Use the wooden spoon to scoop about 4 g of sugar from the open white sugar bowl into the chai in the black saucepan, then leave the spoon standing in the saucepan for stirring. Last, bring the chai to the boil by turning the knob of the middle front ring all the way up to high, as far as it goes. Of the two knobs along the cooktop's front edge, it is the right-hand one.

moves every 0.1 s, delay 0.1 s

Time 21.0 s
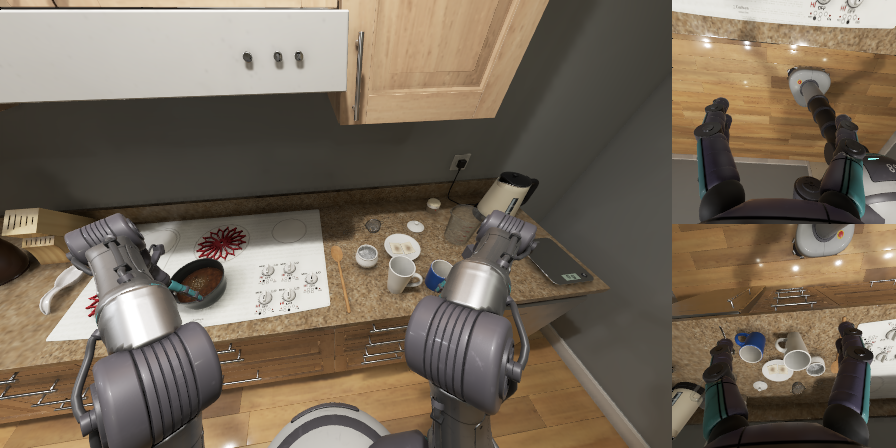C544 R567608313500600500401500485083t500450596i508549597m492549597e532563271 L421602302500600500599500515084t500550596i508451597m492451597e460564262

hold
R497502501t500504500i500496500m500496500
R493506503t500507500i500493500m500493500
R485513508t500510500i500490500m500490500
R476520513t500511500i500489500m500489500
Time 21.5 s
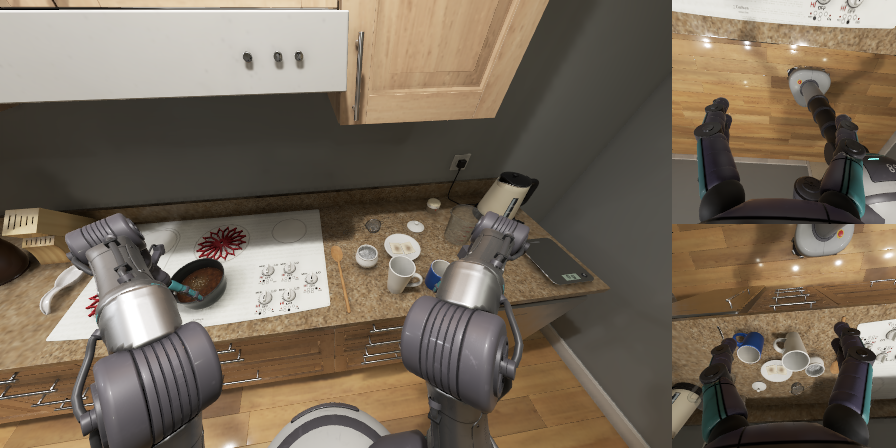C544 R563612315500600500401500485075t500457596i508542597m492542597e529564272 L421602302500600500599500514084t500550596i508451597m492451597e460564262

R470526516500499500500t500509500i500489500m500489500e490506505
R466530518t500507500i500496500m500496500e496503504
R464531518t500506500i500496500m500496500e500503506
R463531519500499500500t500501500i500499500m500499500e501505510
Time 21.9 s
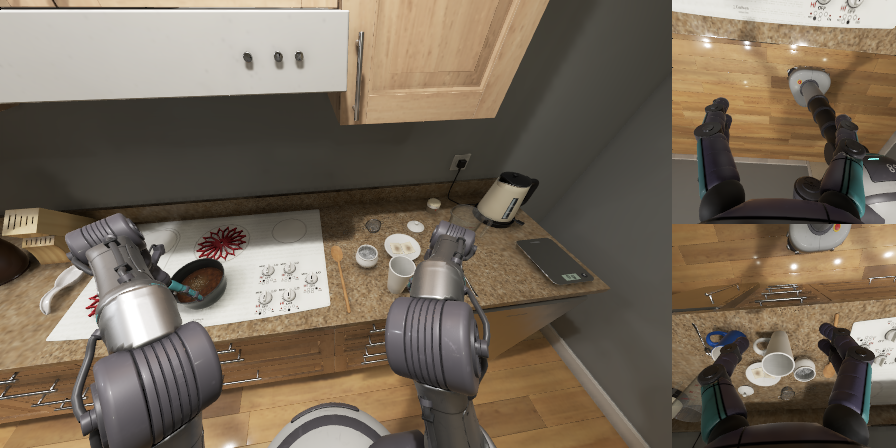C544 R549624323500600499401500484057t500466596i508534597m492534597e527566274 L421602302500600500599500514084t500550596i508451597m492451597e460564262

R463531519t500506501i500490500m500490500e502508514
R463531519t500496500i500499500m500499500e503510517
R464531519501499501500t500500499i500499499m500499499e502513519
R464531519t500503499i500497499m500497499e501517522
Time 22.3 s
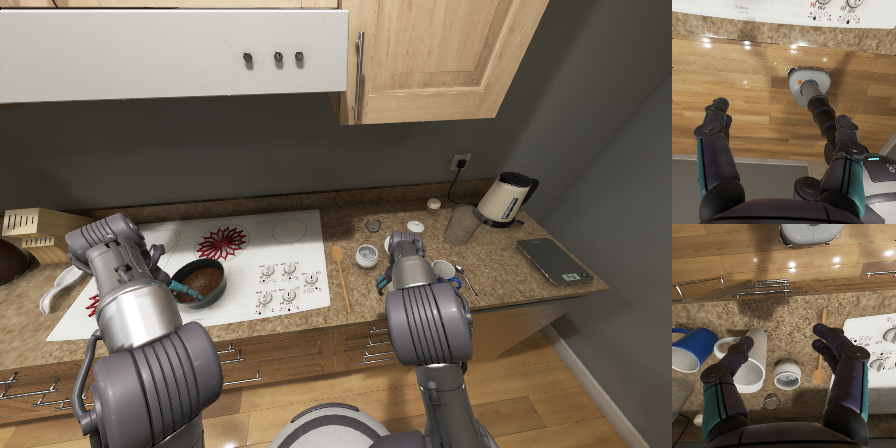C544 R533638331500600500401500483052t500466597i508530597m492530597e527571281 L421602302500600500599500514084t500550596i508451597m492451597e460564262

R464531519t500519497i500486498m500486498e500521523
R464531519500499500500t500501500i500501500m500501500e497525524
R466532518t500497500e494529523
R469534518e492534522
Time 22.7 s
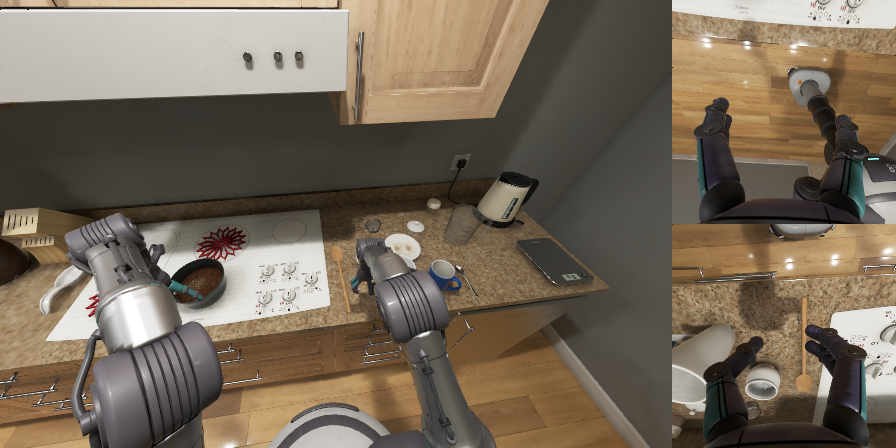C545 R518653341500600500401500483042t500473596i508526597m492526597e526583294 L421603306500600500599500513084t500550596i508451597m492451597e459565266

R476536515
R485537512
R492531509
R497522505
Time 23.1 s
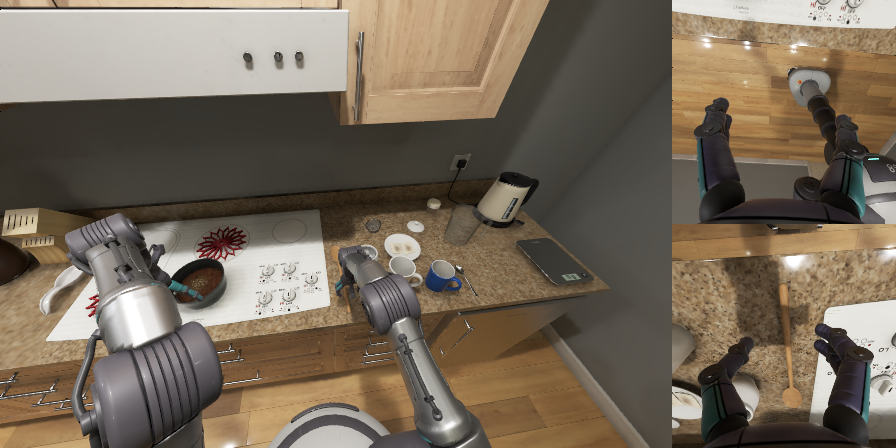C544 R509667345500600500402500482050t500469596i508530597m492530597e523596299 L421602302500600500599500514084t500550596i508451597m492451597e460564262

R500512502
hold
R500500500
hold
Rt500501500i500499500m500499500
R500504501t500504500i500496500m500496500
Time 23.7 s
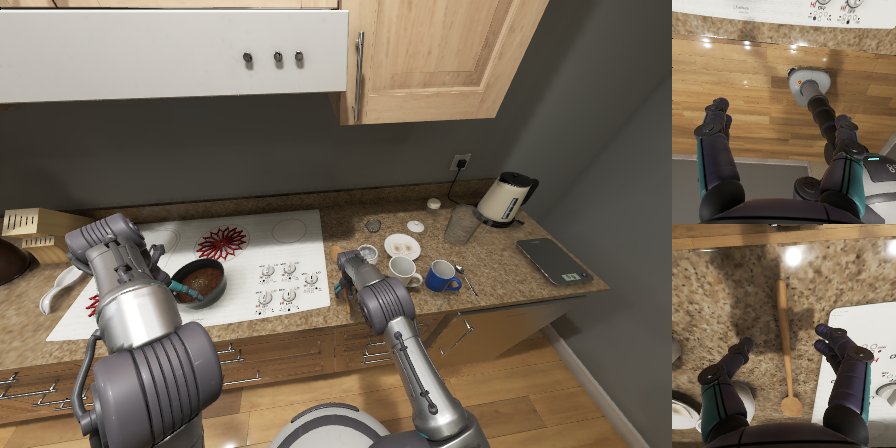C544 R509671345500600500402500482051t500469596i508530597m492530597e523599300 L421602302500600500599500514084t500550596i508451597m492451597e460564262

R500511504t500505500i500495500m500495500
R499517507i500495500m500495500
R499522508t500503500i500495500m500495500
R499522507t500505500i500495500m500495500
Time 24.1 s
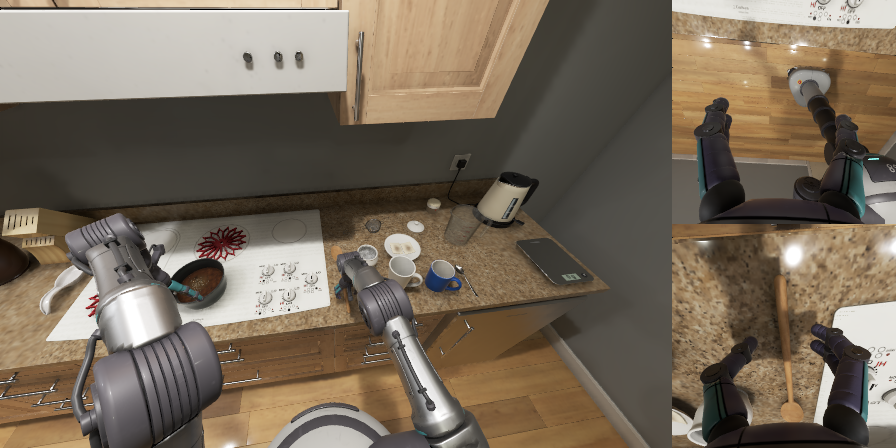C544 R508676347500600500402500482042t500473596i508526597m492526597e523607302 L421602302500600500599500514084t500550596i508451597m492451597e460564262

R500518503i500495500m500495500
R500514501t500505500i500495500m500495500
R500510500t500505500i500495500m500495500
R500506500t500505500i500495500m500495500
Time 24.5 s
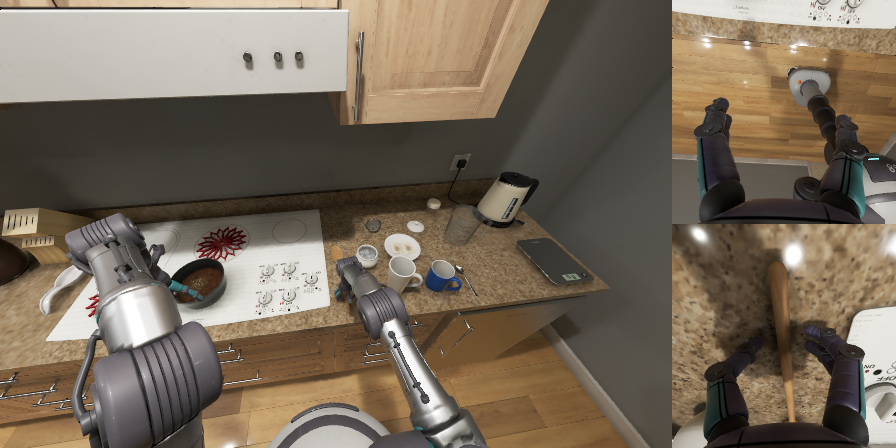C544 R508684349500600500402500482032t500478596i508521597m492521597e523615303 L421602302500600500599500514084t500550596i508451597m492451597e460564262

Rt500505500i500495500m500495500
R501501499500501500500t500505500i500495500m500495500
Rt500505500i500495500m500495500
R500502500500500500500t500505500i500495500m500495500
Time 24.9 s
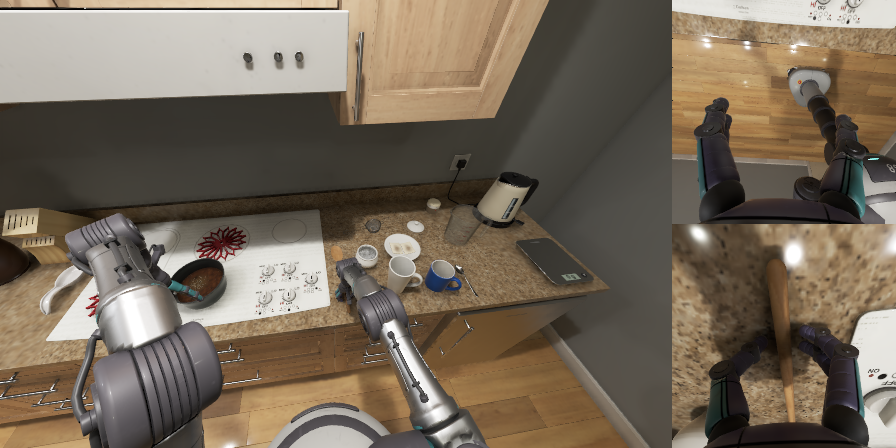C544 R508684349500600500402500482023t500482596i508516597m492516597e523614303 L421602302500600500599500514084t500550596i508451597m492451597e460564263

Rt500506500i500495500m500495500
Ri500495500m500495500
R499502499t500506500i500495500m500495500
Rt500506499i500495500m500495500
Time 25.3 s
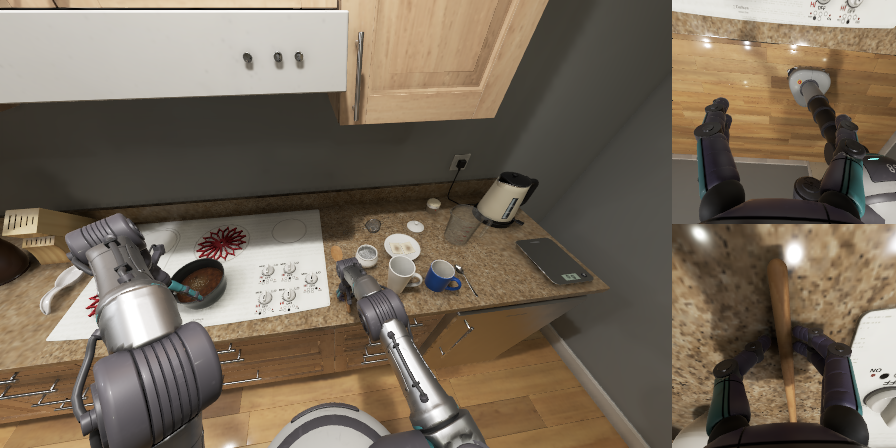C544 R509684349500600500402500482016t500484597i508511597m492511597e523615303 L421602302500600500599500514084t500550596i508451597m492451597e460564263

Rt500507499i500495500m500495500
Rt500507499i500495500m500495500
Rt500502500i500495500m500499500
Rt500509496i500494497m500493497
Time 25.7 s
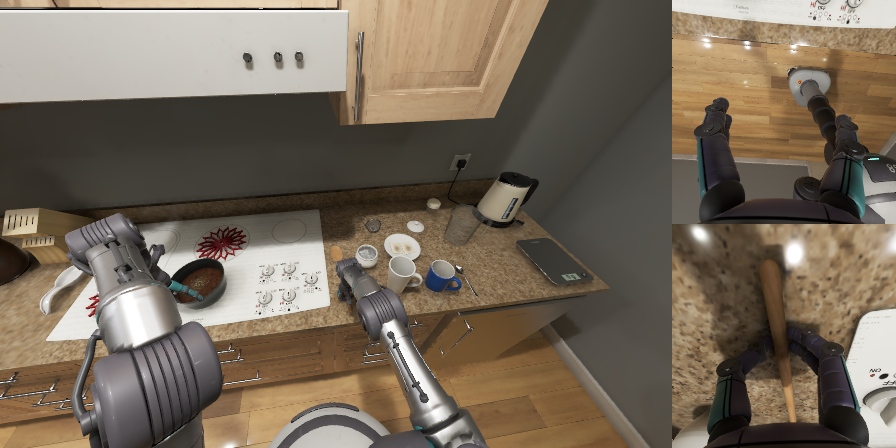C544 R508684349500600500402500482010t500486597i508507597m492507597e523615303 L421602302500600500599500514084t500550596i508451597m492451597e460564263

R499502497t500523487i500484491m500484491
R499501494500501500500t500532475i500476483m500476483
R498500488500502500500t500532474i500475482m500475482
R498499482500503501500m500475482
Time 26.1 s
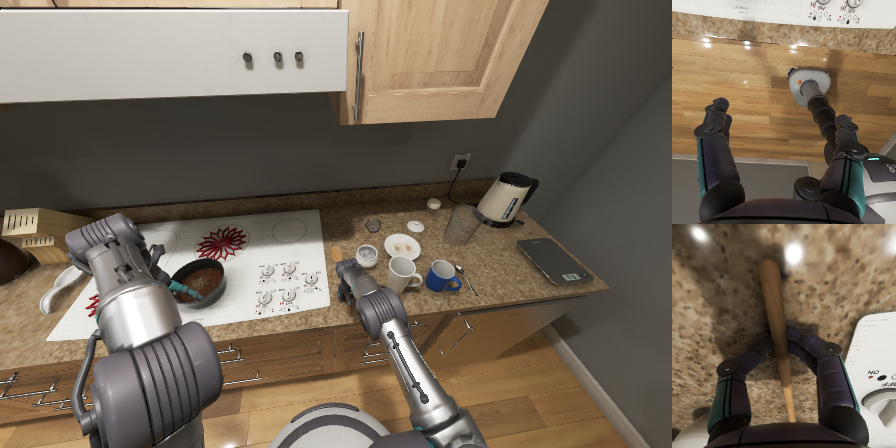C544 R508685347500600500401500483006t500488595i508505596m492506596e522611302 L421602302500600500599500514084t500550596i508451597m492451597e460564262

R497498475500503500500t500530476
R497498470500504500500e498473494
R496499468500505500500e502475494
R495499467500504500500e499479493
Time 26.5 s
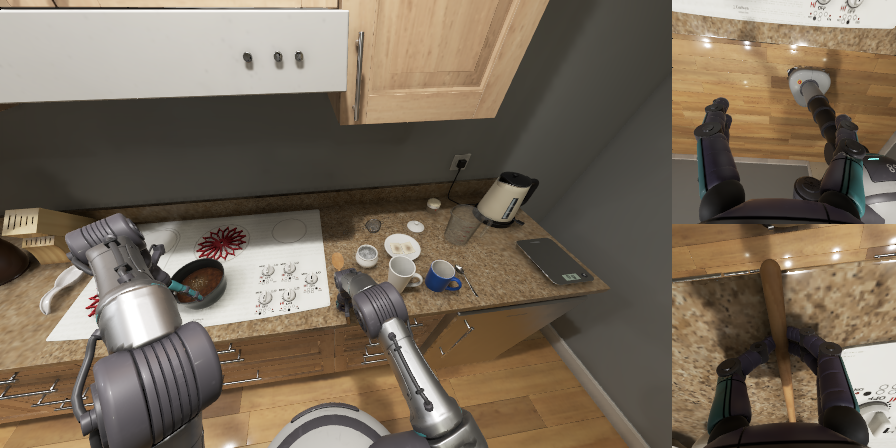C544 R507684336500600500401500489006t500489595i508506596m492506596e521600299 L421602302500600500599500514084t500550596i508451597m492451597e460564262

R496499467500504500500e496482492
R496499467500505500500e495484491
R496500469499505500500
R497500473499504500500
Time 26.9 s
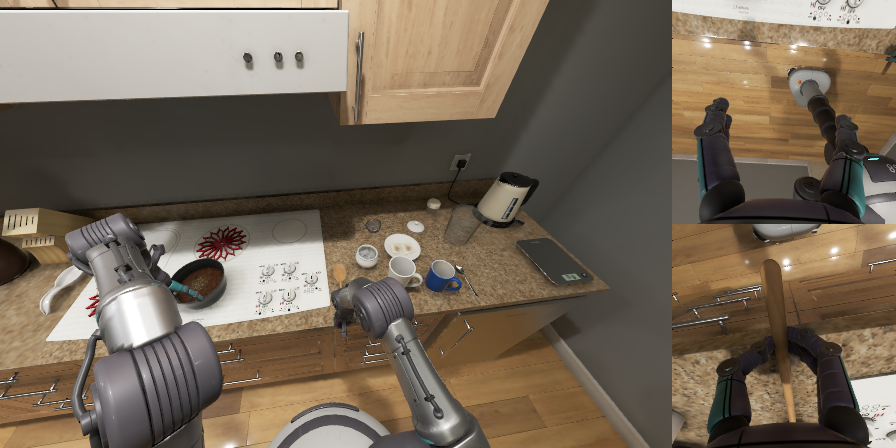C544 R505684321500600501400500496006t500489595i508506596m492506596e519593295 L421602302500600500599500514084t500550596i508451597m492451597e460564262

R498500481
R498500487500501500500
R499499493
R500499497500501500500
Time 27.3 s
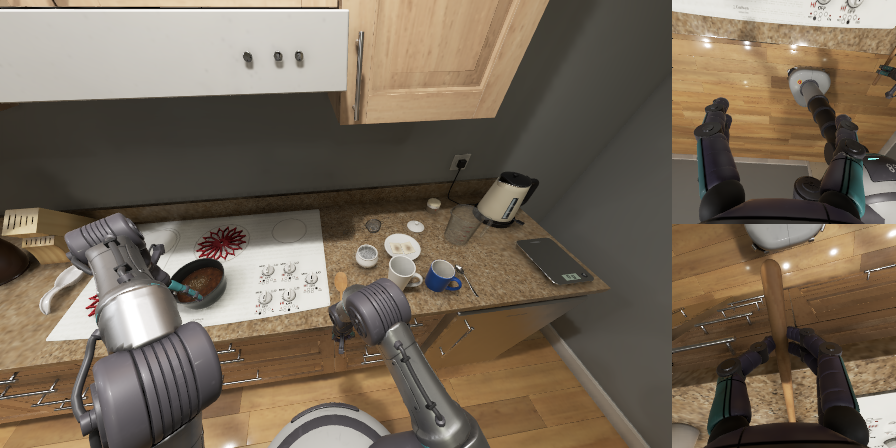C545 R505685316500600500400500501006t500489595i508506596m492506596e517592295 L421603306500600500599500513084t500550596i508451597m492451597e459565266

R500500500
hold
Rt500528479i500477484m500476484
Rt500526484i500478486m500479487
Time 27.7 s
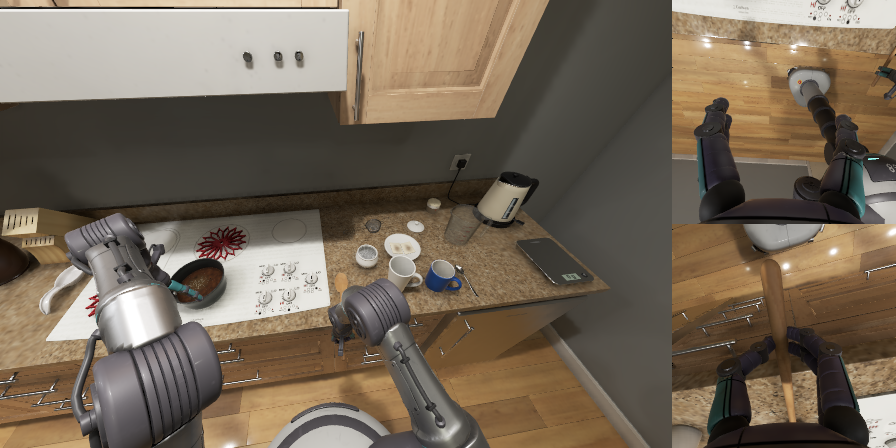C545 R505685316500600500400500501006t500489595i508506596m492506596e517592295 L421603306500600500599500513084t500550596i508451597m492451597e459565266

Rt500514496i500493498m500492498
Rt500491505i500519505m500518505
Rt500467503i500539502m500538502
Rt500464501i500539499
Rt500469497m500529496
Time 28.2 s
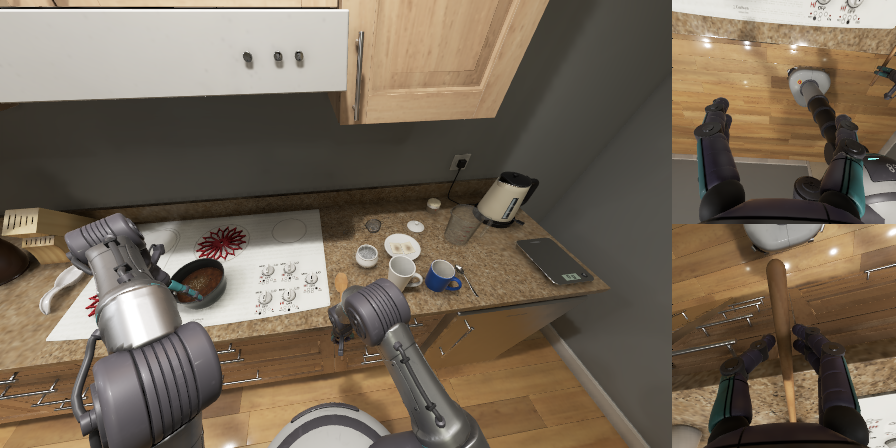C545 R505685316500600500400500501042t500473601i508527602m492527602e517592295 L421603306500600500599500513084t500550596i508451597m492451597e459565266

Rt500484496i500515496m500516496
Rt500492497
Rt500497499i500503499m500503499
R500500501500500502500t500503499i500497499m500497499
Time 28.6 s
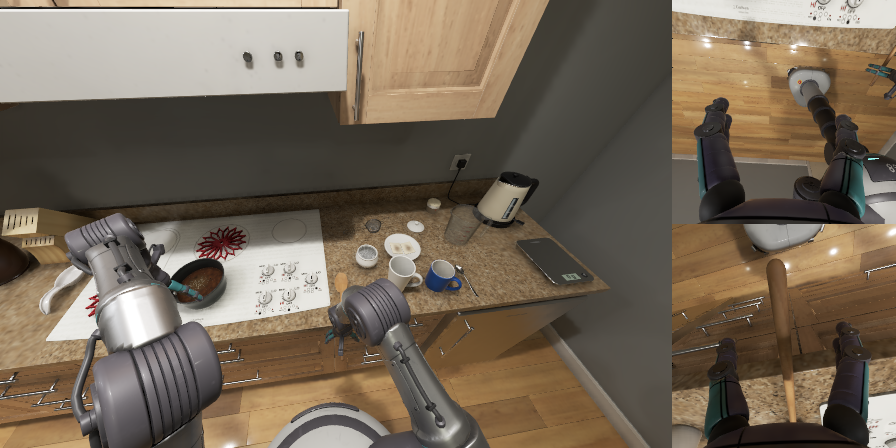C545 R505685316500600500400500501083t500450597i508549597m492549597e517592295 L421603306500600500599500513084t500550596i508451597m492451597e459565266

R500502504501500506500t500507500i500493500m500493500
R500504508501500511500t500510497i500490496m500490496
R500506511501500515500t500510494i500489493m500489493
R500506512502500517500t500510491i500489490m500489490
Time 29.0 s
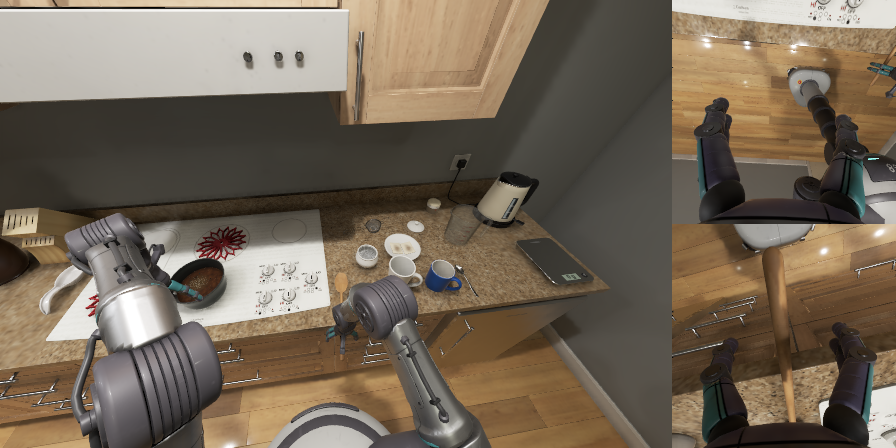C545 R505686319488599501401488501070t500458596i508540596m492540596e526594301 L421603306500600500599500513084t500550596i508451597m492451597e459565266

R501504510502500518500t500509491i500490490m500490490
R501502506501501518500t500509492i500490493m500491493
R501501502501501518500t500509495i500490496m500490496
R500500500502501518500t500509497i500490498m500491498
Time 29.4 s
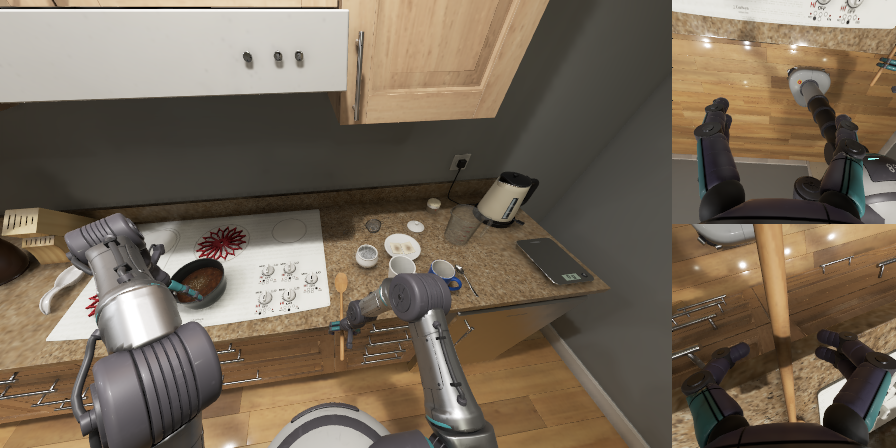C545 R504688322462592503408462502046t500470586i508527586m492527586e546601306 L421603306500600500599500513084t500550596i508451597m492451597e459565266

R500500499502500517500t500508499i500496500m500497500
R500500499501500517500t500507500i500496500m500496500
R500500500501501518500t500504499i500499499m500498499
R500500500501501518500t500509497i500493497m500492497
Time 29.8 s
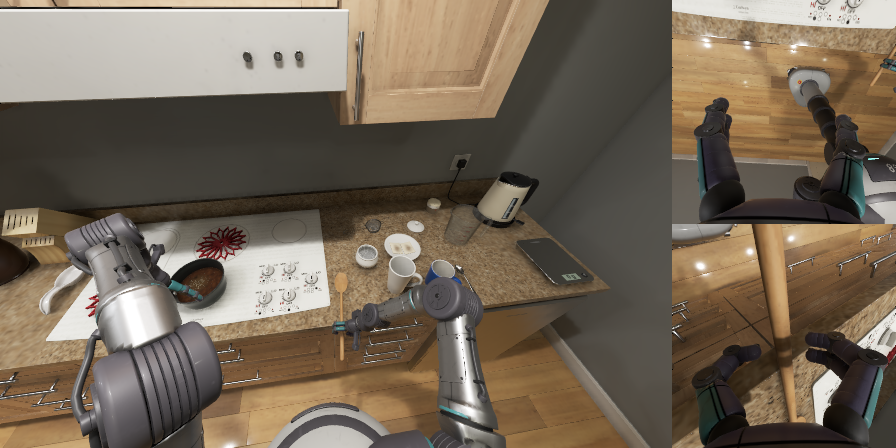C545 R504688322439579506421439501030t500479584i508520585m492521585e564613305 L421603306500600500599500513084t500550596i508451597m492451597e459565266

R500500499501501518500t500498500i500499500m500498500
R500500499502501518500t500499501m500500501
R500500500502501518500t500503499i500495499m500496499
R500500500501501515500t500500501i500501501m500501501
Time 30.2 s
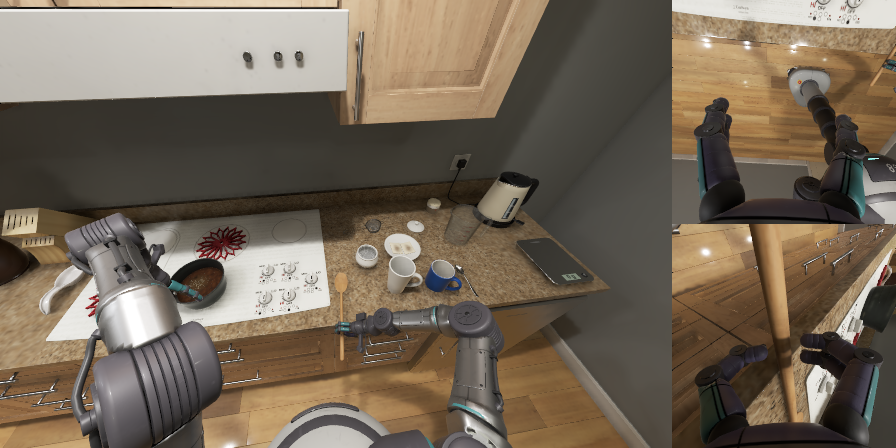C545 R503688322420559508440420501026t500480584i508518584m492518584e577630297 L421603306500600500599500513084t500550596i508451597m492451597e459565266

R501500500500501511500
R500499500500501507500m500503501
hold
hold
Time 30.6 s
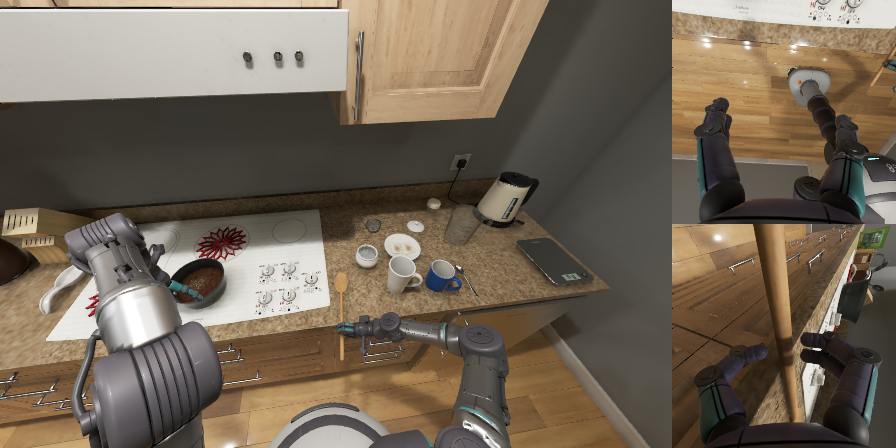C545 R503687322412547510453412501025t500481584i508518585m492518585e580637293 L421603306500600500599500513084t500550596i508451597m492451597e459565266

R500500500
Rt500501500
Rt500505500i500496500m500496500
R500500499t500506500i500495500m500495500
Ri500495500m500495500
Ri500495500m500495500
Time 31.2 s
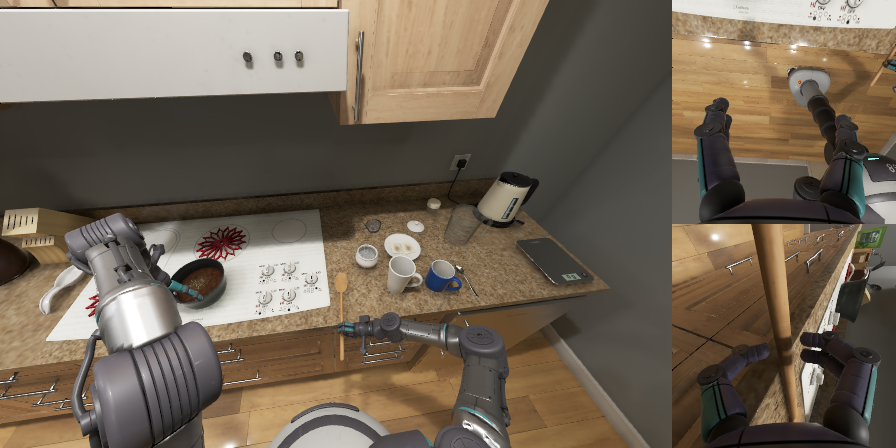C545 R503688322412547510453412501019t500485584i508515585m492515585e580637293 L421603306500600500599500513084t500550596i508451597m492451597e459565266

Rt500502500i500495500m500495500
Ri500495500m500495500
Rt500503500i500495500m500495500
Rt500503500i500495500m500497500
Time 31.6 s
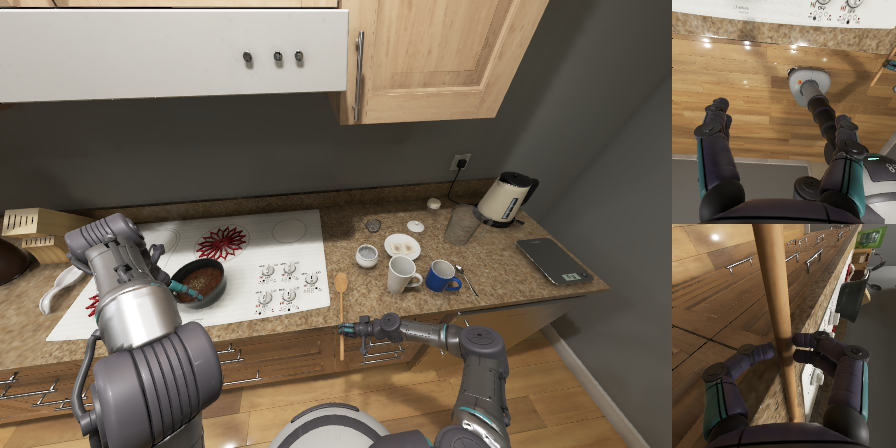C545 R503688322412547510453412501011t500488584i508510585m492510585e580637293 L421603306500600500599500513084t500550596i508451597m492451597e459565266

Rt500504500i500500499m500501500
Rt500503497i500497498m500496498
Rt500510491i500490493m500489493
Rt500515485i500484489m500484488
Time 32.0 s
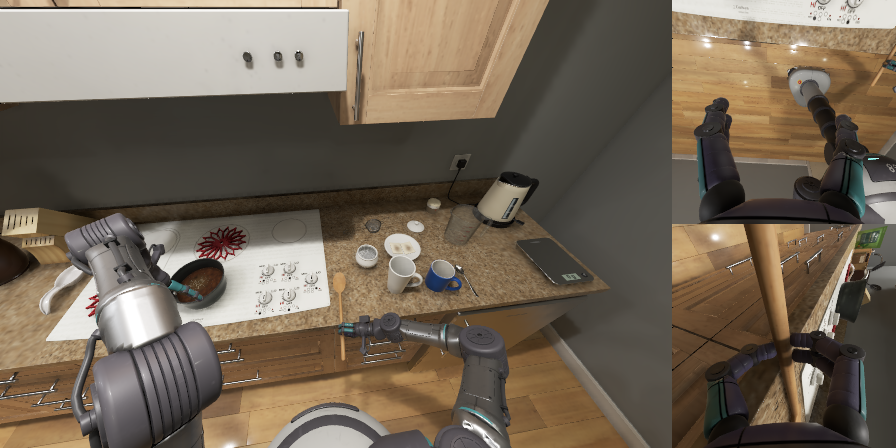C545 R504688322412547510453412501008t500490584i508509585m492510585e580637293 L421603306500600500599500513084t500550596i508451597m492451597e459565266

Rt500516485m500484488
Rt500516487i500485490m500484489
hold
Rt500515488
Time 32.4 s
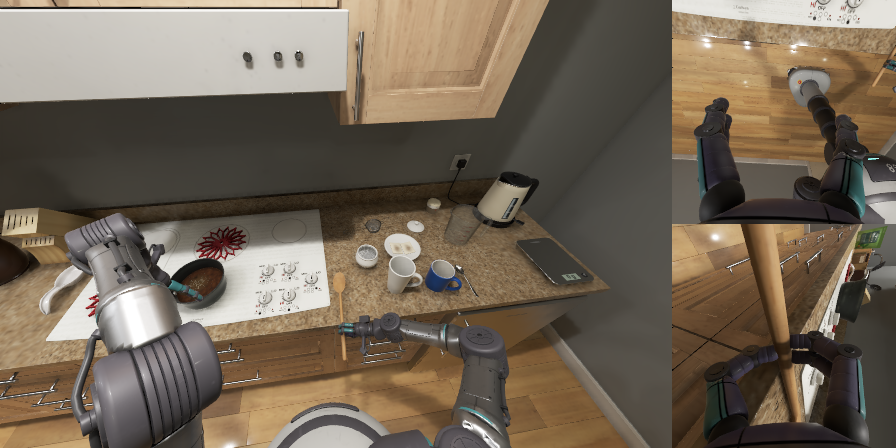C545 R503688322412547510453412501005t500491582i508507584m492508584e580637293 L421603306500600500599500513084t500550596i508451597m492451597e459565266

Rm500483488
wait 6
R499497500500501501500
R497492500499501502500
R495486499497502502500
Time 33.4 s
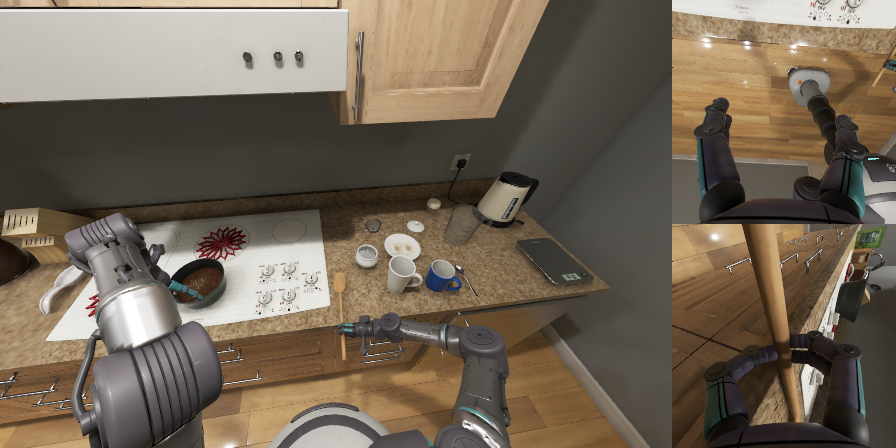C545 R503687322412546510454411501005t500491582i508507584m492508585e580636293 L421603306500600500599500513084t500550596i508451597m492451597e459565266

R493480499496504503500
R491475500495506504500
R489471502493507505500
R487467503491508507500
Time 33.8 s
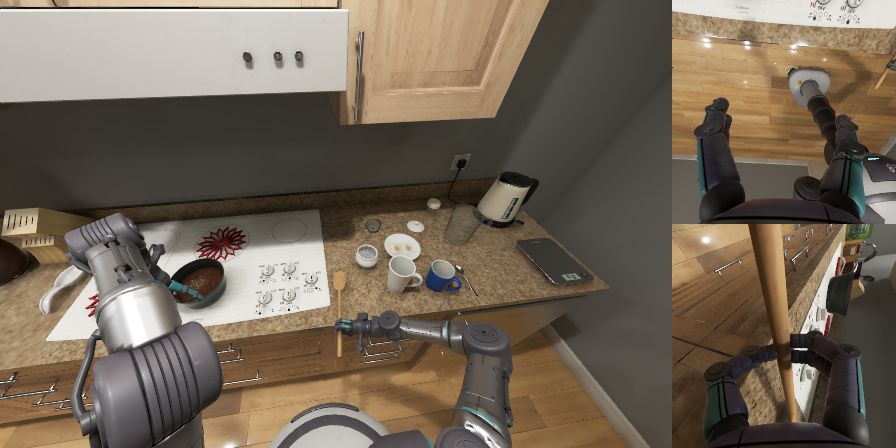C545 R500677322411543513459410511005t500491582i508507584m492508585e581631294 L421603306500600500599500513084t500550596i508451597m492451597e459565266

R486463505490509508500
R486461507489510508500
R486460509489511508500
R488461510489511508500
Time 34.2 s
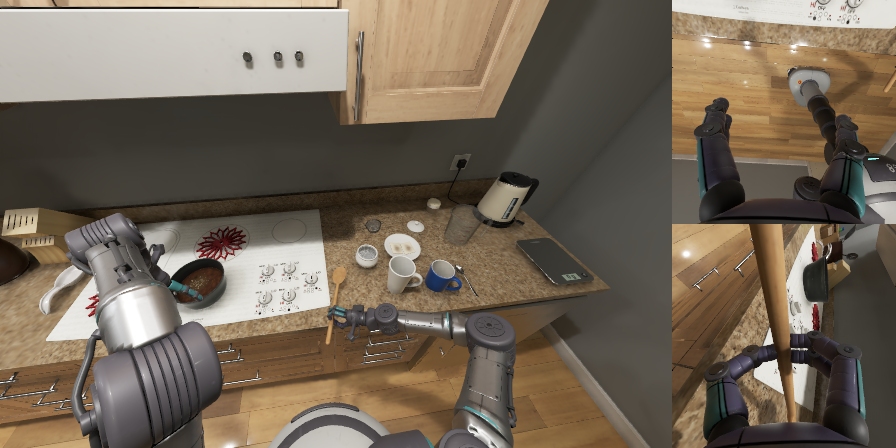C545 R494661325409535520472409531005t500491582i508507584m492508585e580624296 L421603306500600500599500513084t500550596i508451597m492451597e459565266

R490461512489510509500t500515489i500484489m500484487
R493463515488510509500
R496466518488511508500
R500471521489511508500
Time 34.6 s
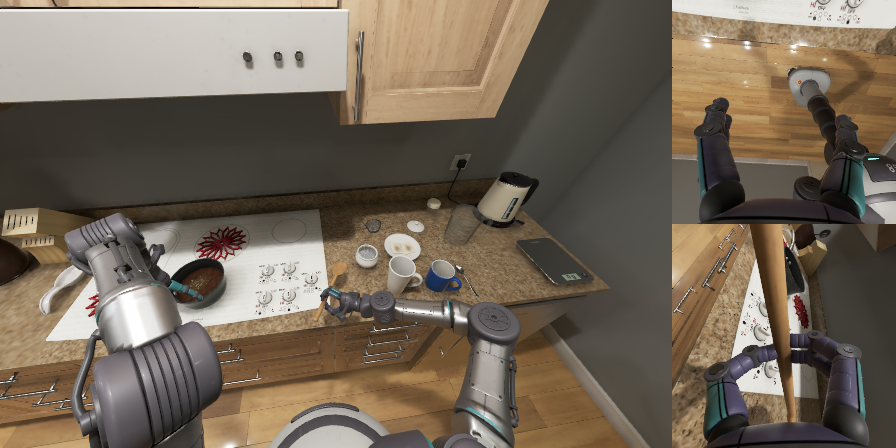C545 R490645331409528529490414550005t500491583i508507584m492507585e578616298 L421603306500600500599500513084t500550596i508451597m492451597e459565266

R504475523489511509500
R507477525489511509500
R509478526489511508500
R511480528489511508500
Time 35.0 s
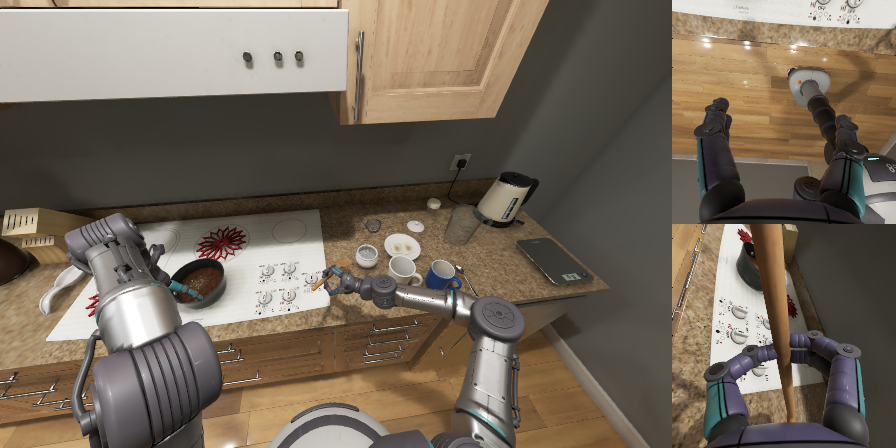C545 R492634342411522540510424564005t500491583i508507584m492507585e577612298 L421603306500600500599500513084t500550596i508451597m492451597e459565266

R512480529489511508500
R514481530489511508500
R515482531488511509500
R517484532488511509500
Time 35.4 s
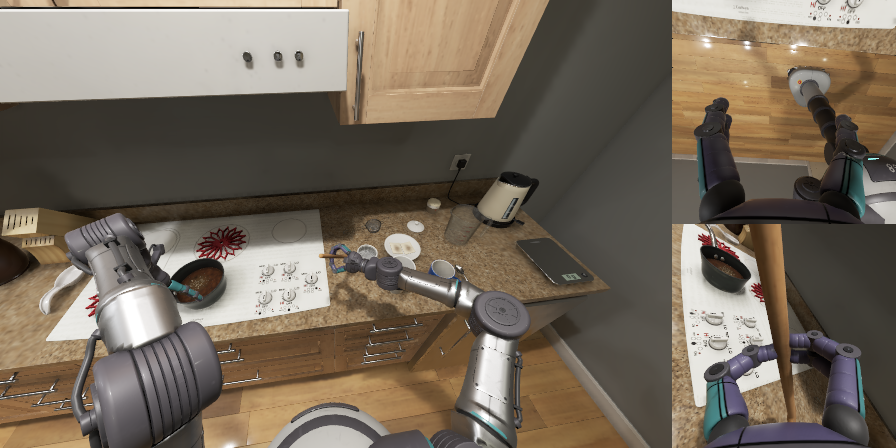C545 R498625355416519551530438573005t500491583i508507584m492507585e575606299 L421603306500600500599500513084t500550596i508451597m492451597e459565266

R518485532489511508500
R519486531489510507500
R518487529490509507500
R514491521493507506500i500485488m500484486
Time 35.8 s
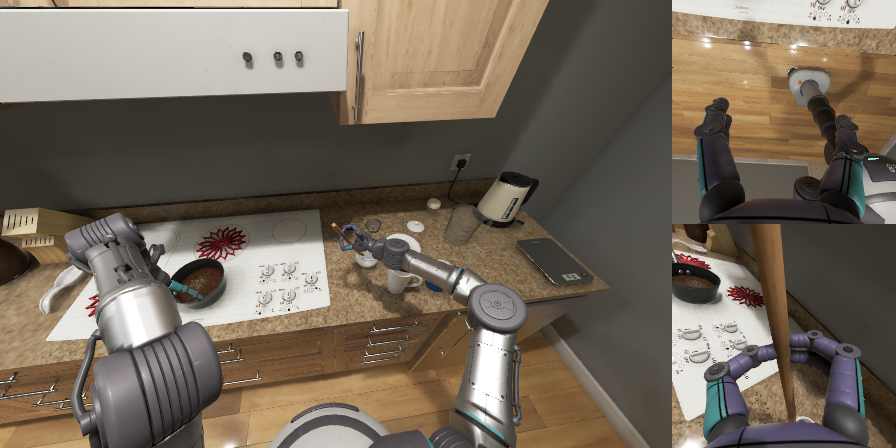C545 R506619369422519560548456576005t500491583i508507584m492507585e570600299 L421603306500600500599500513084t500550596i508451597m492451597e459565266

R509495513496505504500
R505497506498503501500
hold
hold
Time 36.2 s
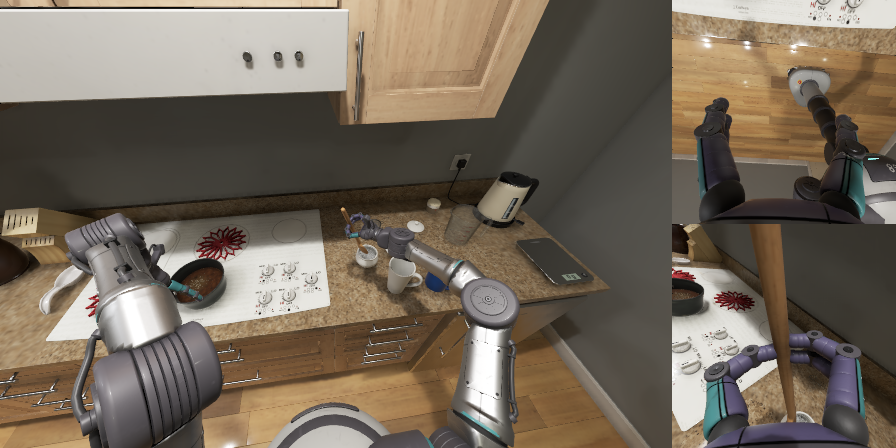C545 R509617375426519564555463575005t500491583i508507584m492507584e569599300 L421603306500600500599500513084t500550596i508451597m492451597e459565265

hold
R501505501501500499500
R501511501502499498500
R502516502
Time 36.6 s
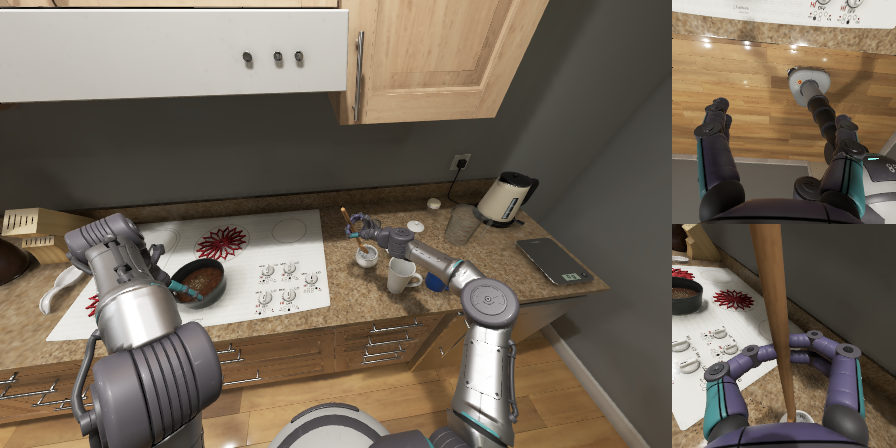C545 R509618375426520564554462575005t500491583i508507584m492507584e569600300 L421603306500600500599500513084t500550596i508451597m492451597e459565266

R503518503
R504518503
R505518504500500501500
R505518504t500515490
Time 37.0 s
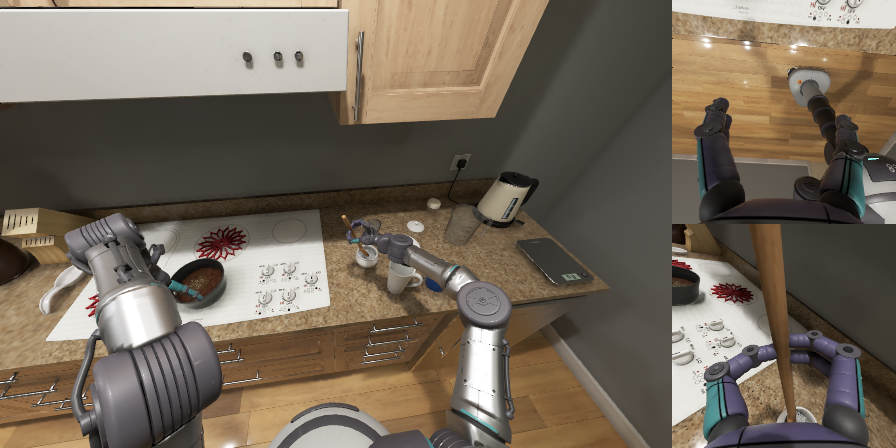C545 R511626376425519564554461575005t500491583i508507584m492507584e570607302 L421603306500600500599500513084t500550596i508451597m492451597e459565266

R504518503
R502517502501500499500
R500516500502500497500
R496515496505500494500
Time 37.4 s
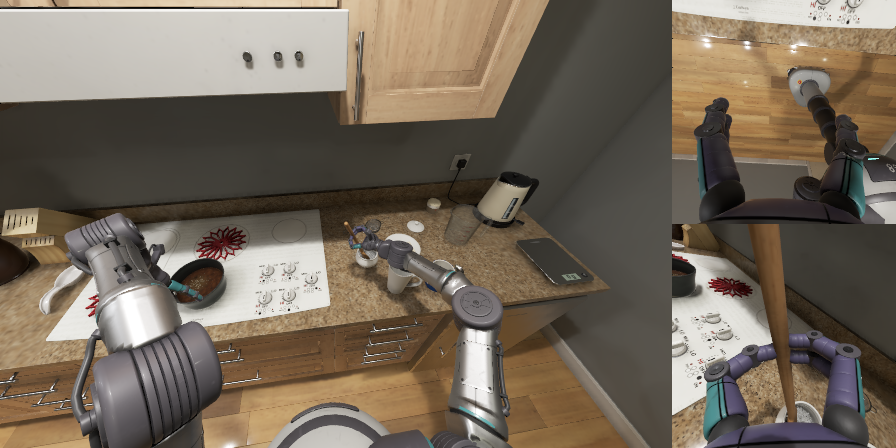C545 R512634378425519564554460575005t500491583i508507584m492507584e570613303 L421603306500600500599500513084t500550596i508451597m492451597e459565266

R493514493508500492500
R492514492509500491500
R492513492509500490500
R492512492509500490500
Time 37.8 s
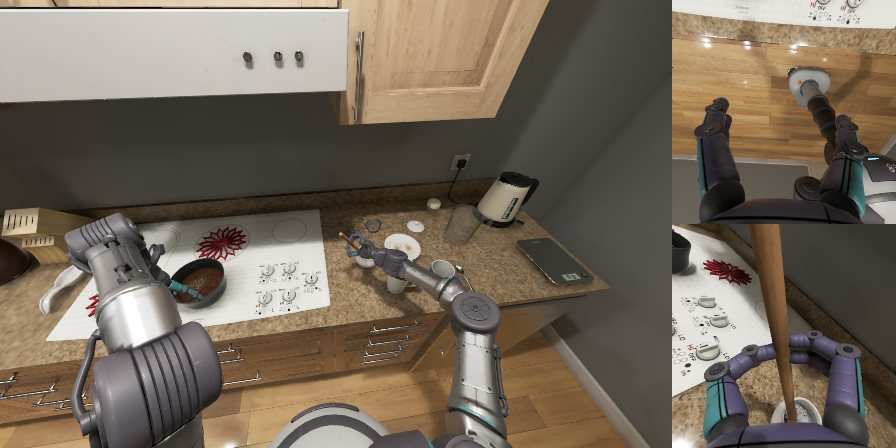C545 R509640375428521566548446569005t500490583i508507584m492507584e571619302 L421603306500600500599500513084t500550596i508451597m492451597e459565266

R491512492509500490500
R491511491509500490500
R490510490509500490500
R490509490509500490500
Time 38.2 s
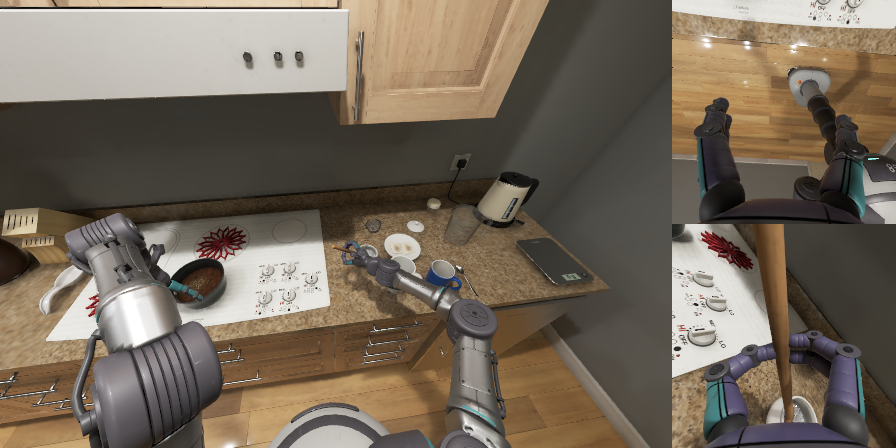C545 R505646371431522569538430560005t500490583i508507584m492507584e572626301 L421603306500600500599500513084t500550596i508451597m492451597e459565266

R489509490509500490500e497518498
R489511490509500490500e496518498
R489512490509500490500e496515498
R489512490509500490500e495514498
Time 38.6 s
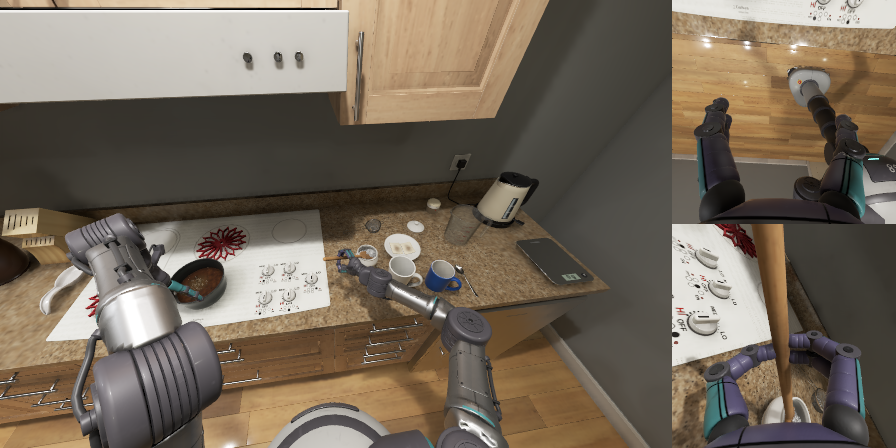C544 R500649365434523571526418550005t500490583i508507584m492507584e570632299 L421602302500600500599500514084t500550596i508451597m492451597e460564262

R490513491509500490500
R491513491509500490500
R492514492509500490500
R494515494509500490500
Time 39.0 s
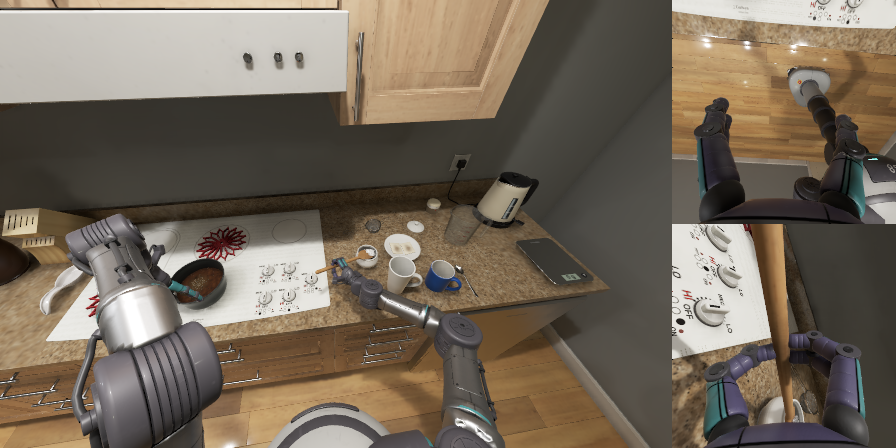C544 R495655361437522574513408538005t500490583i508507584m492507584e568638298 L421602302500600500599500514084t500550596i508451597m492451597e460564262

R495516495509500490500
R496516496509500490500
R497515497509500490500
R498514498509500490500
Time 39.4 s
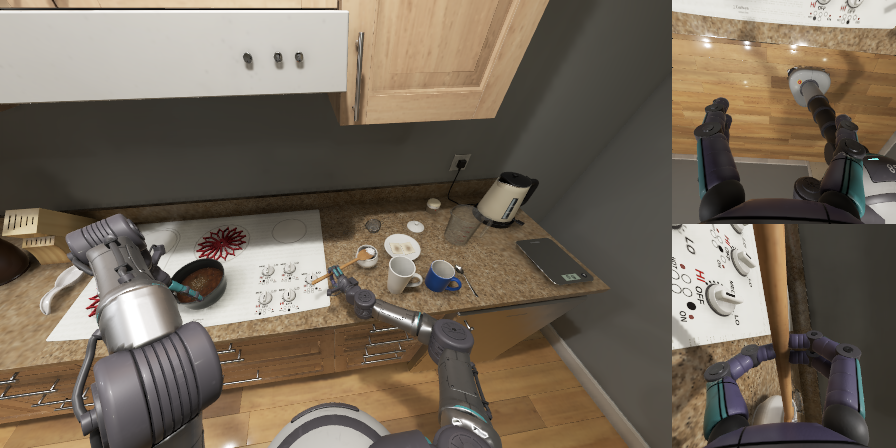C544 R493662359440521577499403525005t500490584i508507584m492507584e565643297 L421602302500600500599500514084t500550596i508451597m492451597e460564262

R499512499509500490500
R500511499509500490500
R501511500509500490500
R501509501507500492500e496509496
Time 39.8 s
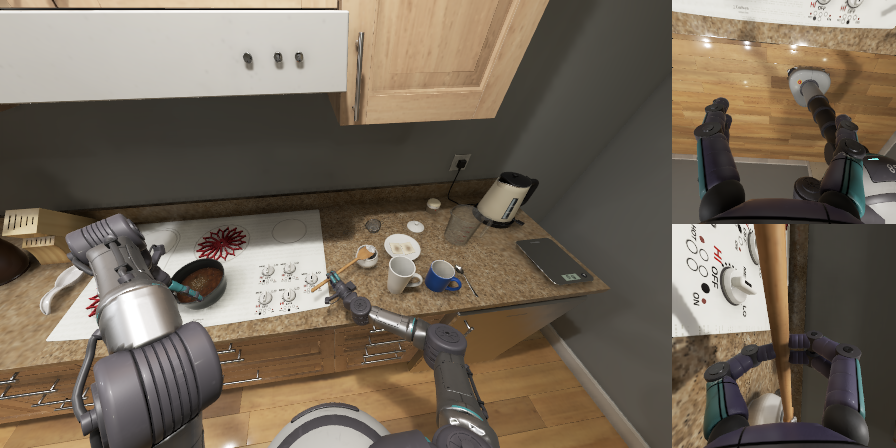C544 R493668359443518580484402511005t500490584i508507584m492507584e563646296 L421602302500600500599500514084t500550596i508451597m492451597e460564262

R501506501505500494500
R501503500503500497500
hold
hold
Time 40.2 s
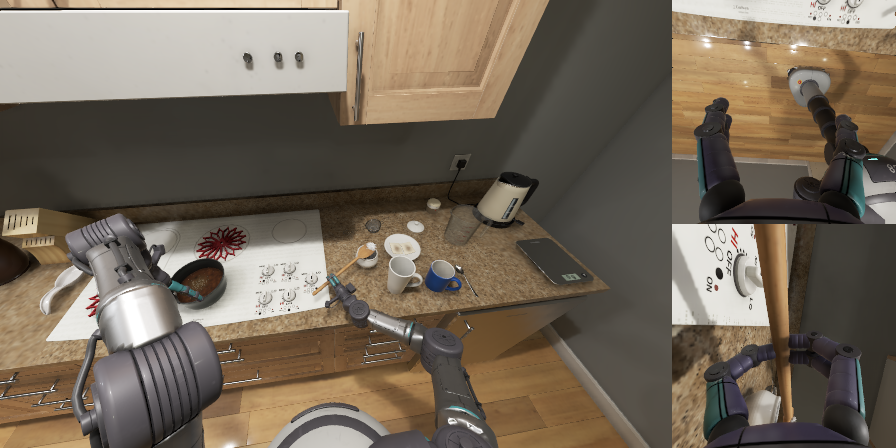C544 R494670359444517581477403504005t500490584i508507584m492506584e562648295 L421602302500600500599500514084t500550596i508451597m492451597e460564262

Rt500517488m500485486
hold
hold
hold
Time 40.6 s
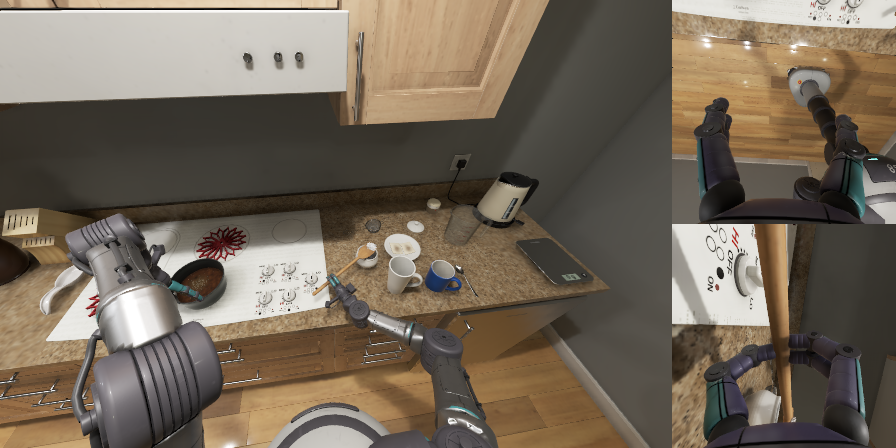C544 R494670359444517581477403505005t500490584i508507584m492507584e562648295 L421602302500600500599500514084t500550596i508451597m492451597e460564262

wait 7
R499497498500499500500 L504504500501500497500t500498500i500502500m500502500
R498494496500498500500 L509509500502501493500t500495500i500505500m500505500
R497489492501496500500 L514516501503501488500t500492499i500508499m500508499
R495485487501494500500 L519522502503501484500t500490496i500510496m500510496
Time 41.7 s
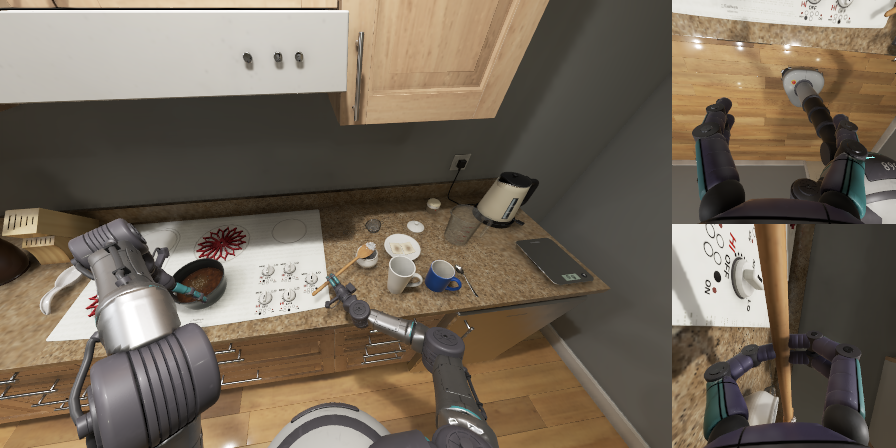C544 R493667357442516580477403503005t500490584i508507584m492507584e564646295 L425606302510599503599490513079t500545596i508456597m492456597e459563262

R493481483501491500500 L521524502504501483500t500489492i500511492m500511492
R491479479501489500500 L522524502505502483500t500491491i500512490m500512490
R491480476501487500500 L522525502505502482500t500491491i500511491m500511491
R491482473501485500500 L521525502504502482500t500491494i500510494m500510494
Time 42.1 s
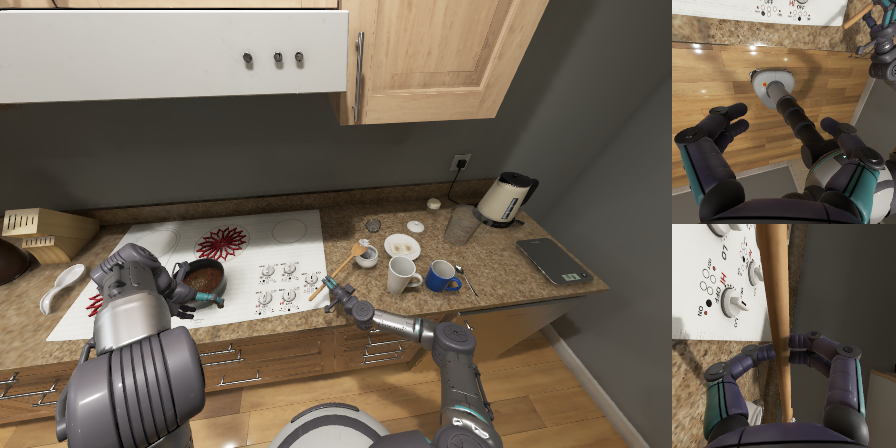C544 R489659348430515570477403498005t500490584i508507584m492506584e569640296 L435617304536593509593463509052t500533587i508470588m492470588e456563261

R490487472501484501500 L521525502504501482500t500490497i500509497m500509497
R491492473501483501500 L522525502504501482500t500491499i500503499m500503499
R492497474501482501500 L522525502504502482500i500504500m500504500
R493500475502482500500 L522525502505502482500t500495499i500501499m500501499e482509511
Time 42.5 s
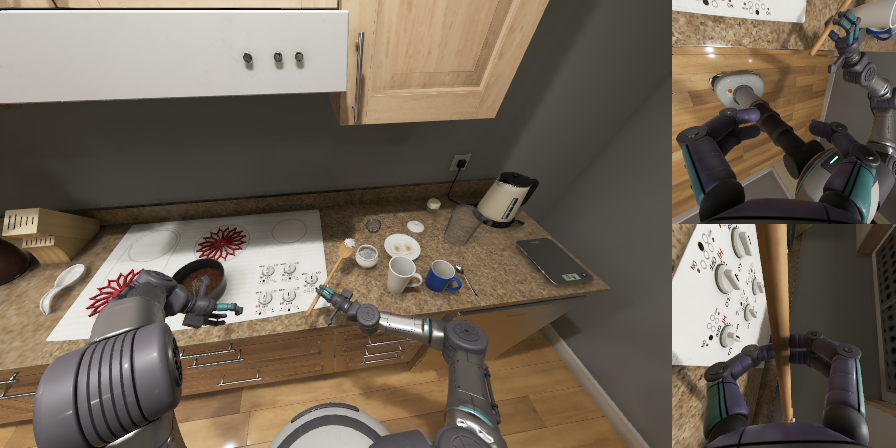C544 R485655336414513550480402492005t500490584i508507584m492507584e573638295 L444628305560579513579439504035t500523584i508477585m492477585e448564263

R493502476502482500500 L522526502505501482500t500492497i500506498m500506498
R494502479501481501500 L522526502504501483500t500501500i500502500m500502500
R495502481501481501500 L522525502504502483500t500501500i500503500m500503500
R495502483502482501500 L522525502505502482500t500495498i500507498m500507498
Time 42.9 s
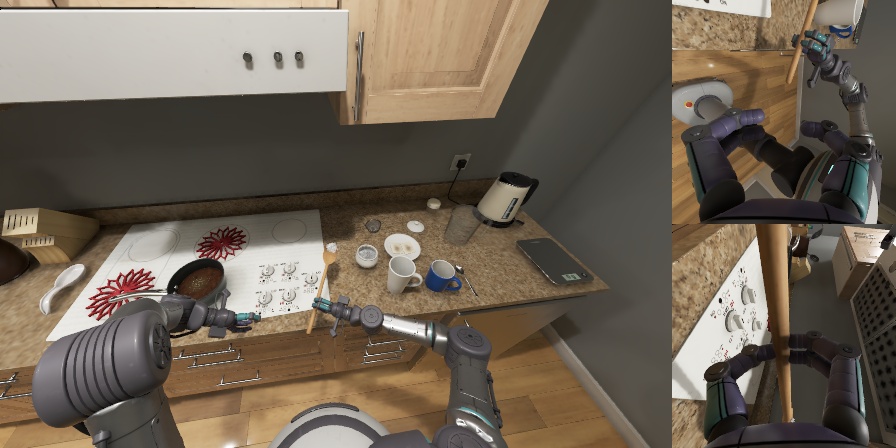C544 R483656326404512524484403484005t500490584i508507584m492506584e574642293 L455639306579559516560420497028t500520584i508481584m492481584e439571269

R496501487502484501500 L521526502505501482500t500501500i500499500m500499500
R497501489501485500500 L522526502504501482500
R497501492501487500500 L523524503504502483500
R498501495501490500500 L524522503504502485500t500502501
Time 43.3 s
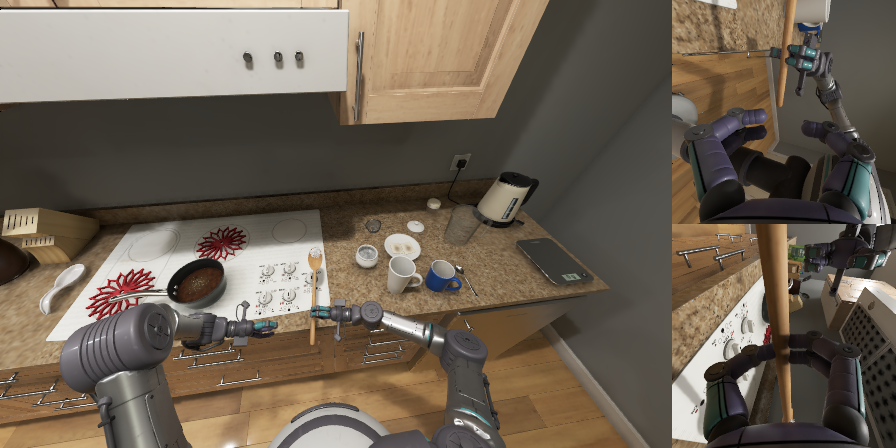C544 R481657321401511502489403479005t500490584i508507584m492506584e572644293 L465650308592535517537407490028t500520583i508481584m492481584e429584278

R499501497501494501500 L526519504503501488500
R499500498501496501500 L528515504502501490500e505526516
R499500499500498500500 L527512504502500493500e509520513
L525509503501500496500
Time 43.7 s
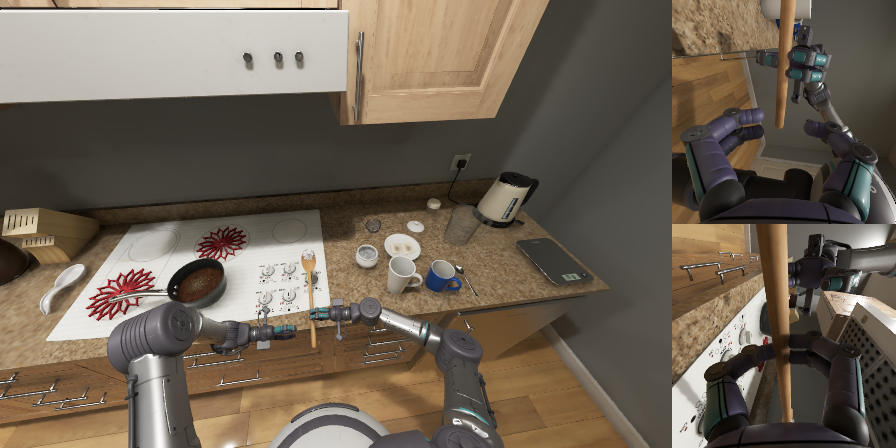C544 R481657320401510495491403478005t500490584i508507584m492506584e571645293 L477657310597519517522403486030t500521584i508480584m492480584e430596284

L521506503500500498500
L518503502
L513502502
L509501501
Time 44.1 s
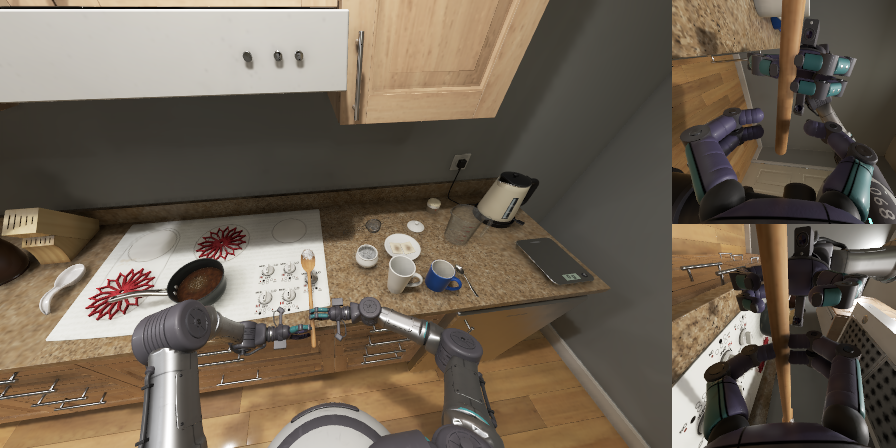C545 R481658322401510497490403478005t500490584i508507584m492507584e570646294 L485660314597517516520403486030t500521584i508480584m492480584e433600291

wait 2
L500500500
hold
Lt500497500i500501501m500501501
Lt500494500i500505501m500505501
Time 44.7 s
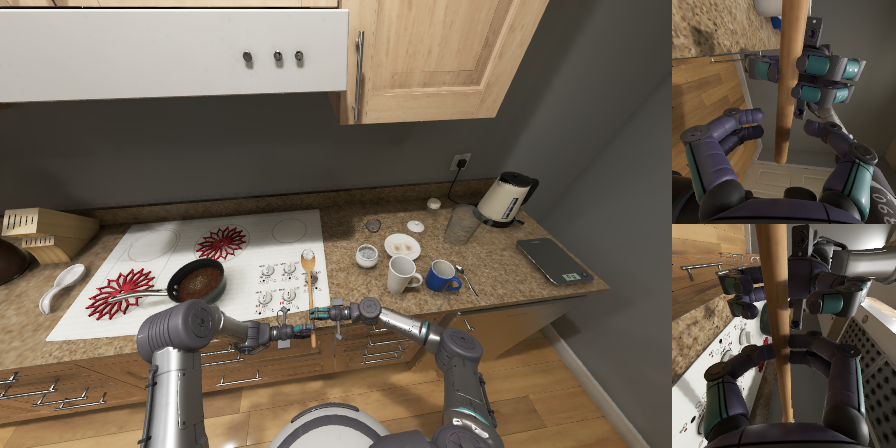C545 R481658322401510497490403478005t500490584i508507584m492506584e570646294 L486660314597518516520403486029t500520584i508480584m492480584e433601291

hold
Li500505500m500505500
Li500505500m500505500
Lt500499500i500505500m500505500
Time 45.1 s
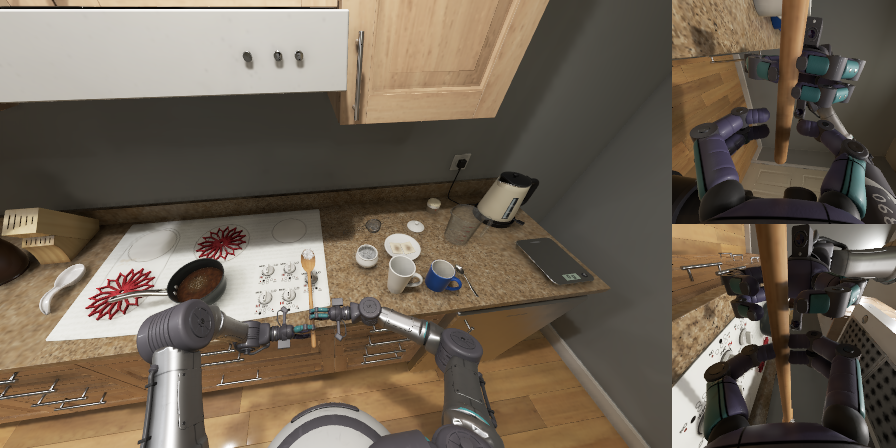C545 R481658322401510497490403478005t500490584i508507584m492506584e570646294 L486660314597518516520403486019t500515584i508485585m492485585e433601291

Lt500499500i500505500m500505500
Lt500497500i500505500m500505500
Rt500517487i500485490m500485487 Lt500497500i500505500m500505500
Lt500496500i500506500m500506500
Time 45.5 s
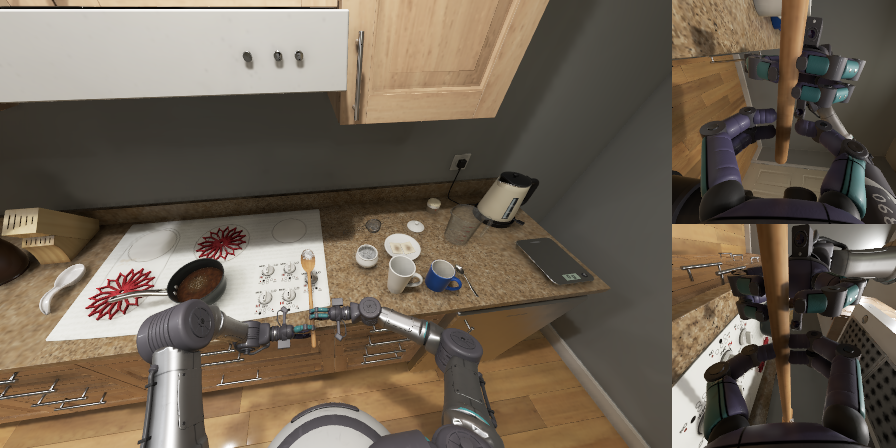C545 R481658322401510497490403478005t500490584i508507584m492506584e570646294 L486660314597518516520403486011t500513584i508490585m492490585e433601291

Lt500496500i500500499m500504500
Lt500500499i500502499m500501499
Lt500493495i500507495m500507495
Lt500487488i500514491m500513490
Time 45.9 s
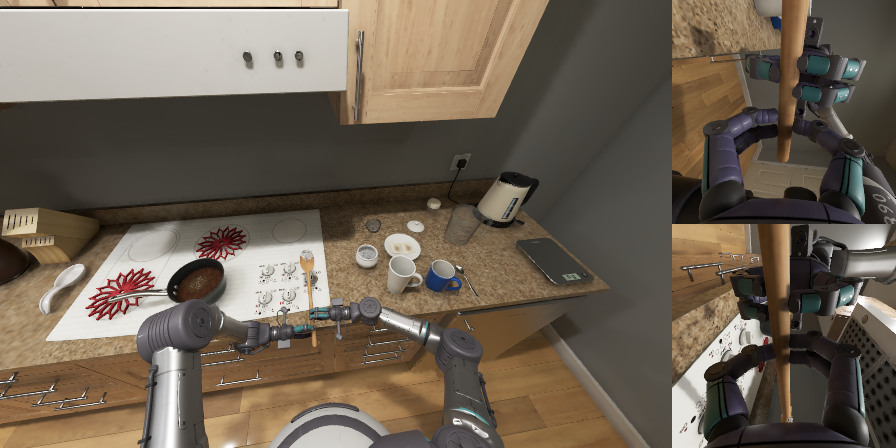C545 R481658322401511497490403478005t500490584i508507584m492506584e571646294 L486660314597518516520403486009t500511584i508491585m492492585e433601291

Lt500483484i500517487m500516487
Lt500484486i500515489
Lt500483485i500517488m500516488
hold
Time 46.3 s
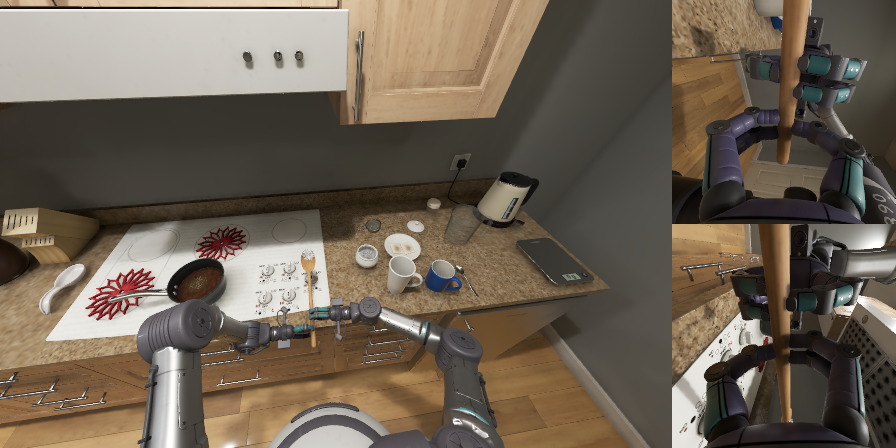C545 R481658322401511497490403478005t500490584i508507584m492507584e571646295 L486660314597517516520403486006t500510583i508493585m492493585e433601291

Lm500517488
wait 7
Rt500509494i500491495m500491494
Rt500500501i500499500m500499500
Rt500499500i500500501m500501500
Ri500500499
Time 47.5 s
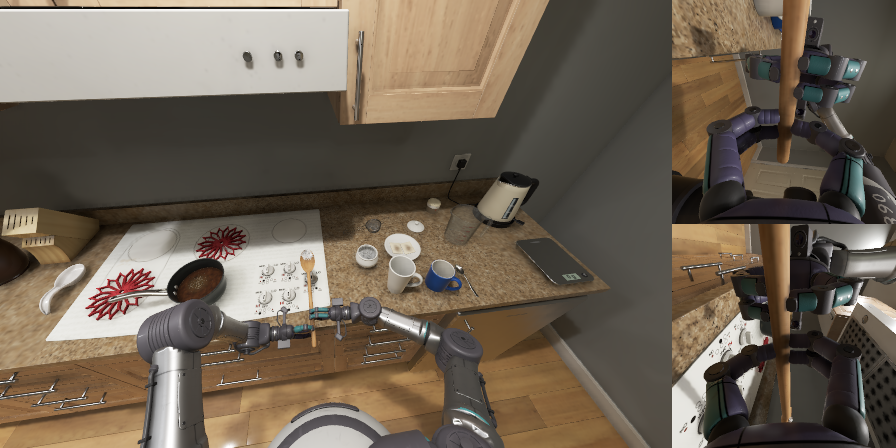C545 R481658322401511497490403478007t500489584i508508585m492507585e571646294 L486660314597517516520403486006t500510583i508493585m492493585e433601291

Rt500500499i500500499m500501499
Rt500499499i500501499
Rt500495499i500505499m500505499
Rt500491500i500510500m500510500
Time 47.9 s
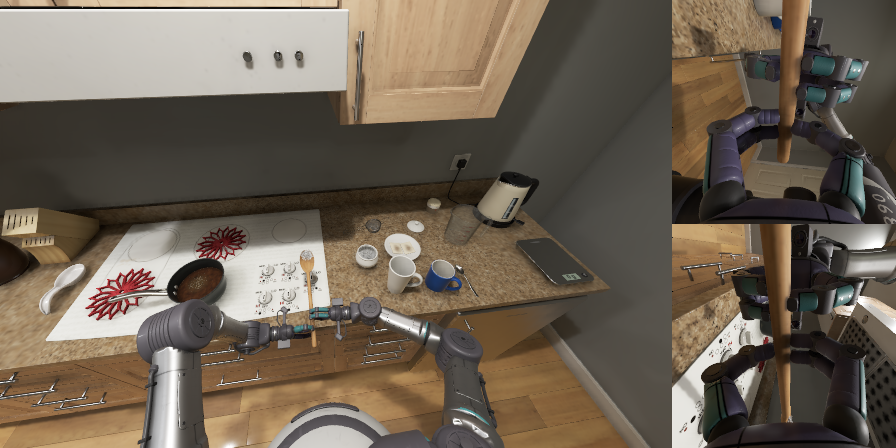C545 R481658322401511497490403478010t500488584i508509585m492509584e571646294 L486660314597517516520403486006t500510583i508493585m492493585e433601291

Rt500490500i500511500m500511500
Rt500495501i500507501m500508501
Ri500503500
Rt500501500
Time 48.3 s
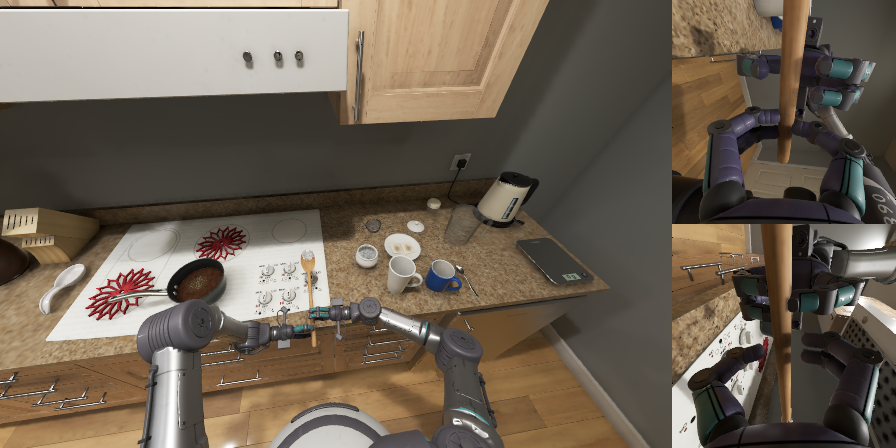C545 R481658322401510497490403478029t500479584i508519585m492519584e570646294 L486660314597518516520403486006t500510584i508493585m492493585e433601291

hold
hold
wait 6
R507499500
R515498500
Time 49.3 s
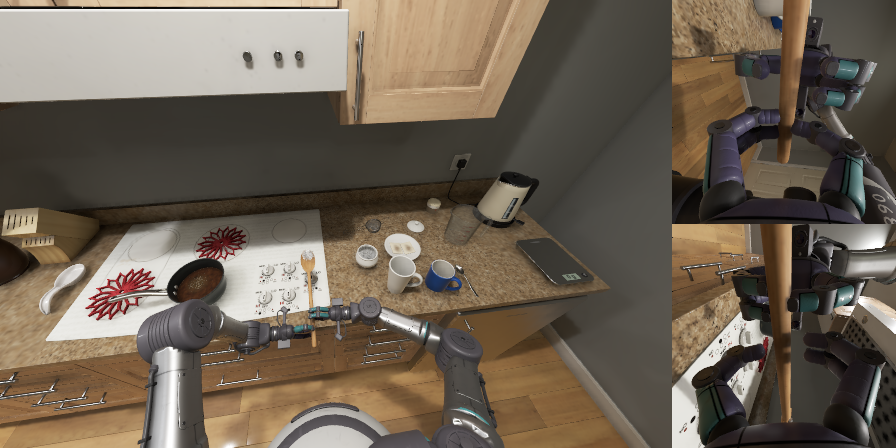C545 R482658322401511497490403478028t500480584i508519585m492520585e571646294 L486660314597518516520403486006t500510584i508493585m492493585e433601291

R525496500 L498500499501500500500
R535494500 L495500499501499500500
R540491499 L491500499501497500500
R541488497 L487499498501496500500
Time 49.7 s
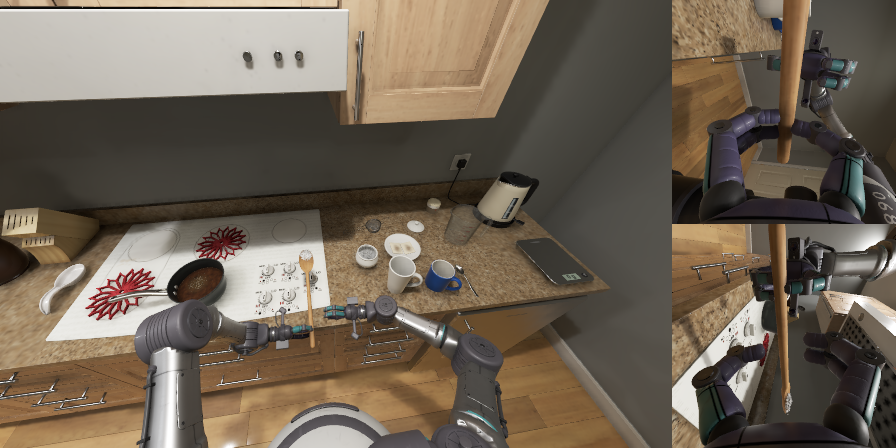C545 R496656322401511497490403478028t500480584i508519585m492520585e581642289 L484661314597517518520403485006t500510584i508493585m492493585e432601290

R540487496 L482499497500494500500t500483485m500517486
R537487497 L478500498500493500500
R528490497 L474500498501492501500e486497492
R517493498 L471500498501491501500e485497491
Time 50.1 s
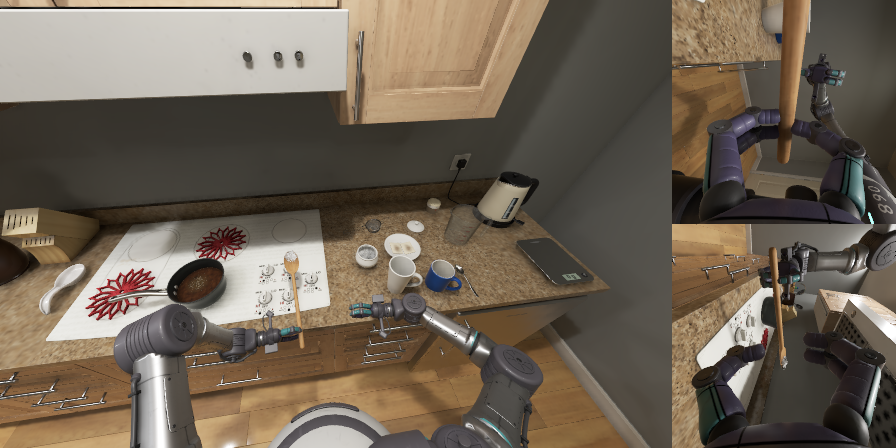C545 R512650321401511497490403478028t500480584i508519585m492520585e591636281 L474660313594518528522403487006t500510584i508493585m492493585e426600287

R508497499 L469500499501491500500e483498489
L469499499500491500500e484500489
L469499500500491500500
R500499500 L468498500500491500500
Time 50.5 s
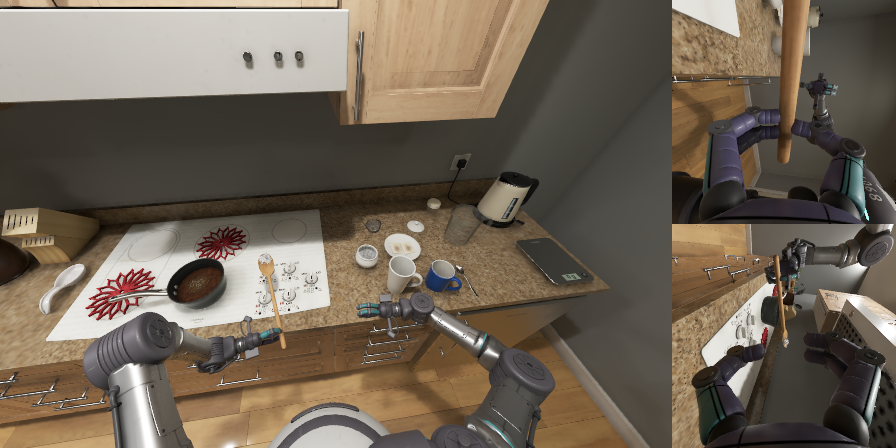C545 R514650321401511497490403478028t500480584i508519585m492520585e592636280 L461660313590518541524403490006t500510584i508493585m492493585e418599282

L467498500500492499500
L466498500499492499500
L465498501499492500500
L464497500499493500500e491499490
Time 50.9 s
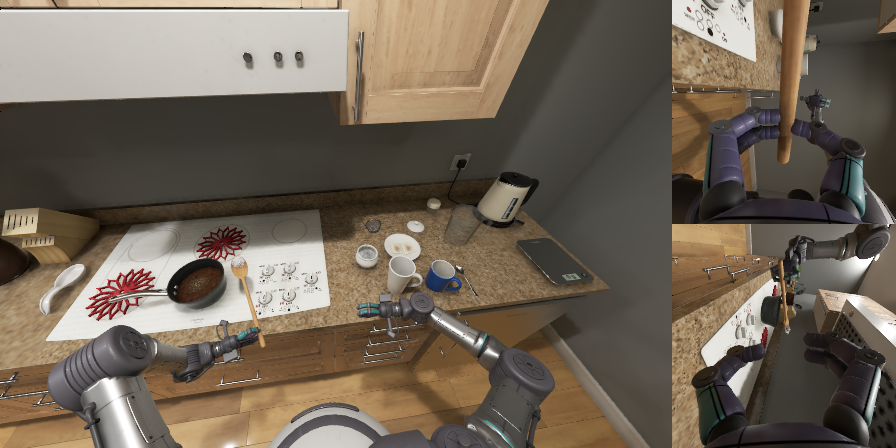C544 R513649319401511495491403478028t500480584i508519585m492520585e592634279 L445658310583518553524403495006t500510584i508493585m492493585e412597272

L463498499499494499500e491501491
L464500499498494498500e490505491
L466501498498495498500e491506492
L468502498498497499500
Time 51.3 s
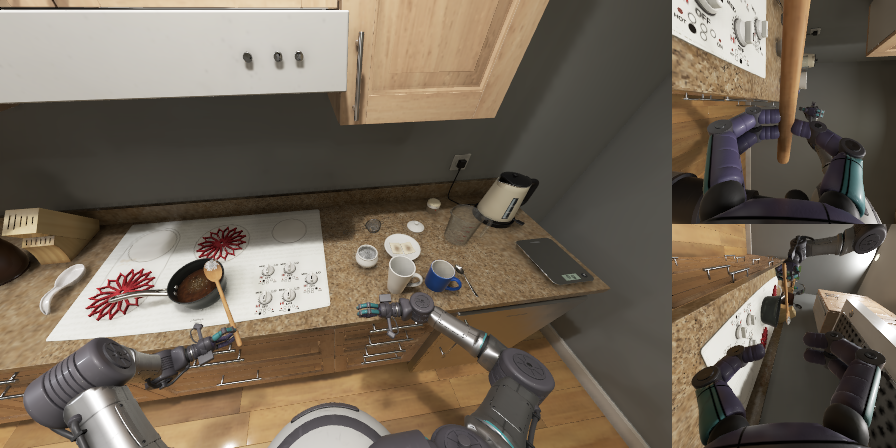C544 R513649319401511495491403478028t500480584i508519585m492520585e592635279 L429658309579517559522402499006t500510584i508493585m492493585e408599268

L473503498498498499500
L479503498
L486503498499499499500
L491502498
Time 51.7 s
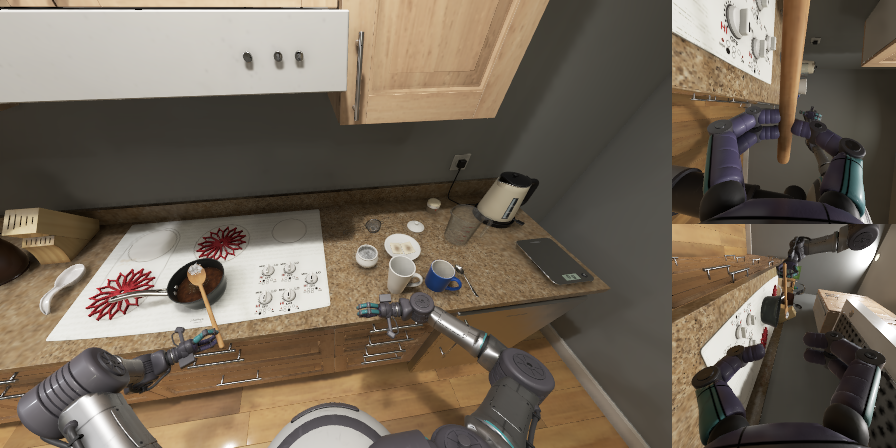C544 R513648319401511495491403478028t500480584i508519585m492520585e592634279 L420660308578517561520402502006t500510584i508493585m492493585e406602267

hold
hold
hold
hold
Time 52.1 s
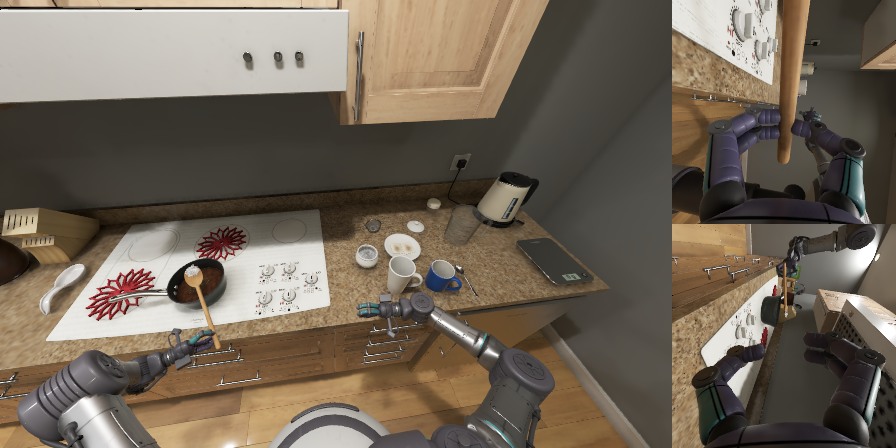C544 R513649319401511495491403478028t500480584i508519585m492520585e592634279 L419660308578517561520402502006t500510584i508493585m492493585e406603266

hold
hold
L500494499497500498500
L501488498493500495500
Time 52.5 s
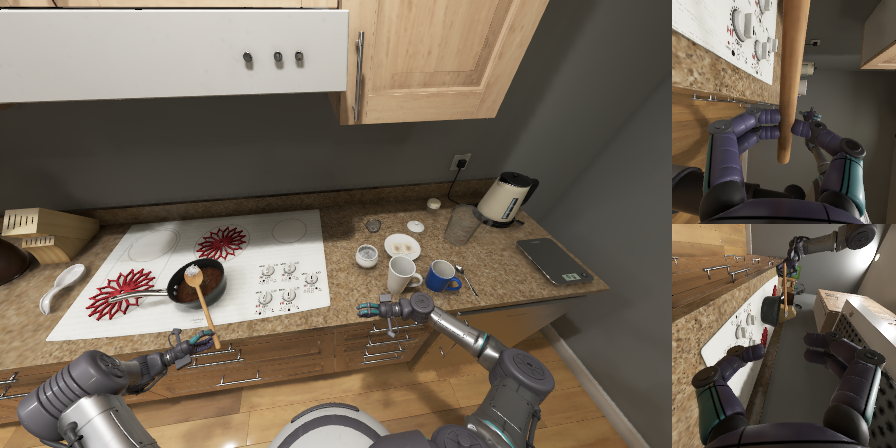C544 R513649319401511495491403478028t500480584i508519585m492520585e592634279 L419659308578517560519402504006t500510584i508493585m492493585e406602266

L501481498490500492500
L501476499487500490500
L500474501486500489500
L498473503486500489500
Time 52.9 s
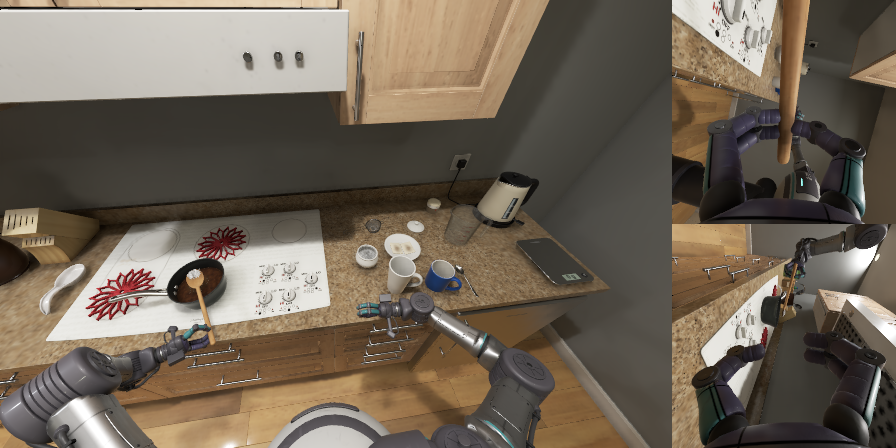C544 R513649319401511495491403478028t500480584i508519585m492520585e592634279 L419650308580517557504403522006t500510584i508493585m492493585e408595265

L496473505486500489500e509487503
L495473507486501489500
L493474510486500489500
L491475511486500489500
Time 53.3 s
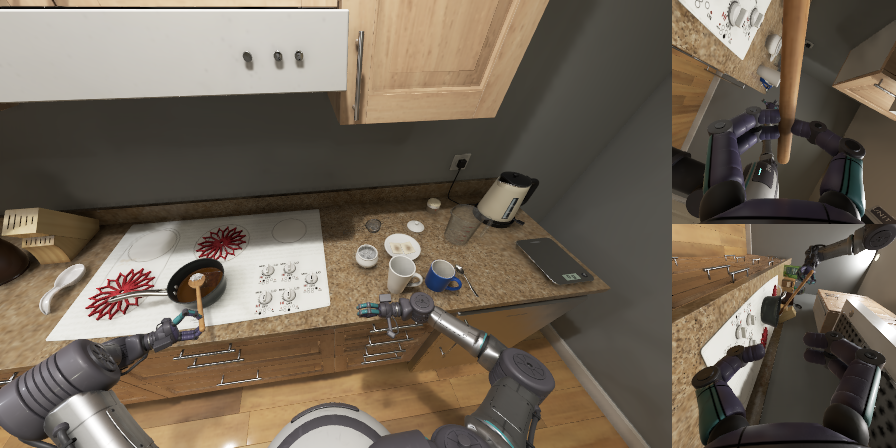C545 R514650321401511497490403478028t500480584i508519585m492520585e592636280 L417639315584515552489410543006t500510584i508493585m492493585e411591270

L490476513486500489500
L489478515486500489500
L488480516487500490500e495508500
L487483516488500491500e493512500
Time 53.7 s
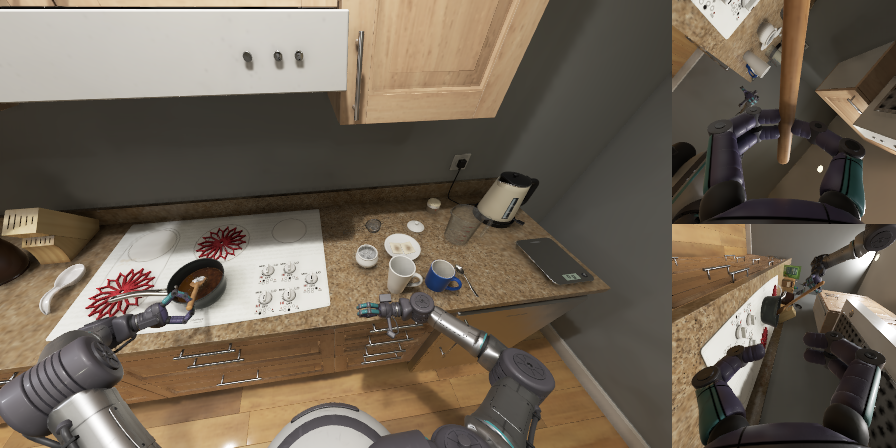C545 R514650321401511497490403478028t500480584i508519585m492520585e592636280 L412629321586512549476424560006t500510584i508493585m492493585e410593271

L488488514490500492500e494514502
L490493513493500494500e495516503
L493500509e495515503
L496508505500499500500
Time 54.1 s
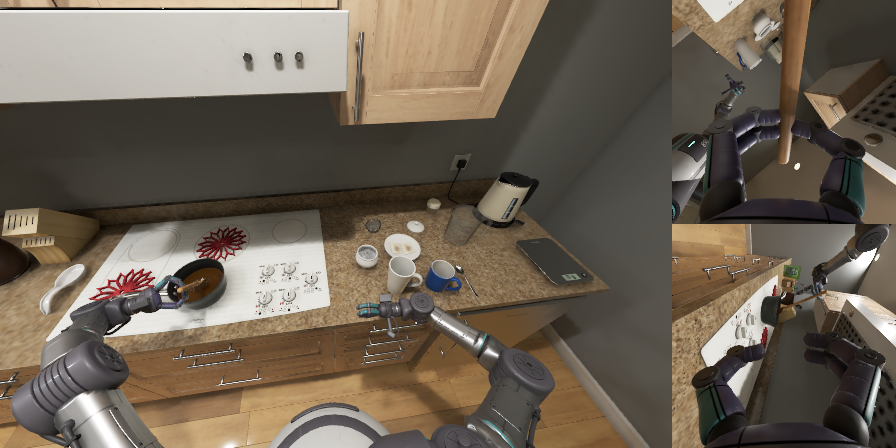C544 R513649319401511495491403478028t500480584i508519585m492520585e592634279 L407625322587510549469433568006t500510584i508493585m492493585e408598268

L499516501504499503500
L501522498507500506500
L502526497508500507500
L502526498508500506500
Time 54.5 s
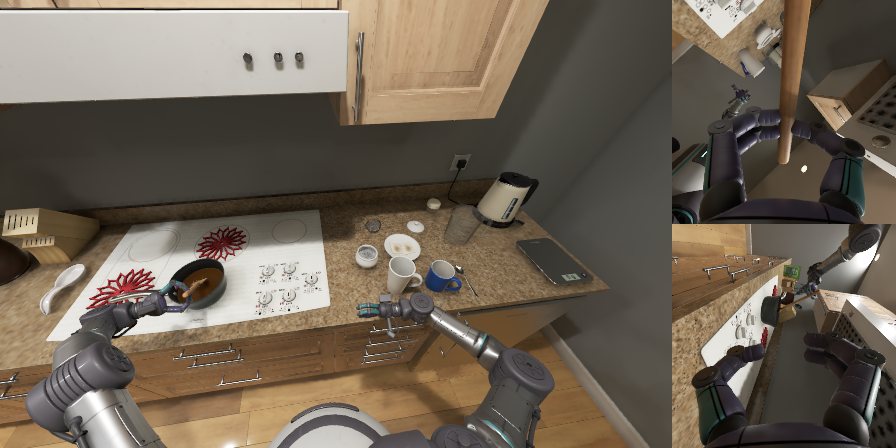C544 R513649319401511495491403478028t500480584i508519585m492520585e592635279 L407635322585512551473426562006t500510584i508493585m492493585e407602269

L501525499508500506500
L500524499508500506500
L500519499506500505500
L500515499505500504500
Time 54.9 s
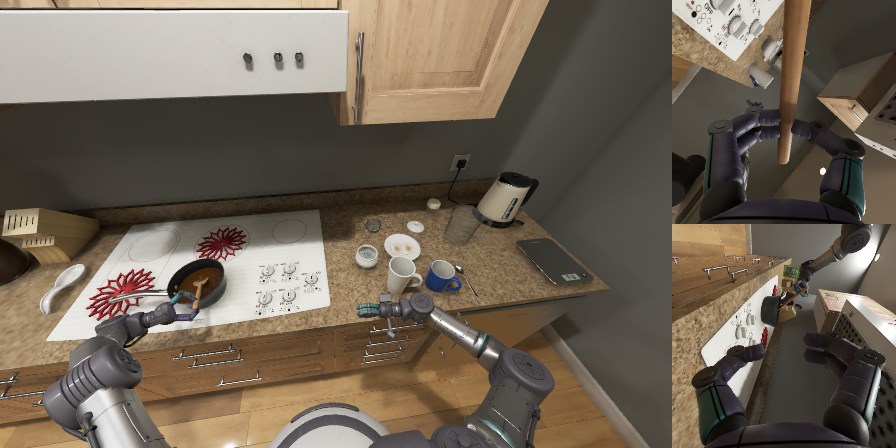C544 R513649319401511495491403478028t500480584i508519585m492520585e592635279 L407645322584513552480418553006t500510584i508493585m492493585e407608270

L501513499505500503500
L500513500504500503500
L500513500504500503500
L500512500504500503500
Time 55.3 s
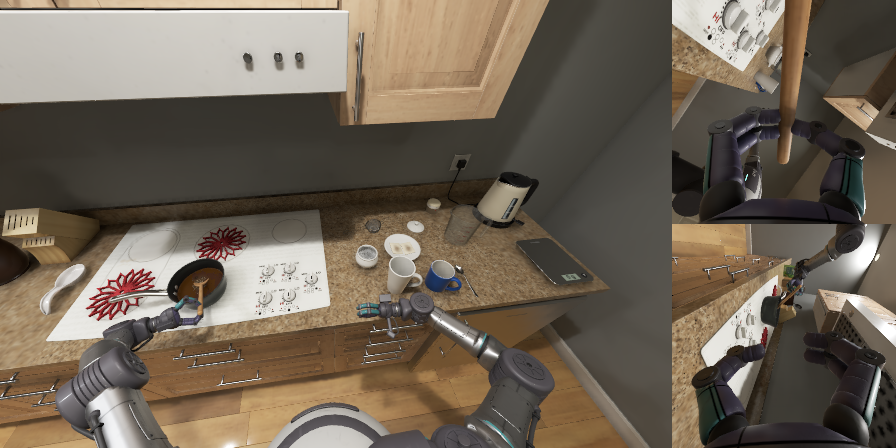C544 R513649319401511495491403478028t500480584i508519585m492520585e592635279 L408651322584514553484414548006t500510584i508493585m492493585e407613270

L500510499503500503500
L500507500502500502500
L500504500
hold
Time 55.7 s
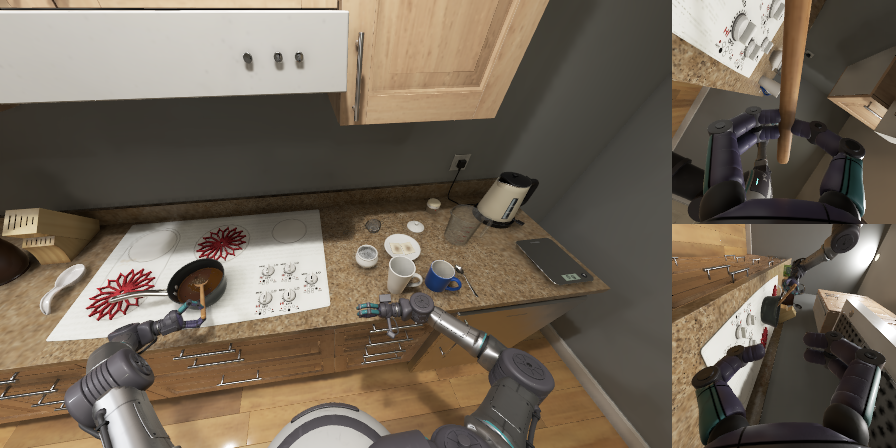C544 R513649319401511495491403478028t500480584i508519585m492520585e592635279 L408654322583514553487412545006t500510584i508493585m492493585e407616271

hold
hold
hold
hold
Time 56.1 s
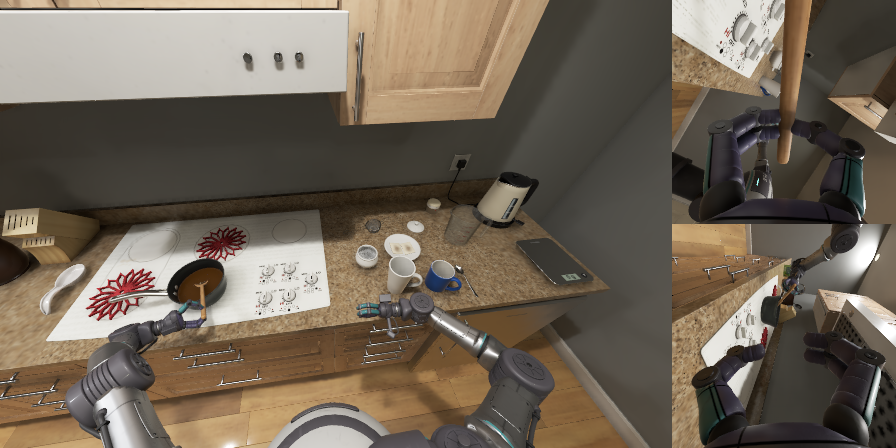C544 R513649319401511495491403478028t500480584i508519585m492520585e592635279 L408654322583514553487412545006t500510584i508493585m492493585e407616271

hold
hold
hold
hold
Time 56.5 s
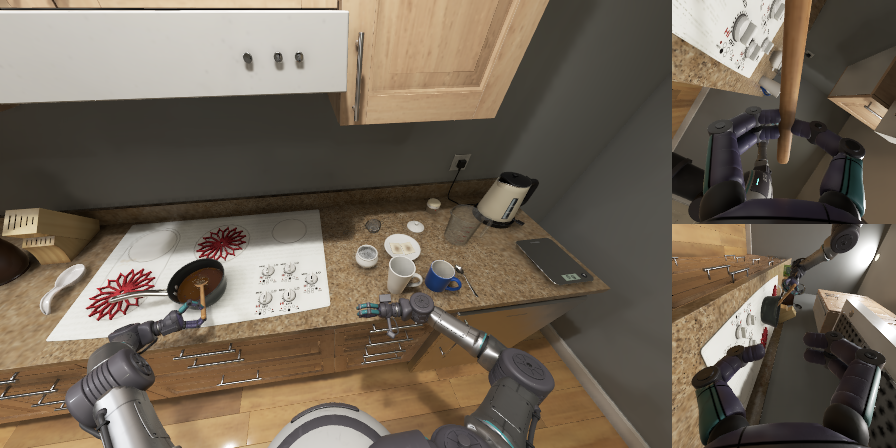C544 R513649319401511495491403478028t500480584i508519585m492520585e592635279 L408654322583514553487412545006t500510584i508493585m492493585e407616271

hold
Lt500485488i500514490m500515488
Lt500487494i500512496m500512494
Lt500500508i500496510m500497509
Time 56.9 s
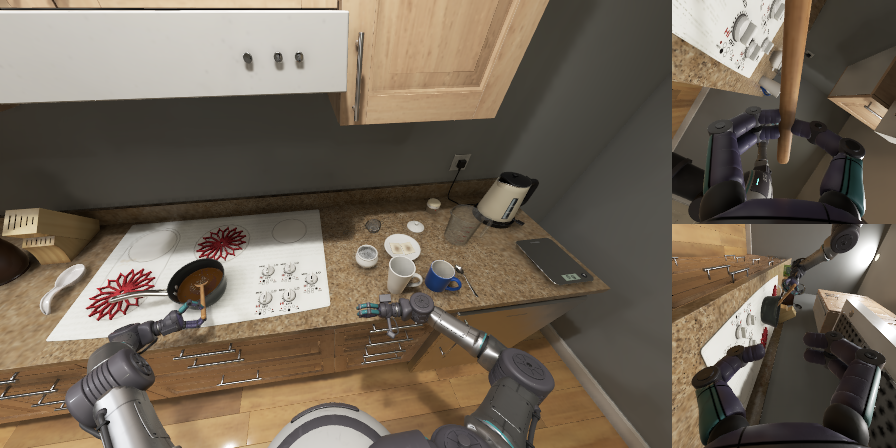C544 R513649319401511495491403478028t500480584i508519585m492520585e592635279 L408654322583514553487412545006t500510584i508493585m492493585e407616271

Lt500522515i500472514m500472514
Lt500537511i500463510m500463511
Lt500535505i500466503m500462503
hold
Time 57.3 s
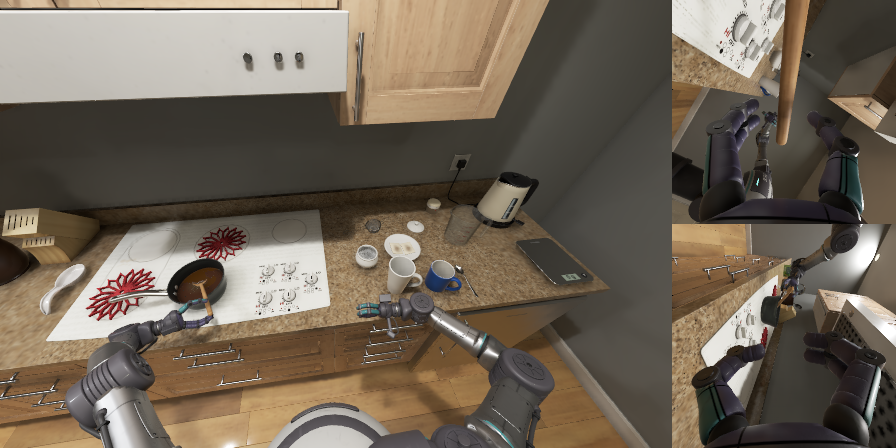C544 R513649319401511495491403478028t500480584i508519585m492520585e592635279 L408654322583514553487412545066t500539599i508462599m492462600e407616271

Lt500511497i500488497
hold
Li500496499
hold
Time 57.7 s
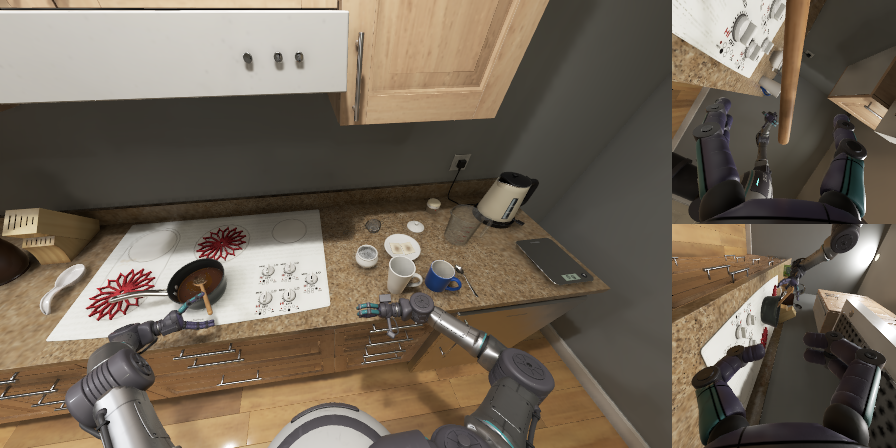C544 R513649319401511495491403478028t500480584i508519585m492520585e592635279 L408654322583514553487412545084t500550596i508451597m492451597e407615271

hold
hold
hold
L497499498t500497500i500503500m500503500
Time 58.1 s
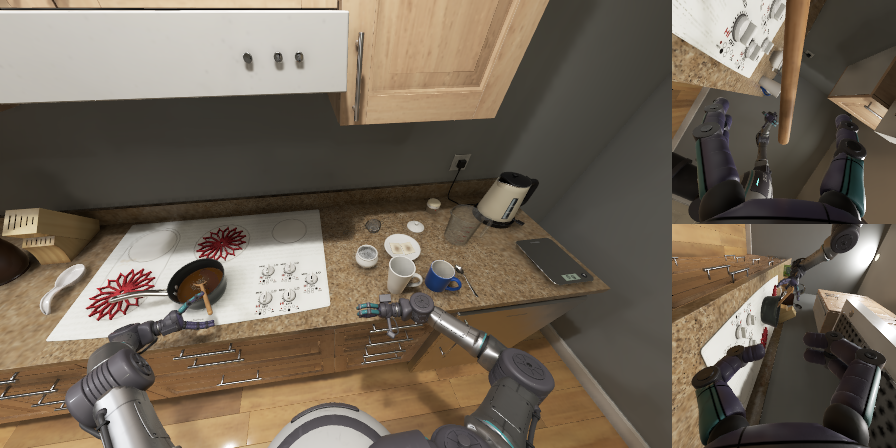C544 R513649319401511495491403478028t500480584i508519585m492520585e592635279 L408654322583514553487412545084t500550596i508451597m492451597e407616271

L493498495t500493500i500507500m500507500
L486497491t500490500i500510500m500510500
L481496488t500489500i500511500m500511500
L481492489500501502500t500490500i500511500m500511500
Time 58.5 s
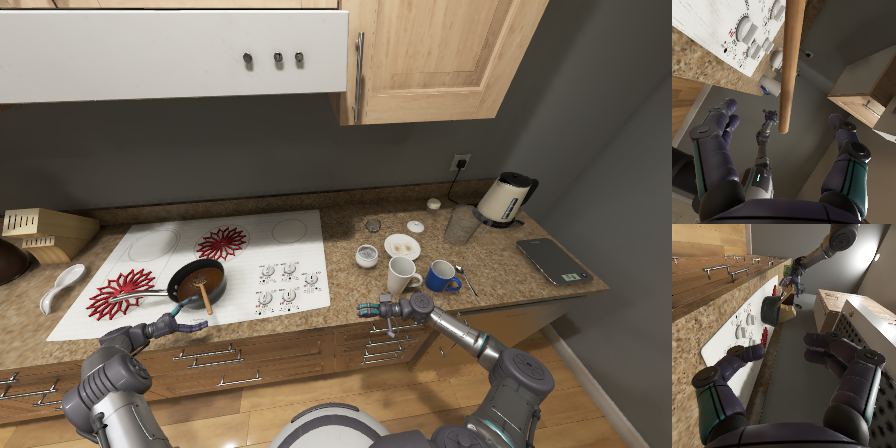C544 R513649319401511495491403478028t500480584i508519585m492520585e592635279 L402653318583515553487412545070t500541596i508460597m492460597e405618268

L484488492500502505500t500492500i500511500m500511500
L492483498500504509500t500494500i500512500m500512500
L499478505500505512500t500495500i500512500m500512500
L505474509500506515500t500494500i500510500m500510500
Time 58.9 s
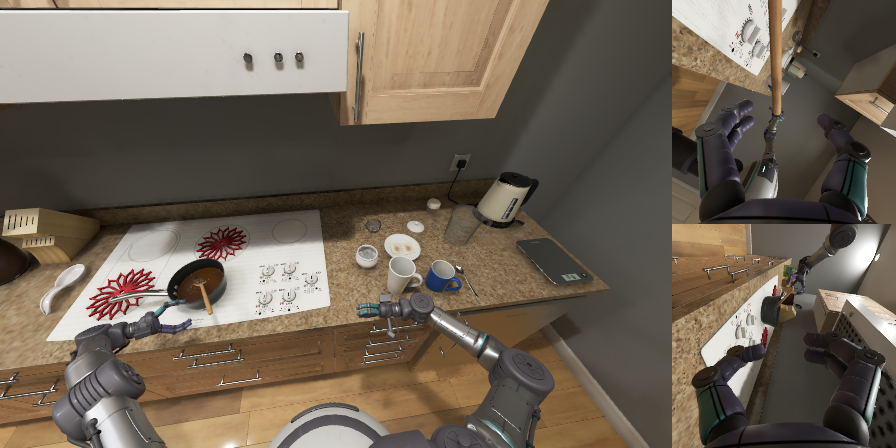C544 R513649319401511495491403478028t500480584i508519585m492520585e592635279 L398646317584525549500411546048t500533596i508473597m492473597e405614267

L508473511500506516500t500493500i500505500m500505500
L509474511500506517500t500492500i500503500m500503500
L511477511500507517500t500492500i500502500m500502500
L516484511500507516500t500493499i500509498m500509498e519474509
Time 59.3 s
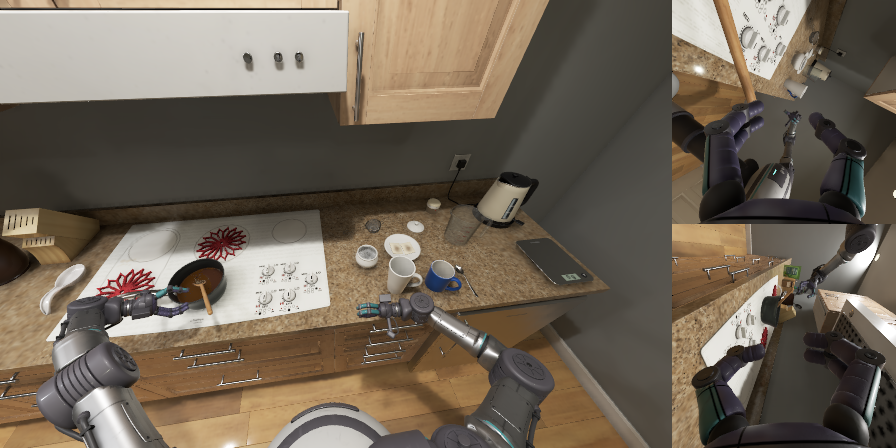C544 R513649319401511495491403478028t500480584i508519585m492520585e592635279 L402635322579546540527415545035t500525596i508479597m492479597e409601270

L521491510500506516500t500499500i500501500m500501500e523472510
L525496509500506517500t500498500i500501500m500501500
L527500508500507517500i500497501m500497501
L528502507499507516500t500499500m500498500
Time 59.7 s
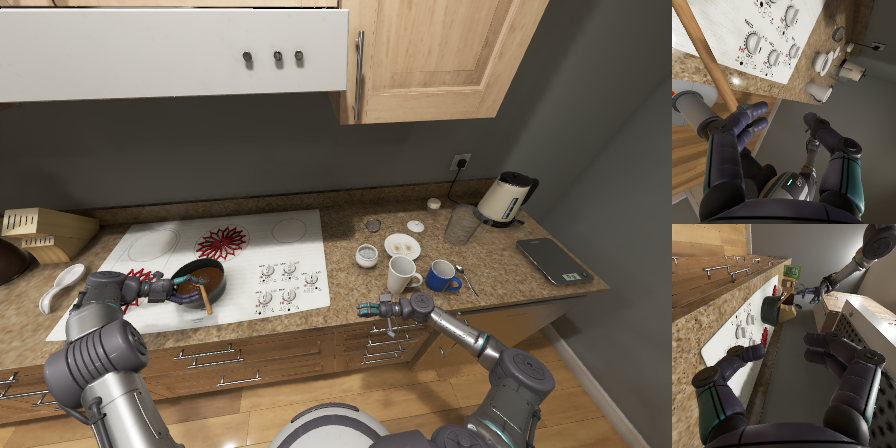C545 R514650321401511497490403478028t500480584i508519585m492520585e592636280 L412635330569565532552425540029t500521596i508481597m492481597e420590278

L528502508499506516500
L529502508500506517500i500499500
L529502508500507517500
L528502508500507517500
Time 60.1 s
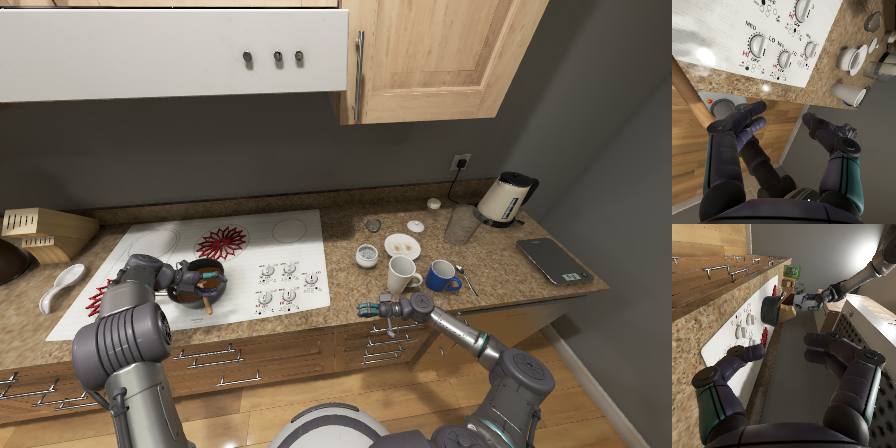C545 R514650321401511497490403478028t500480584i508519585m492520585e592636280 L425636334553581525573441534030t500521596i508480597m492480597e433582281

L528503508500507516500
L529503508500506516500
L529503508500506516500
L528507509499506516500
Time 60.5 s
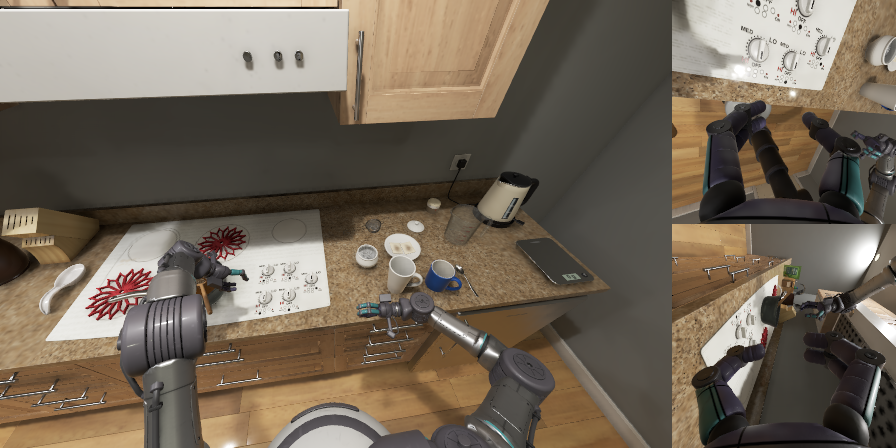C545 R514650321401511497490403478028t500480584i508519585m492520585e592636280 L437638337534592521589462526030t500521596i508480597m492480597e448579283

L526513511499506515500
L524523513500505513500
L523532514500504511500e513516511
L522538516500504510500e504521513
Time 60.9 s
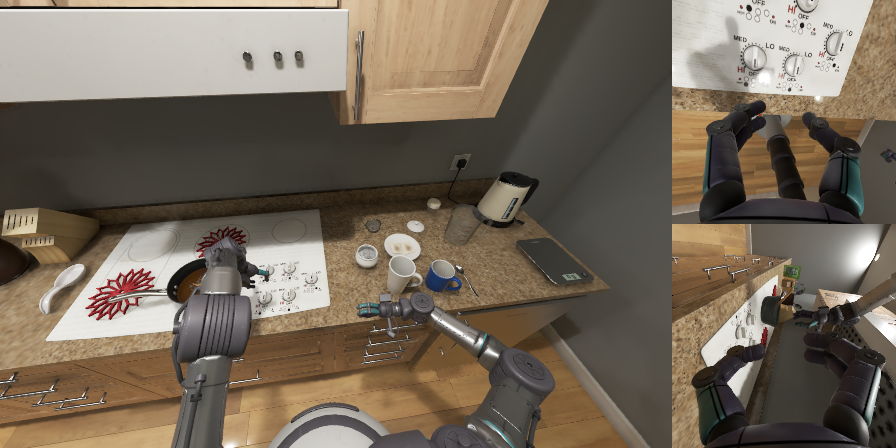C545 R514650321401511497490403478028t500480584i508519585m492520585e592636280 L448647343516597518596481519030t500521596i508480597m492480597e459585287

L520542517500504509500e503528515
L519542517500504508500e504533515
L518539515500503507500e505534513
L513534512501502506500e503532511
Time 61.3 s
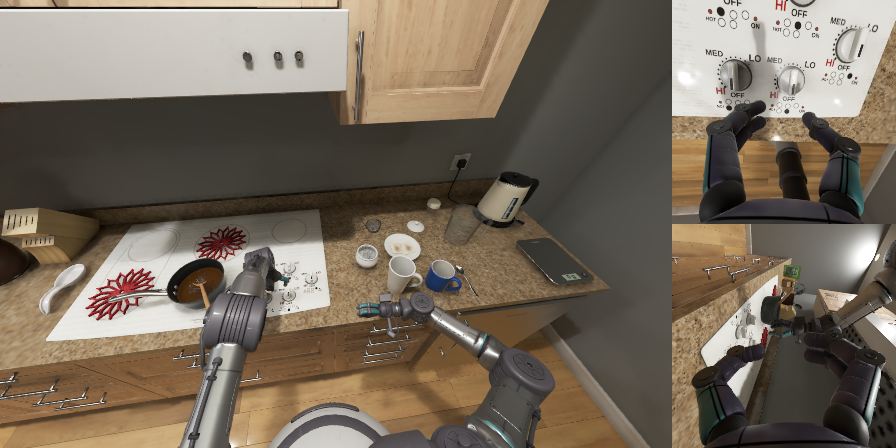C545 R514650321401511497490403478028t500480584i508519585m492520585e592636280 L456666350504598517599493514030t500521596i508480597m492480597e460599293

L508528509501501504500
L504522506
L501518503
L500515502
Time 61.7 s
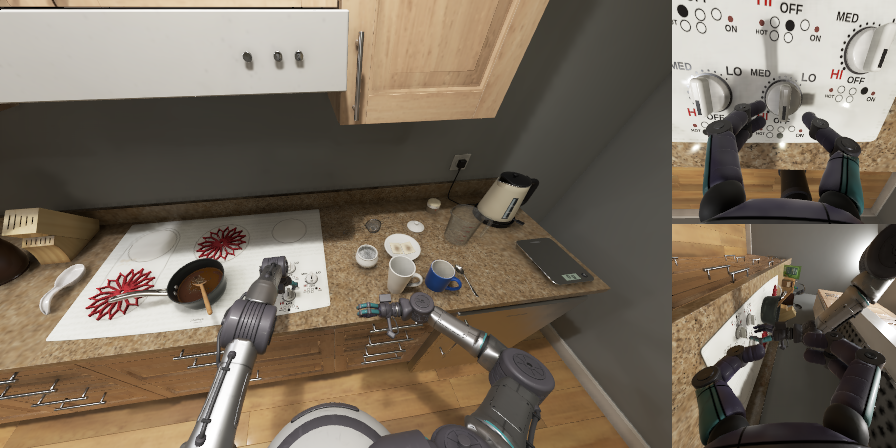C545 R514650321401511497490403478028t500480584i508519585m492520585e592636280 L458676353501598518599497513030t500521596i508480597m492480597e461609296

L500513502
L500510502
L499506501
hold
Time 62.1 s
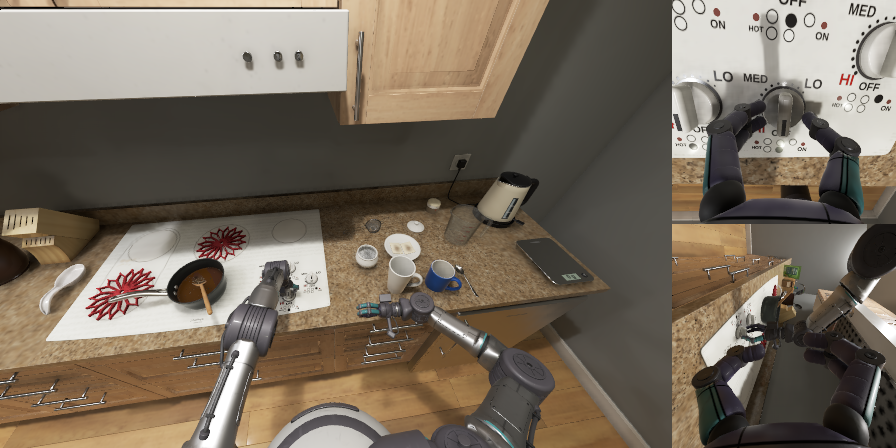C545 R514650321401511497490403478028t500480584i508519585m492520585e592636280 L458681354501598518599497513030t500521596i508480597m492480597e460614296

L500501500
hold
hold
hold
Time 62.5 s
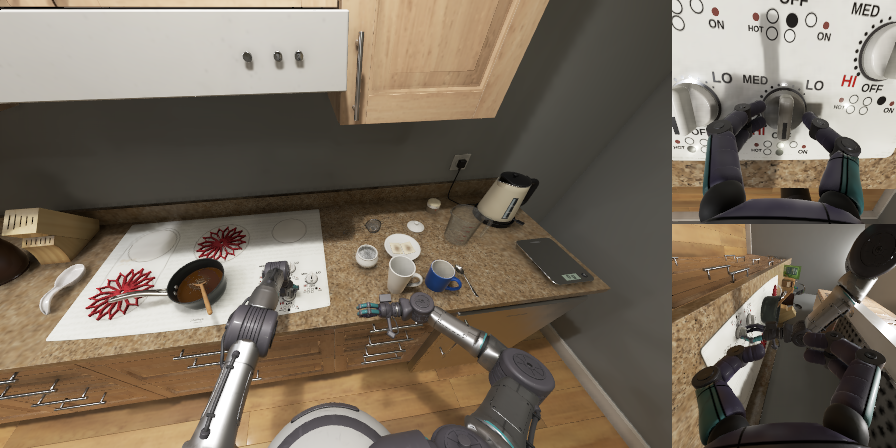C545 R514650321401511497490403478028t500480584i508519585m492520585e592636280 L458681354501598518599497513030t500521596i508480597m492480597e460615296

hold
hold
hold
Lt500498500i500502500m500502500
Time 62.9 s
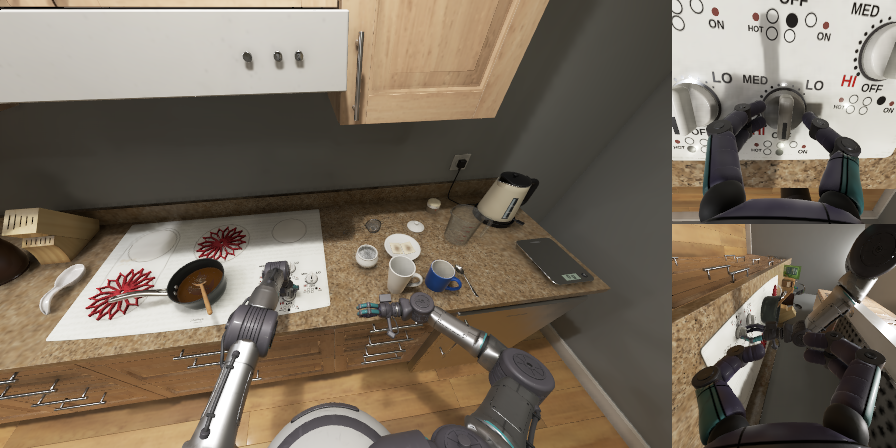C545 R514650321401511497490403478028t500480584i508519585m492520585e592636280 L458681354501598518599497513030t500521596i508480597m492480597e460615296

Lt500495500i500505500m500505500
Lt500495500
Lt500495500i500505500m500505500
Lt500495500i500505500m500505500
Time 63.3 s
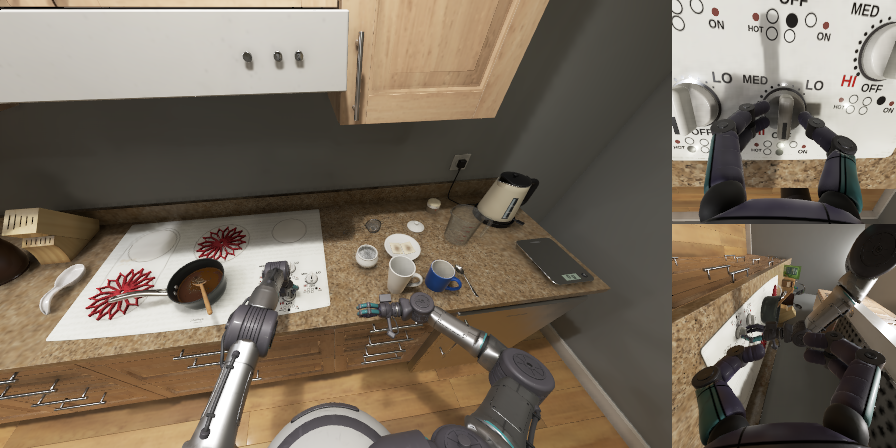C545 R514650321401511497490403478028t500480584i508519585m492520585e592636280 L458681354501598518599497513021t500516596i508484597m492484597e460615296

Lt500495500i500505500m500505500
Lt500495500i500505500m500505500
Lt500495500i500506500m500505500
Lt500495500i500506500m500505500
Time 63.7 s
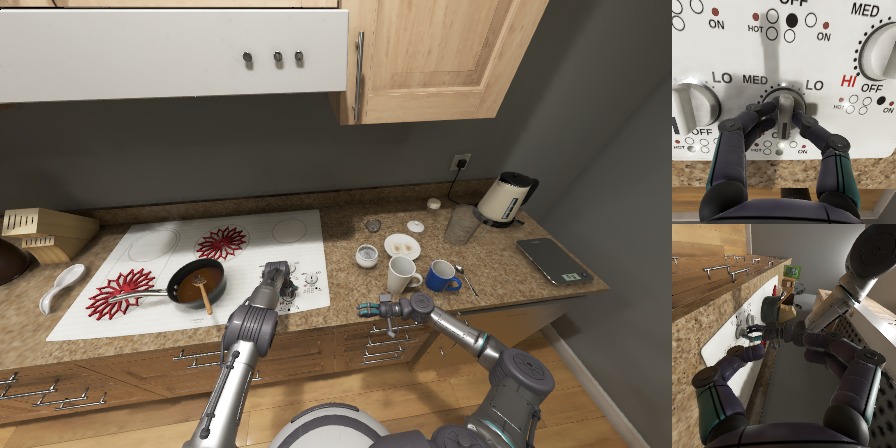C545 R514650321401511497490403478028t500480584i508519585m492520585e592636280 L458681354501598518599497513011t500511596i508490597m492490597e460615296

Lt500500499i500506500m500505500
Lt500497499i500502499m500501500
Lt500491496i500506497m500505498
Lt500484493i500510495m500509496
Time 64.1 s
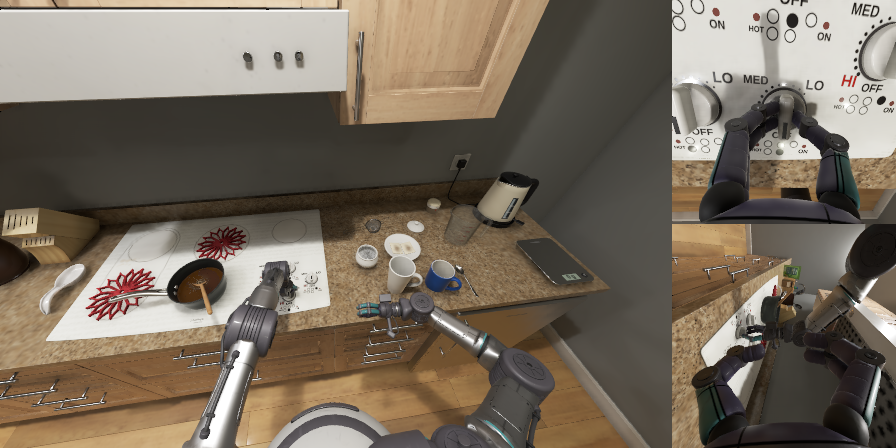C545 R514650321401511497490403478028t500480584i508519585m492520585e592636280 L458681354501598518599497513009t500511596i508492597m492491597e460614296

Lt500482491i500513494m500512494
Li500513494
Lm500513494
Li500513494m500512494
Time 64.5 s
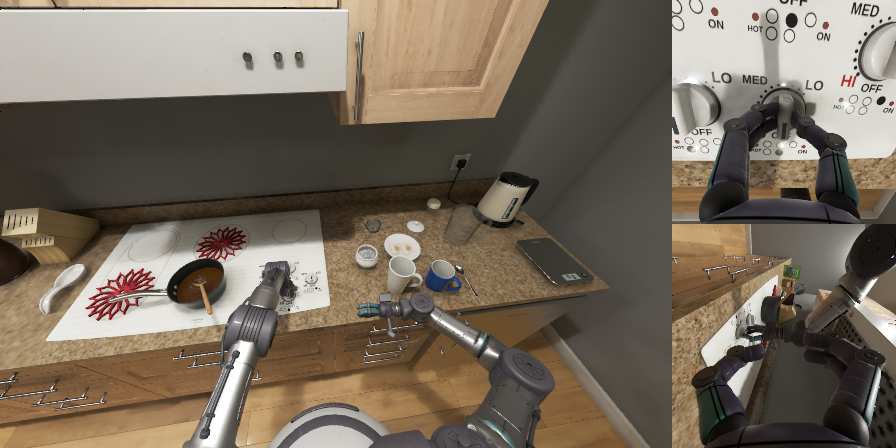C545 R514650321401511497490403478028t500480584i508519585m492520585e592636280 L458681354501598518599497513006t500509596i508492597m492492597e460615296

hold
hold
hold
hold
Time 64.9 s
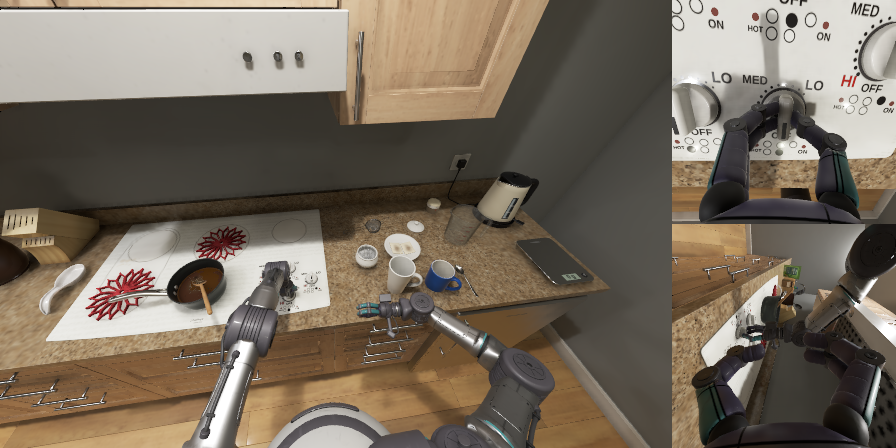C545 R514650321401511497490403478028t500480584i508519585m492520585e592636280 L458681354501598518599497513006t500509596i508492597m492492597e460615296

hold
L500499499500503501500
L500499499500513502500
L500499500500525504500
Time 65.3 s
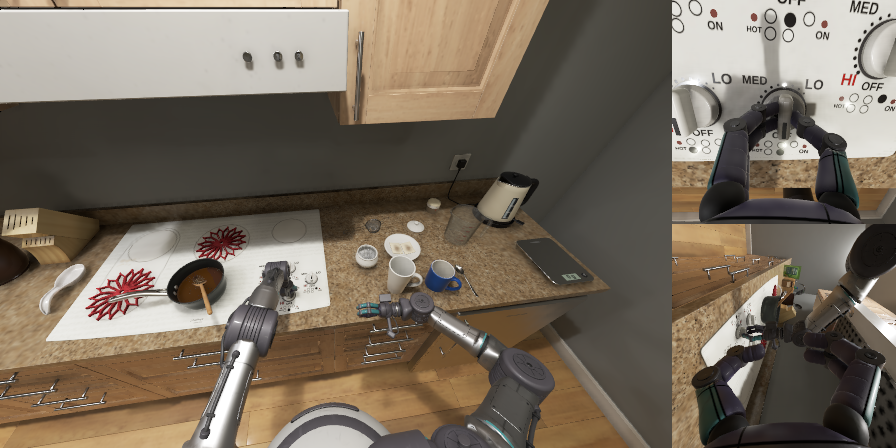C545 R514650321401511497490403478028t500480584i508519585m492520585e592636280 L458681354501598518600498504006t500509596i508492597m492492596e460614296

L500499499500539507500
L500499499500549509500
L499499500501553510500
L499499499501554510500
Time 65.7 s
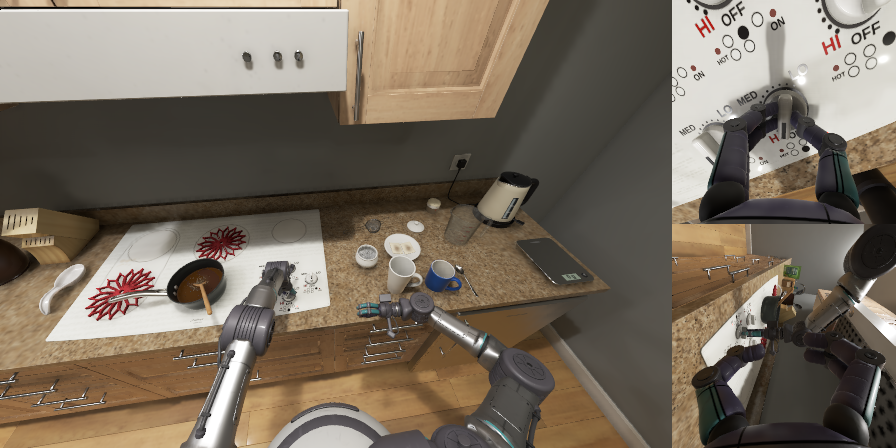C545 R514650321401511497490403478028t500480584i508519585m492520585e592636280 L459681354501598518580510441006t500509596i508492597m492492596e458614296

L499499499500555510500
L499499500500555510500i500515493
L498499500501554509500
L498499500501554509500
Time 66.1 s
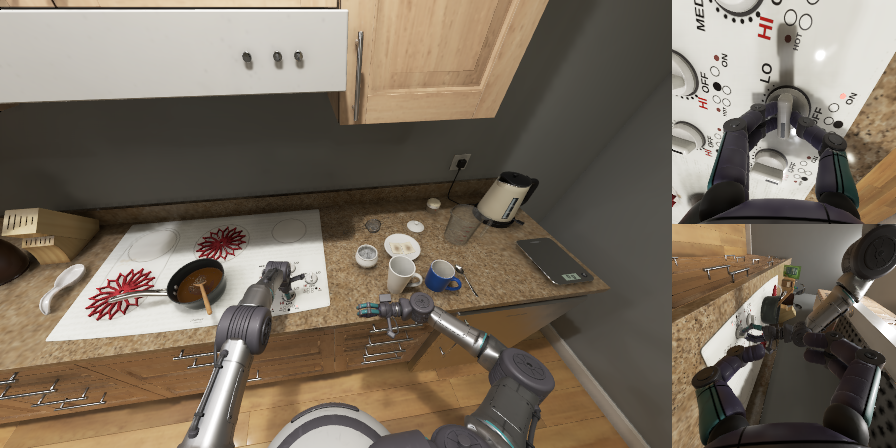C545 R514650321401510497490403478028t500480584i508519585m492520585e592636280 L459681354501598517509517402006t500509596i508491597m492492597e456614296

L498499501501554510500
L498499501501554510500
L498499501501555510500
L498500501501555510500
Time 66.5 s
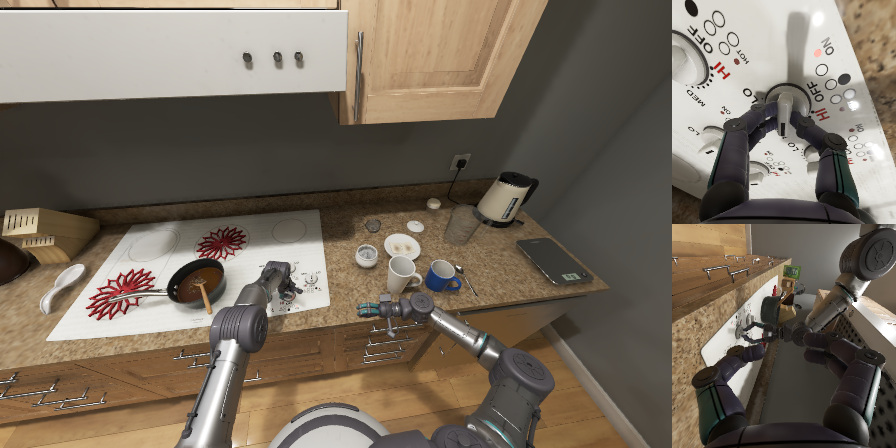C545 R514650321401510497490403478028t500480584i508519585m492520585e592636281 L459681354501599517432513428006t500509596i508492597m492492597e453614297

L498500501501554510500
L498499501501554510500
L499499501501554510500
L499500502501552510500
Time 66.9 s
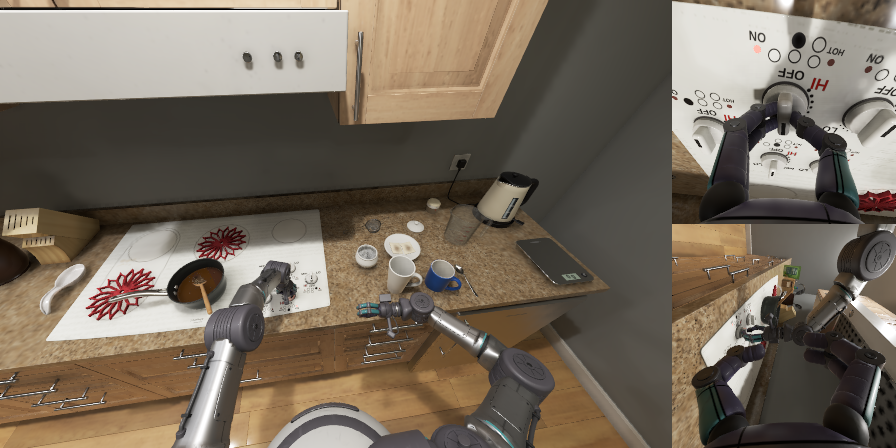C545 R514650321401511497490403478028t500480584i508519585m492520585e592636280 L458681354501598517400501501006t500509596i508492597m492492597e451614297

L499500502501547509500
L499499501501541507500
L499499502501534506500
L499499502501528505500
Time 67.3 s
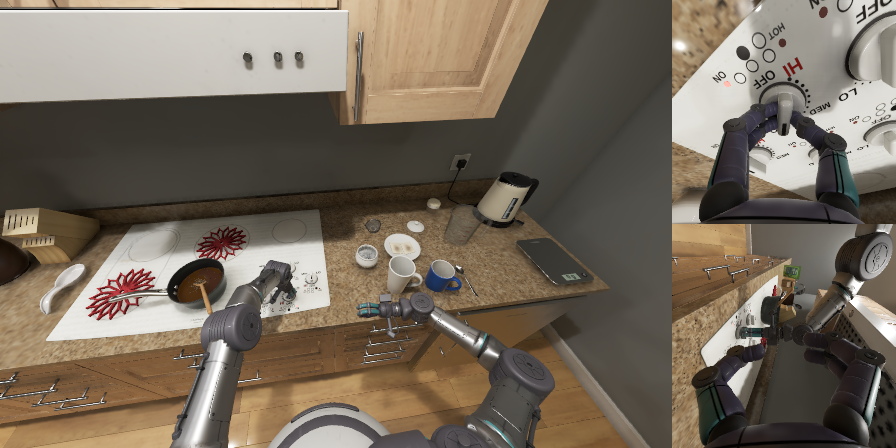C545 R514650321401511497490403478028t500480584i508519585m492520585e592636281 L458681354501599517420491559006t500509596i508492597m492492596e450615297

L499499502501523504500
L500500502500518504500
L500500501500510502500t500485492i500517492
hold
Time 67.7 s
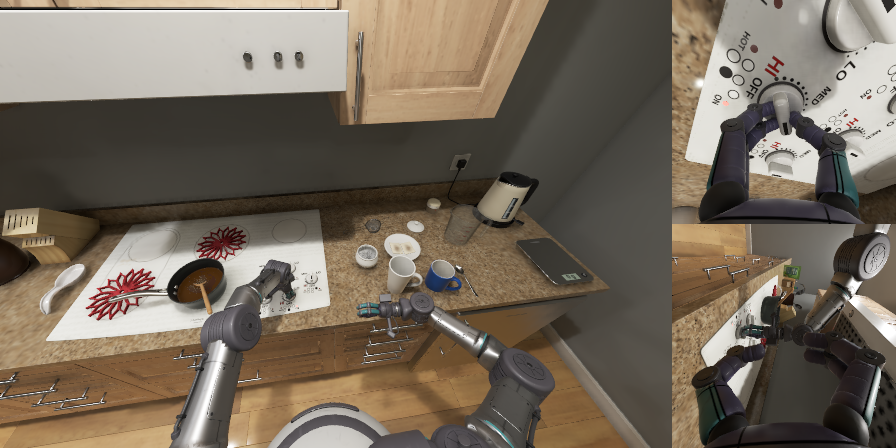C545 R514650321401511497490403478028t500480584i508519585m492520585e592636280 L458681354501599517439487578007t500509596i508489597m492493596e449616297

hold
L499500501501500500500
hold
hold
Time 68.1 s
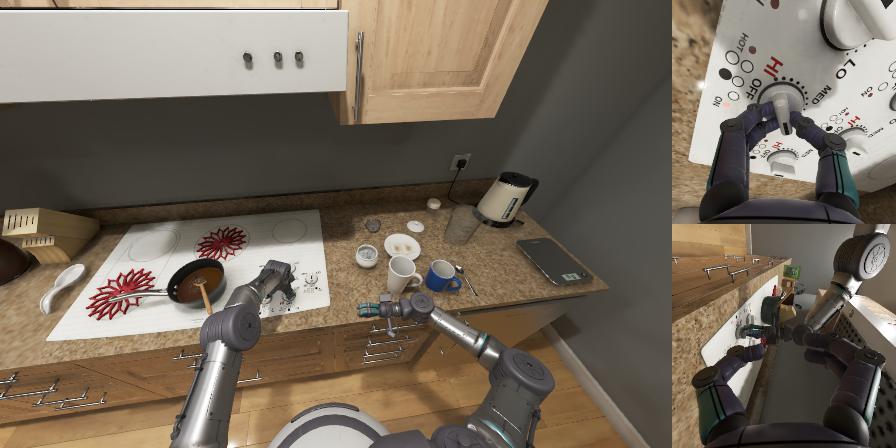C545 R514650321401511497490403478028t500480584i508519585m492520585e592636280 L458681354501599517439487578007t500509596i508489597m492493596e449615297

hold
L500500500500500500500m500510495
hold
hold
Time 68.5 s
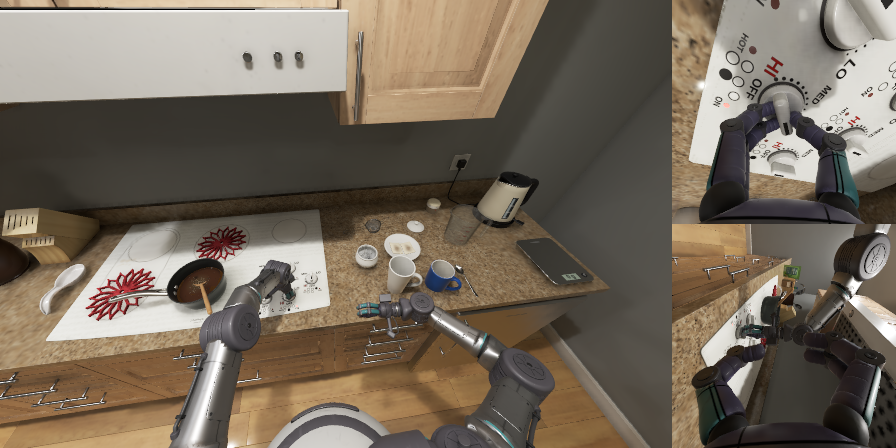C545 R514650321401511497490403478028t500480584i508519585m492520585e592636280 L458681354501599517439487578007t500509596i508489597m492493596e449615297

hold
hold
hold
hold
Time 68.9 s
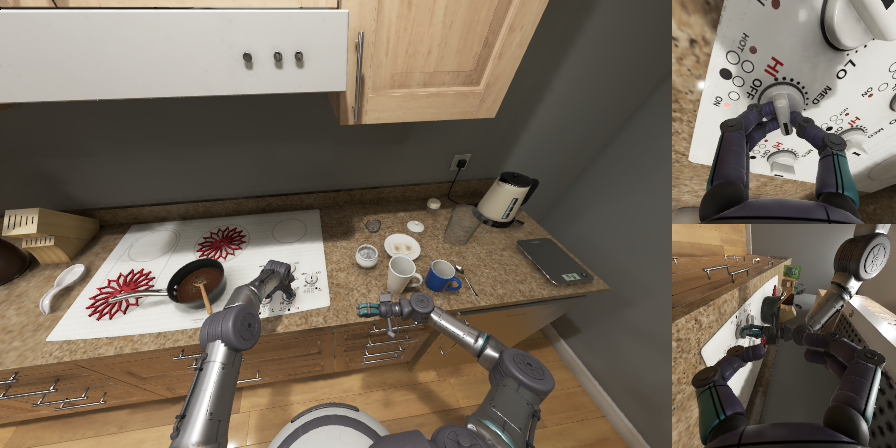C545 R514650321401511497490403478028t500480584i508519585m492520585e592636280 L458681353501599517439487578007t500509596i508490597m492493596e449615297

hold
Lm500509496
Lt500493497i500509497m500504498
Lt500501500i500501500m500500501
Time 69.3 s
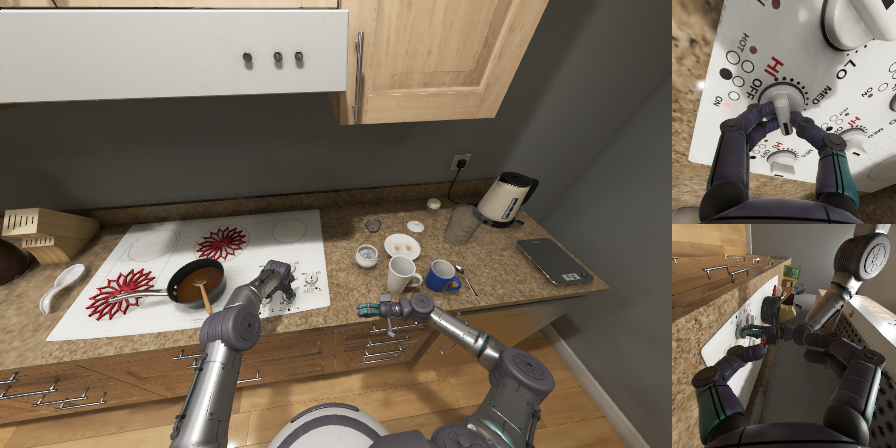C545 R514650321401511497490403478028t500480584i508519585m492520585e592636280 L458681353501599517439487578007t500509596i508490597m492493596e449615297

Li500499500m500499500
hold
Lt500500499i500499500m500499500
Lt500501500i500499500m500498500
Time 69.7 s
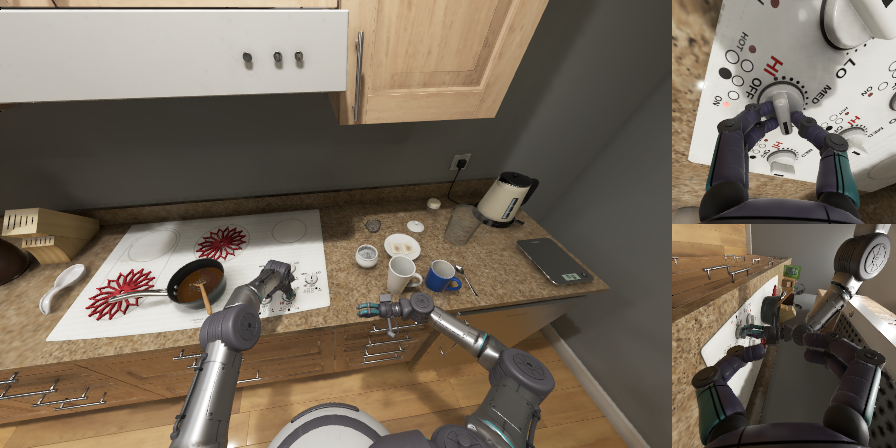C545 R514650321401511497490403478028t500480584i508519585m492520585e592636280 L458681354501599517439487578011t500511596i508487597m492491596e449615297

Lt500506500i500495500m500494500
Lt500510500i500491499m500490500
Lt500512500i500486499m500488500
Lt500511500i500486499m500488500
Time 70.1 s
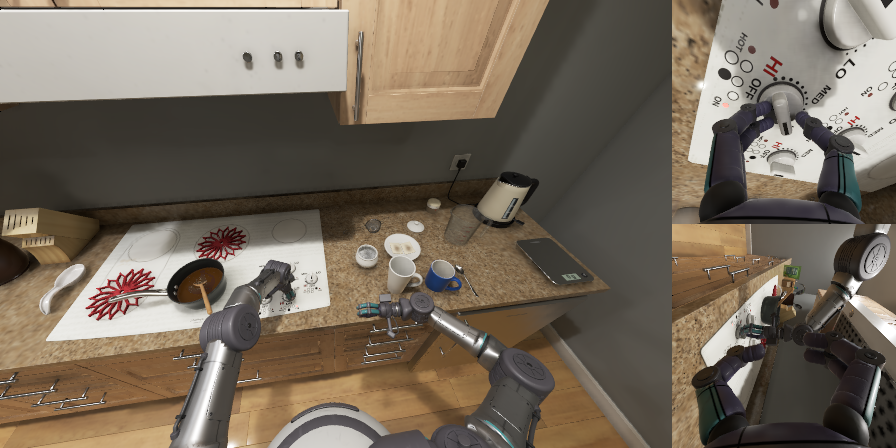C545 R514650321401511497490403478028t500480584i508519585m492520585e592636280 L458681354501599517439487578026t500519596i508480597m492483597e449615296

Lt500507500i500493500
Li500499500m500495500
hold
hold
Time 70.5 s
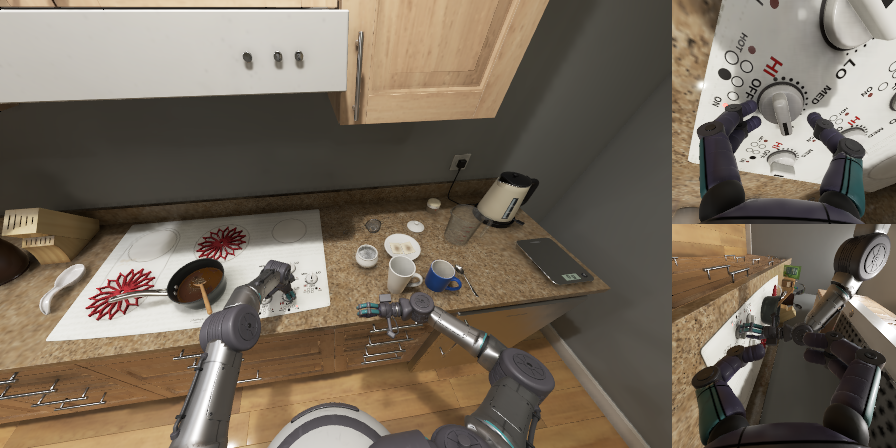C545 R514650321401511497490403478028t500480584i508519585m492520585e592636280 L458681353501599517439487578040t500526596i508474596m492475597e449615296

hold
hold
L500496499
L500491499
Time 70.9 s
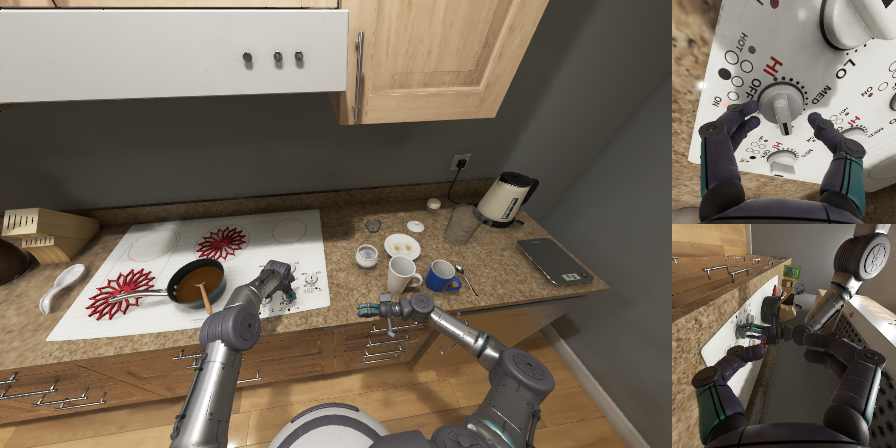C545 R514650321401511497490403478028t500480584i508519585m492520585e592636280 L458681353501599517439487578040t500526596i508475596m492475597e449615296

L500484497
L500475494
L500466490
L502460485
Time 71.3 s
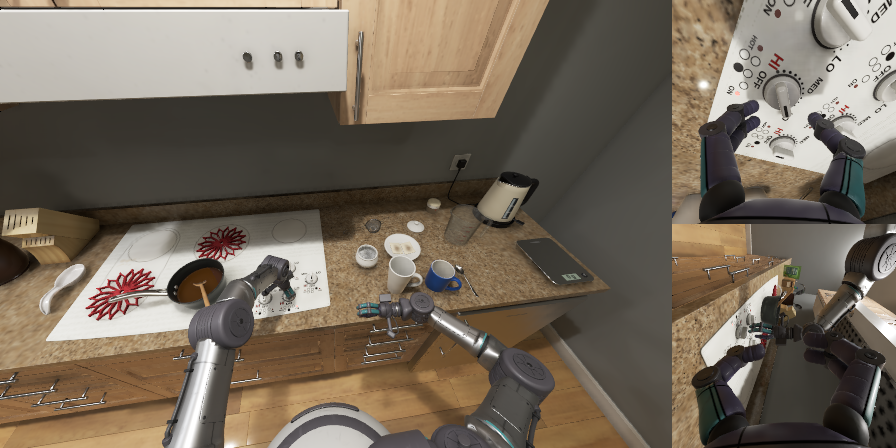C545 R514650321401511497490403478028t500480584i508519585m492520585e592636280 L459670351501599517439487578040t500526596i508475596m492475597e447604295

L503457481
L503456480
L502463483
L502474488500500500500
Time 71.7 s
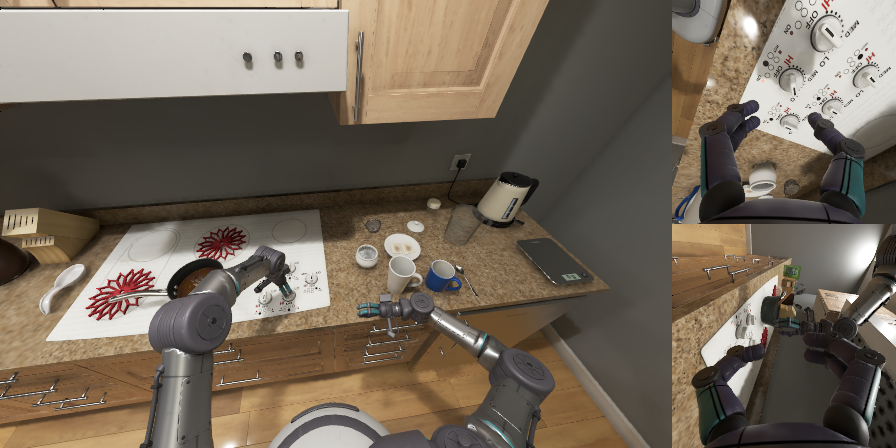C545 R514650321401511497490403478028t500480584i508519585m492520585e592636280 L460652343501598517439487578040t500526596i508475596m492475597e445587287

L501485493
hold
hold
L500500500
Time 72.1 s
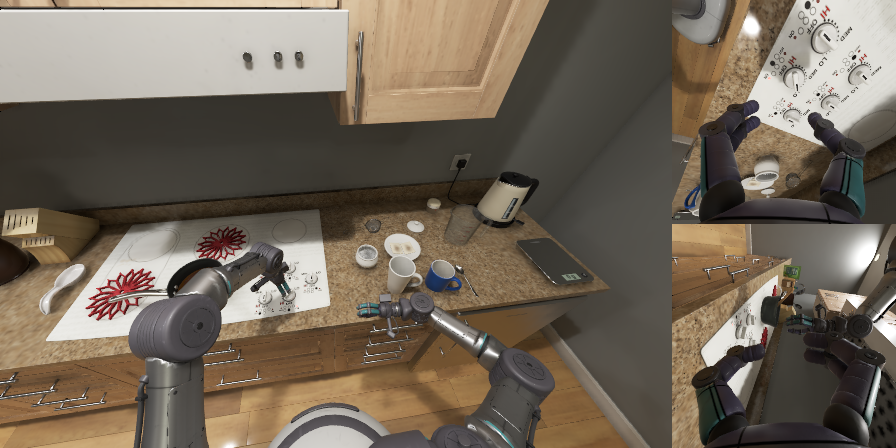C545 R514650321401511497490403478028t500480584i508519585m492520585e592636280 L460649341501598517439487578040t500526596i508475596m492475597e444584285

hold
hold
hold
hold
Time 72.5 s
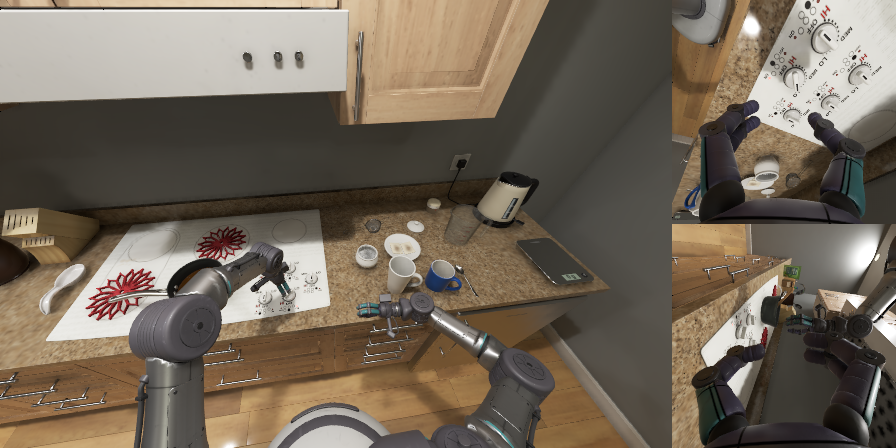C545 R514650321401511497490403478028t500480584i508519585m492520585e592636280 L460649341501598517439487578040t500526596i508475596m492475597e444584285

hold
hold
hold
hold
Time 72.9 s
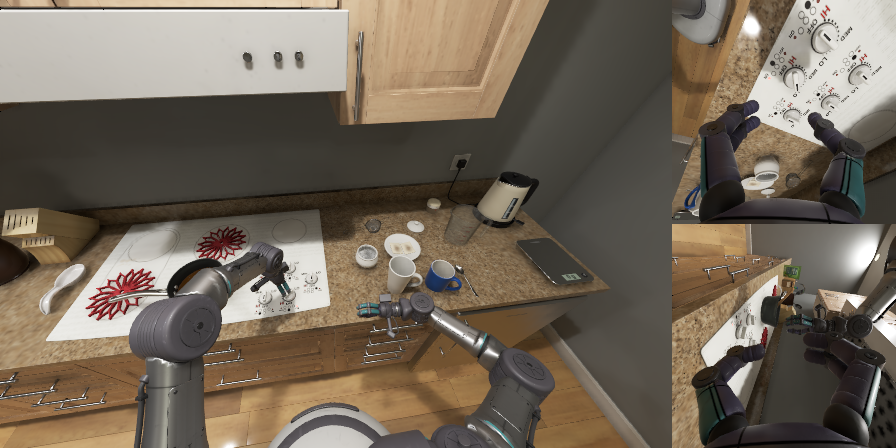C545 R514650321401511497490403478028t500480584i508519585m492520585e592636280 L460649341501598517439487578040t500526596i508475596m492475597e444584285

hold
hold
hold
hold
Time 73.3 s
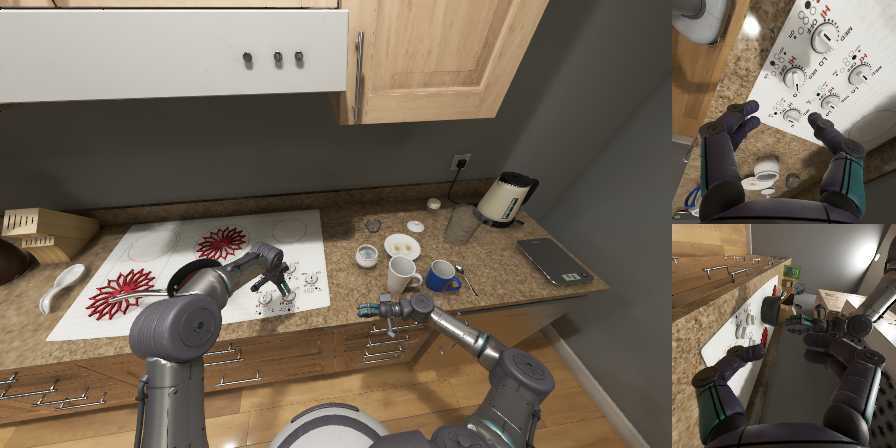C545 R514650321401511497490403478028t500480584i508519585m492520585e592636280 L460649341501598517439487578040t500526596i508475596m492475597e444584285

hold
hold
hold
hold
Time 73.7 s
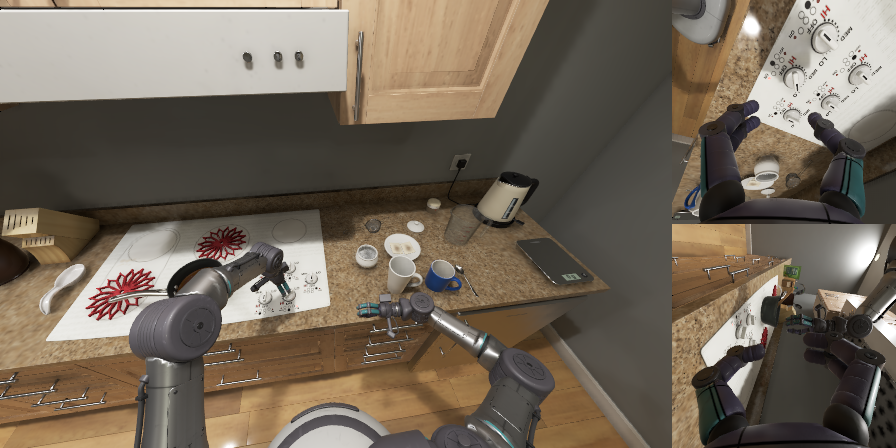C545 R514650321401511497490403478028t500480584i508519585m492520585e592636280 L460649341501598517439487578040t500526596i508475596m492475597e444584285

hold
hold
hold
hold
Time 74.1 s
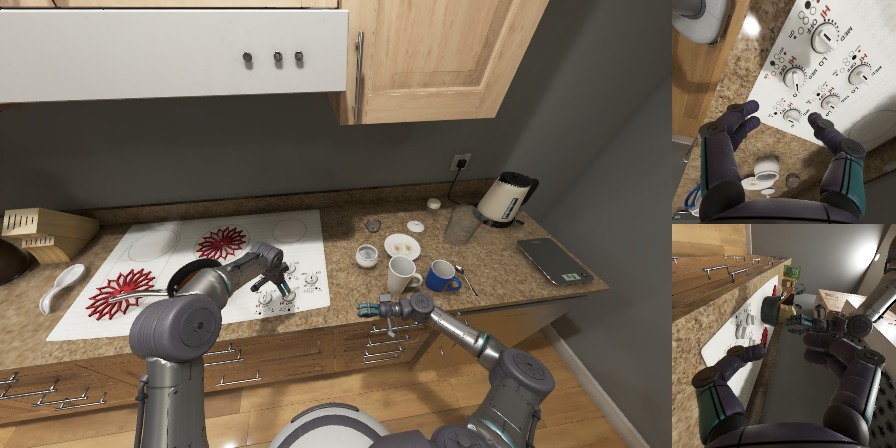C545 R514650321401511497490403478028t500480584i508519585m492520585e592636280 L460649341501598517439487578040t500526596i508475596m492475597e444584285

hold
hold
hold
hold
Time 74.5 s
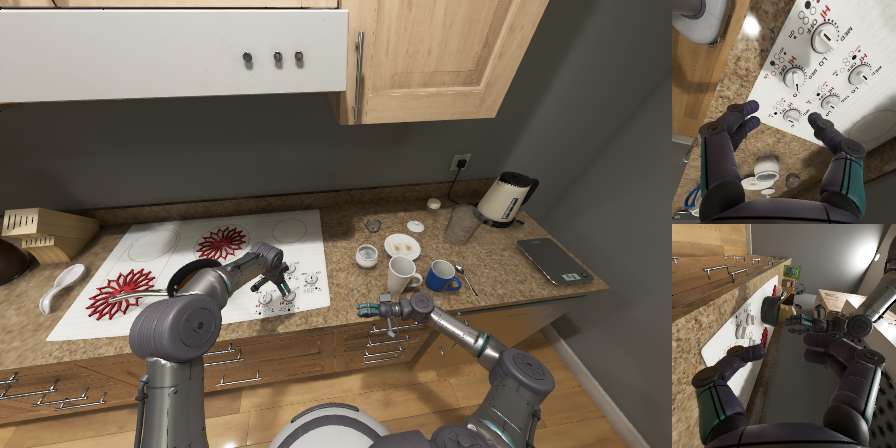C545 R514650321401511497490403478028t500480584i508519585m492520585e592636280 L460649341501598517439487578040t500526596i508475596m492475597e444584285

hold
hold
hold
hold
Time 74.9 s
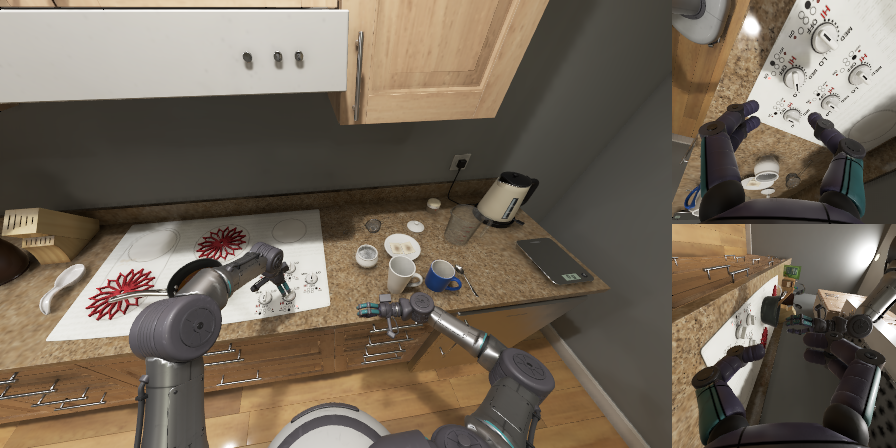C545 R514650321401511497490403478028t500480584i508519585m492520585e592636280 L460649341501598517439487578040t500526596i508475596m492475597e444584285

hold
hold
hold
hold
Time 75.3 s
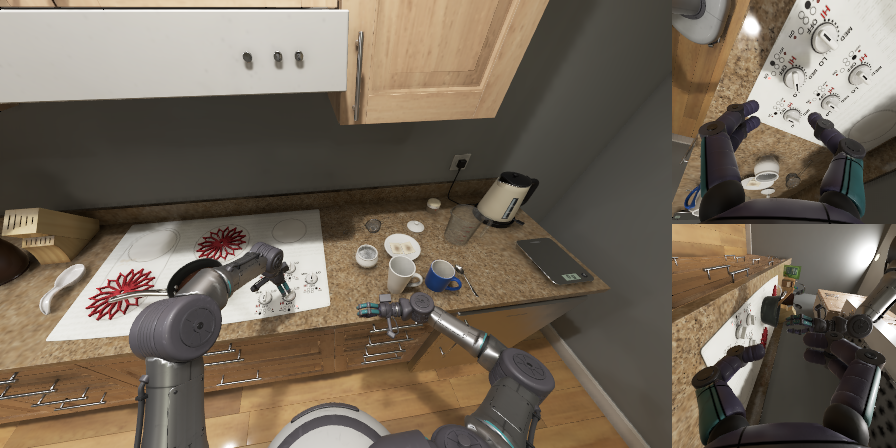C545 R514650321401511497490403478028t500480584i508519585m492520585e592636280 L460649341501598517439487578040t500526596i508475596m492475597e444584285

hold
hold
hold
hold
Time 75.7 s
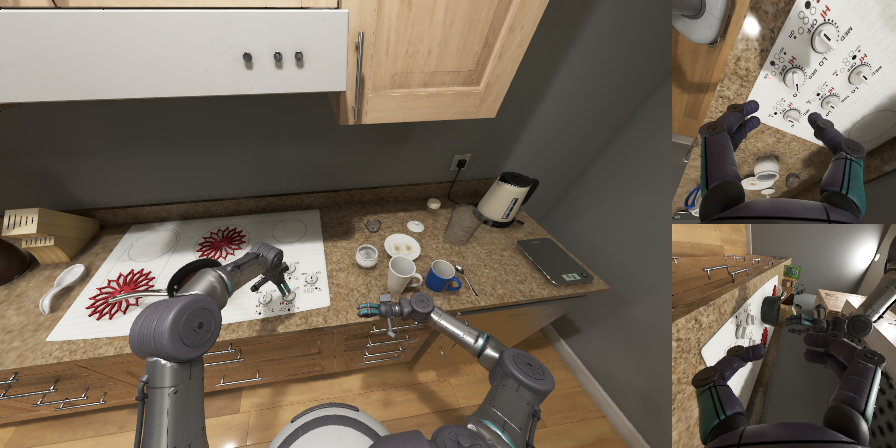C545 R514650321401511497490403478028t500480584i508519585m492520585e592636280 L460649341501598517439487578040t500526596i508475596m492475597e444584285

hold
hold
hold
hold
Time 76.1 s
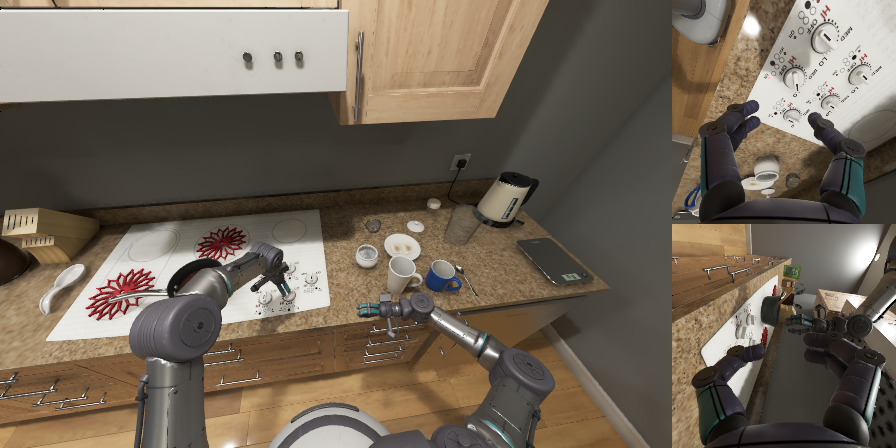C545 R514650321401511497490403478028t500480584i508519585m492520585e592636280 L460649341501598517439487578040t500526596i508475596m492475597e444584285

hold
hold
hold
hold
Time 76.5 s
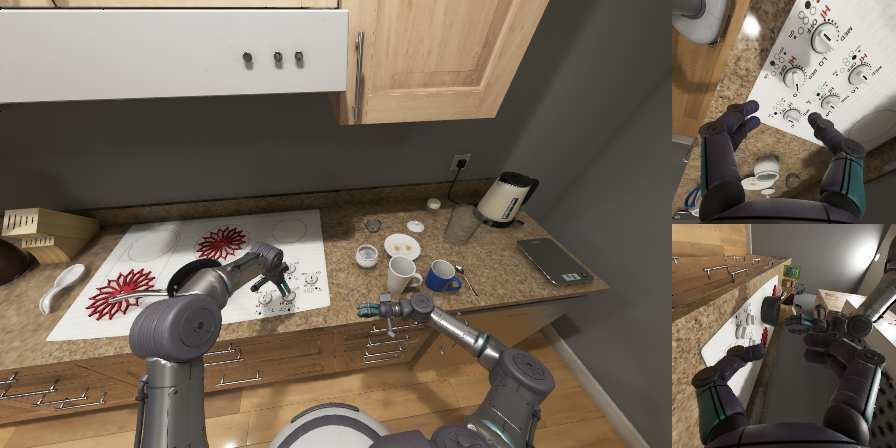C545 R514650321401511497490403478028t500480584i508519585m492520585e592636280 L460649341501598517439487578040t500526596i508475596m492475597e444584285

done
